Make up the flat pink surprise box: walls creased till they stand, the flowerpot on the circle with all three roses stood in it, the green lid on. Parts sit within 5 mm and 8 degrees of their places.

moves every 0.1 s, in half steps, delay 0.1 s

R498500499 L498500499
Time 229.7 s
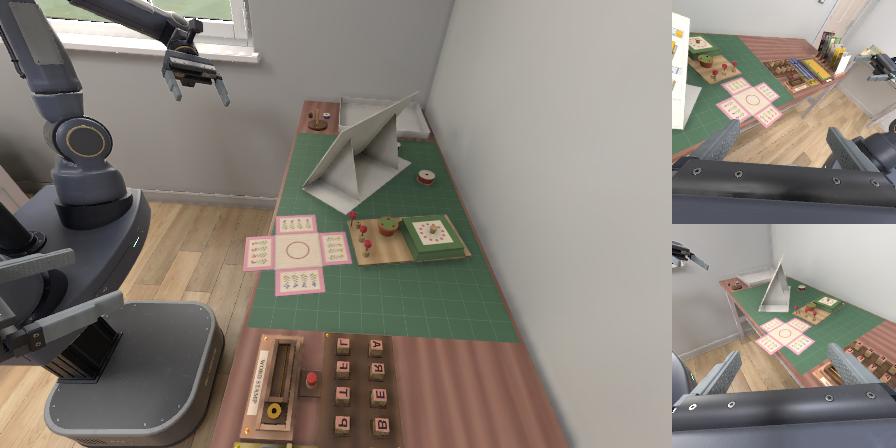C544 R427582306553537576583494445110e341514292 L422579437547546425430467437110e344514434

R498494499 L498494499
R498480499e500482500 L500480500e500482500
R500464500e500464500 L500462500e500464500
R500450500e499454502 L498450499e498454499
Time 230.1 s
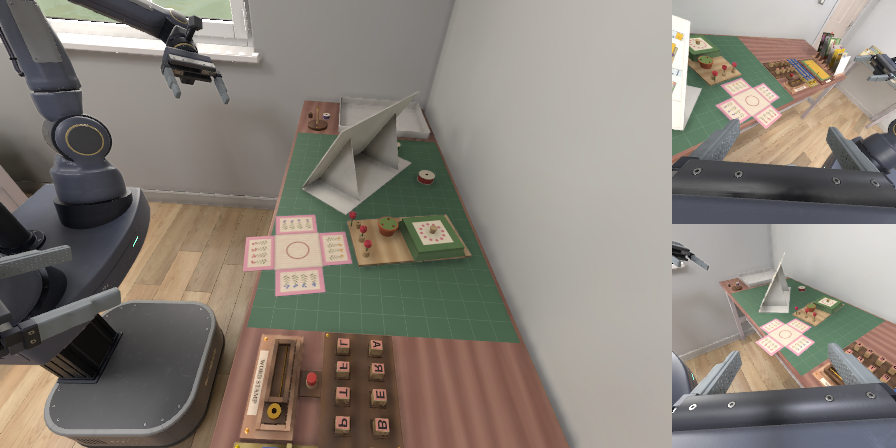C544 R427577306553537576583494445110e341511293 L422574437547546425430467437110e344511434

R498448499e497456503 L498448499e497456497
R498448499e495456502 L498450499e499456497
R498454499e498456499 L497454501e500456500
R500462500e503458499 L498460499e501458503
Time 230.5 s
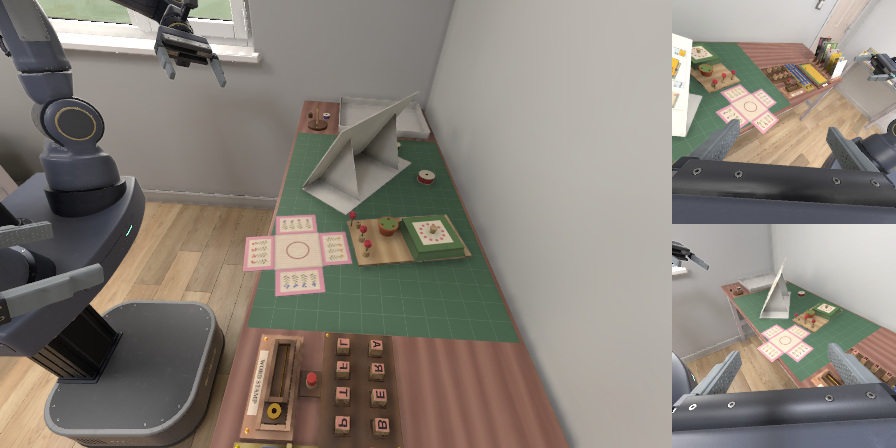C544 R427567306553537576583494445110e340502293 L421564437547546425430467437110e343501434

R500470500e506458496 L500468500e505458504
R498484499e506472496 L500484500e505472504
hold
hold
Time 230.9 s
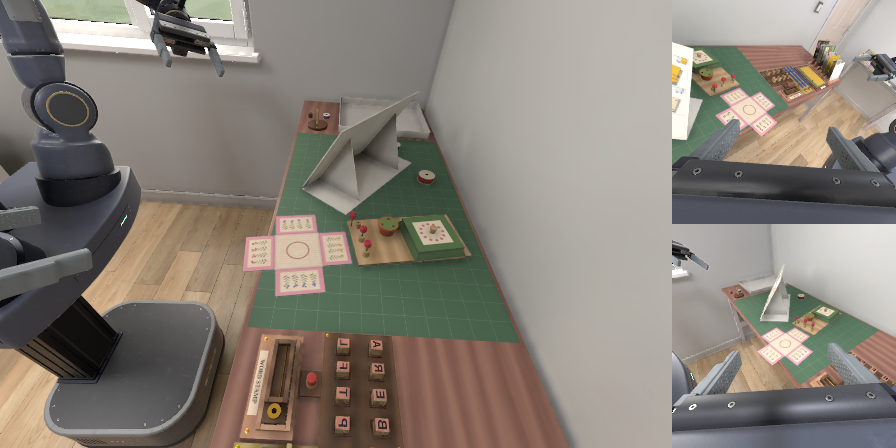C544 R427564306553537576583494445110e341496292 L422561437547546425430467437110e344496434

hold
hold
R499498502
B506495503
B517486508
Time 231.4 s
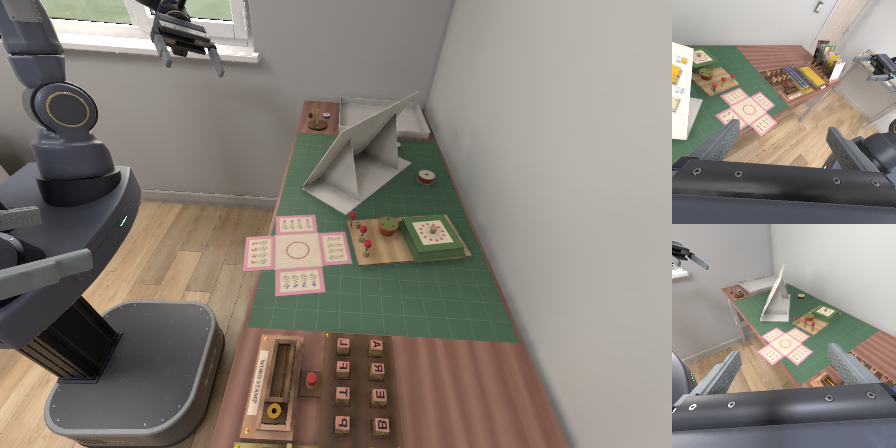C544 R428563306553537576583494445110e342496292 L422560437547546425430467436110e344496434

B529477515
B538470519
B543466521
B545464522
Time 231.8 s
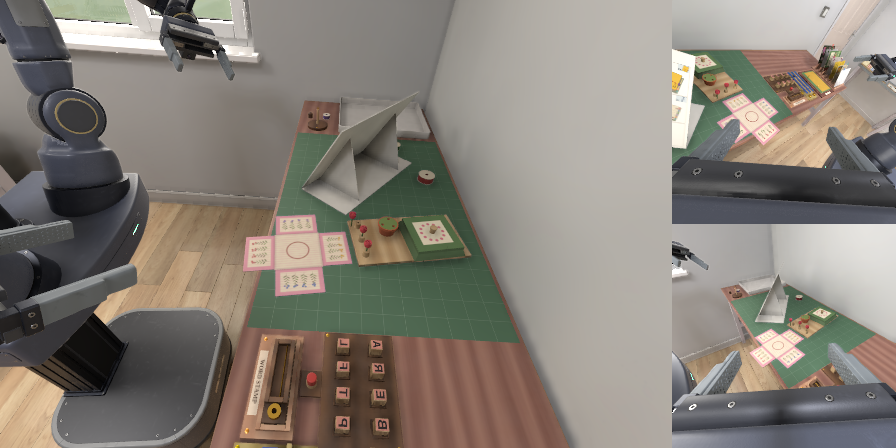C544 R446563299549537579586494449110e361496281 L433560429551546427433467433110e356496422

B540468520
B533474517
B521483511
hold
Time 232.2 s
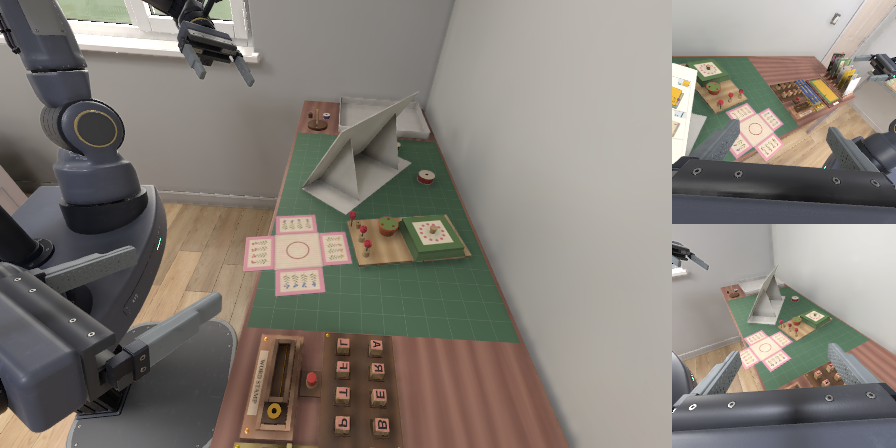C544 R464564293545537581588495454110e379496271 L445561422554547430437467430110e367496413

hold
hold
hold
hold
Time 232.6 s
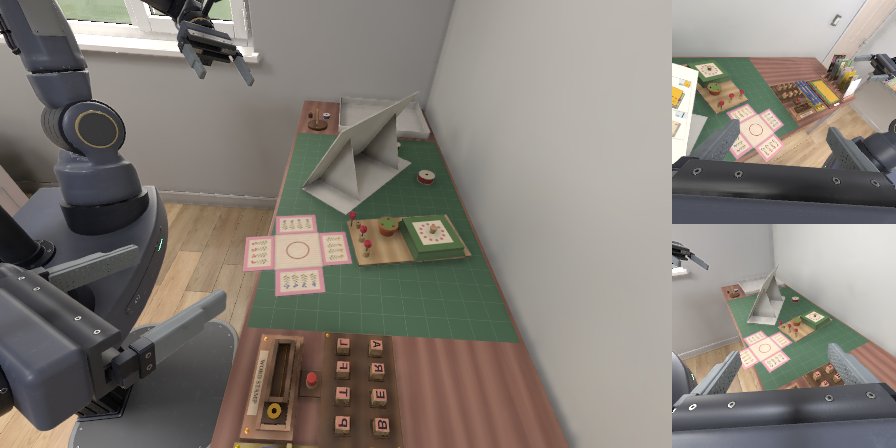C544 R463563294545537581588494453110e379496271 L444560423554546430437467430110e367496413

hold
R498498499
hold
hold
R499502502498498499460 L500504500502502501460
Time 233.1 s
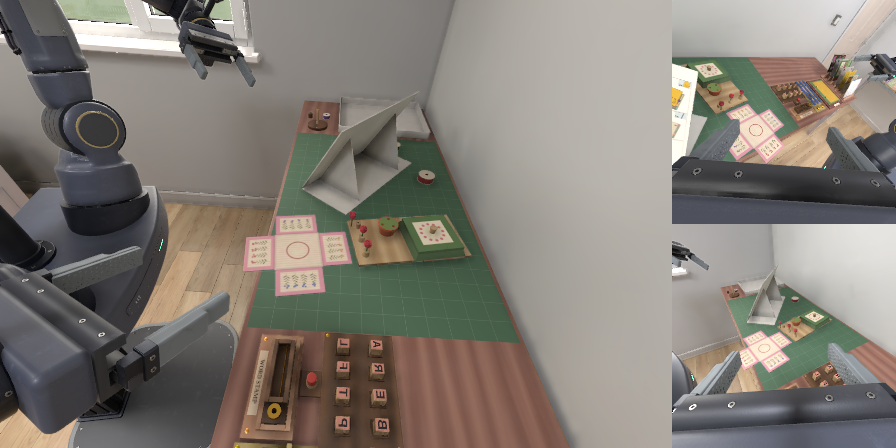C544 R463563293545537581588494453110e379496271 L444560423554546430437467430110e367496412

R505522515489492500460 L508524497511510500460
R512544533480486501460 L519548497520518499460
R517558544474480500500 L526562495525524502460
R516562545470478499500 L525566497527526502460
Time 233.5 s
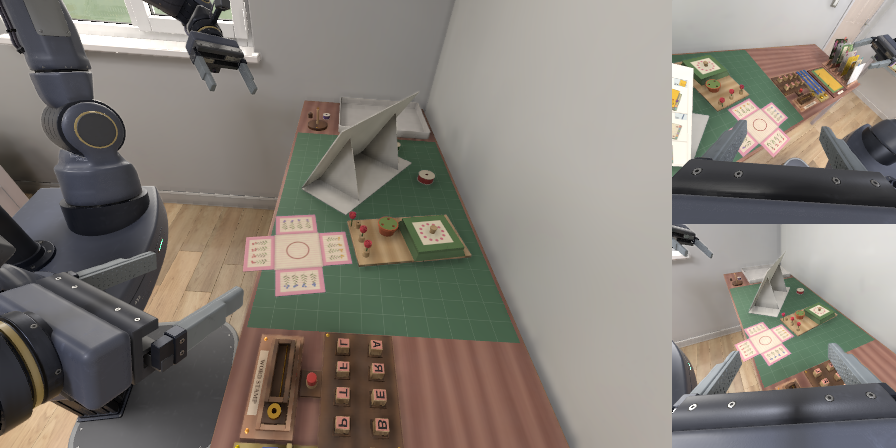C544 R466571299537547580592489463099e383496267 L448569422546555430429475434077e371497418

R517562544470480499460 L523566496527526502460
R517562544470480499460 L523566496528526501460
R517562544470478499460 L523564496528526501460
R517562544468478498460 L522564498528526501461
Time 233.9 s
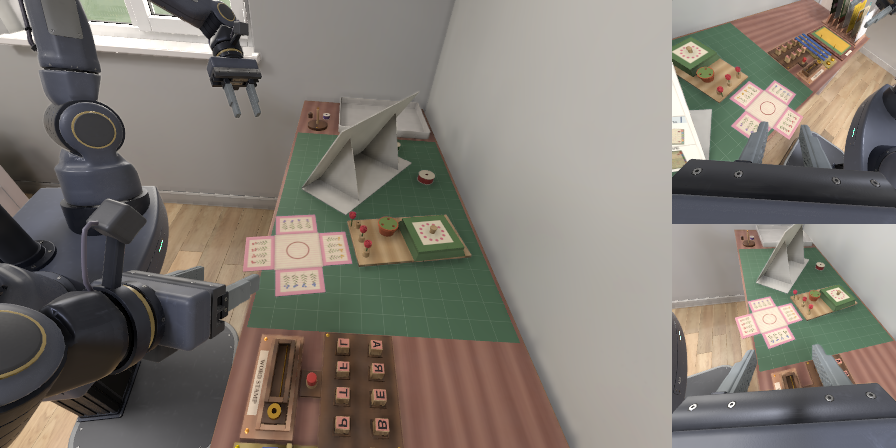C544 R470585309526563573597483481056e394498262 L453583422532569435417486445024e378500426

R517562542468480498460 L524564499530526501500
R516560541470480499460 L524564499527524502500
R517562542470478500473 L524564499527526502500
R517560542470478500500 L524564499528526501500
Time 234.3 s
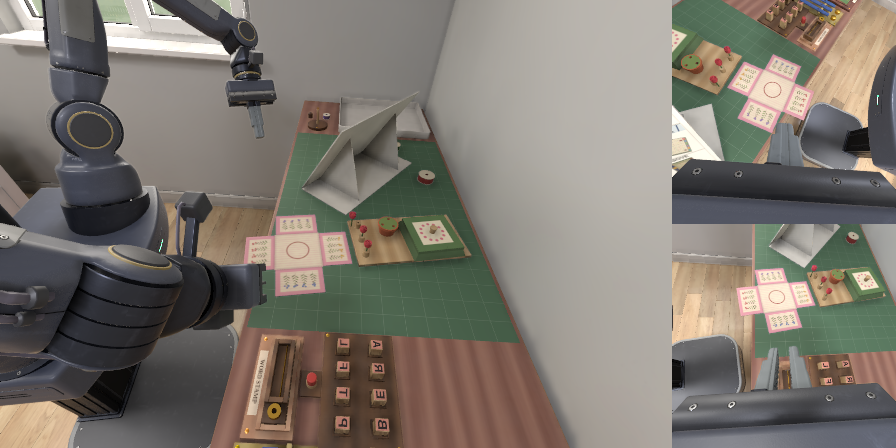C544 R474598318515578560598480501000e409502260 L458597421519581445409495460000e387504432

R518562540470478499500 L524564499530526501500
R516560539470480499500 L523562501528524501500
R516558539470480499500 L523562501528524501500
R516558539470478499500 L523562501528526501500
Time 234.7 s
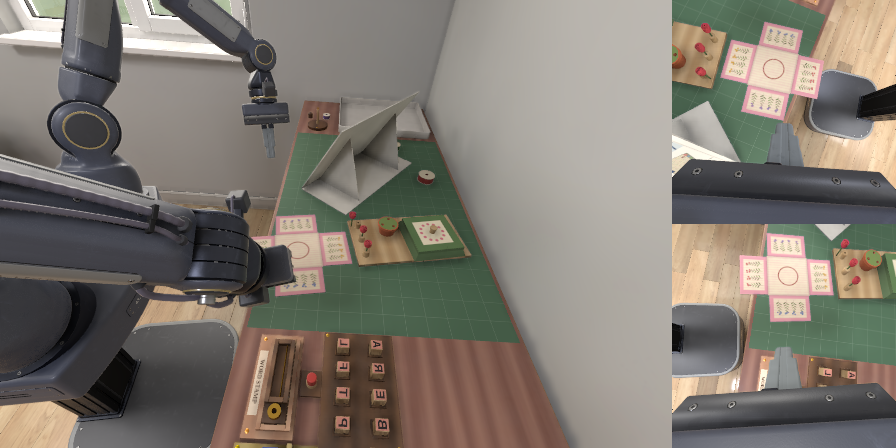C544 R478611327507590544596482520000e426506268 L464611422510591460403500477000e398508435

R519560538470478499500 L525562502528526501500
R519558538470480499500 L525560502527524502500
R517558537470480499500 L523560501528526501500
R519560538470478499500 L523562501528526501500e565528490
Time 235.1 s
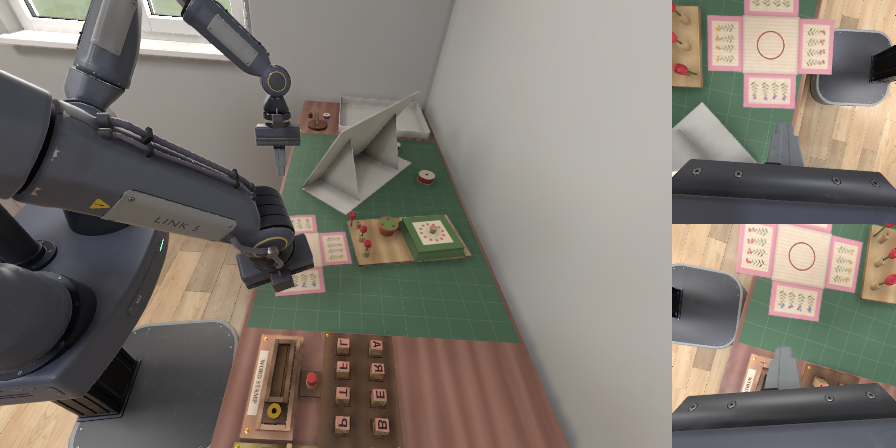C544 R482624335502597524592489539000e439511285 L470624422503597478400502497000e411513435

R518560535470478499500 L523562503528526501500e564530485
R517562533470478499500 L523562503528526501500
R514566525470478499500 L518564503528526501500
R510568517473480498500 L512562503528524501500
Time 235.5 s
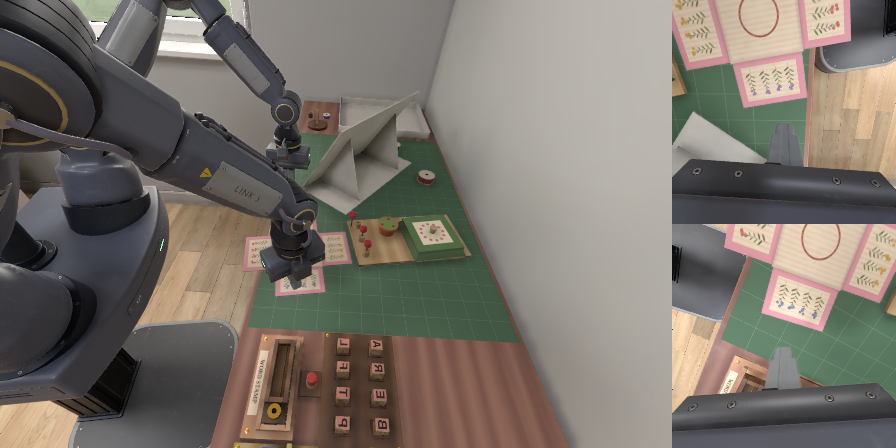C544 R486638342500600502584499555000e448520306 L475638423499600497401500516000e425519430

R504558506481486499500 L506556502519516501500
R500546500492494499500e518534529 L500544500511508500500
R499526497496498498500e513522510 L498526499504504500500
Re506510500 L496508498
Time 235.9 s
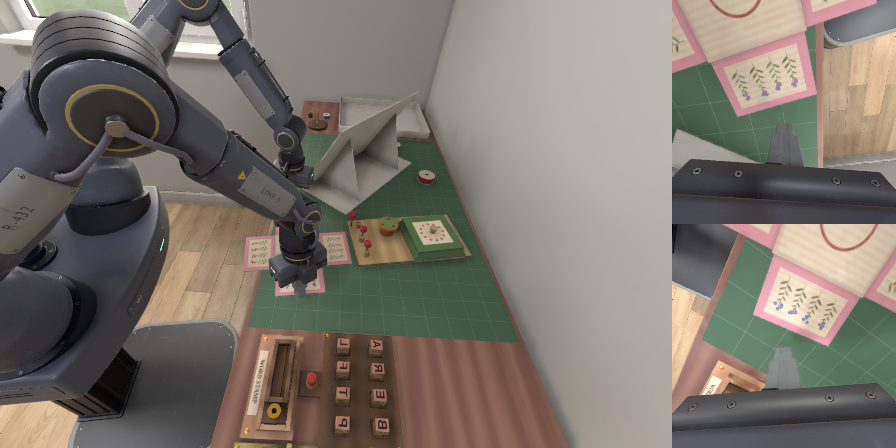C544 R487648343501600493580504560000e452527314 L475648423499600507403497525000e433524425

hold
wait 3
L499498497
R496498498
hold
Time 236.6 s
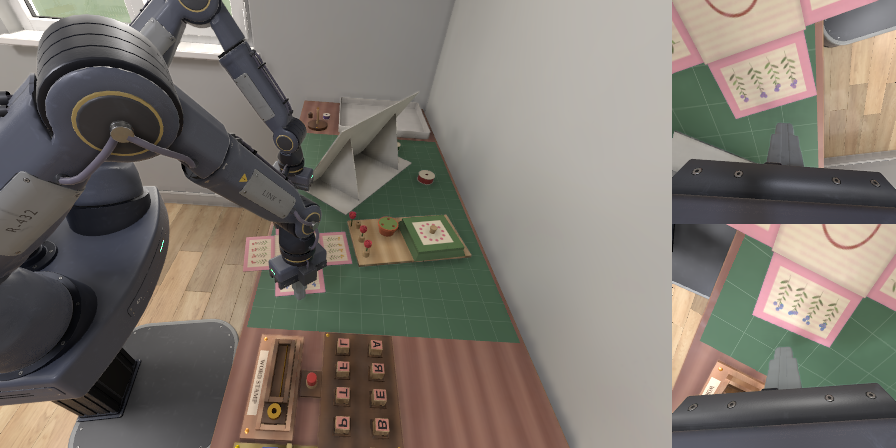C544 R487648343501600493580503560000e452527314 L475648423499600507403497525000e433524425

hold
R499498497
hold
R498510499 L498508495
R498532506 L499528491
R498540506 L499538491
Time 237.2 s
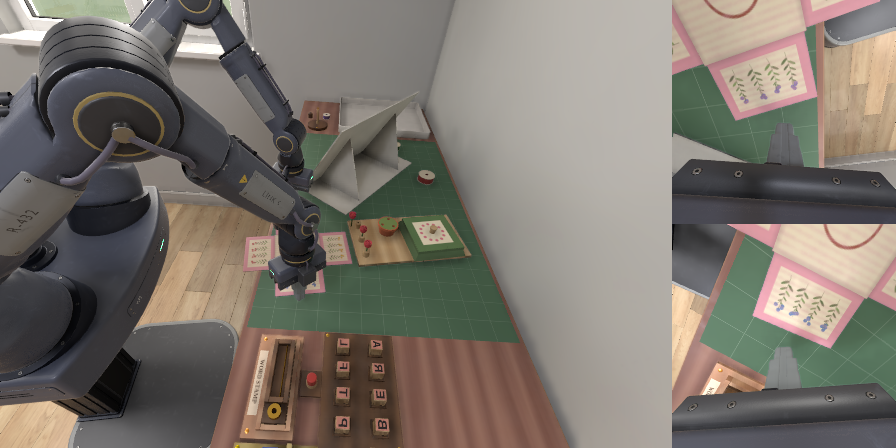C544 R487651343501600493580504560000e453529315 L475651422499600507403497525000e435526424

R498530504 L500528494
R498514506 L499514491
R495504511 L500504485
R496496516 L501494483
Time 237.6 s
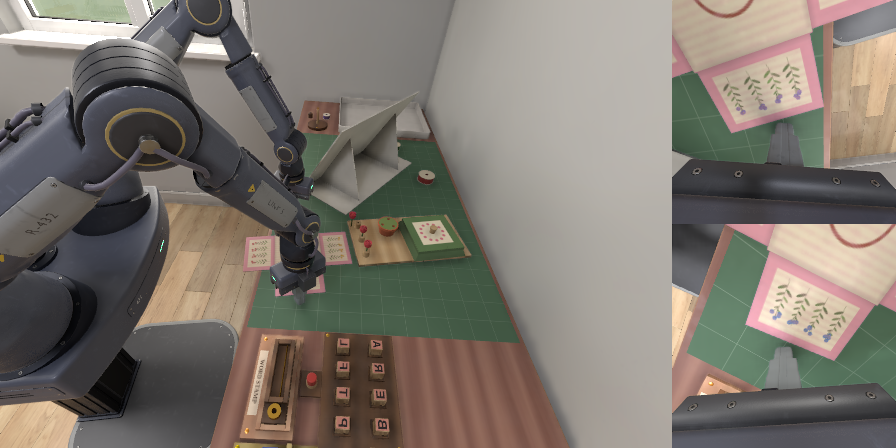C544 R487655344501600493580503560000e454532318 L476655421499600507403497525000e437528423

R495484511 L500484489
R498470506 L499470493
R497462507 L498462488
R496466509 L500466489
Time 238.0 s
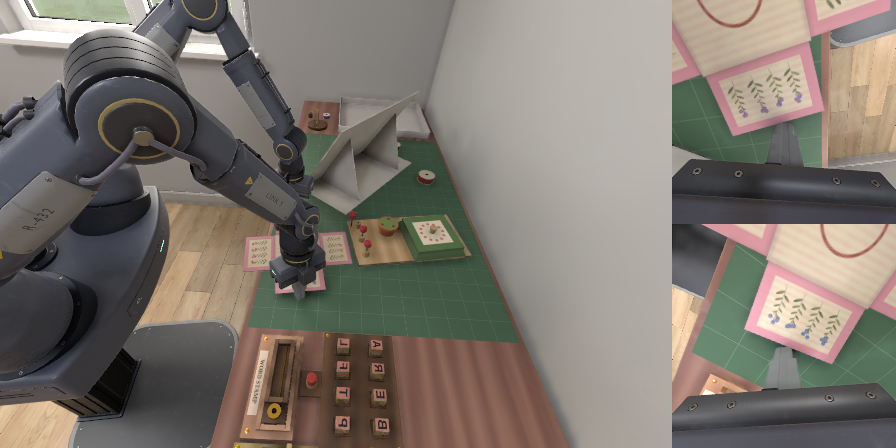C544 R487650346501600492580504560000e452529317 L476650420499600507403497524000e435525422

R496474509 L500476489
R498502499 L498502499
R501540483 L497542514
R500554478502500501500 L494554519e525540519
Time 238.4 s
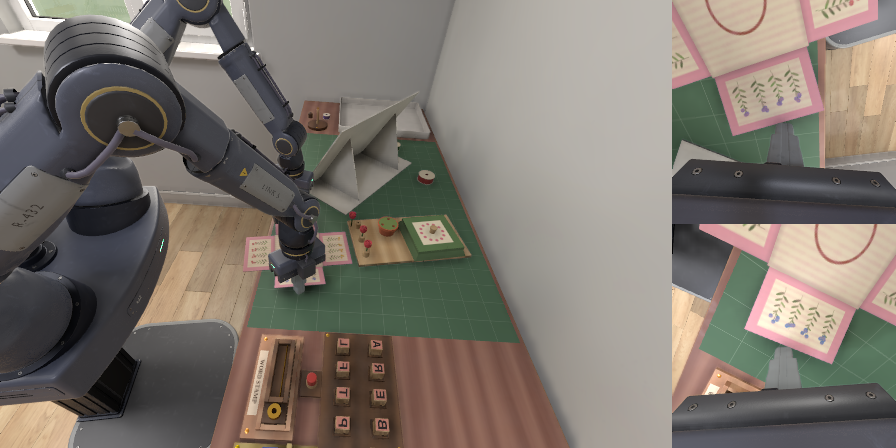C544 R486651345501600493580503560000e452529317 L476651420499600507403497525000e436526422

R500532485 L495530513
L497504503
hold
hold
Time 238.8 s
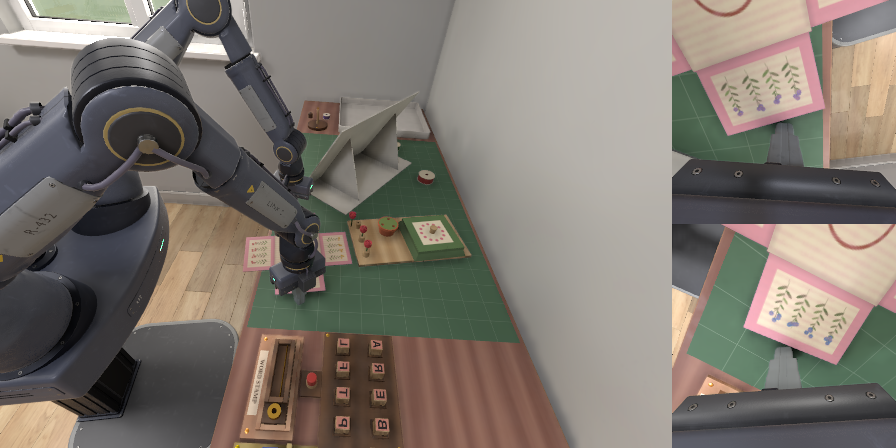C544 R487655344501600494580503560000e454531317 L475655422499600507403498525000e437528424

R498498506504500502500 L499498491494500500500
R495496507510502502500 L503494482490502498500
R487496490508508501500 L512494470492508499500
R476496464504516500500 L520494461498516499500
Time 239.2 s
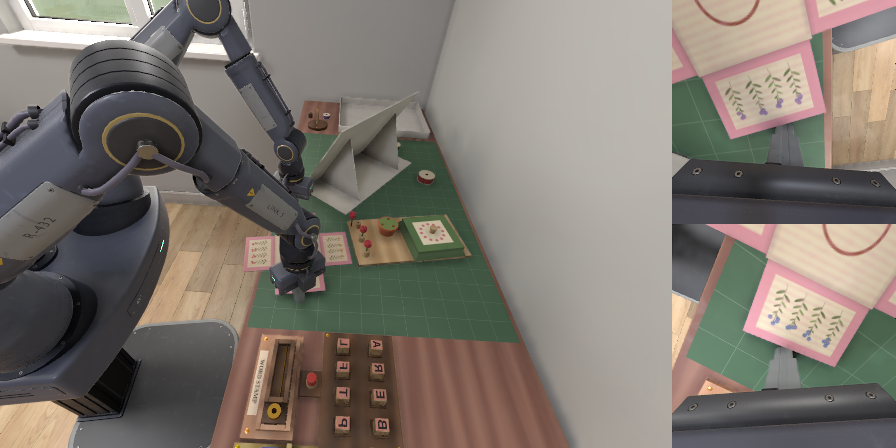C544 R486655344500600498582501558000e454531314 L477654419500600502404499527000e436529426

R470496453503522499500 L529498451500522500500
R467498448503524499500 L531498446498524499500
R470498451507524499500 L531498446491524501500
R471496460515520500500 L527496450484522502500
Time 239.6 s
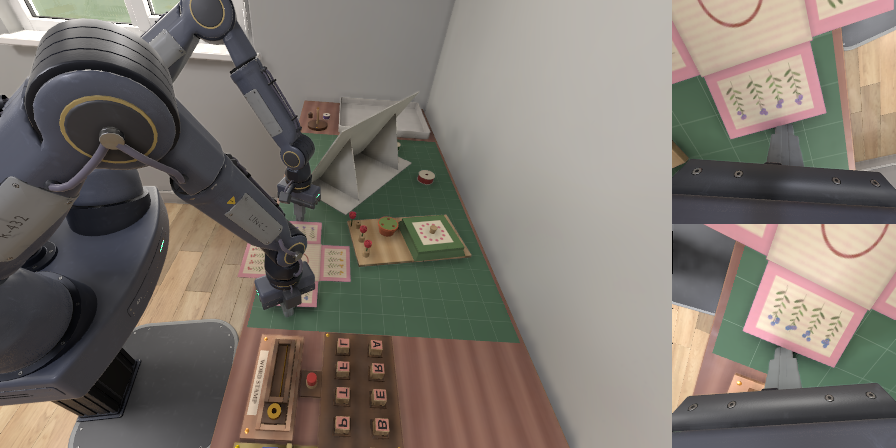C544 R479654333501600500590499544000e452526309 L483654409500600500409500542000e440531423

R482482482526512500500 L514482465473512502500
R494464504536504497500 L501464477464504503500
R502452522539502494500 L496452477460500503500
R502450533539500494500 L495450465460500503500
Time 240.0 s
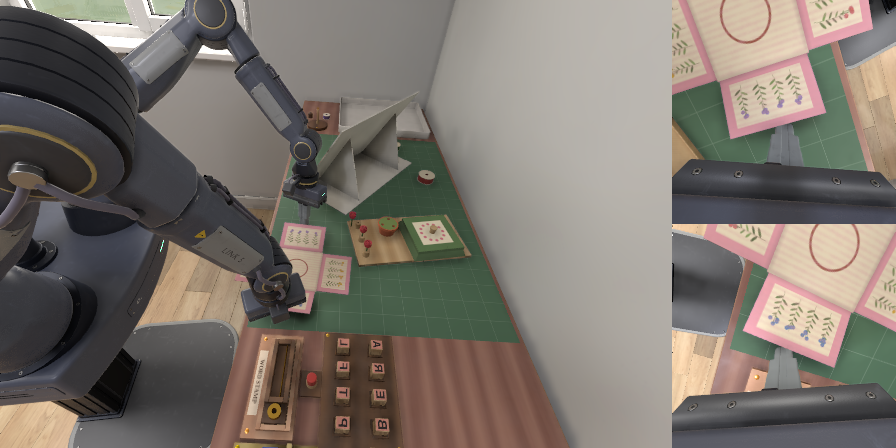C544 R478648333503597523592488537000e452523290 L485648403497597476412509546000e435535435

R504452554538500496500 L492452445462500504500
R509456573538500496500 L492456425464500503500e486520533
R509480588540500497500 L491480412471500503500
R507506583538500498500 L489510411480500502500
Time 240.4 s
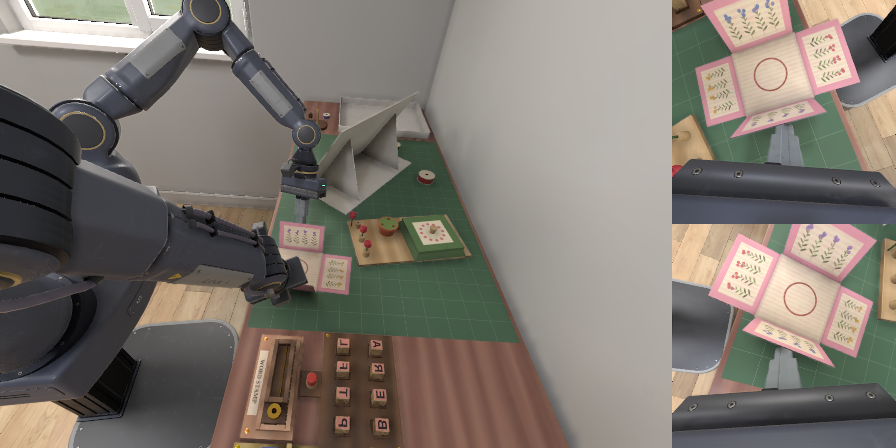C544 R479640347506587549592476532000e454528275 L483640388495588453411518543000e432538442

R505514552525500497500 L490536414488500502500
R501508520 L491548427496500500500
L491550453498500499500
R497502501 L494542474498500499500
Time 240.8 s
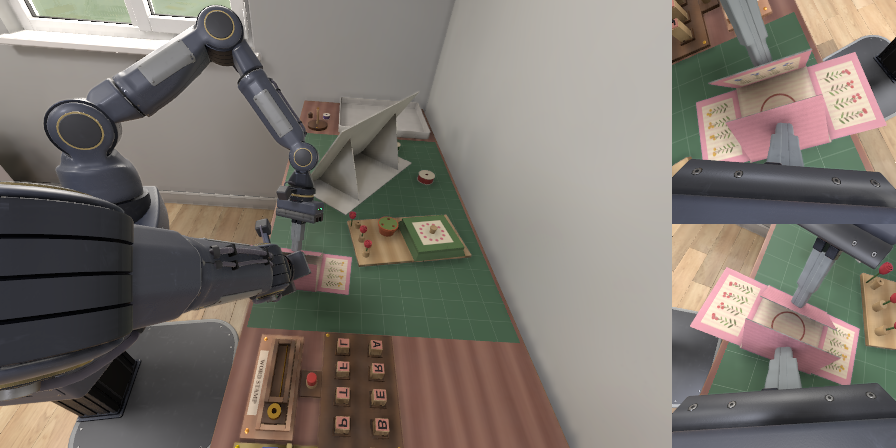C544 R480642354507581558591471529000e458535272 L482649373494585448411520542000e439545438

L496526490
R499500502 L498504499
R499502508 L500480511
R499508517 L502460522
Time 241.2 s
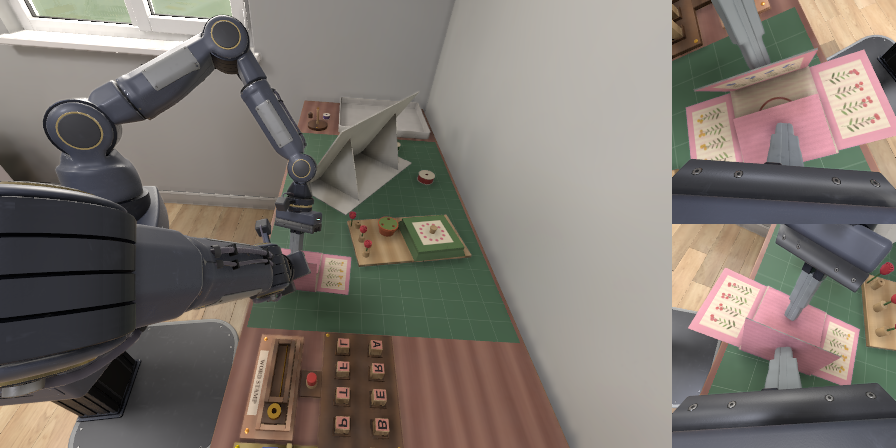C544 R480643355507581558591471529000e459536273 L481651373494585448411520542000e440546438

R500522530 L503450540503500499500
R503534540 L503456546
R501540535 L502474533
R500536522 L501490513
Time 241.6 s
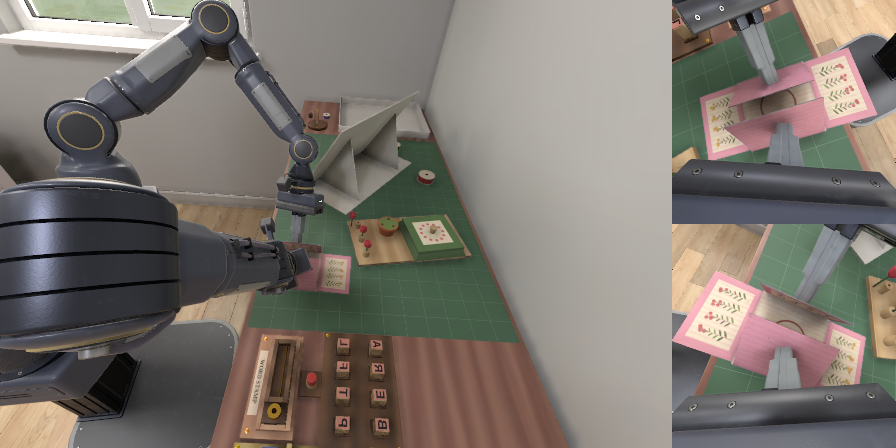C544 R481649362507581558591472529000e463541280 L482643381495586449411520542000e434540441

R499522508
R500504500 L500498500
R498484488 L500498506
R497466471 L500496515502498501500
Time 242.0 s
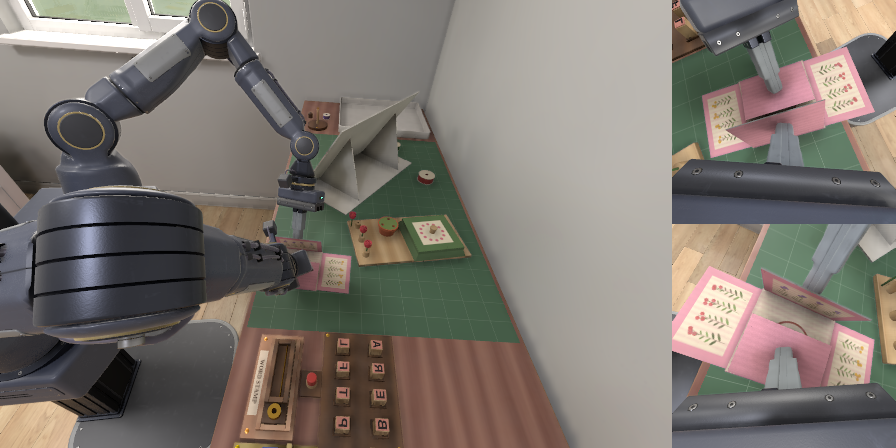C544 R481651363507581558591471529000e464542281 L483642381494586449411520542000e434541441

R494460441493506501500 L500492541507492503500e487492510
R494464420485512505500 L495490565514486503500
R509470415480518507500e458436491 L468492558519482506500
R532472422476522505500e463444511 L439494533523478507500
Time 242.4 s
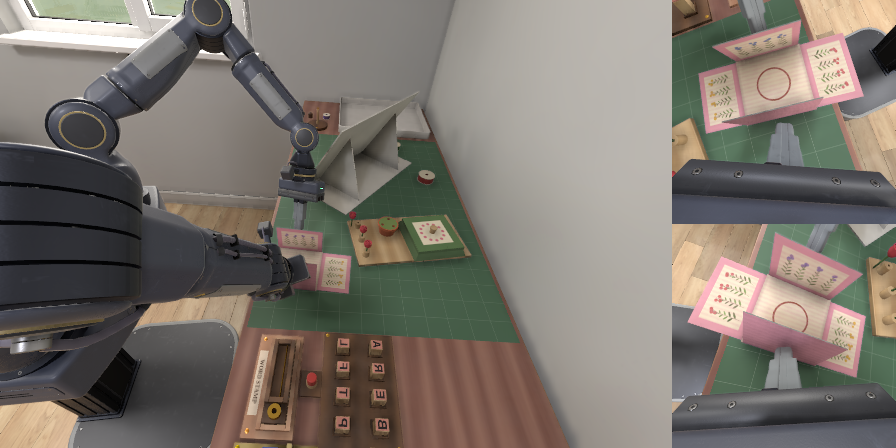C544 R481644348509586550594476524000e456530276 L480641392496590456408514535000e430535442

R562480450474522506500e478460547 L423498508525476508500
R584490485474522506500 L423502488526476506500
R592502518475522507500 L427510472525478508500
R589508536474522506500 L429512462525478508500
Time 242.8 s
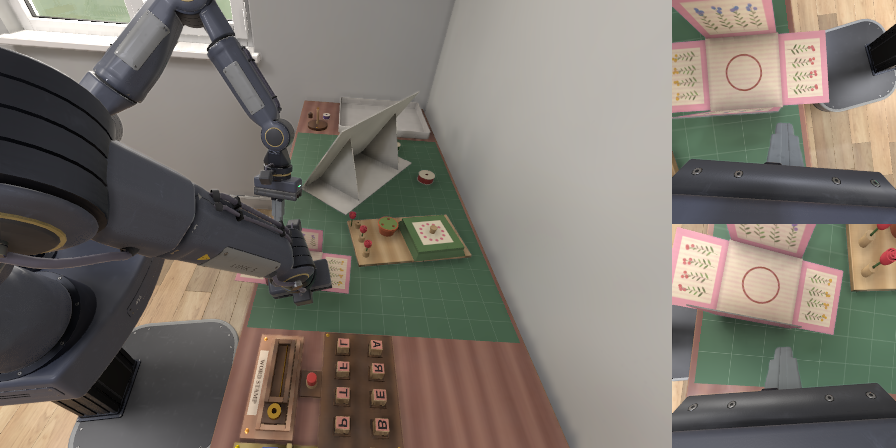C544 R497641343511594532598485512000e454525290 L465642391498596472402504521000e427522431

R579516550474522506500 L431516457525476508500
R570518557474522505500 L436516455523476507500
R567522562474522505500 L437518448523476507500
R563524563474522505500 L441518448526476506500
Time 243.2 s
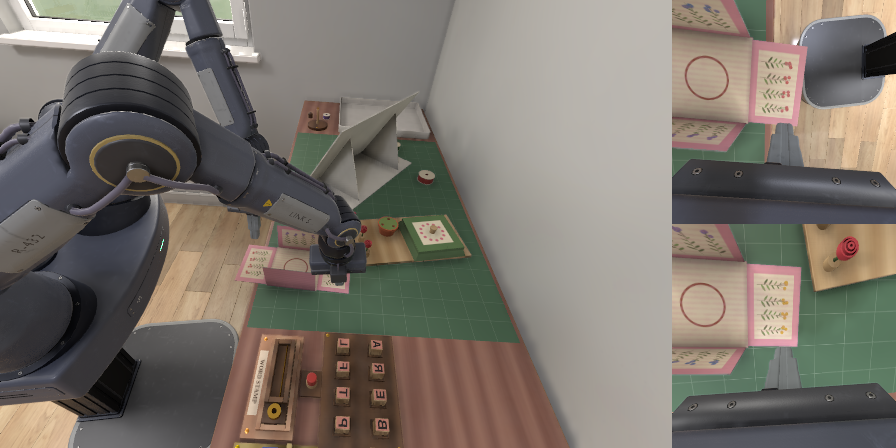C544 R515646356509599509600492497000e458536315 L450646380495599490400495501000e431515408

R552520554479518504500 L448516453524480505500
R537514541484514502500 L458512461517484505500
R519506523 L474506479509490504500
R505502509498502499500 L488502493
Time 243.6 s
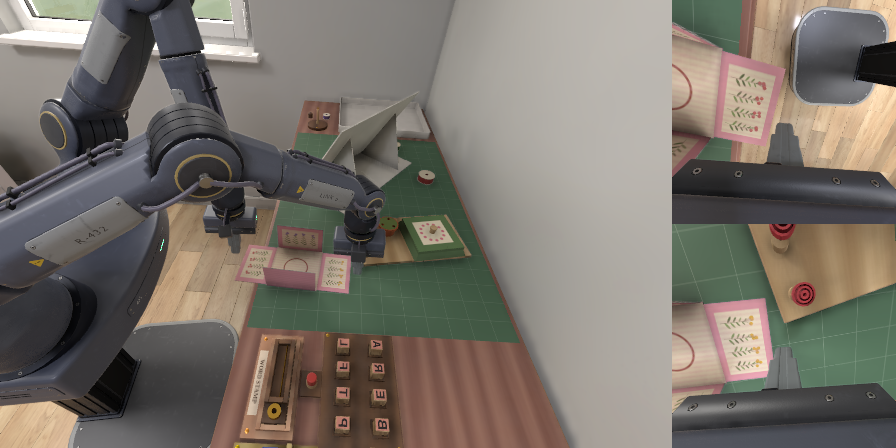C544 R522649363507600499599493489000e459551329 L443649374493600501401493490000e432514387

hold
hold
R494518504 L503518497500498500500
R491534507500498500500 L505534498
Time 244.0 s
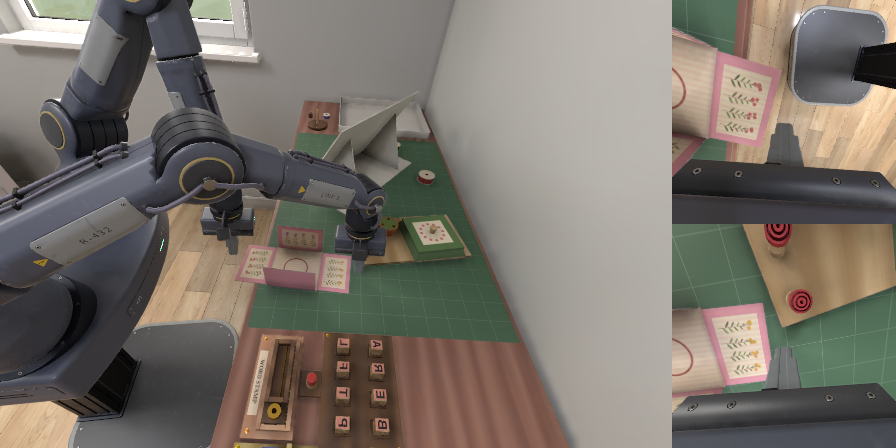C544 R521650364507600499599493489000e459552329 L443650374493600501401493490000e433515386

R491534505 L505532498
R493520501 L503520499
R487508501 L507508499
R482500501 L512500498
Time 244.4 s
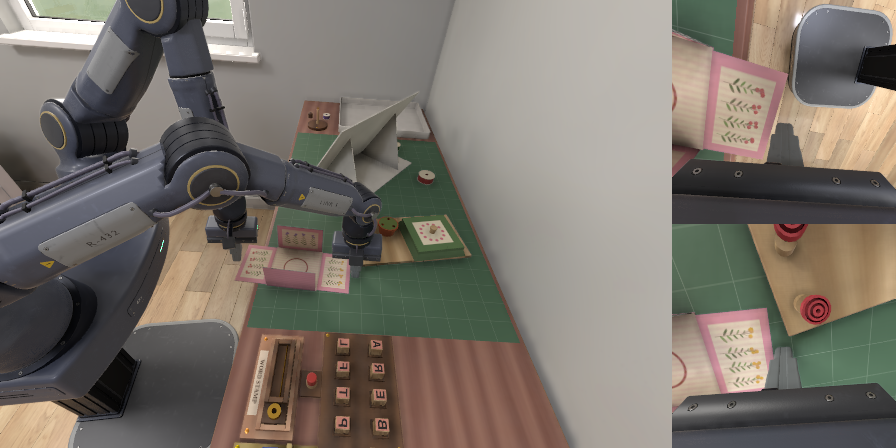C544 R520655364507600499599493490000e459554330 L444655374493600501401493489000e437520384

R485492500 L510488497
R491478501 L505476498
R489466500 L508466497e480476522
R487464501 L510464497e479476524
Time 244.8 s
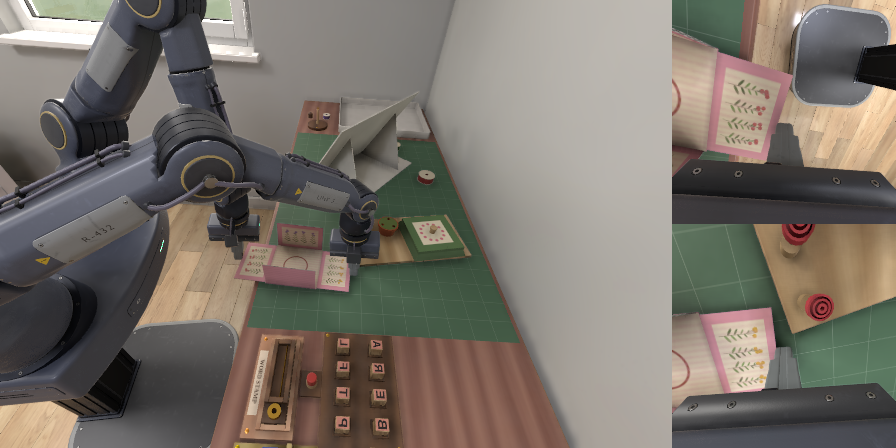C544 R519651364508600499599492490000e458550330 L445651374492600501401492489000e435517386

R485472500 L512470496e481480520
L512484496
R504520500 L492520499
R516550498 L480548501
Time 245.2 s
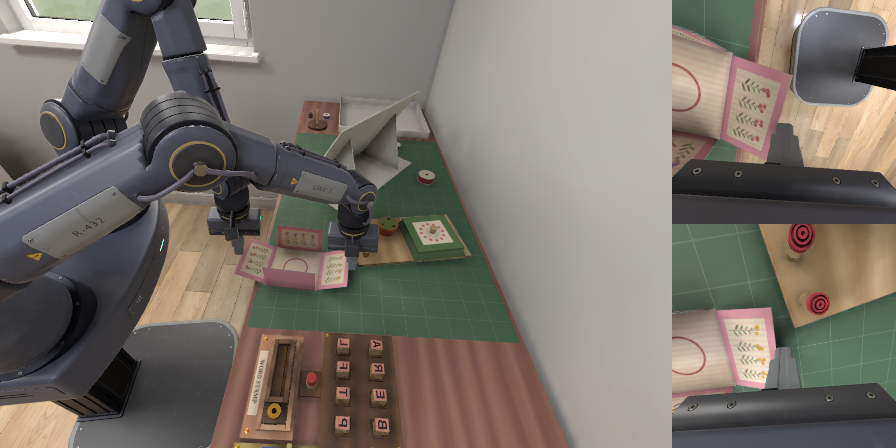C544 R518649365508600499599492490000e458549330 L446649373492600501401493489000e434516388

R515546495 L482542501
L491516501
hold
hold
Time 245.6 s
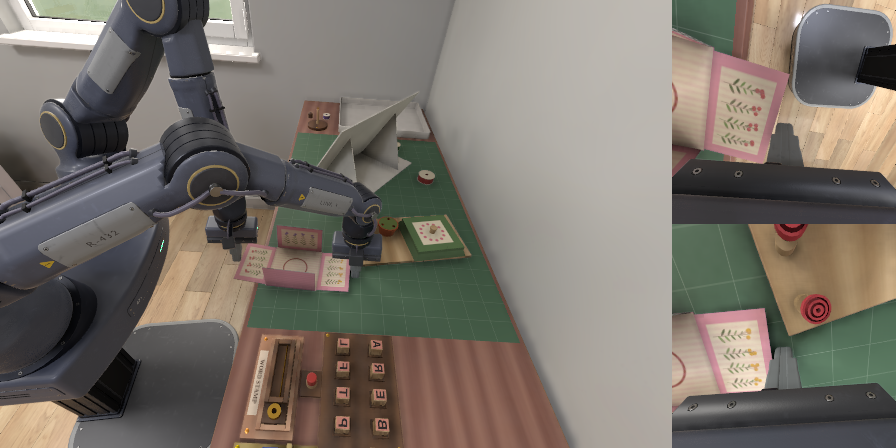C544 R520655364507600499599493490000e460554330 L444655374493600501401493489000e437519384

R491498501501500513500 L504498500499500487500
R482494501503500525500 L510494497498500473500
R480476501504498528500 L510476496497500471500
R480458501503498525500 L512458496497500475500
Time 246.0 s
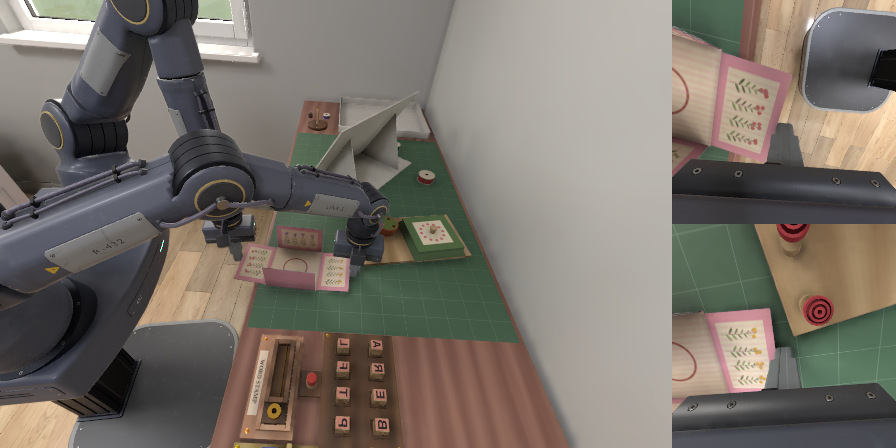C544 R518653364493600501599507490000e462559328 L445653373507600499401507489000e433517376

R474450505502500522500 L523448496497500475500
R464450503502500522500 L534448497498500478500
R442450504502500522500 L556450495498498478500
R422456507502500522500 L577456492499498476500
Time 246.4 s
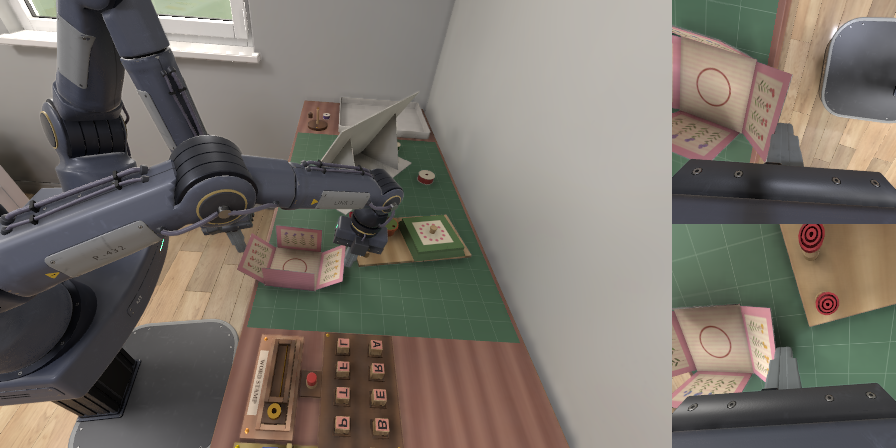C544 R509642366475597502596525491000e462556326 L454641373525597497404525488000e422509374

R412476509501500513500e485436485 L588482491497500471500
R415498508 L593508490497500464500e526542426
R444510505 L584538491497500460500e544576393
R478508500 L570550492498500462500e548598392
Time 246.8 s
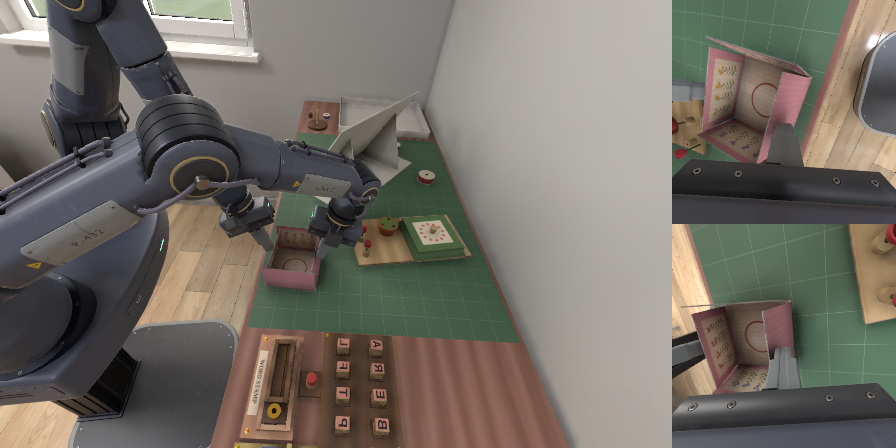C544 R495641367471596503595529491000e459545324 L471643371546589495412545487000e426516361

R494504498 L547552496499500476500e544590425
L525544497498500488500e536566461
L509528499
R496500500 L500506500
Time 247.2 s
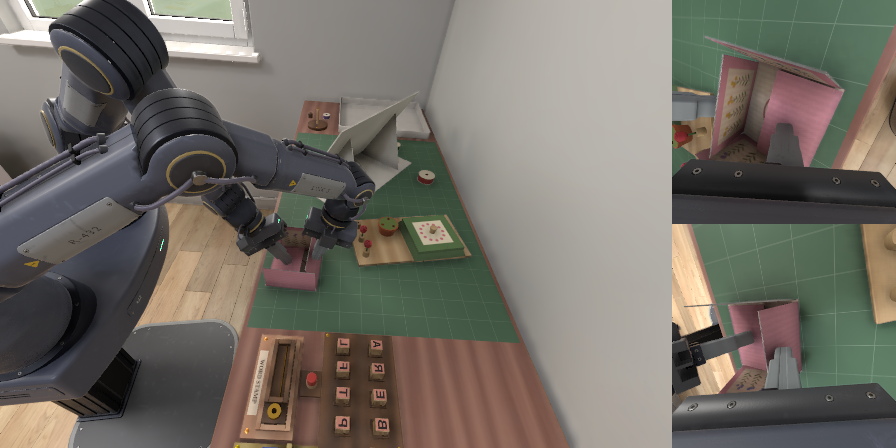C544 R495641367471596503595529491000e459544324 L478652370556583494417555487000e433530351

R491502501 L488482502
R482508501 L475460503
R466522503501500507500 L458450502
R455538505501500513500 L451456504
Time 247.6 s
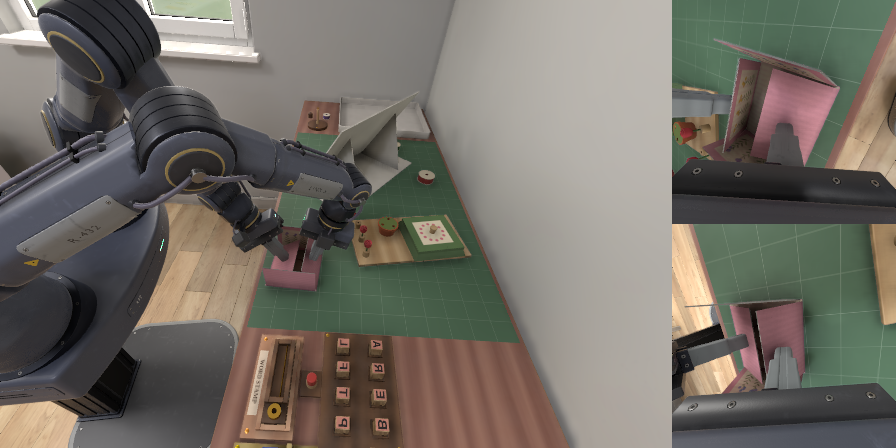C544 R491644367469595503595531491000e458544325 L473646371556583494417555487000e427523353

R462550504502500516500 L466474503e471478497
R476550501502500516500 L484490502e487494495
R489532500 Le498500499
R496508498
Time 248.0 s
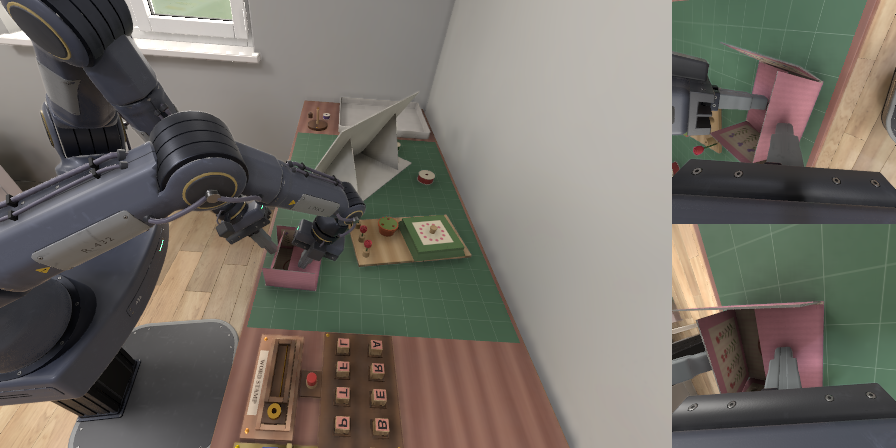C544 R486653368460591504591541492000e461552325 L469642371555583494417554487000e424520352

R510478497499500487500 L491498501
R528454496497500475500 L482496501
R554446496497500475500 L462492504500500504500
R574456494499500482500 L445486503501500509500
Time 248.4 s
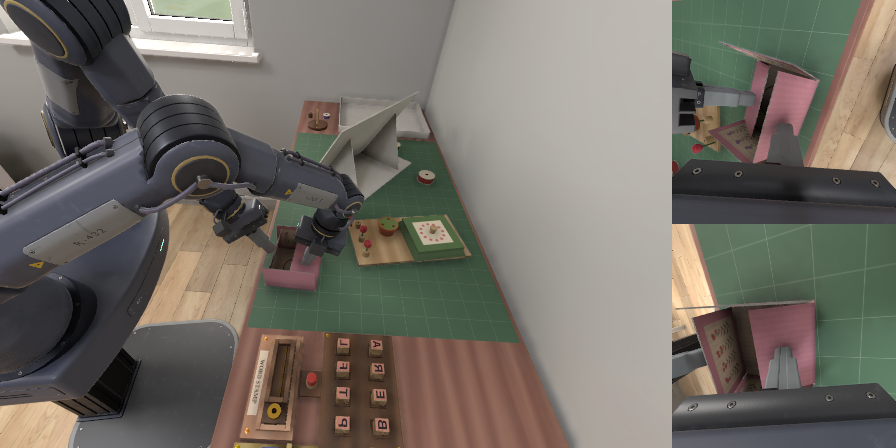C544 R492646367472596503595529491000e458545325 L465642372554584495417554487000e422518353

R581456492500500485500 L444472505501500513500
R573446491498500484500 L453460504502500516500
R554440494497502486500 L468458504502500516500
R533448498500500489500 L480464501502500512500
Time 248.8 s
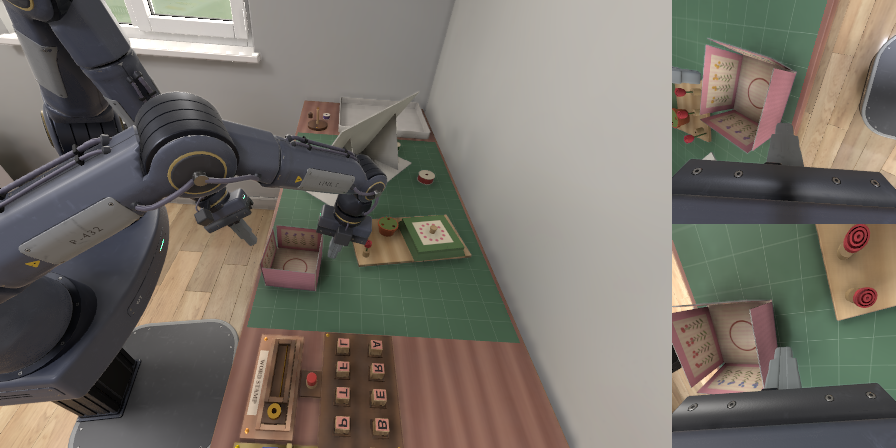C544 R508634366483598502598517490000e458545325 L455634373545589496411544487000e413507362

R515468500500500494500 L491478501501500507500
L496492500
hold
hold
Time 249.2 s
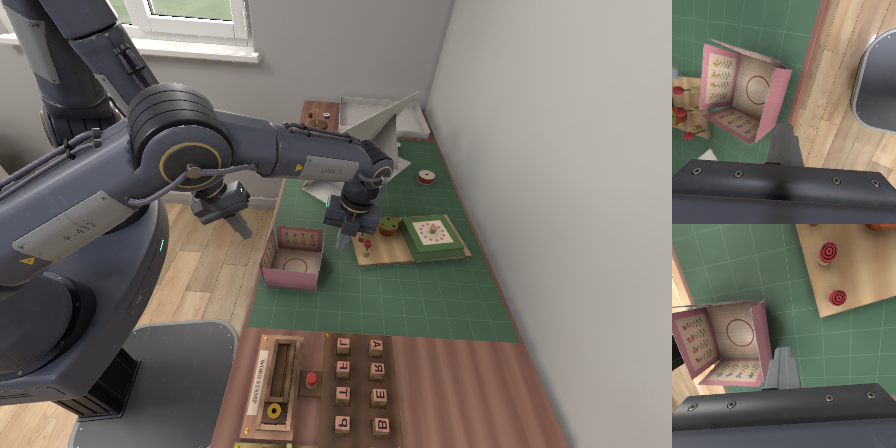C544 R509631366484599502598516490000e458543325 L455632373543590496410542488000e409504367

hold
hold
R479498487513506495500 L529492508494488500540
R458498476527512487500 L563484521487476501540
R448496470532516485500 L581480529482470501540
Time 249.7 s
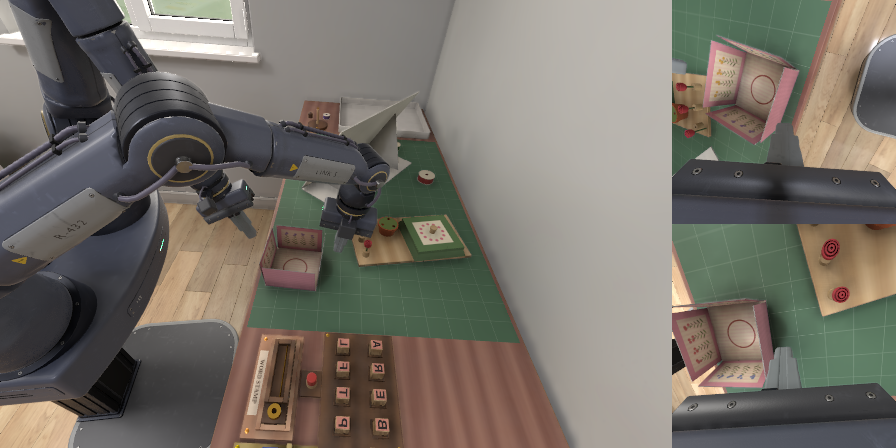C544 R505631363489599511598512487000e455534318 L461631375543590495411541478005e412503374

R444496473532516485500 L587478531483468499540
R446496469532516485500 L590476533483466499540
R446496469532514485500 L591476531482466501540
R446496469532514485500 L591480531480466501528
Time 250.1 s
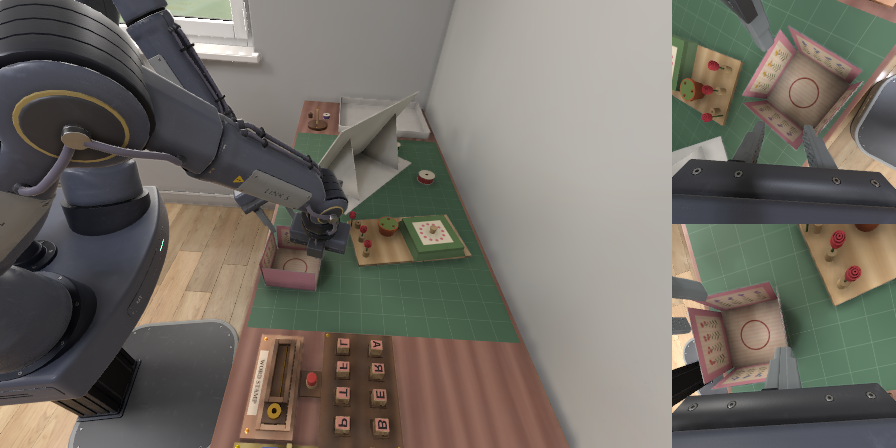C544 R494631357503594534597505478000e450521301 L480626381543590494419536453062e418504390

R445496471531516487500 L591484531481466499500
R446496469531516487500 L591488531481466499500e540528551
R448496468532514485500 L591494531483468499500
R448496468532514485500 L592504533482468501500
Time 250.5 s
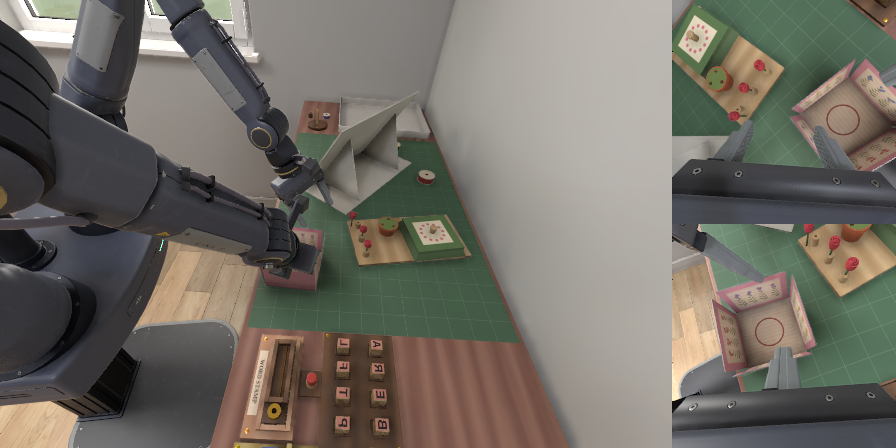C544 R483630351517583554595501468000e448520278 L500624388545589493434527430076e426510400

R448494468534516486500 L591510531482466501500
R450492469532516485500 L589514532481466499500
R449492466532516485500e486602360 L590518533481466499500
R452492470531514487500e478606379 L590520535481466499500
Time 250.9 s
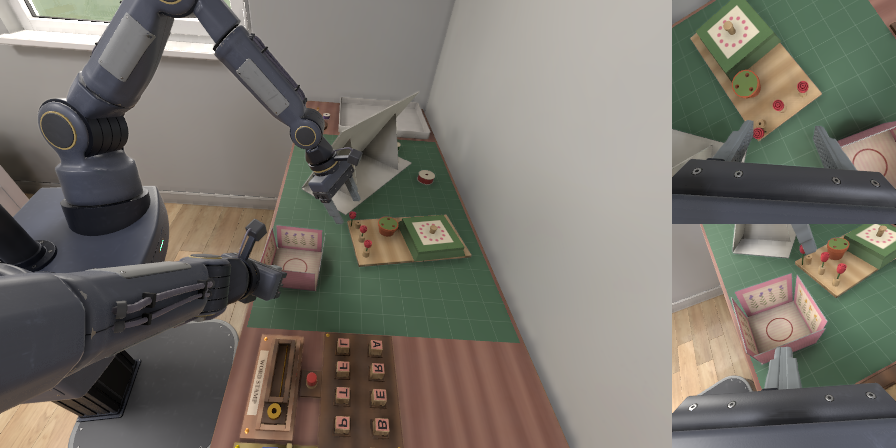C544 R471629343534564569590499457000e447536248 L522628396546589492456514411076e437520405

R460492475529512488500 L589522532483466499500
R476494486516508492500 L589524532483468499500
L581530529483470499500
L556536523487476499500
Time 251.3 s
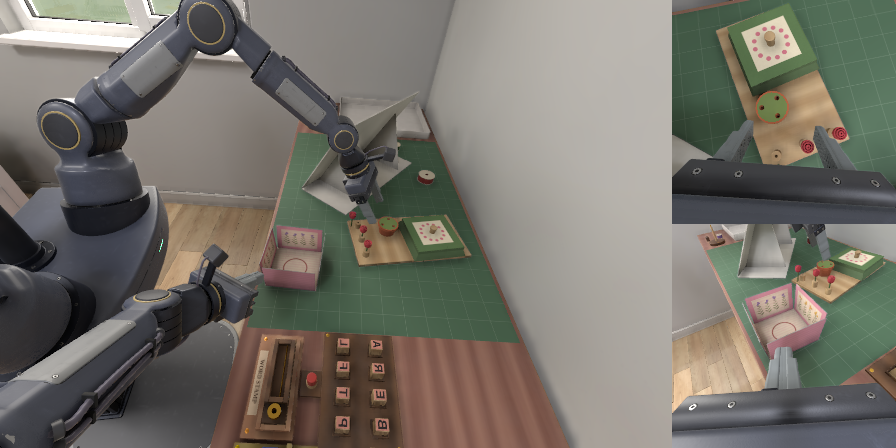C544 R467628341540555573588499452000e443550235 L540634402547588491478502403076e448534406

L531538513492484499500
L512522503
L502506501
L497498501
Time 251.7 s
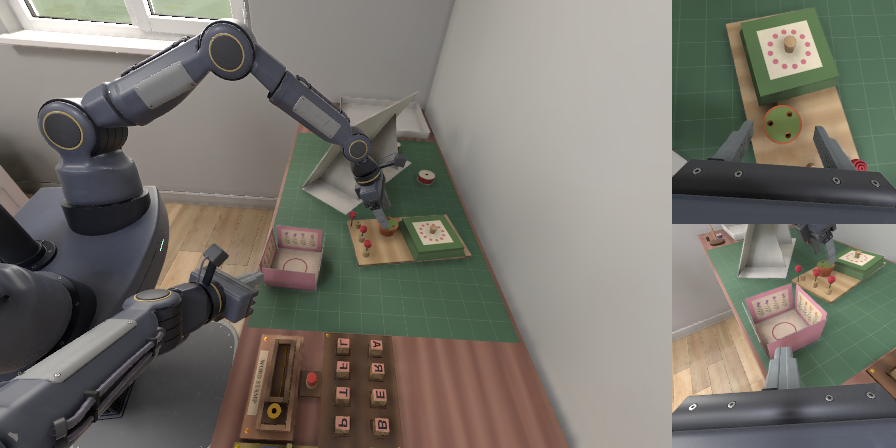C544 R467628341540555573588500452000e443550235 L543638402548587491482500402076e451541406

L497498501500500500500
L497498501
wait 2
L497498501
R497498503
hold
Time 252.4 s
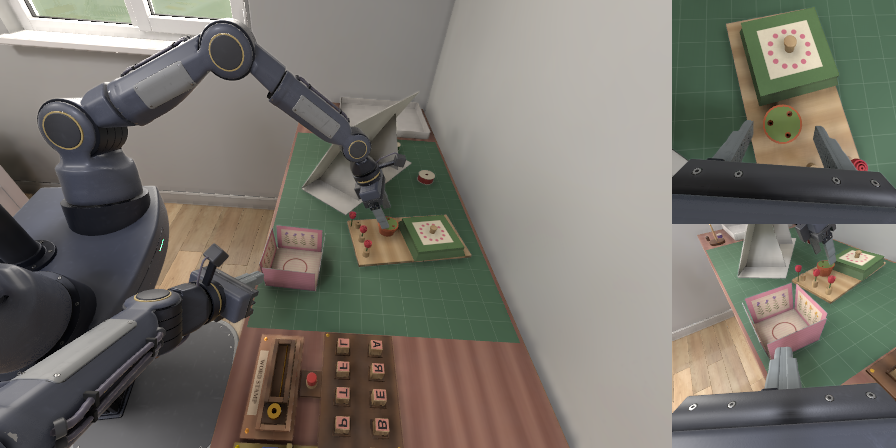C544 R467628341540555573588500452000e444549235 L542638403548588491482500402076e451540406

L497498501
hold
hold
L506518500
L513538499
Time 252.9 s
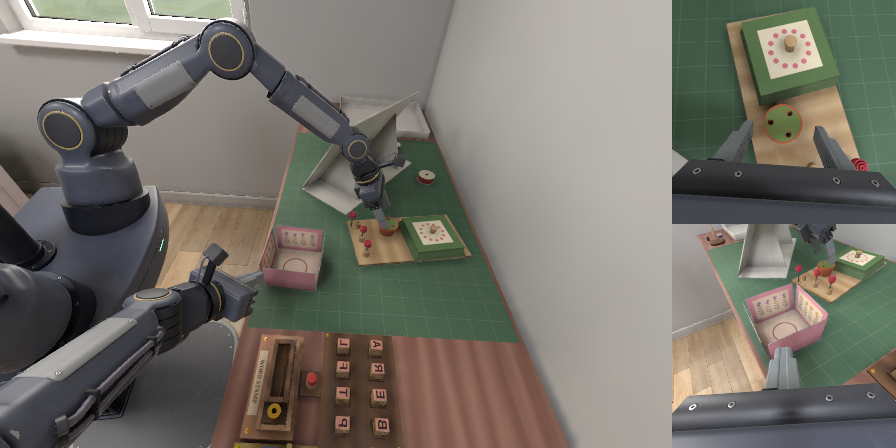C544 R467628341540555573588500452000e444549235 L543640403548587491482500402076e452542406

R500500500 L512542498
L509528499
L504514500
hold
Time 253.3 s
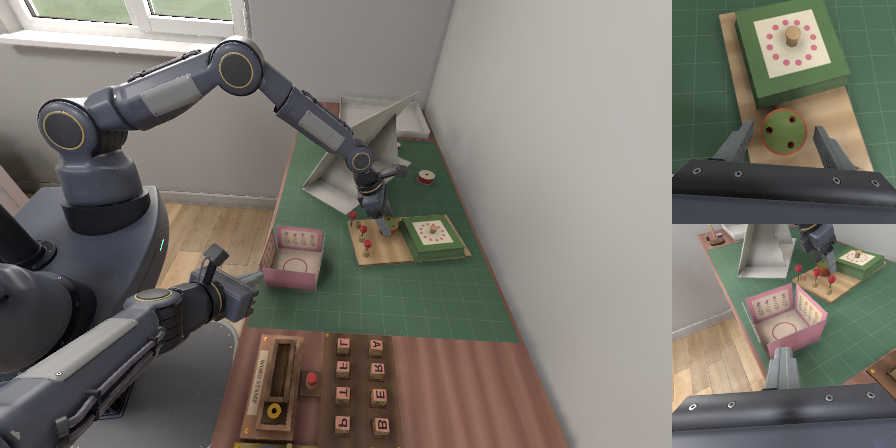C544 R467628341540555573588500452000e444550235 L545647402547588491482500402076e454548406

hold
L497498501500500500474
hold
hold
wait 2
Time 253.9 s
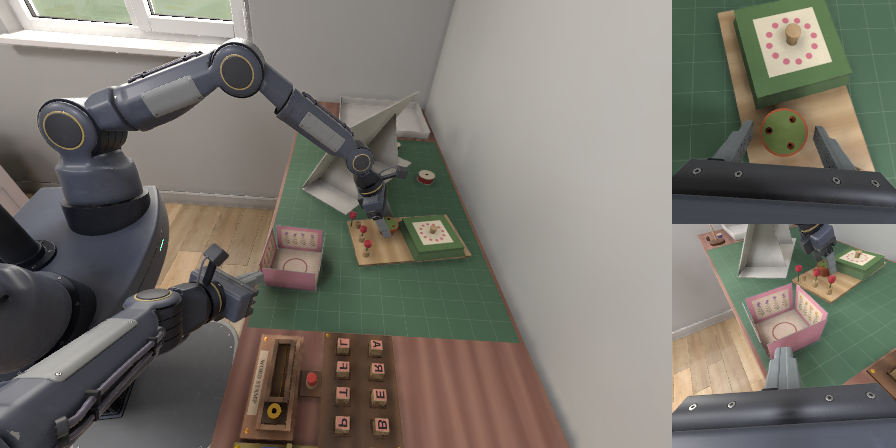C544 R467628341540555573588500452000e444550235 L545647402547588491482500402056e454548406

hold
hold
hold
L497494501500500500493
L497476501500500500504
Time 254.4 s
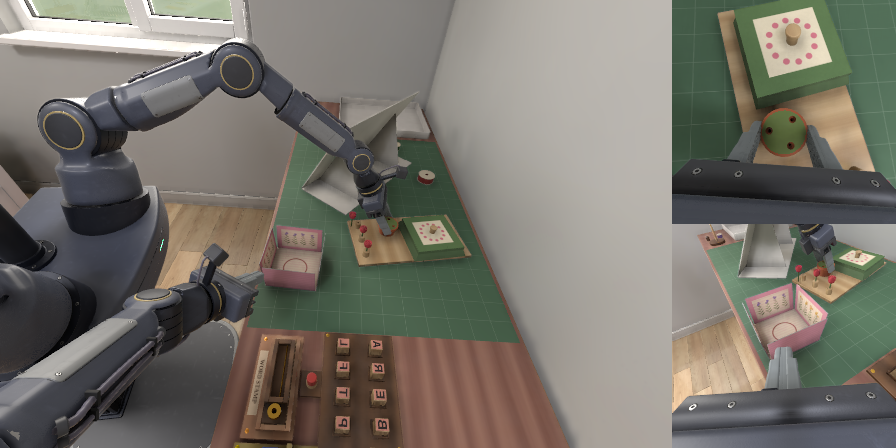C544 R467628341540555573588500452000e444550235 L545647402547588491482500402055e454548405

L498456499501502498500
L495442496501514498500
L488436493500528500500
L476442486499536502500
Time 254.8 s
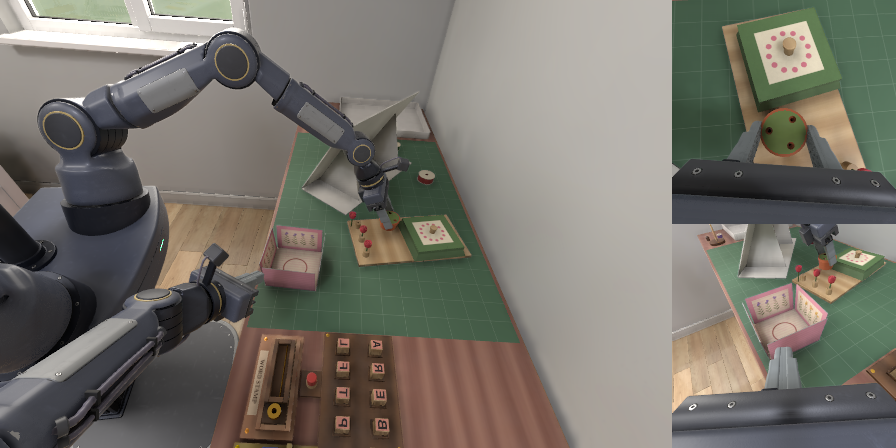C544 R467628341540555573588500452000e444550235 L545638402547587489476501403055e451541408

L462452478499538502500
L449468471498538499500
L442478468498538499500
L438486466500538500500
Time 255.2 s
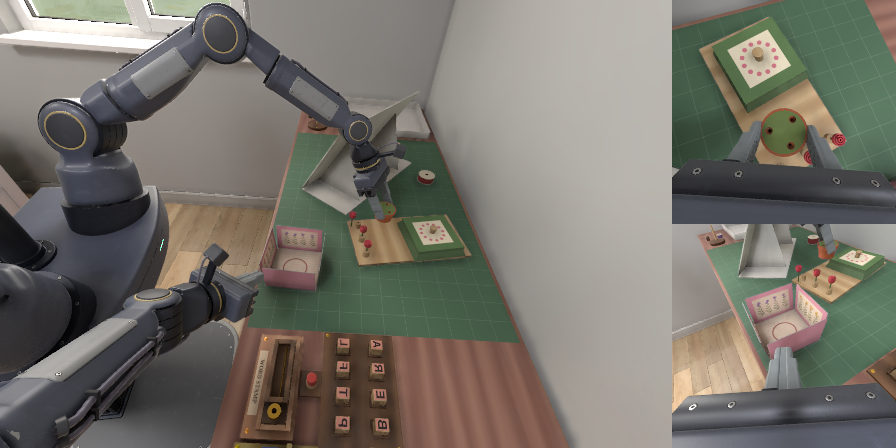C544 R467628341540555574588500452000e444550235 L537629397542587476450500413055e445534416

L438490466500538500500
L439492464499538502500
L438494466499538502500
L436496465500538500500e482494529
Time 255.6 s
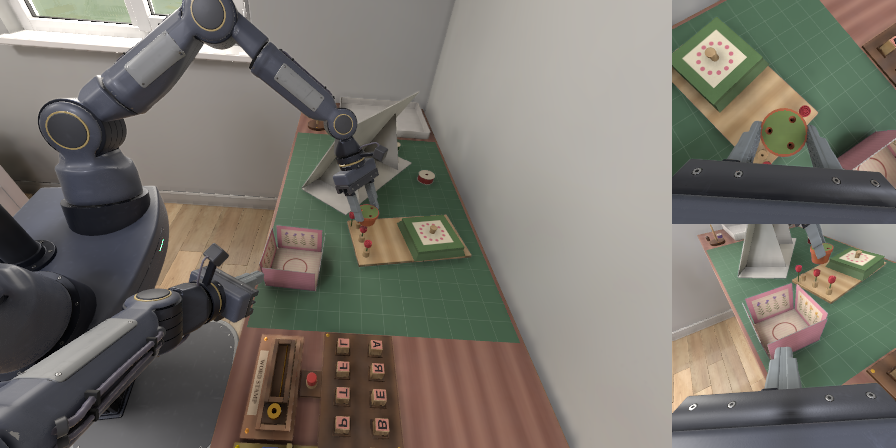C544 R467628341540555573588500452000e444550235 L524627390534588466428500430055e440530421

L437496468500536500500
L437496468499538502500
L438496466499538502500
L436496467498538499500
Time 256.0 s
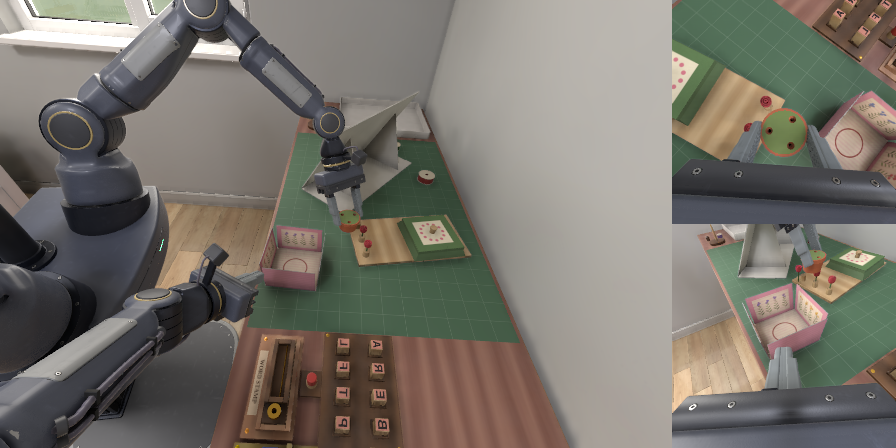C544 R467628341540555573588500452000e444550235 L511627383523588458412500452055e436528426

L436496467498536499500
L436498467500538500500
L437500468500538500500
L437502468499538502500
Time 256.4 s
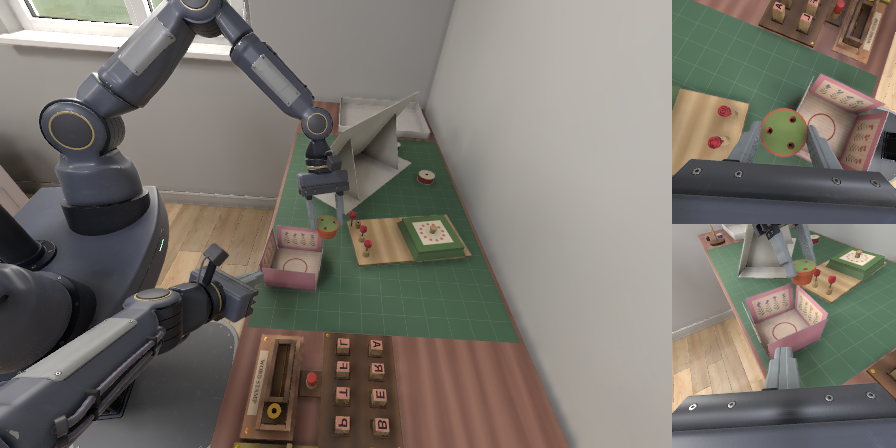C544 R467628341540555573588500452000e444550235 L498626376511587453402501478055e434527428

L439502471499536502500
L440502471500536500500
L448502474500532500500
L469502485500518500500e501506503
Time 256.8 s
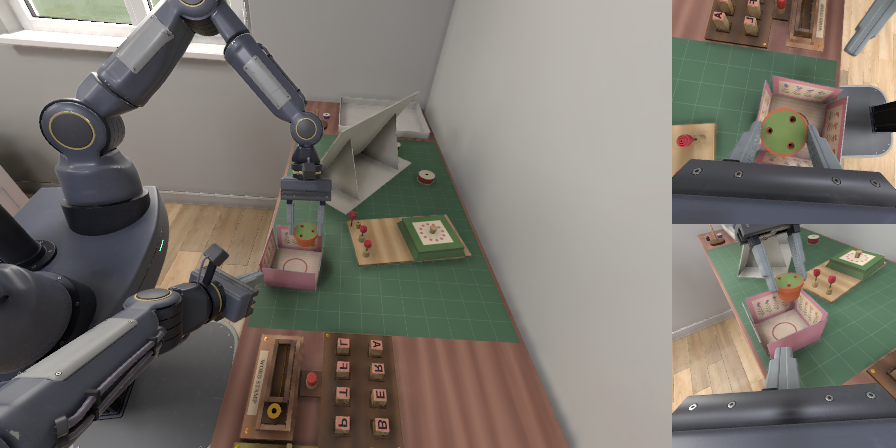C544 R467628341540555573588500452000e444550235 L486627370498587451400500504055e433526428

L489500495e502506505
hold
L497498501500500500500
L498506499
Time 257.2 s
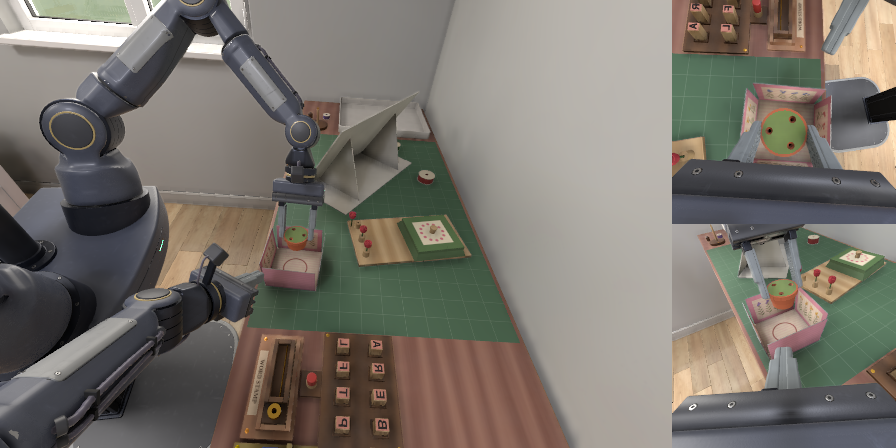C544 R467628341540555573588500452000e444550235 L483627368496587452400500509055e433527429

L493536497
L490570494
L489586495
L494582498
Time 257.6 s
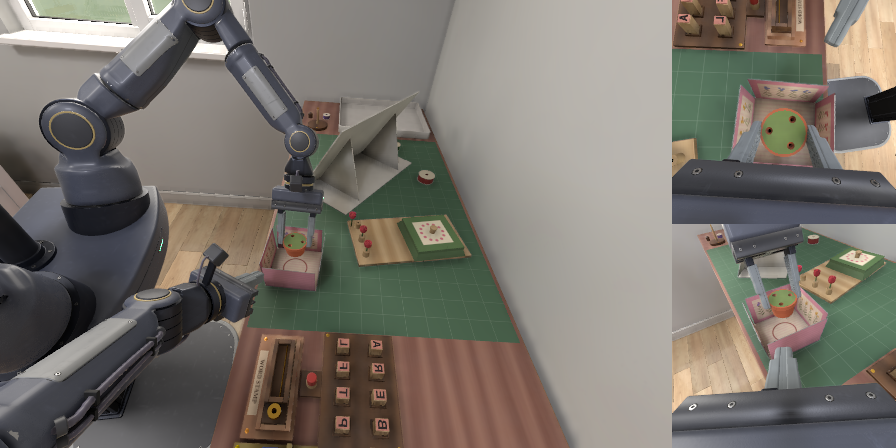C544 R467628341540555573588500452000e444550235 L482637367495587452400500510055e439534428

L497560501
L497538501500502500513
L498514499
L500502500
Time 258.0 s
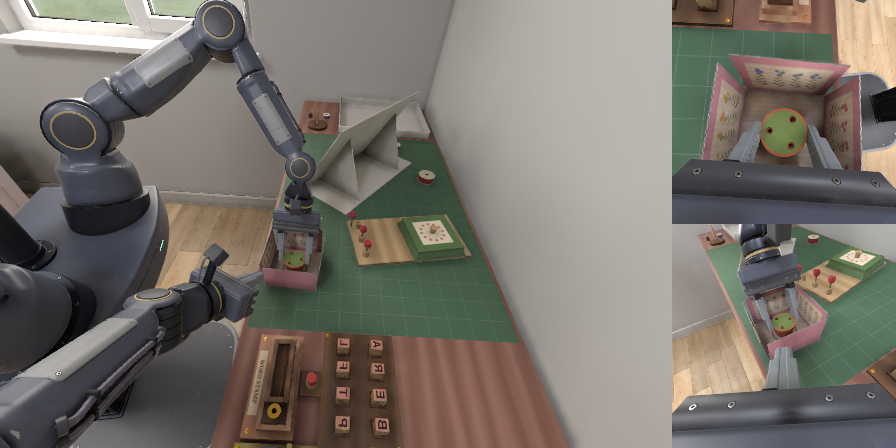C544 R467628341540555573588500452000e444550235 L482649367495587451401500510055e443540428

hold
hold
hold
hold
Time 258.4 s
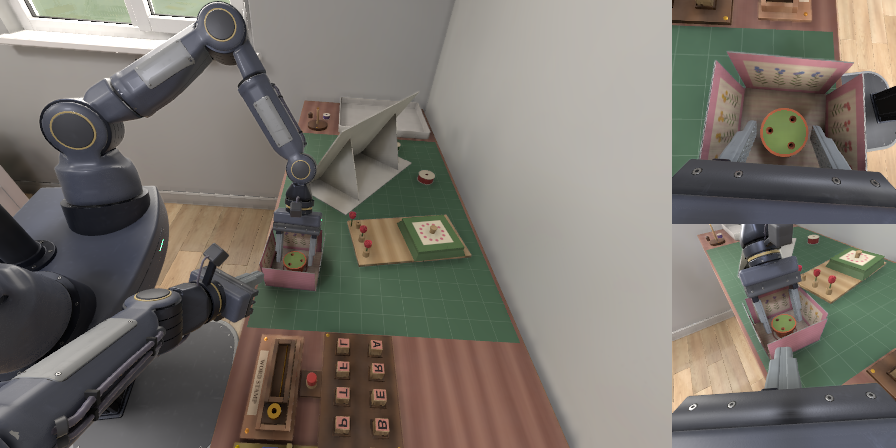C544 R467628341540555573588500452000e444550235 L482649367495587452401500510068e443540428

hold
L497484501
L498466499501498498500
L500444500499492497500e474466506
L502432501496486498466
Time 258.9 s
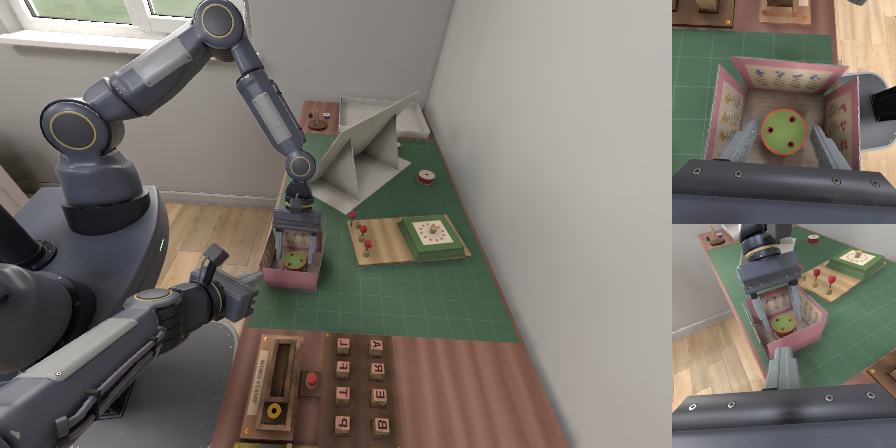C544 R467628341540555573588500452000e444550235 L482644367496587452400501509068e440535429

L515432506494478500500
L529440508492470499500
L549454513491464496500
L560470518491464496500
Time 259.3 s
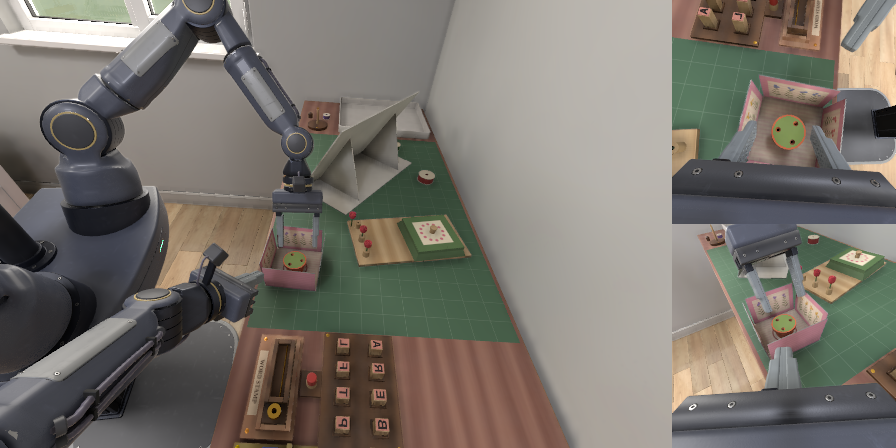C544 R467628341540555573588500452000e444550235 L487631368506585448400501491064e433528431

L567484521491464496500
L568494524491464496500
L568498524491466496500
L570500524491464496500
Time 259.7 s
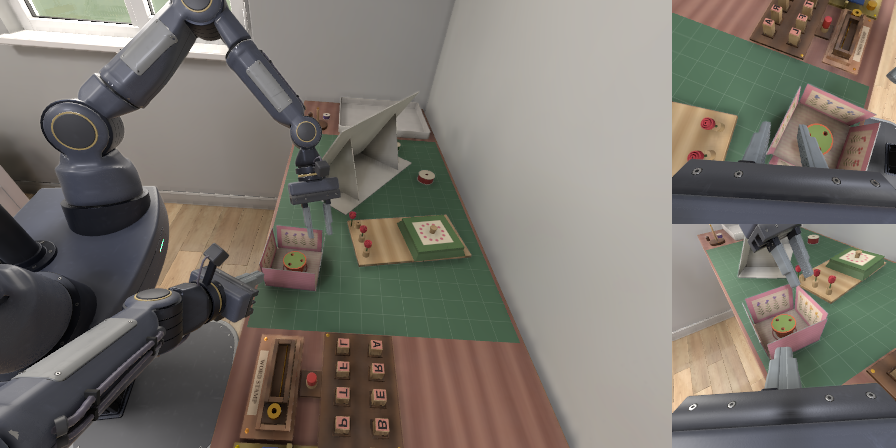C544 R467628341540555573588500452000e444550235 L501628373522581446406502465034e434531432

L570502524493464497500
L567502525493464495500
L569504526492464494500
L564510524491466496500
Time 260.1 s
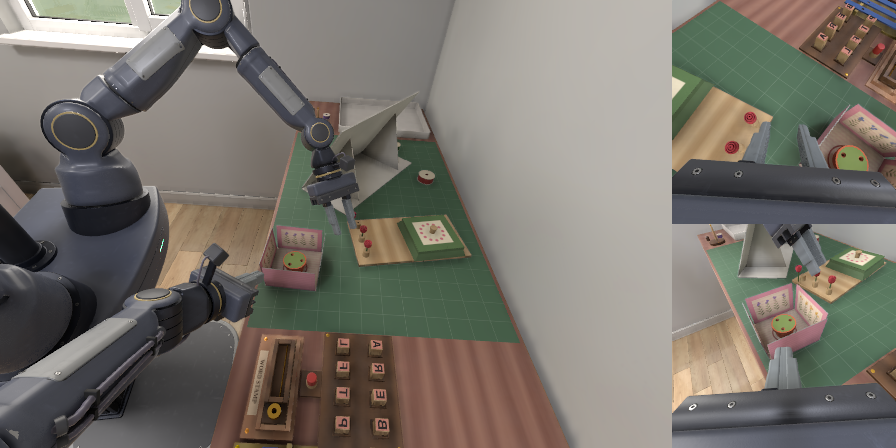C544 R467628341540555573588500452000e444549235 L516629378538577449419502442034e438535431

L549522518493472497500
L525530508497482497500
L509522504
hold
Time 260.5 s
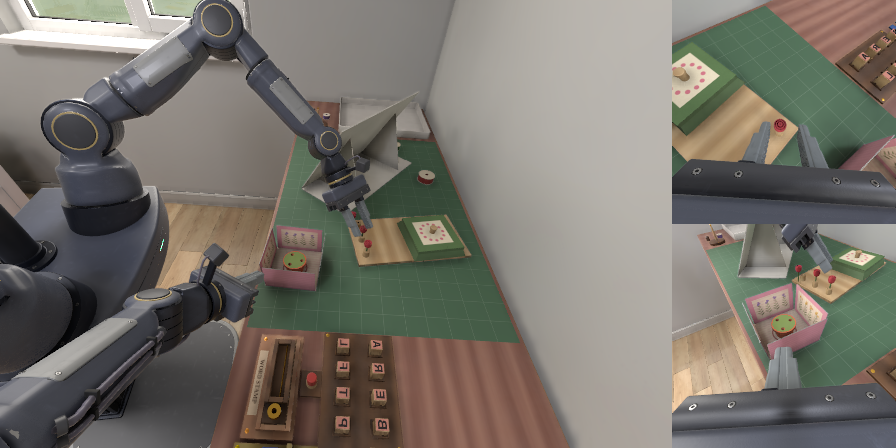C544 R467628341540555573588500452000e444549235 L525634381548574453430500429034e441540431

L497498501
L496498500500500500500
L498502499
L506520492
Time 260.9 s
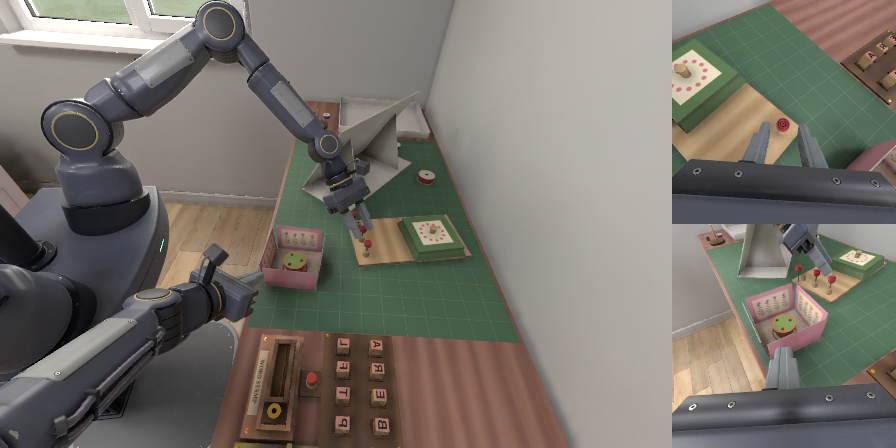C544 R467628341540555573588500452000e444549235 L525634381548574453430500428034e441540431

L512538486e522540498
L512540486
L510528491
L504512495
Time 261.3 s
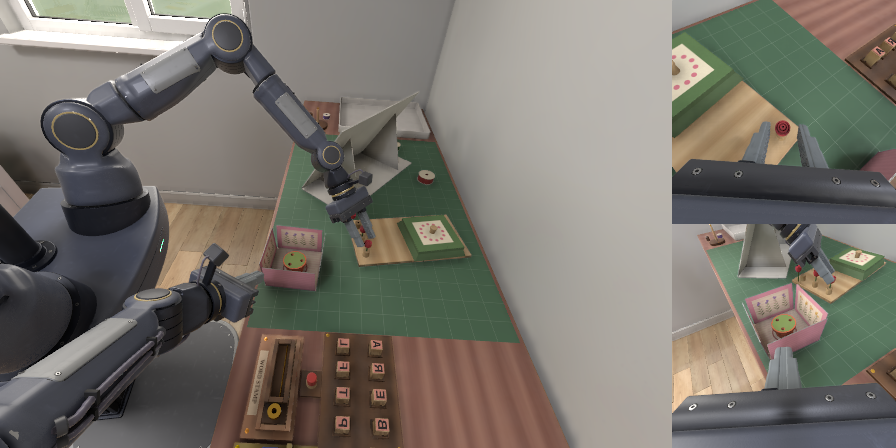C544 R467628341540555573588500452000e444549235 L528642379548575453430500428034e445547430

L499504497
hold
L498498499500500500483
hold
hold
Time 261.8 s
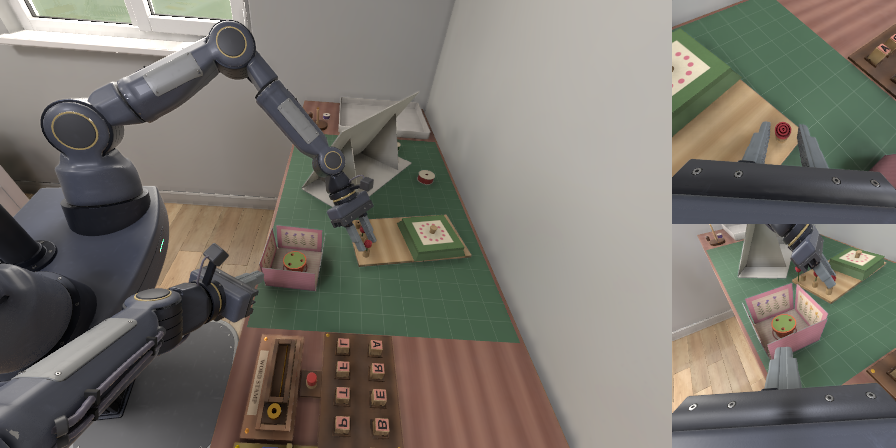C544 R467628341540555573588500452000e444550235 L528643378548574454430500428034e446548430

hold
hold
hold
L497494501
L497476501500500500497
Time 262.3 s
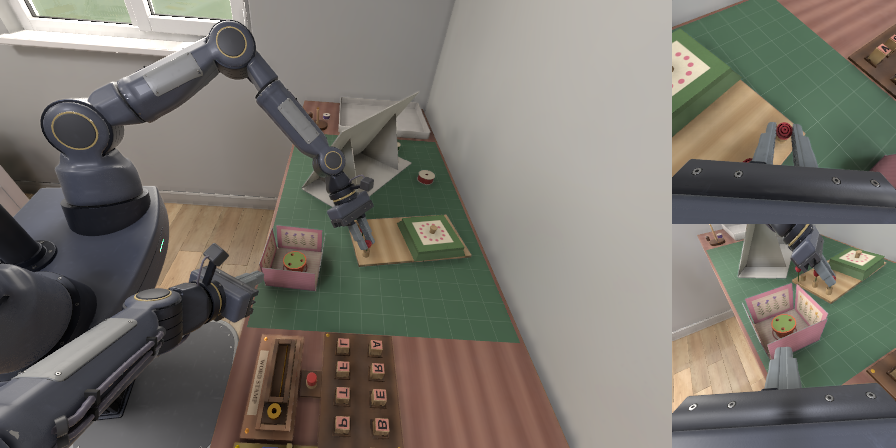C544 R467628341540555573588500452000e444550235 L528643378548575453430500428019e446547430

L498454499
L493426497500498500500
L478410495500496500500
L447422487500496500500
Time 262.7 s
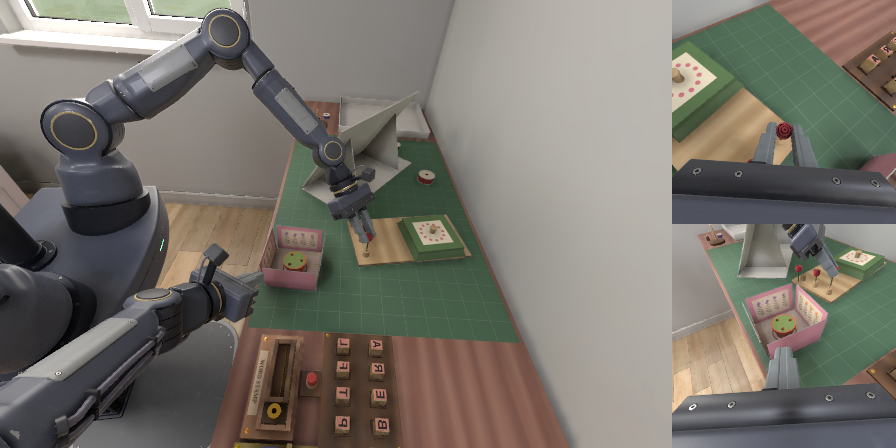C544 R467628341540555573588500452000e444550235 L527631378548574454431500428019e441536427

L418446477500494500500
L401474472500494500500
L397494473500494500500
L398510474500496500500
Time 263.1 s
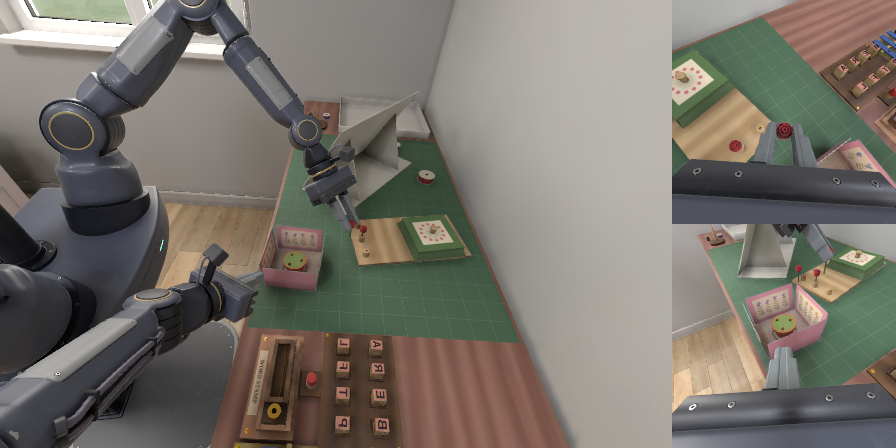C544 R467628341540555574588500452000e444550235 L510622373550574456434500425019e430523428

L401516472500496500500
L418516479500496500500
L435514484
L465508490
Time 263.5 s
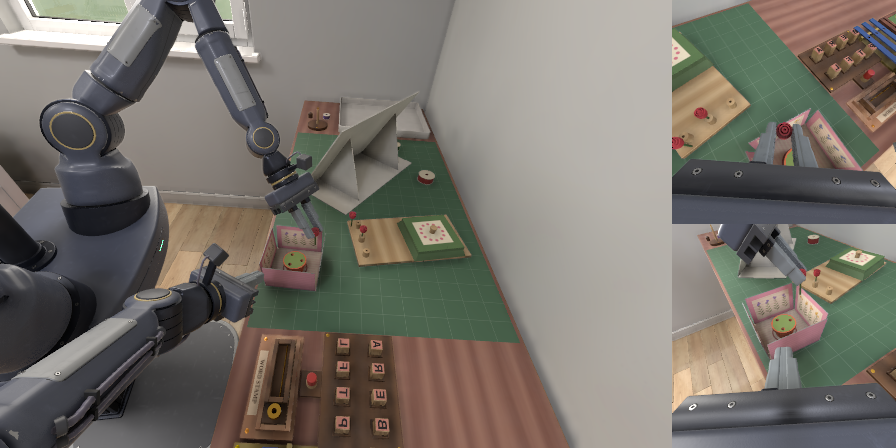C544 R467628341540555573588500452000e444550235 L491625369552574458437501423019e426521430

hold
hold
hold
hold
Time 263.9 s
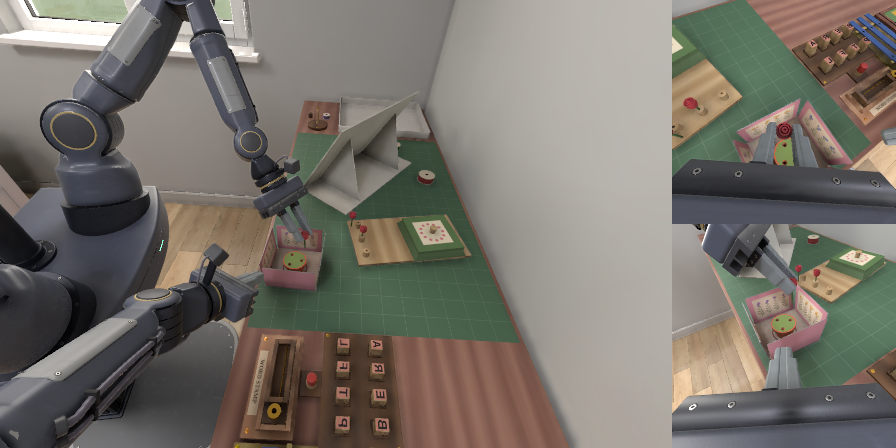C544 R467628341540555573588500452000e444550235 L489626368552574458436500423019e426521431

hold
hold
L500500500
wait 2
L497498501
hold
L494514500499500502500
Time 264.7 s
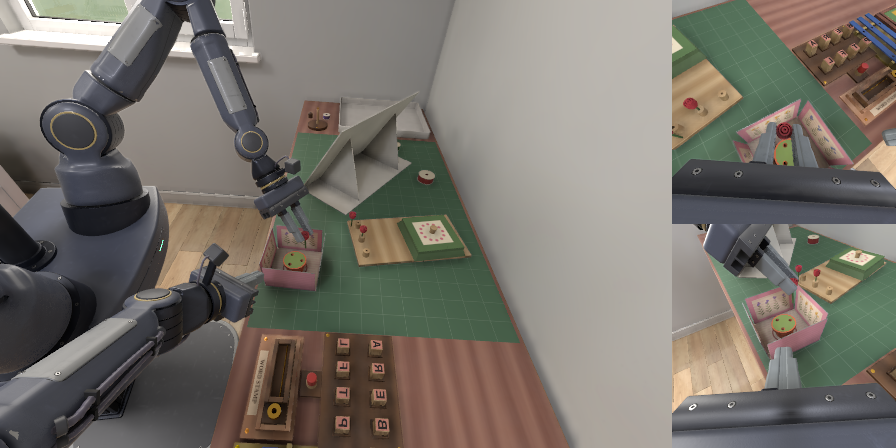C544 R467628341540555573588500452000e444550235 L489626368552574458436500423019e427522431

L484542498
L484554498499500502500
L490544498e528536505
L496532498e522526498
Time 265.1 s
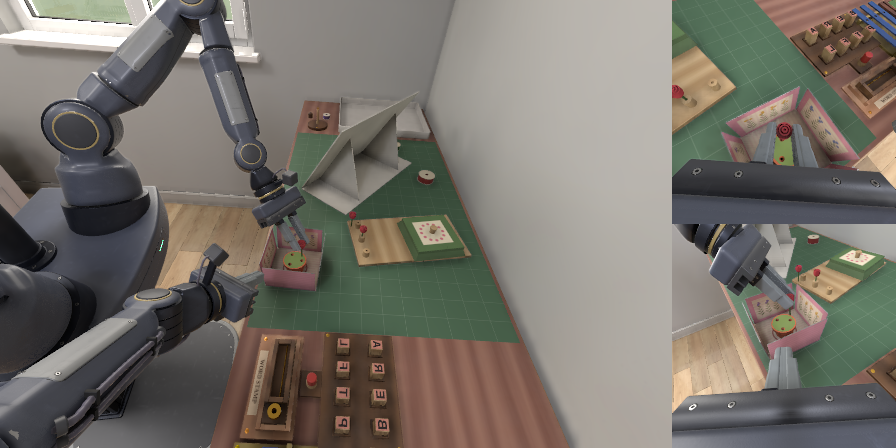C544 R467628341540555573588500452000e444550235 L487635367551575457436499423019e432529433

L498528499e518526503
L497526501e517526507
L497522501e515524506
L497514501500498500507e509516504
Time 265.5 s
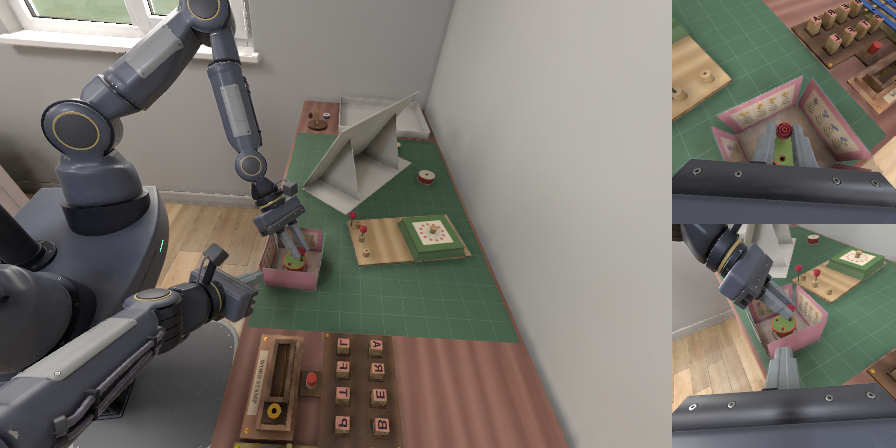C544 R467628341540555573588500452000e444549235 L487641367551575457436499423019e435534434

Le504508502
L498500499
hold
hold
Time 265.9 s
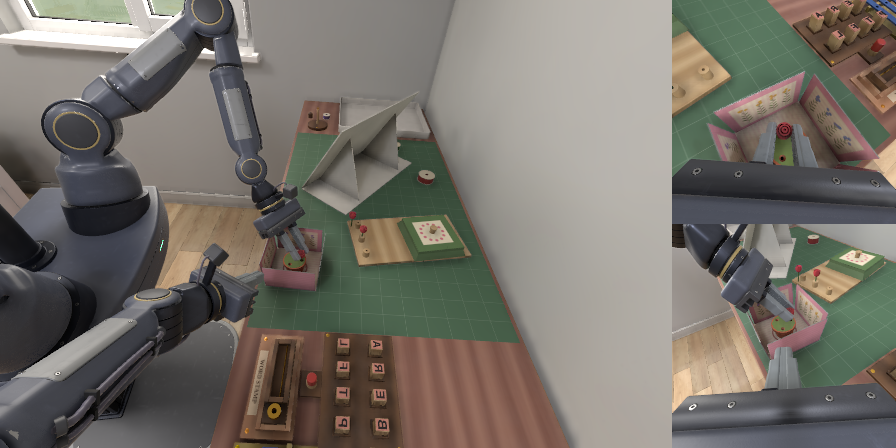C544 R467628341540555573588500452000e444550235 L487642367551575458437499422026e436535434

hold
hold
hold
hold
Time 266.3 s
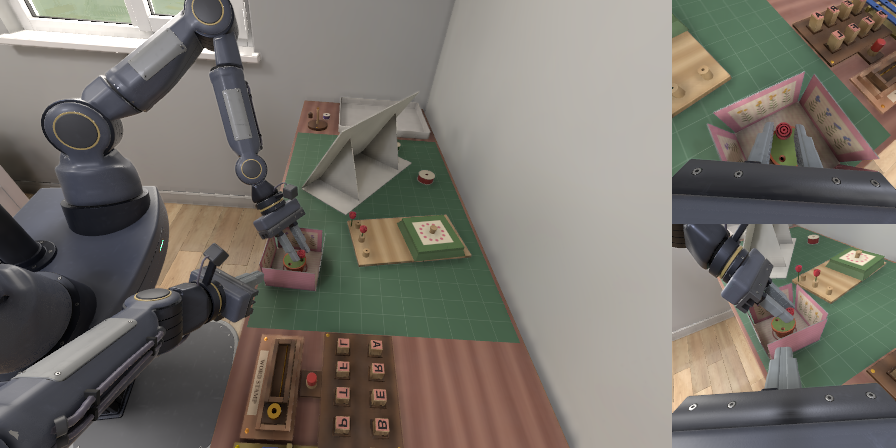C544 R467628341540555573588500452000e444550235 L487642367551575458437499422026e436535434

hold
hold
L497482501
L501462503500500500508
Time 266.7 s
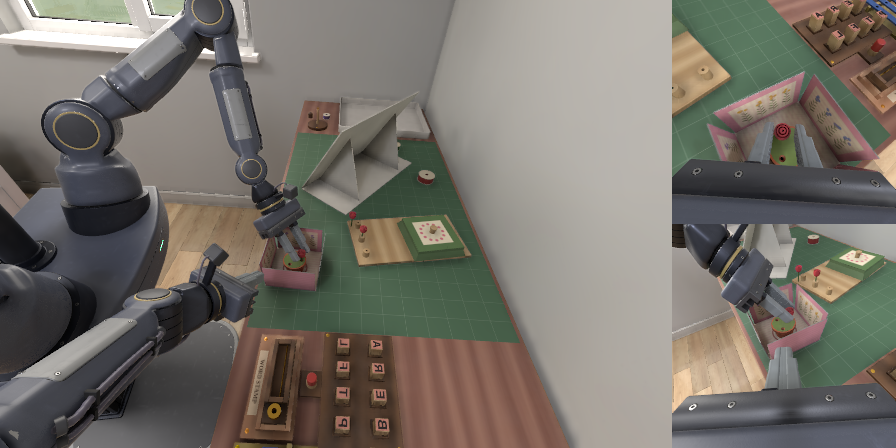C544 R467628341540555573588500452000e444550235 L487641367551575458437499422026e435534434

L513438510500494500500
L530428523500486500500
L556446542500478500500
L582472559501472498500
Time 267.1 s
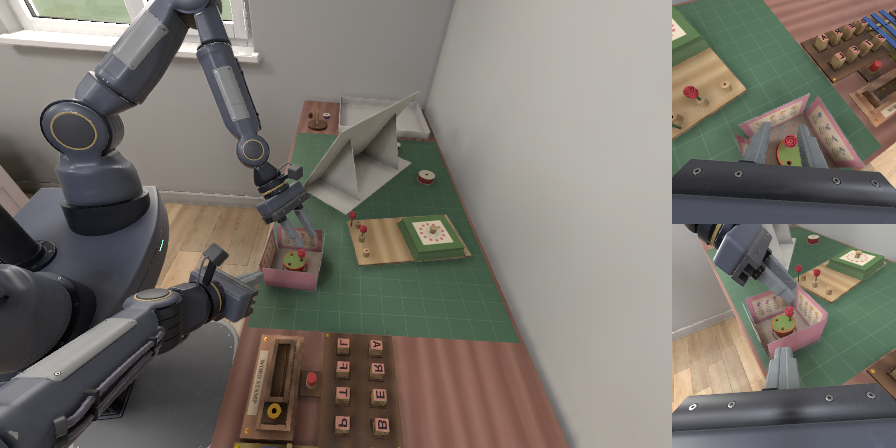C544 R467628341540555573588500452000e444550235 L493628372555575463444499417034e428523429

L595494569501470498500
L596502572501468498500
L592508572501468498500
L586514565501470498500
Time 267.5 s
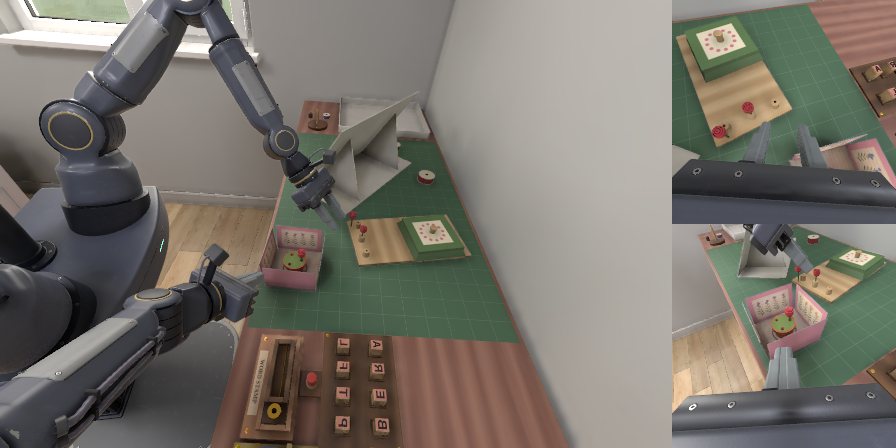C544 R467628341540555573588500452000e444549235 L513628387562575476464500407034e433524424

L561526547501478498500
L532534526501486498500
L508524512
hold
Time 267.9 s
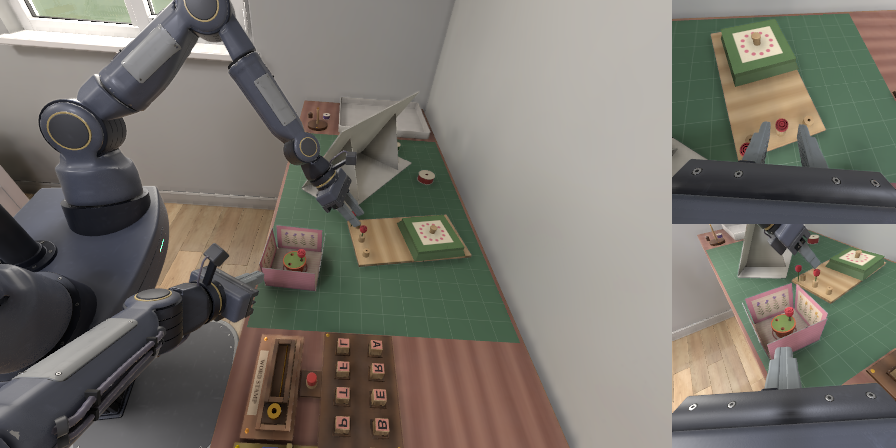C544 R467628341540555573588500452000e444549235 L522634393565574483475500403034e439530423

hold
hold
L510520497
L519540495
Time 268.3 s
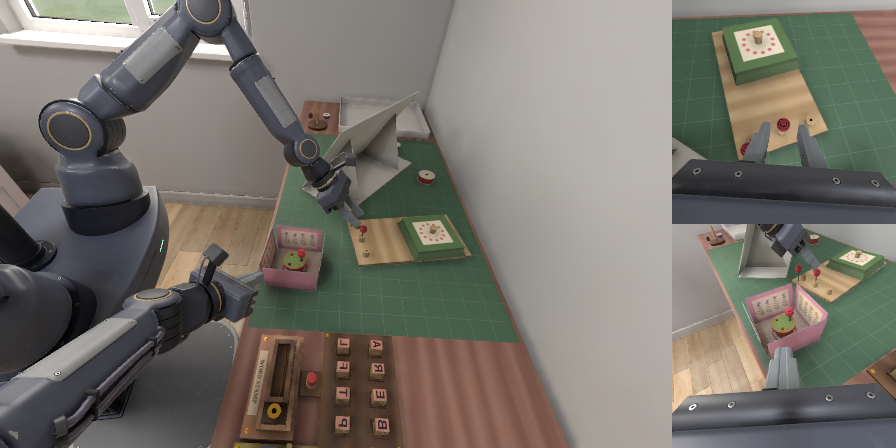C544 R467628341540555573588500452000e444549235 L523635393565574483475500403034e440531423

L520544493
L513530495
L505514498
hold
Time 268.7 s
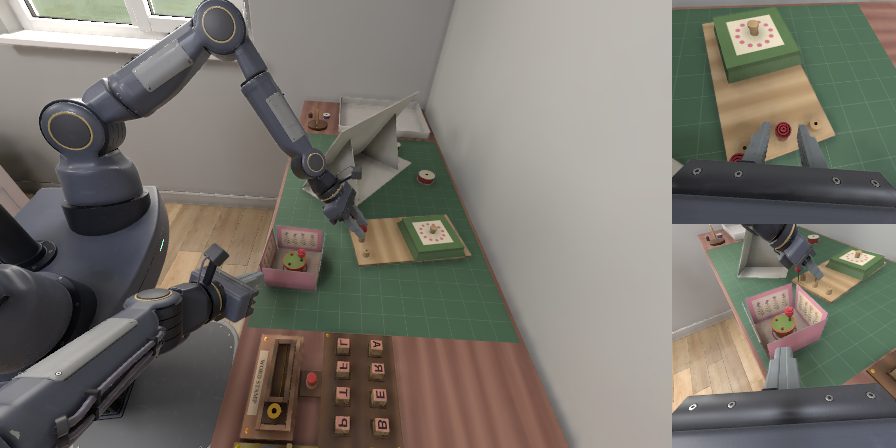C544 R467628341540555573588500452000e444549235 L527643392565574483475500403034e444538423

hold
L497498501500500500483
hold
hold
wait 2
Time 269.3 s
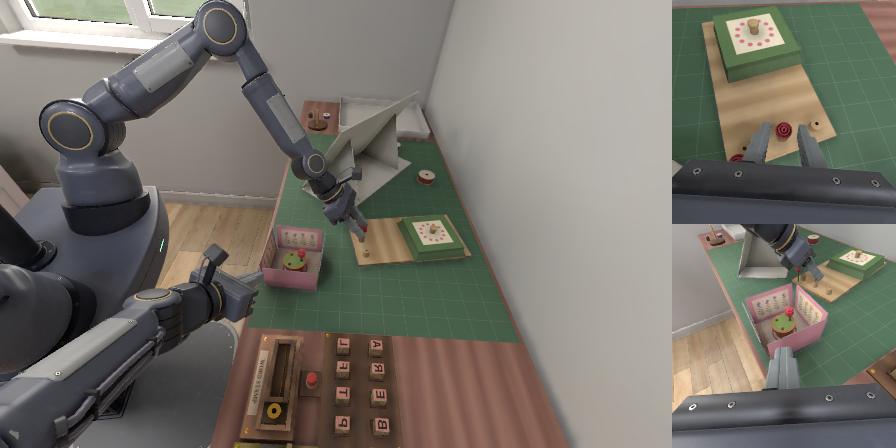C544 R467628341540555573588500452000e444550235 L527643392565574483475500403023e444538423

hold
L498494499
L498476499500500500497
L496454498
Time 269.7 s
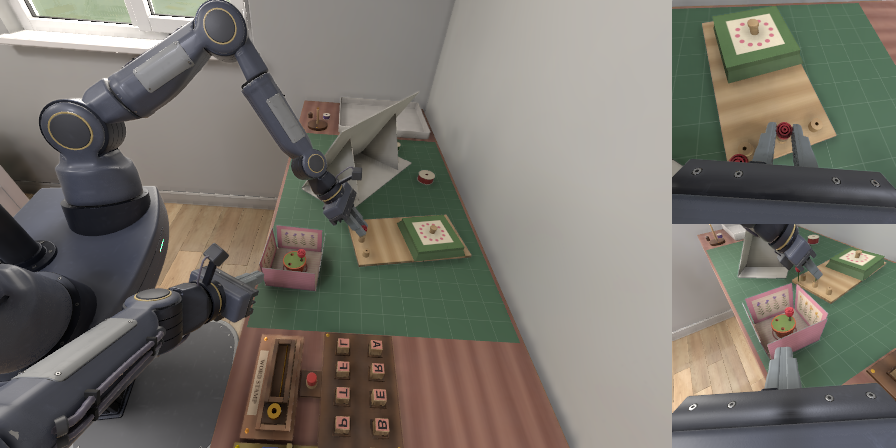C544 R467628341540555573588500452000e444550235 L527642392565574483475500403019e443536422

L489428495500498500500
L479414489500496500500
L453424472500496500500
L428448455500496500500
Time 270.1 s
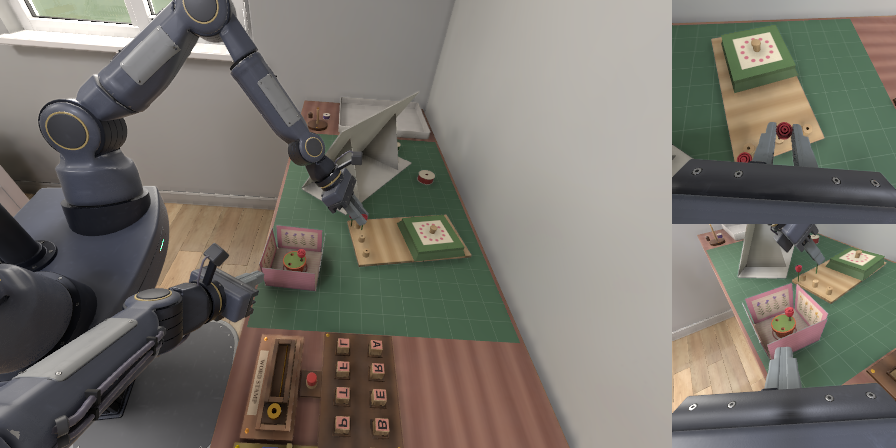C544 R467628341540555573588500452000e444550235 L522626389565574485477500403019e436522415

L412472447500494500500e460450471
L408486445e468460472
L408496445500496500500e477472478
L408502445500496500500
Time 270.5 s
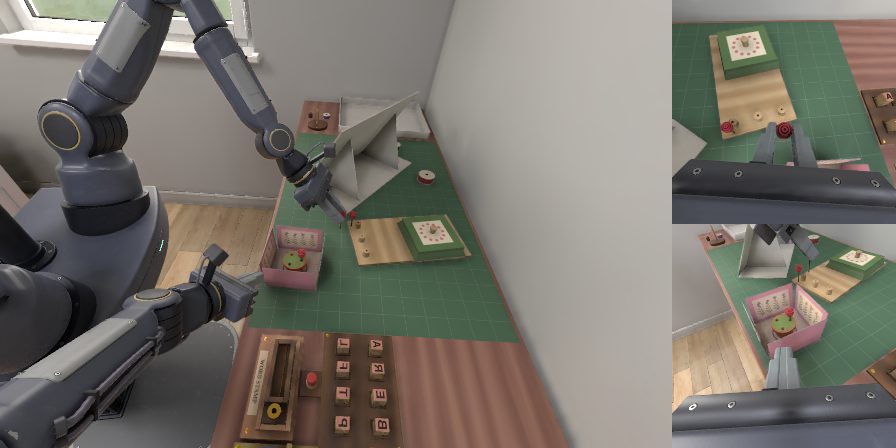C544 R467628341540555574588500452000e444550235 L505622379566574487480500402019e428513410

L408512445500496500500
L413516449500496500500
L428516460
L446514469499498502500
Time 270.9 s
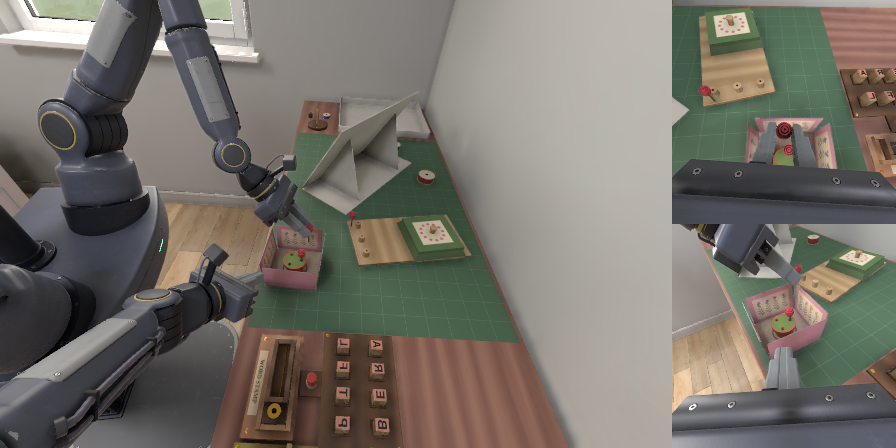C544 R467628341540555573588500452000e444550235 L487624368566574489483500401019e428512406

L470508483
hold
L497500501
hold
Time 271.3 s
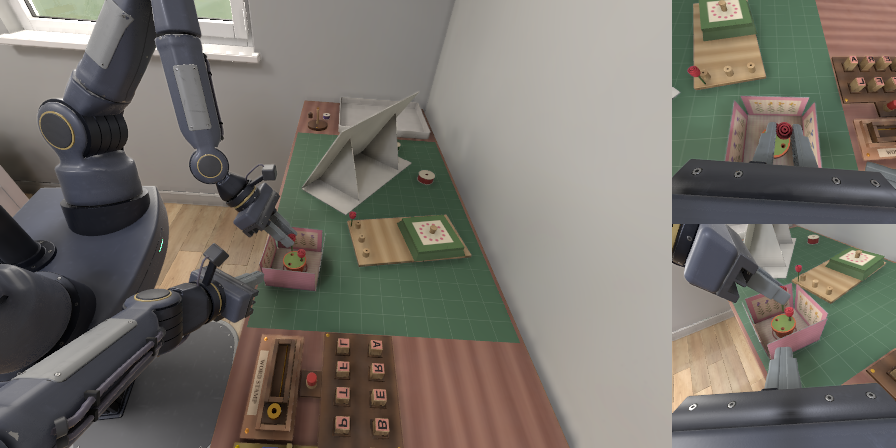C544 R467628341540555573588500452000e444550235 L482626365566574489484500401019e429513405

L497504501
L491528496
L487552495e550544488
L489552495e548546487
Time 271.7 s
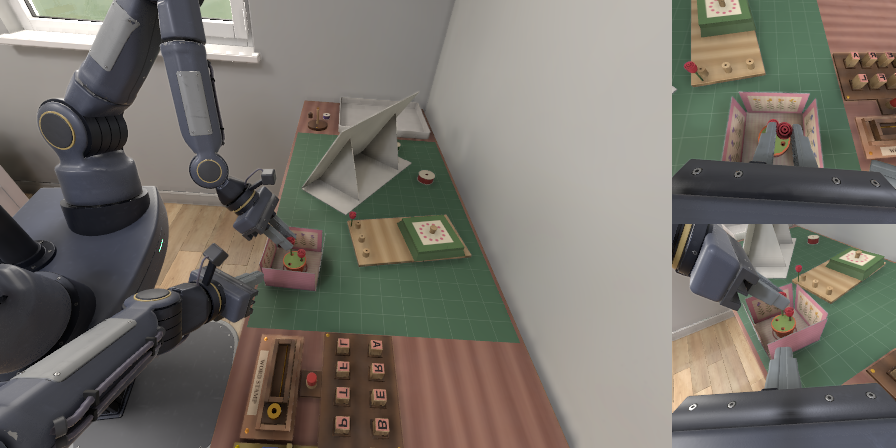C544 R467628341540555573588500452000e444550235 L480632364566575489484500401019e435517404

L494538500
L497530501
L498526499
L498524499
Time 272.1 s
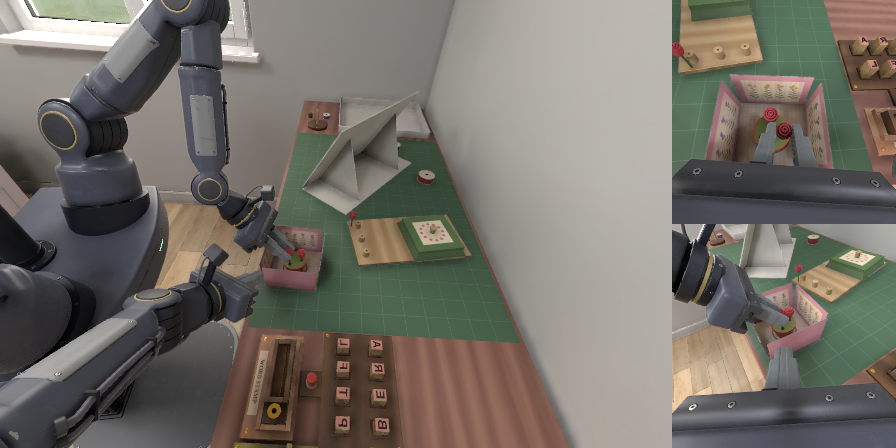C544 R467628341540555573588500452000e444550235 L480639364566575489484500401019e441524403

L497520501500500500507
hold
L497502501
hold
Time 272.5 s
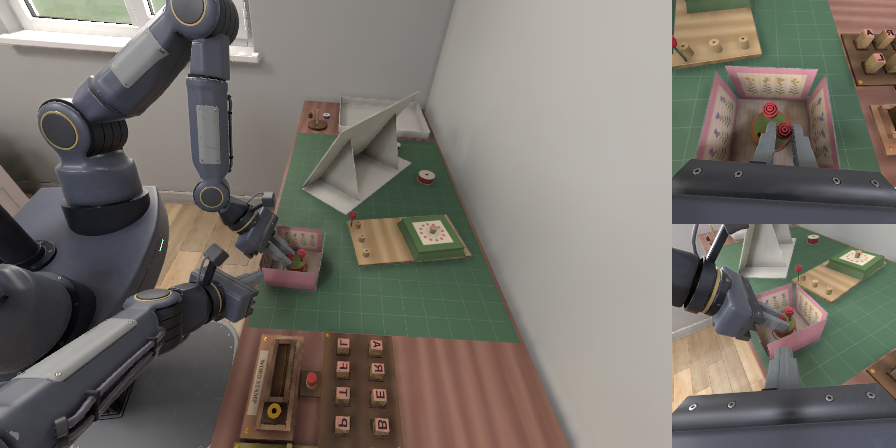C544 R467628341540555573588500452000e444550235 L480642364566575489484500401024e443527403

hold
hold
hold
hold
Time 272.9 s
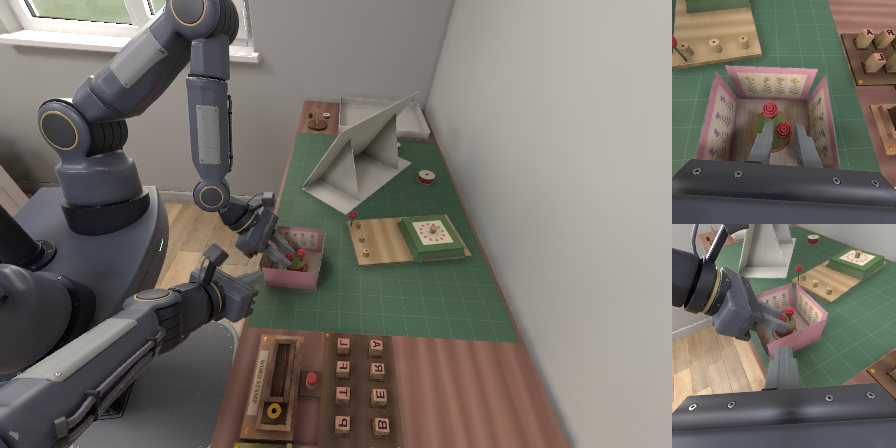C544 R467628341540555573588500452000e444550235 L480642364566575489484500401026e443527403

L500482500
L501462503501500498508
L508438512501498498500
L521428528500496500500
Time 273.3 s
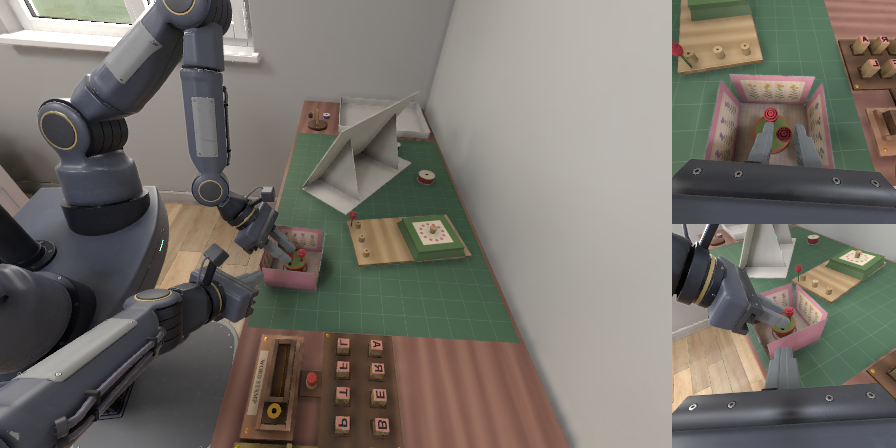C544 R467628341540555574588500452000e444550235 L481635365566574490484500401026e438521404

L544442555500492500500
L563470578500490500500
L572492588500490500500
L572500588500490500500
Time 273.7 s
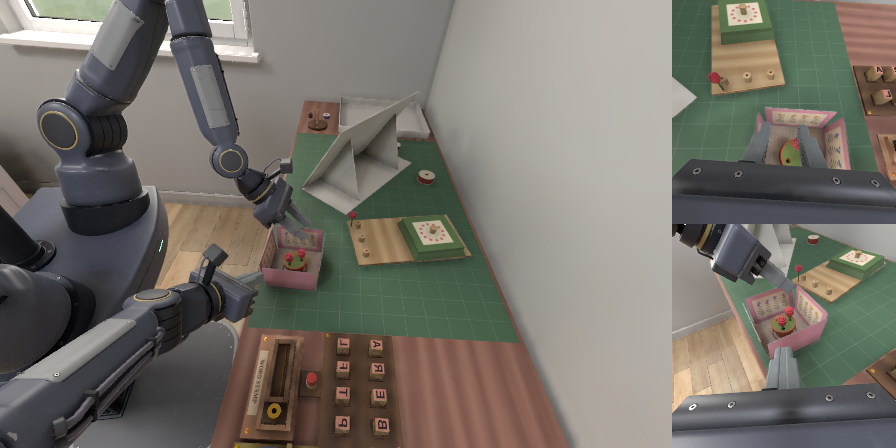C544 R467628341540555573588500452000e444550235 L493627379566574494490500400034e430515411

L573502590500490500500e506516526
L572504588500490500500e511518522
L572508588500490500500e516524519
L564514580501490498500e523530518
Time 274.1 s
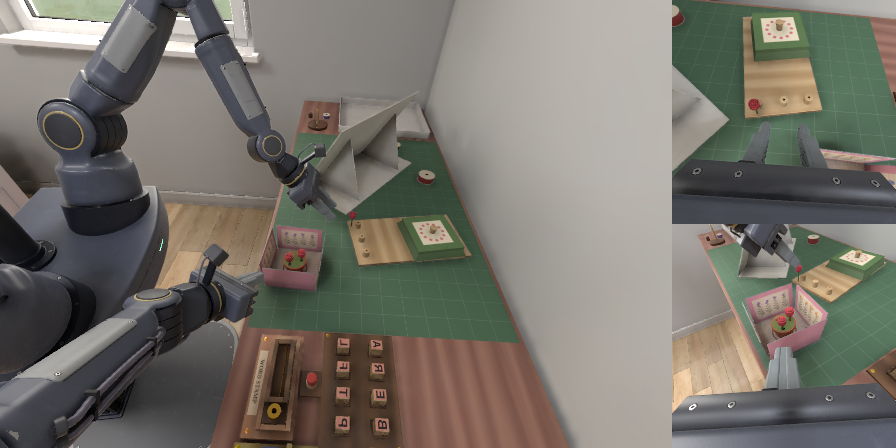C544 R467628341540555573588500452000e444550235 L509629397566575498497500400034e432518416

L547524558
L524532531500496500500
L508524512
hold
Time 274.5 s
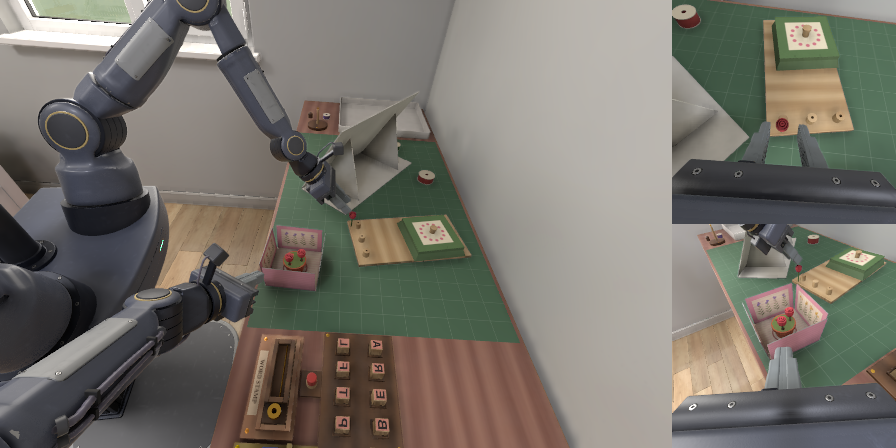C544 R467628341540555573588500452000e444550235 L516634406566575501501500400034e436525420

hold
hold
hold
L509520499
L517538501
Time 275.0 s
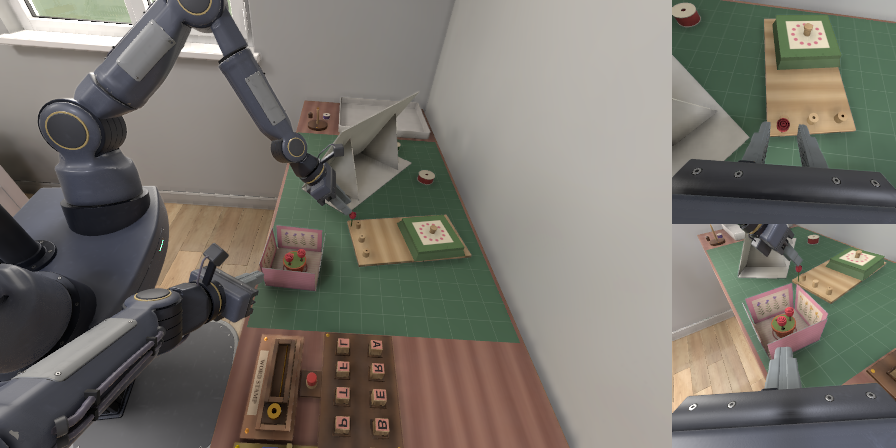C544 R467628341540555573588500452000e444550235 L516635406567575501501500400034e437526420

L519542501
L514528502
L506514500
L501504498
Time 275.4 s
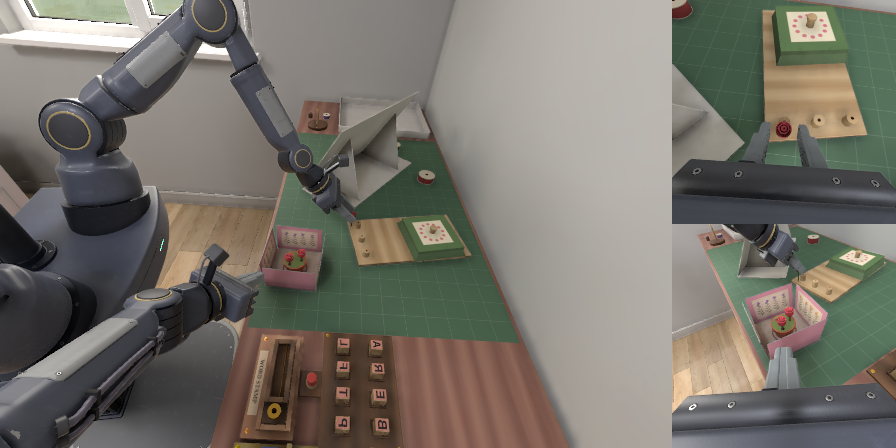C544 R467628341540555573588500452000e444550235 L520642406567575501501500400034e442533421

hold
L498498499500500500483
hold
hold
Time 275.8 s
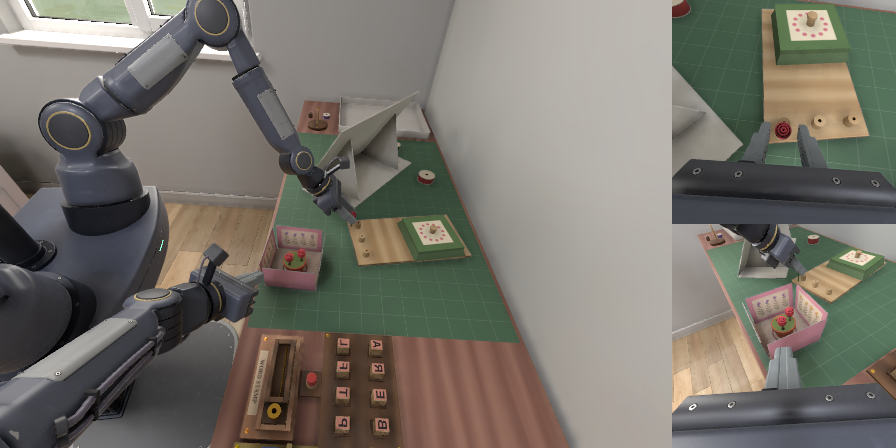C544 R467628341540555573588500452000e444550235 L520643406567575501501500400034e442533421

hold
hold
hold
L497496501500500500497
L497478501
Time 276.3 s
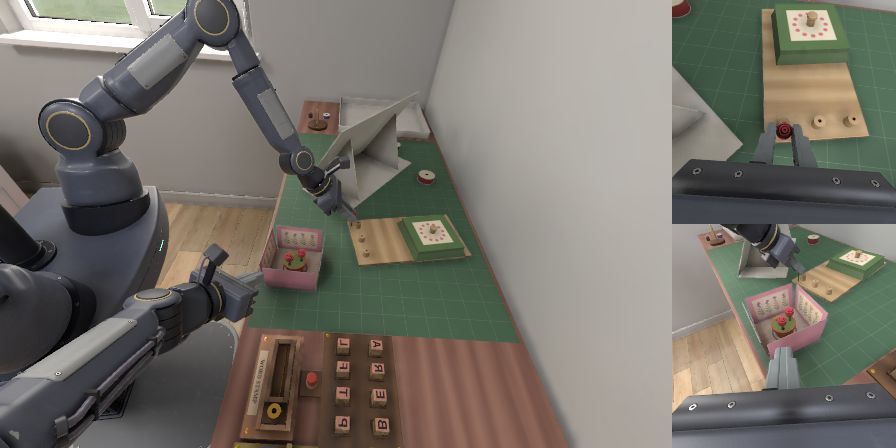C544 R467628341540555573588500452000e444550235 L520643406566575501501500400019e442532421

L498456499501502498500
L497440497501514498500
L494434493500526500500
L483438484500534500500
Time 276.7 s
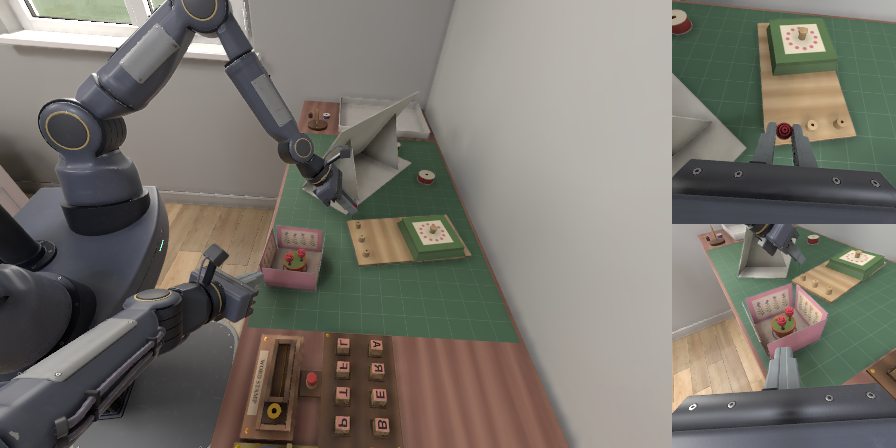C544 R467628341540555573588500452000e444550235 L519632405567574495492501400019e435525422

L468444472500536500500
L455460462500538500500
L448474457498538499500
L445486456498538499500
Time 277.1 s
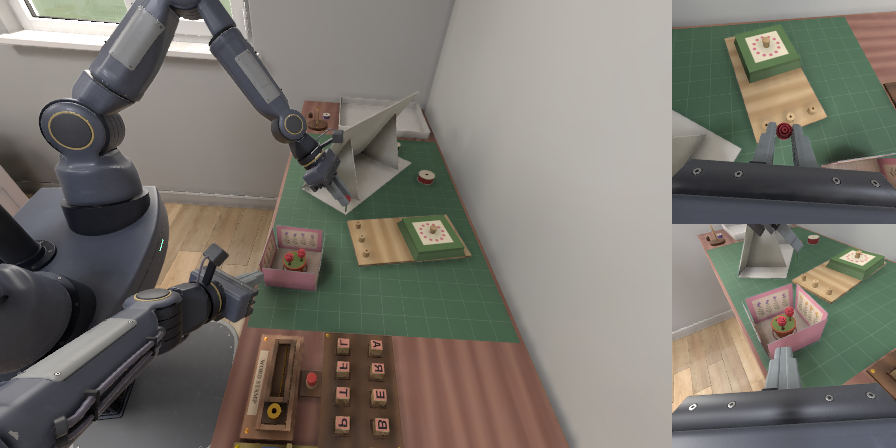C544 R467628341540555574588500452000e444550235 L511623398563574477465501406019e426521430

L444490453500538500500
L442494451500536500500
L442498451499536502500
L442504452499538502500
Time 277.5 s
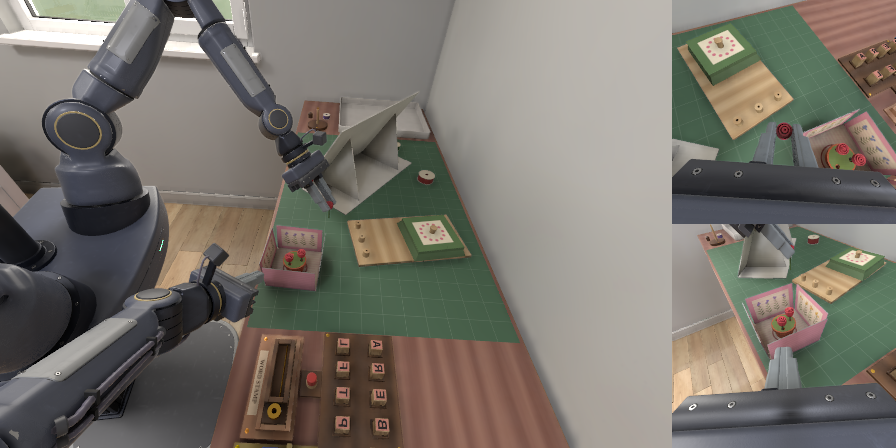C544 R467628341540555573588500452000e444550235 L500622388555574462442500419019e420521437

L442508451500538500500
L444512453498536499500
L444514453498536499500
L448512457500534500500
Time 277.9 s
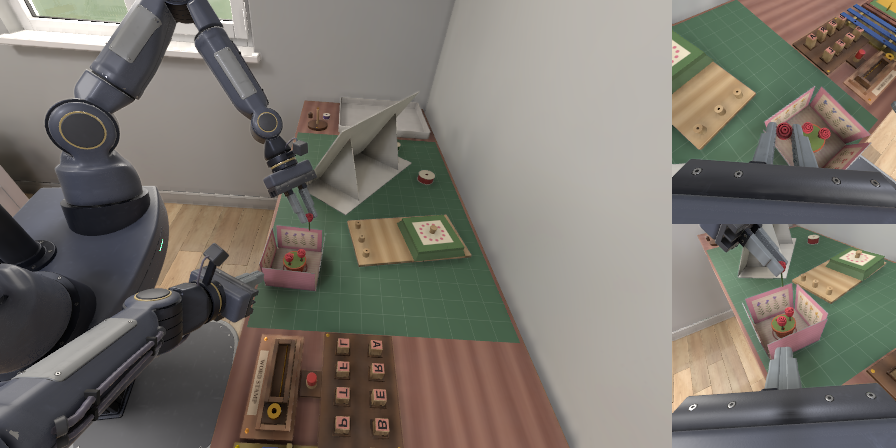C544 R467628341540555573588500452000e444550235 L488624378542574448422500437019e419525443

L453510461500530500500e507522516
L473506476500518500500e504516510
L490502494
hold
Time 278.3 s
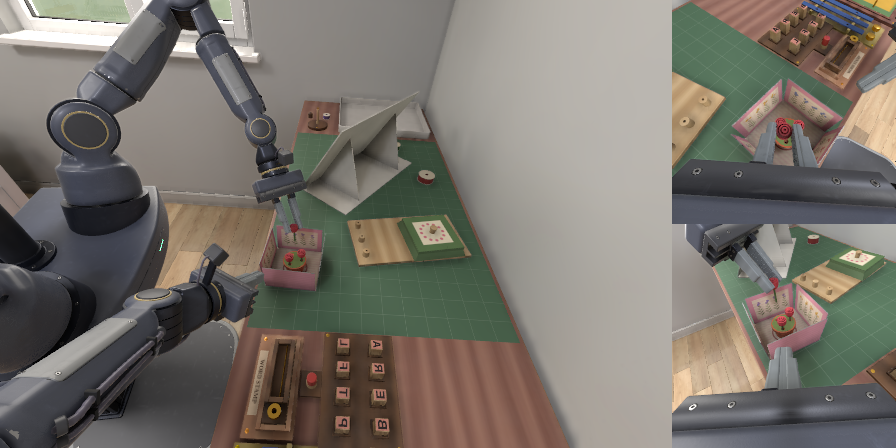C544 R467628341540555573588500452000e444550235 L482626373535574443414500449019e420528445

hold
L492528494501500503500
L487556490500500504500
L489556491
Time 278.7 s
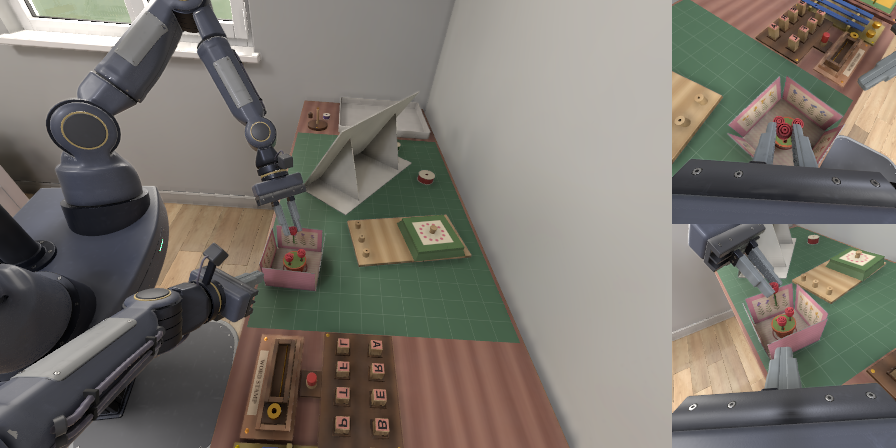C544 R467628341540555573588500452000e444550235 L480632372533575443414499449019e423531445

L496538498
L497528501
L497528501
L497524501
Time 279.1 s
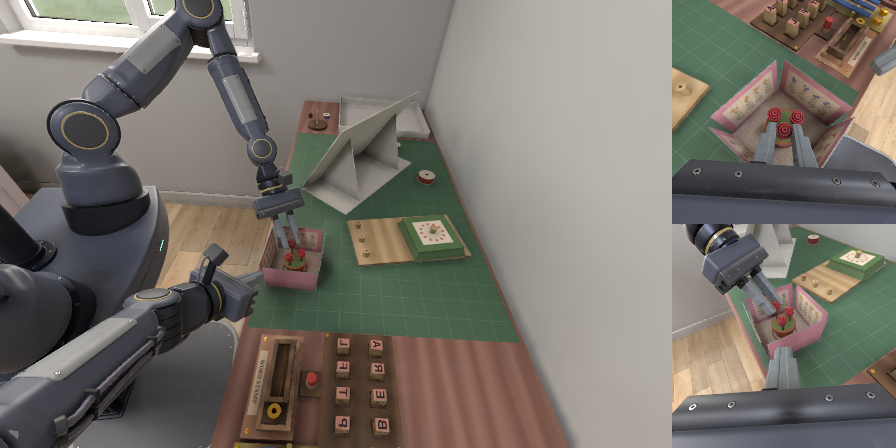C544 R467628341540555573588500452000e444549235 L480639371533575443414499449019e427538446

L499520502500500500507
hold
L498502499
hold
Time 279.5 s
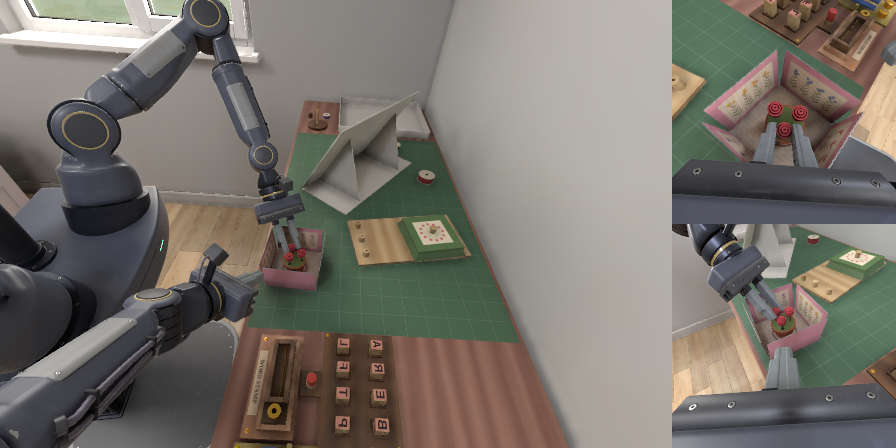C544 R467628341540555573588500452000e444550235 L480642372533575443414499449026e428540447

hold
hold
hold
hold
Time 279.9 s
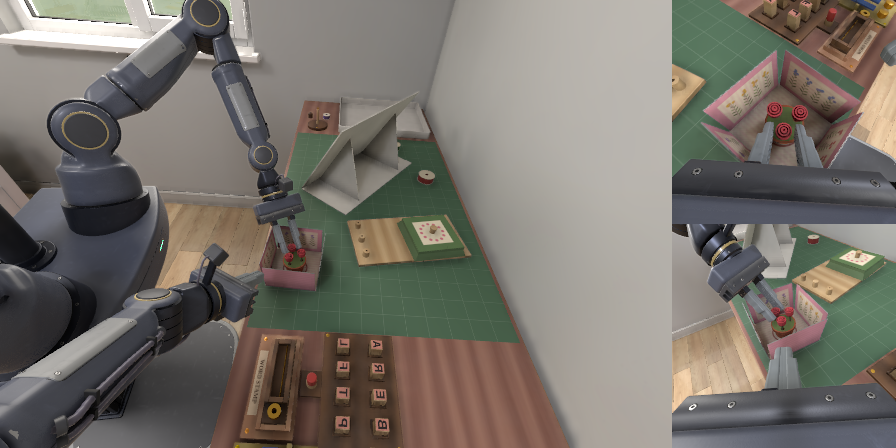C544 R467628341540555573588500452000e444550235 L480642371533575443414499449026e428540447

hold
hold
L498482499
L502462501501500498516
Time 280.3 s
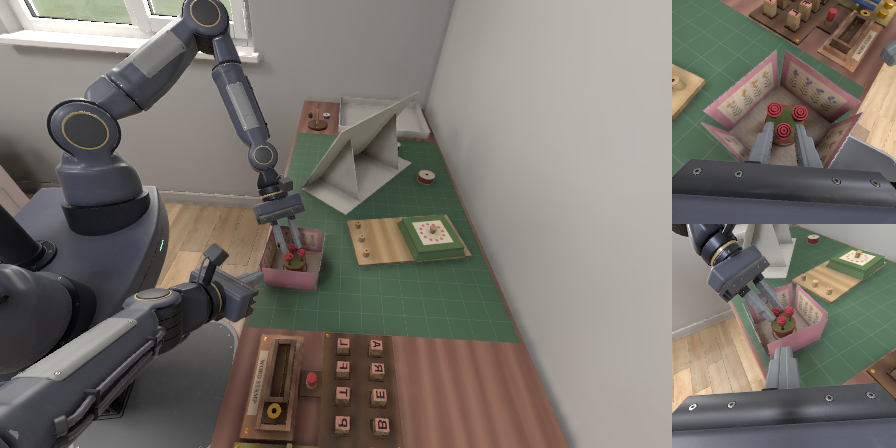C544 R467628341540555573588500452000e444550235 L480641371533575443414498449026e428539447

L516438504501492498500
L535428510499484497500
L569444517499474497500
L598470525498468495500
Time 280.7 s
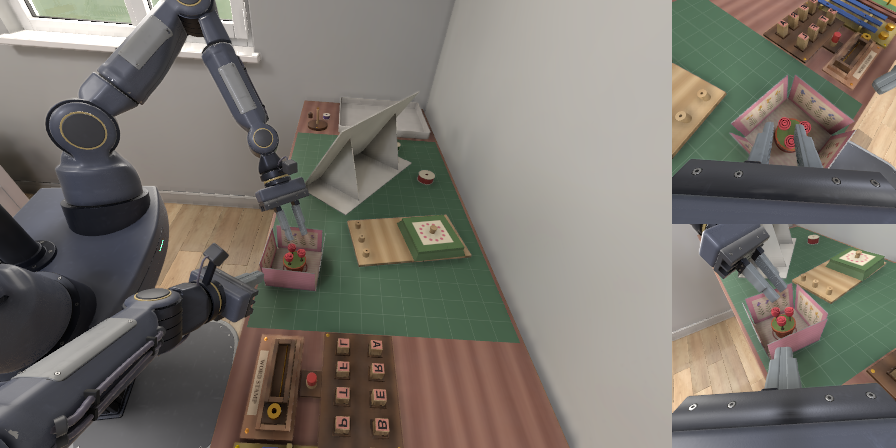C544 R467628341540555573588500452000e444550235 L488628374540574447420500440037e424529442

L613490529498464495500
L616498533498462495500
L615500532498462495500
L615502532499462493500
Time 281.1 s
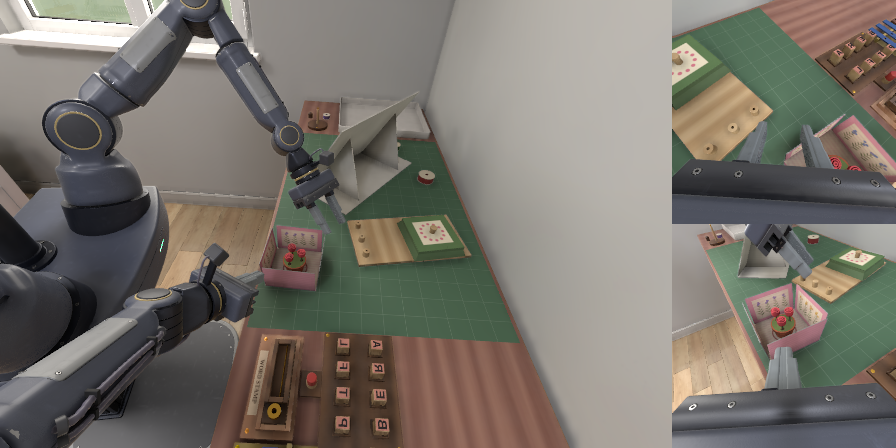C544 R467628341540555573588500452000e444549235 L512627380555572458438501421042e432530434

L615502532499462493500
L614502534499462493500
L613502535498462495500
L611504535498462495500
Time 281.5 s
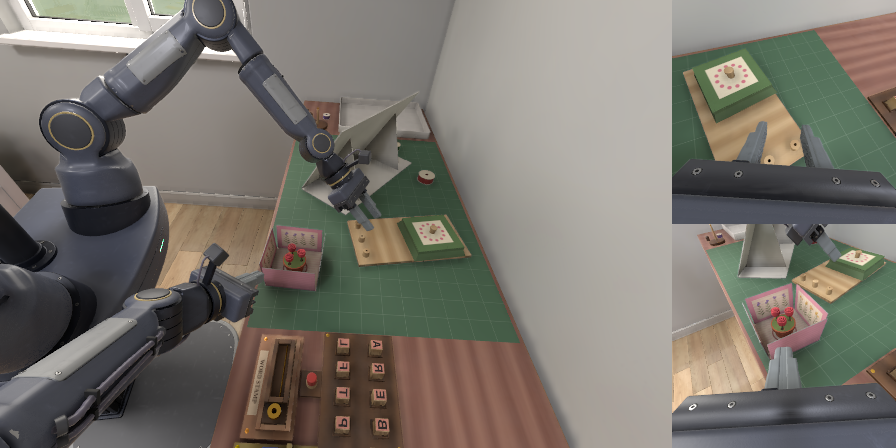C544 R467628341540555573588500452000e444549235 L537628386567569473462501408042e442534422

L614504534498462495500
L609504534499464493500
L610506537499462493500e552568389
L603512534500464494500e548588388
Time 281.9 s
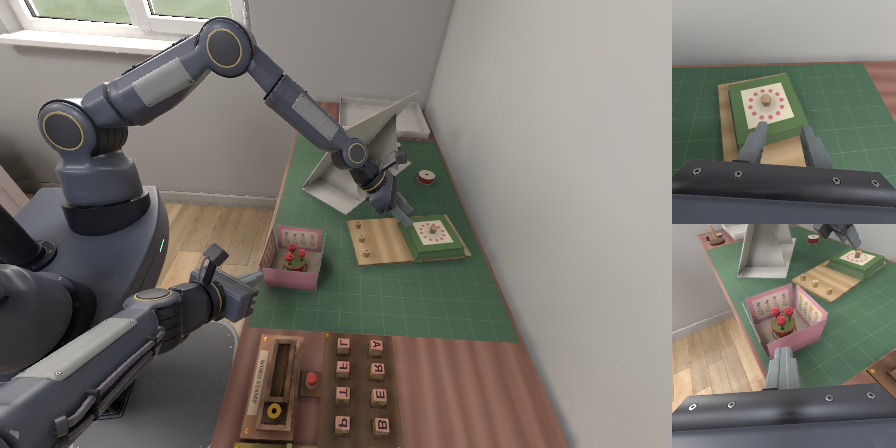C544 R467628341540555573588500452000e444549235 L563630395575566493491500400042e453544401

L572522521500474496500e534586417
L537530509500484496500
L510524506501492498500
L501510503
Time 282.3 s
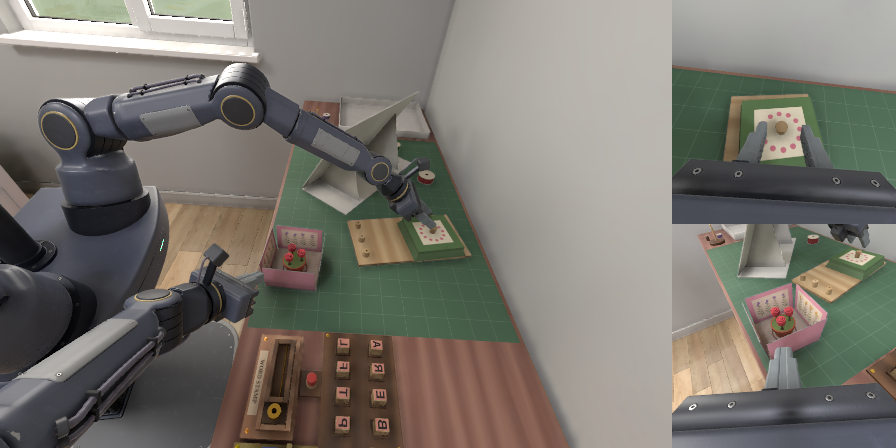C544 R467628341540555573588500452000e444550235 L571634396576564501501500400042e458557389

hold
hold
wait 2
L497498503
L496498505
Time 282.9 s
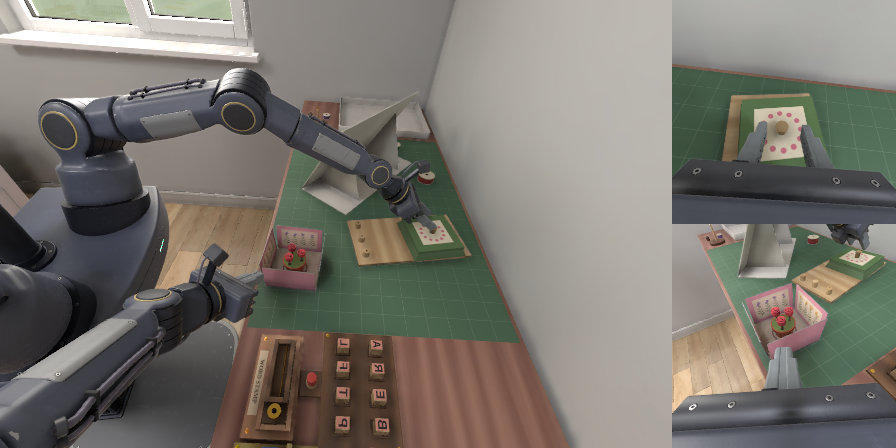C544 R467628341540555573588500452000e444550235 L571635396576564501501500400042e458558388

hold
hold
hold
L509520499
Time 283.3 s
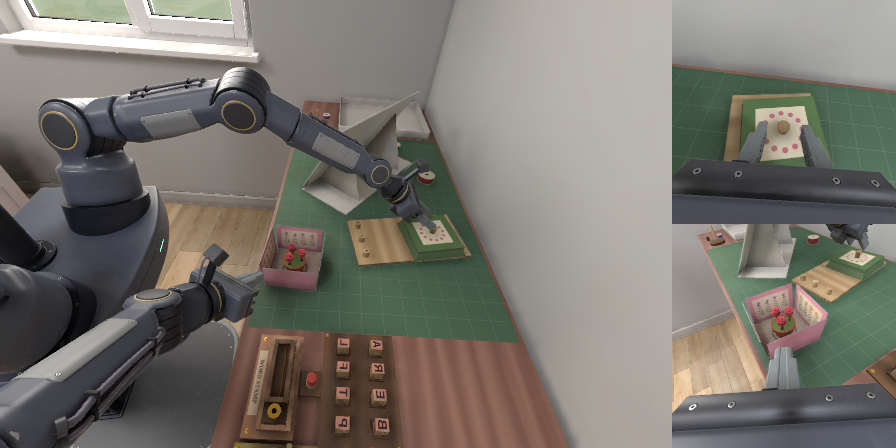C544 R467628341540555573588500452000e444550235 L571635397576564501501500400042e458558389

L522540500
L522544500
L517528501
L506512500
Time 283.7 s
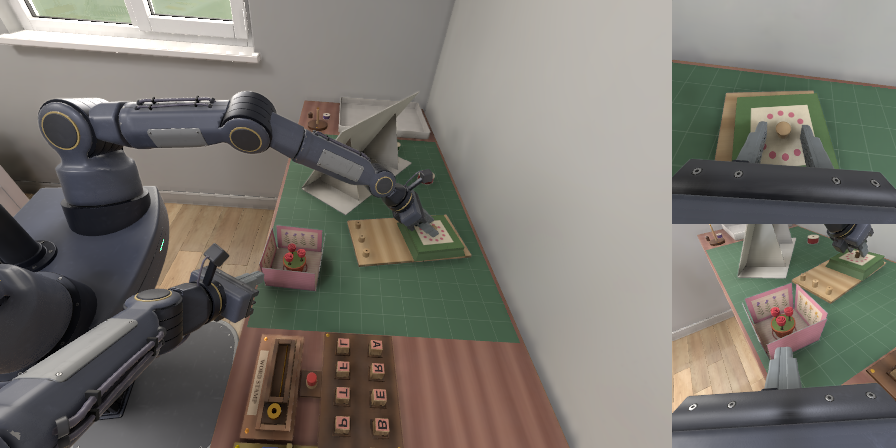C544 R467628341540555573588500452000e444549235 L576643397576565501501500400042e460571388

L500502500
hold
L497498501500500500469
hold
hold
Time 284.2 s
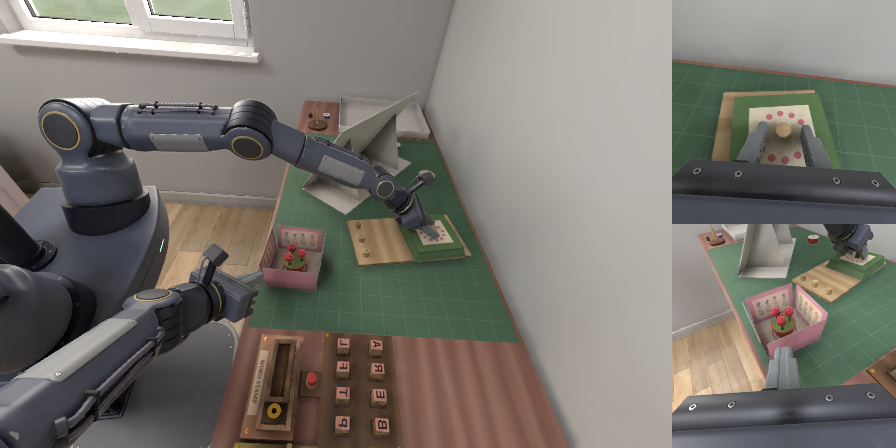C544 R467628341540555573588500452000e444550235 L576643396576565501501500400041e460572388

hold
hold
hold
L497494503
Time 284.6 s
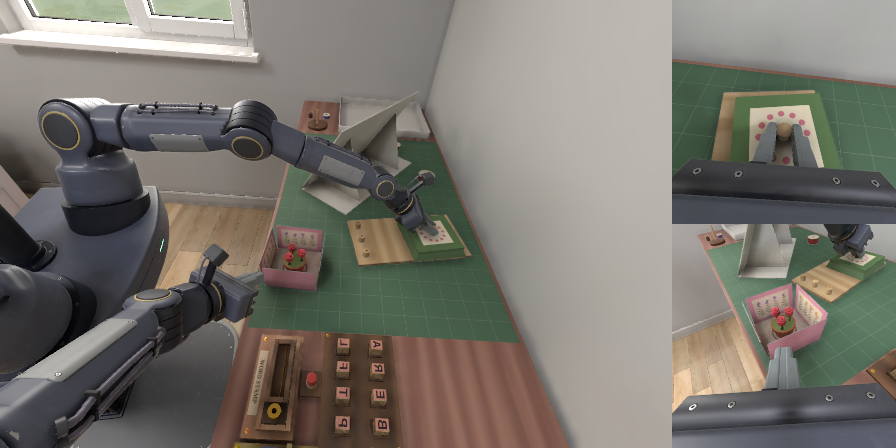C544 R467628341540555573588500452000e444550235 L576643396576565501501500400018e460572388

L497476503
L496454500
L489428495500502500500
L475414492500506500500
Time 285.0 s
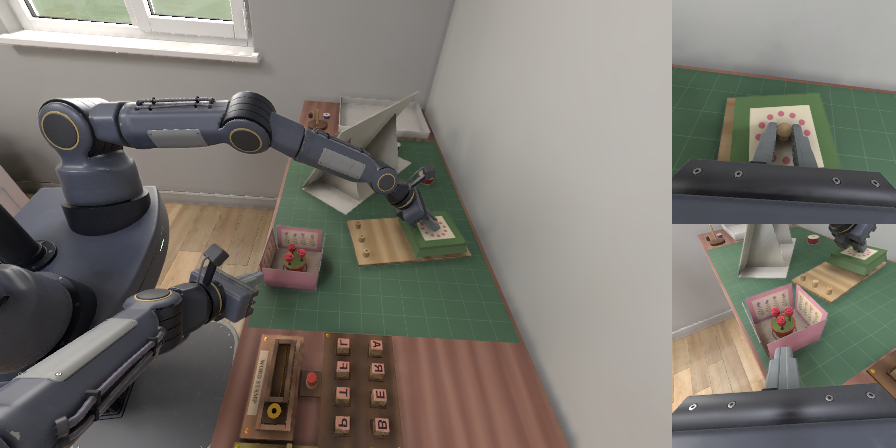C544 R467628341540555573588500452000e444550235 L575635396576565501501500400018e459564388

L447422487498508499500
L418448479500508500500
L402474471500508500500
L398488469500508500500
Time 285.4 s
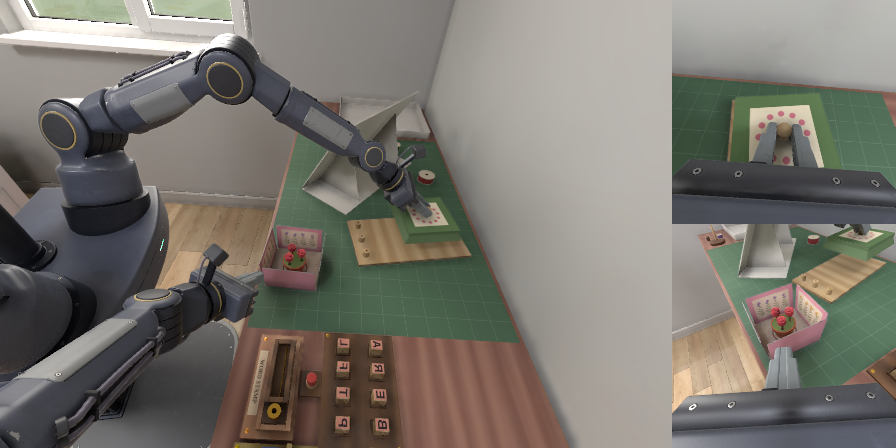C544 R467628341540555574588500452000e444550235 L561623392577564497495500400018e452539393

L396494470499508502500
L394494469499508502500
L394496469500508500500e460452546
L397496471500508500500e463462539
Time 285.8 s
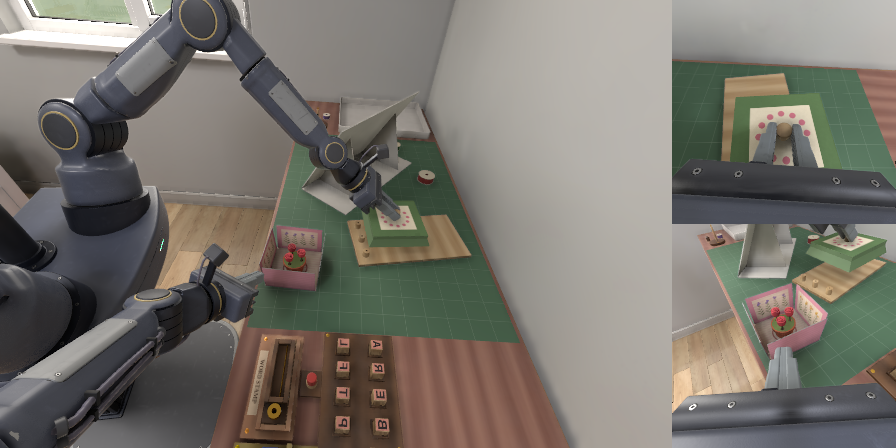C544 R467628341540555574588500452000e444550235 L539622385576564492489501401018e443526404

L396496470500508500500e462464534
L397498471499508502500e465470527
L396500470499508502500e468474521
L397502471500508500500e472478516
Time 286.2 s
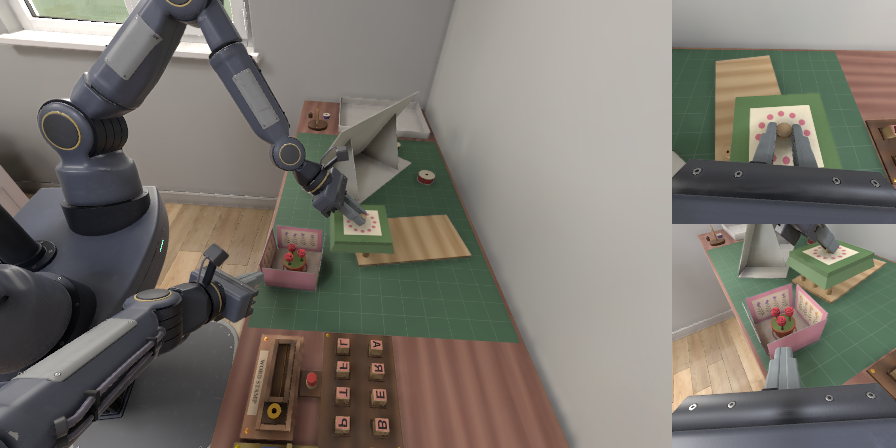C544 R467628341540555573588500452000e444550235 L517621379575564487483500401018e434519411

L397502471500508500500e476480512
L396502468498508499500e479482509
L400504470500506500500
L404506470499506502500
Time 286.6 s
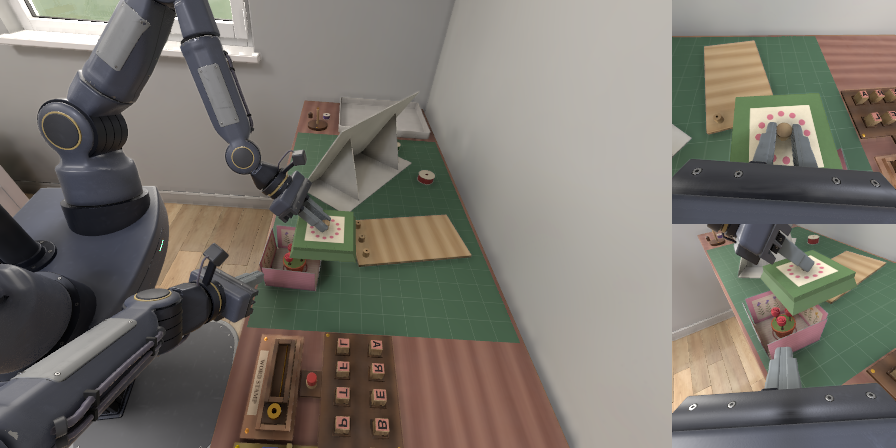C544 R467628341540555573588500452000e444550235 L495622372575564483478500402018e430515412

L419504476499506502500
L439502481500506500500
L465500490
hold
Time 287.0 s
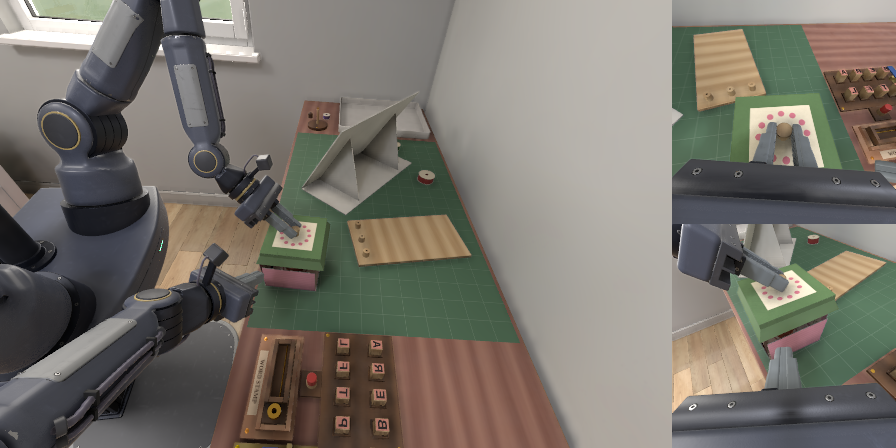C544 R467628341540555573588500452000e444550235 L483622368574564481474500403018e429514412

hold
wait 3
L498500499
hold
hold
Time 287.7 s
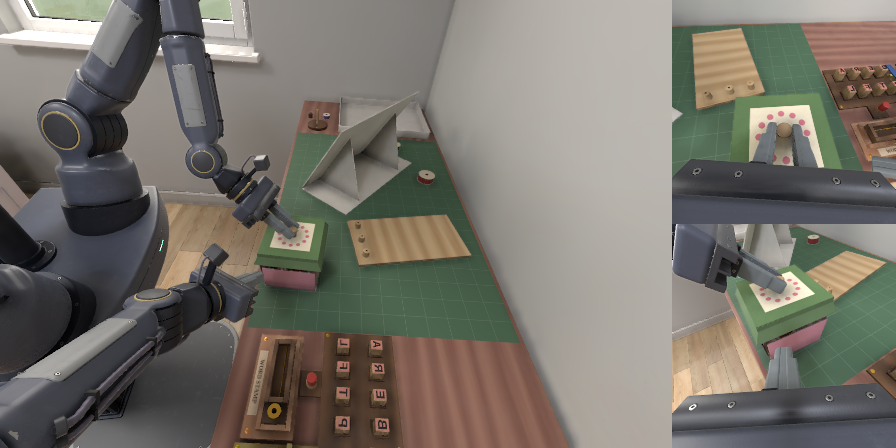C544 R467628341540555573588500452000e444550235 L483622368574564480474500403018e429514412

L500498500
hold
L497500501
L497512501500504500500
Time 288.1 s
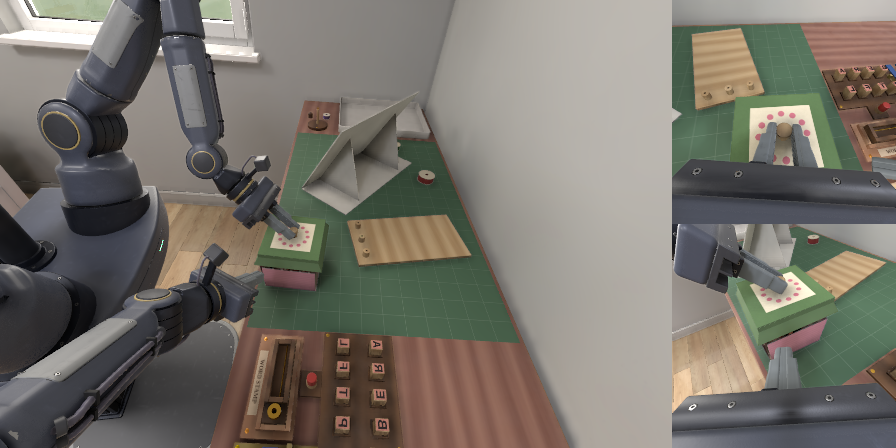C544 R467628341540555573588500452000e444550235 L483623368574564480474500403018e429514412

L497524501500508500500
L499530502
L497532501
L497528501
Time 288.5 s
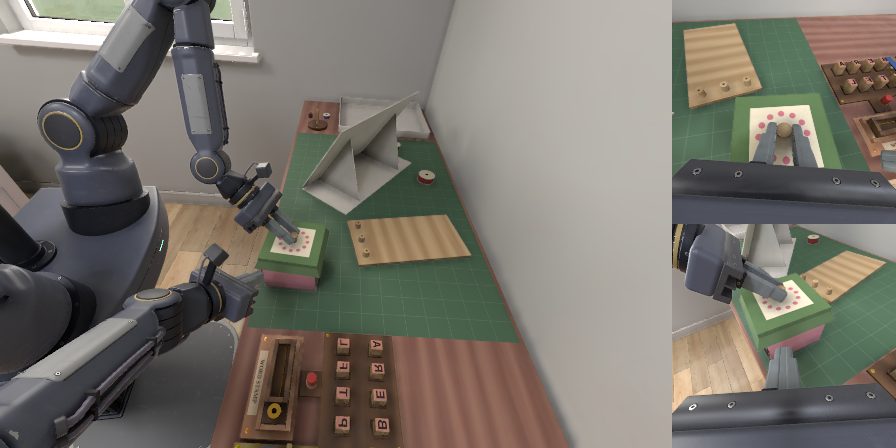C544 R467628341540555573588500452000e444550235 L483628368573565478471500404018e434520414

L496524500
L497516501
L498510499500500500524
hold
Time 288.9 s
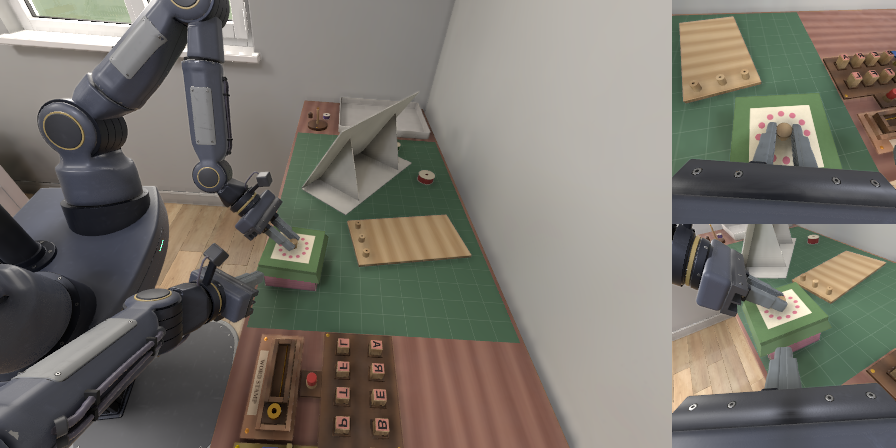C544 R467628341540555573588500452000e444550235 L483633368573564478471500404018e438524414

L497500501
hold
hold
hold
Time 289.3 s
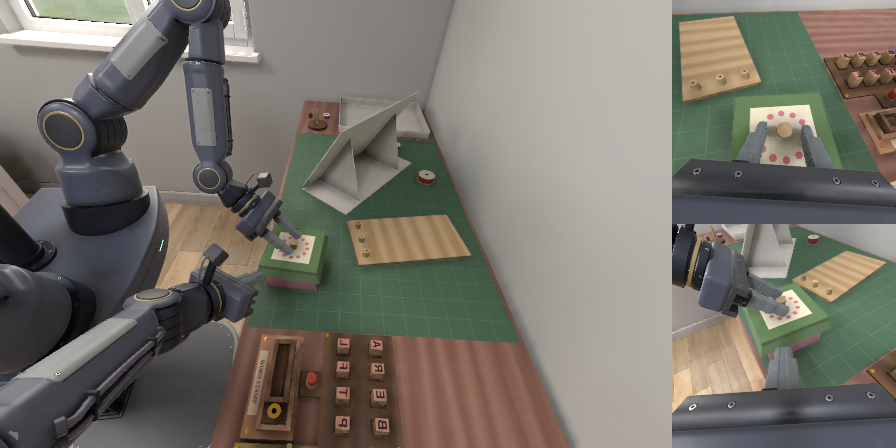C544 R467628341540555573588500452000e444550235 L483633368573565478471500404042e438524414

hold
hold
hold
hold
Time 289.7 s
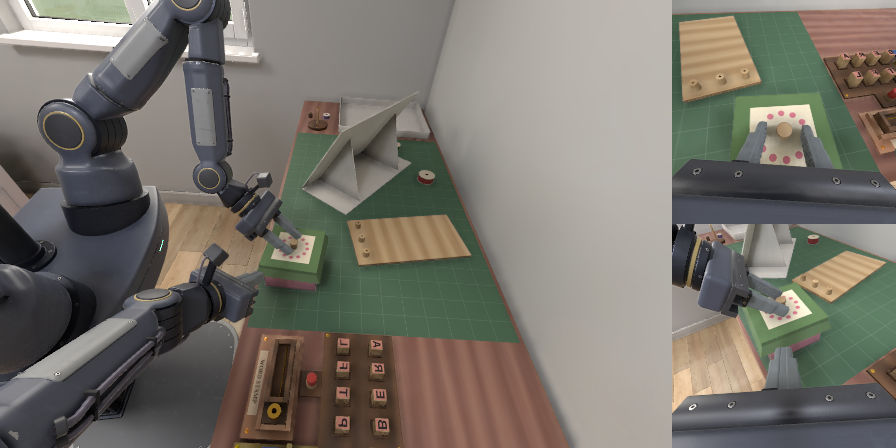C544 R467628341540555573588500452000e444550235 L483633368573565478471500404042e438524414

hold
hold
hold
hold
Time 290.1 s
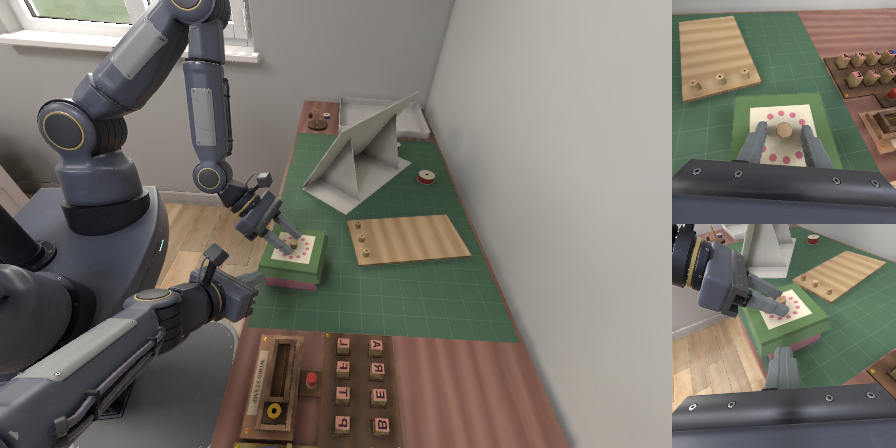C544 R467628341540555573588500452000e444550235 L483633368573565478471500404042e438524414

hold
L488478504e480478501
L473454508e455454503
L448432516e426436511
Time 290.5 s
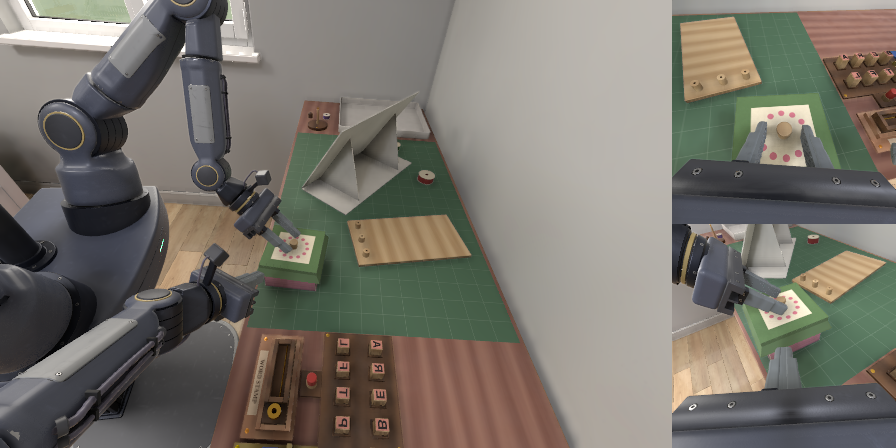C544 R467628341540555573588500452000e444550235 L480628369573564478471500404042e433519414

L432428519e409432517
L432434519e404438517
L446452517e419454512
L470474509e452476506
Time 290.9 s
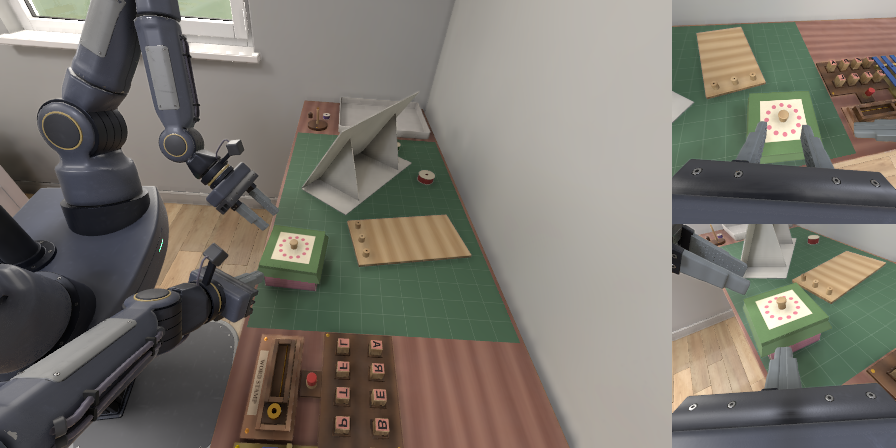C544 R467628341540555574588500452000e444550235 L467615372573564478471500404042e415506417

L490490504e482492501
Le498500499
hold
hold
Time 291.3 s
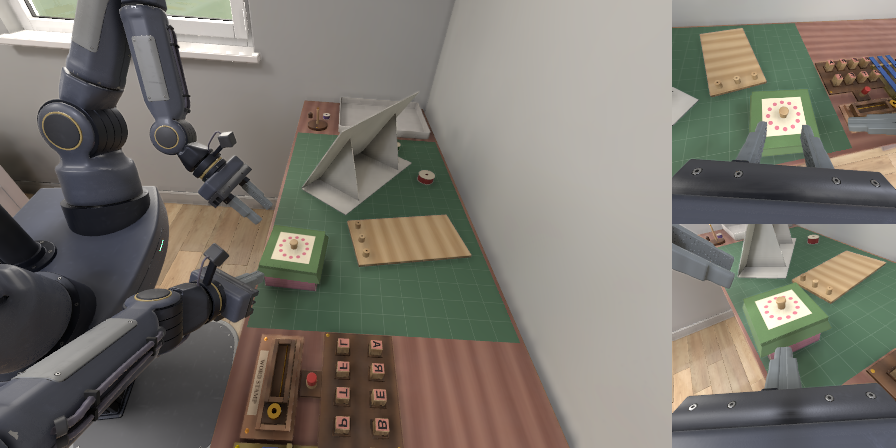C544 R467628341540555573588500452000e444550235 L466614373573565478471500404042e412505418

hold
hold
hold
hold
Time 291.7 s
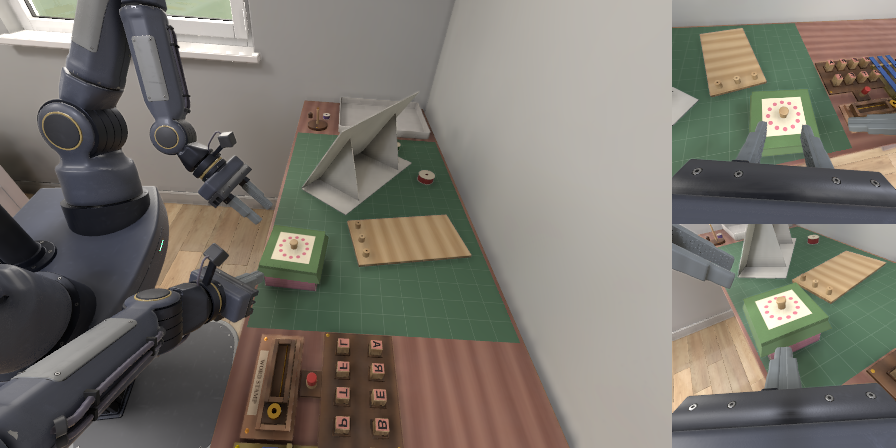C544 R467628341540555573588500452000e444550235 L466614373573565478471500404042e412505418

hold
hold
hold
hold
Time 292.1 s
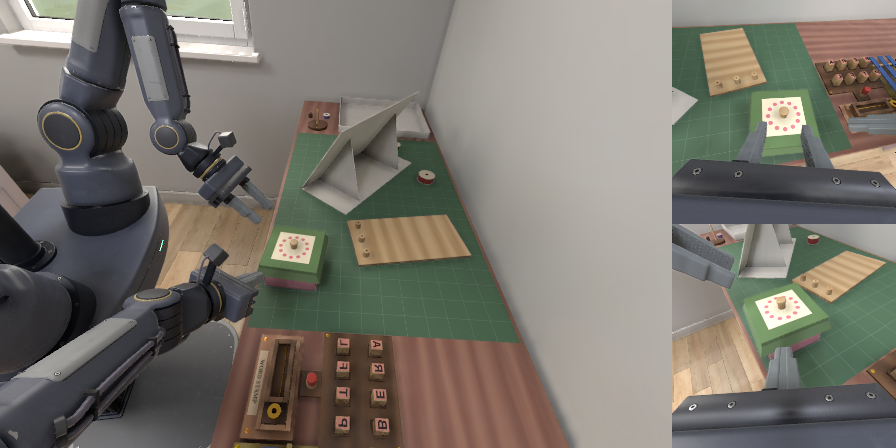C544 R467628341540555573588500452000e444550235 L466614373573565478471500404042e412505418

done
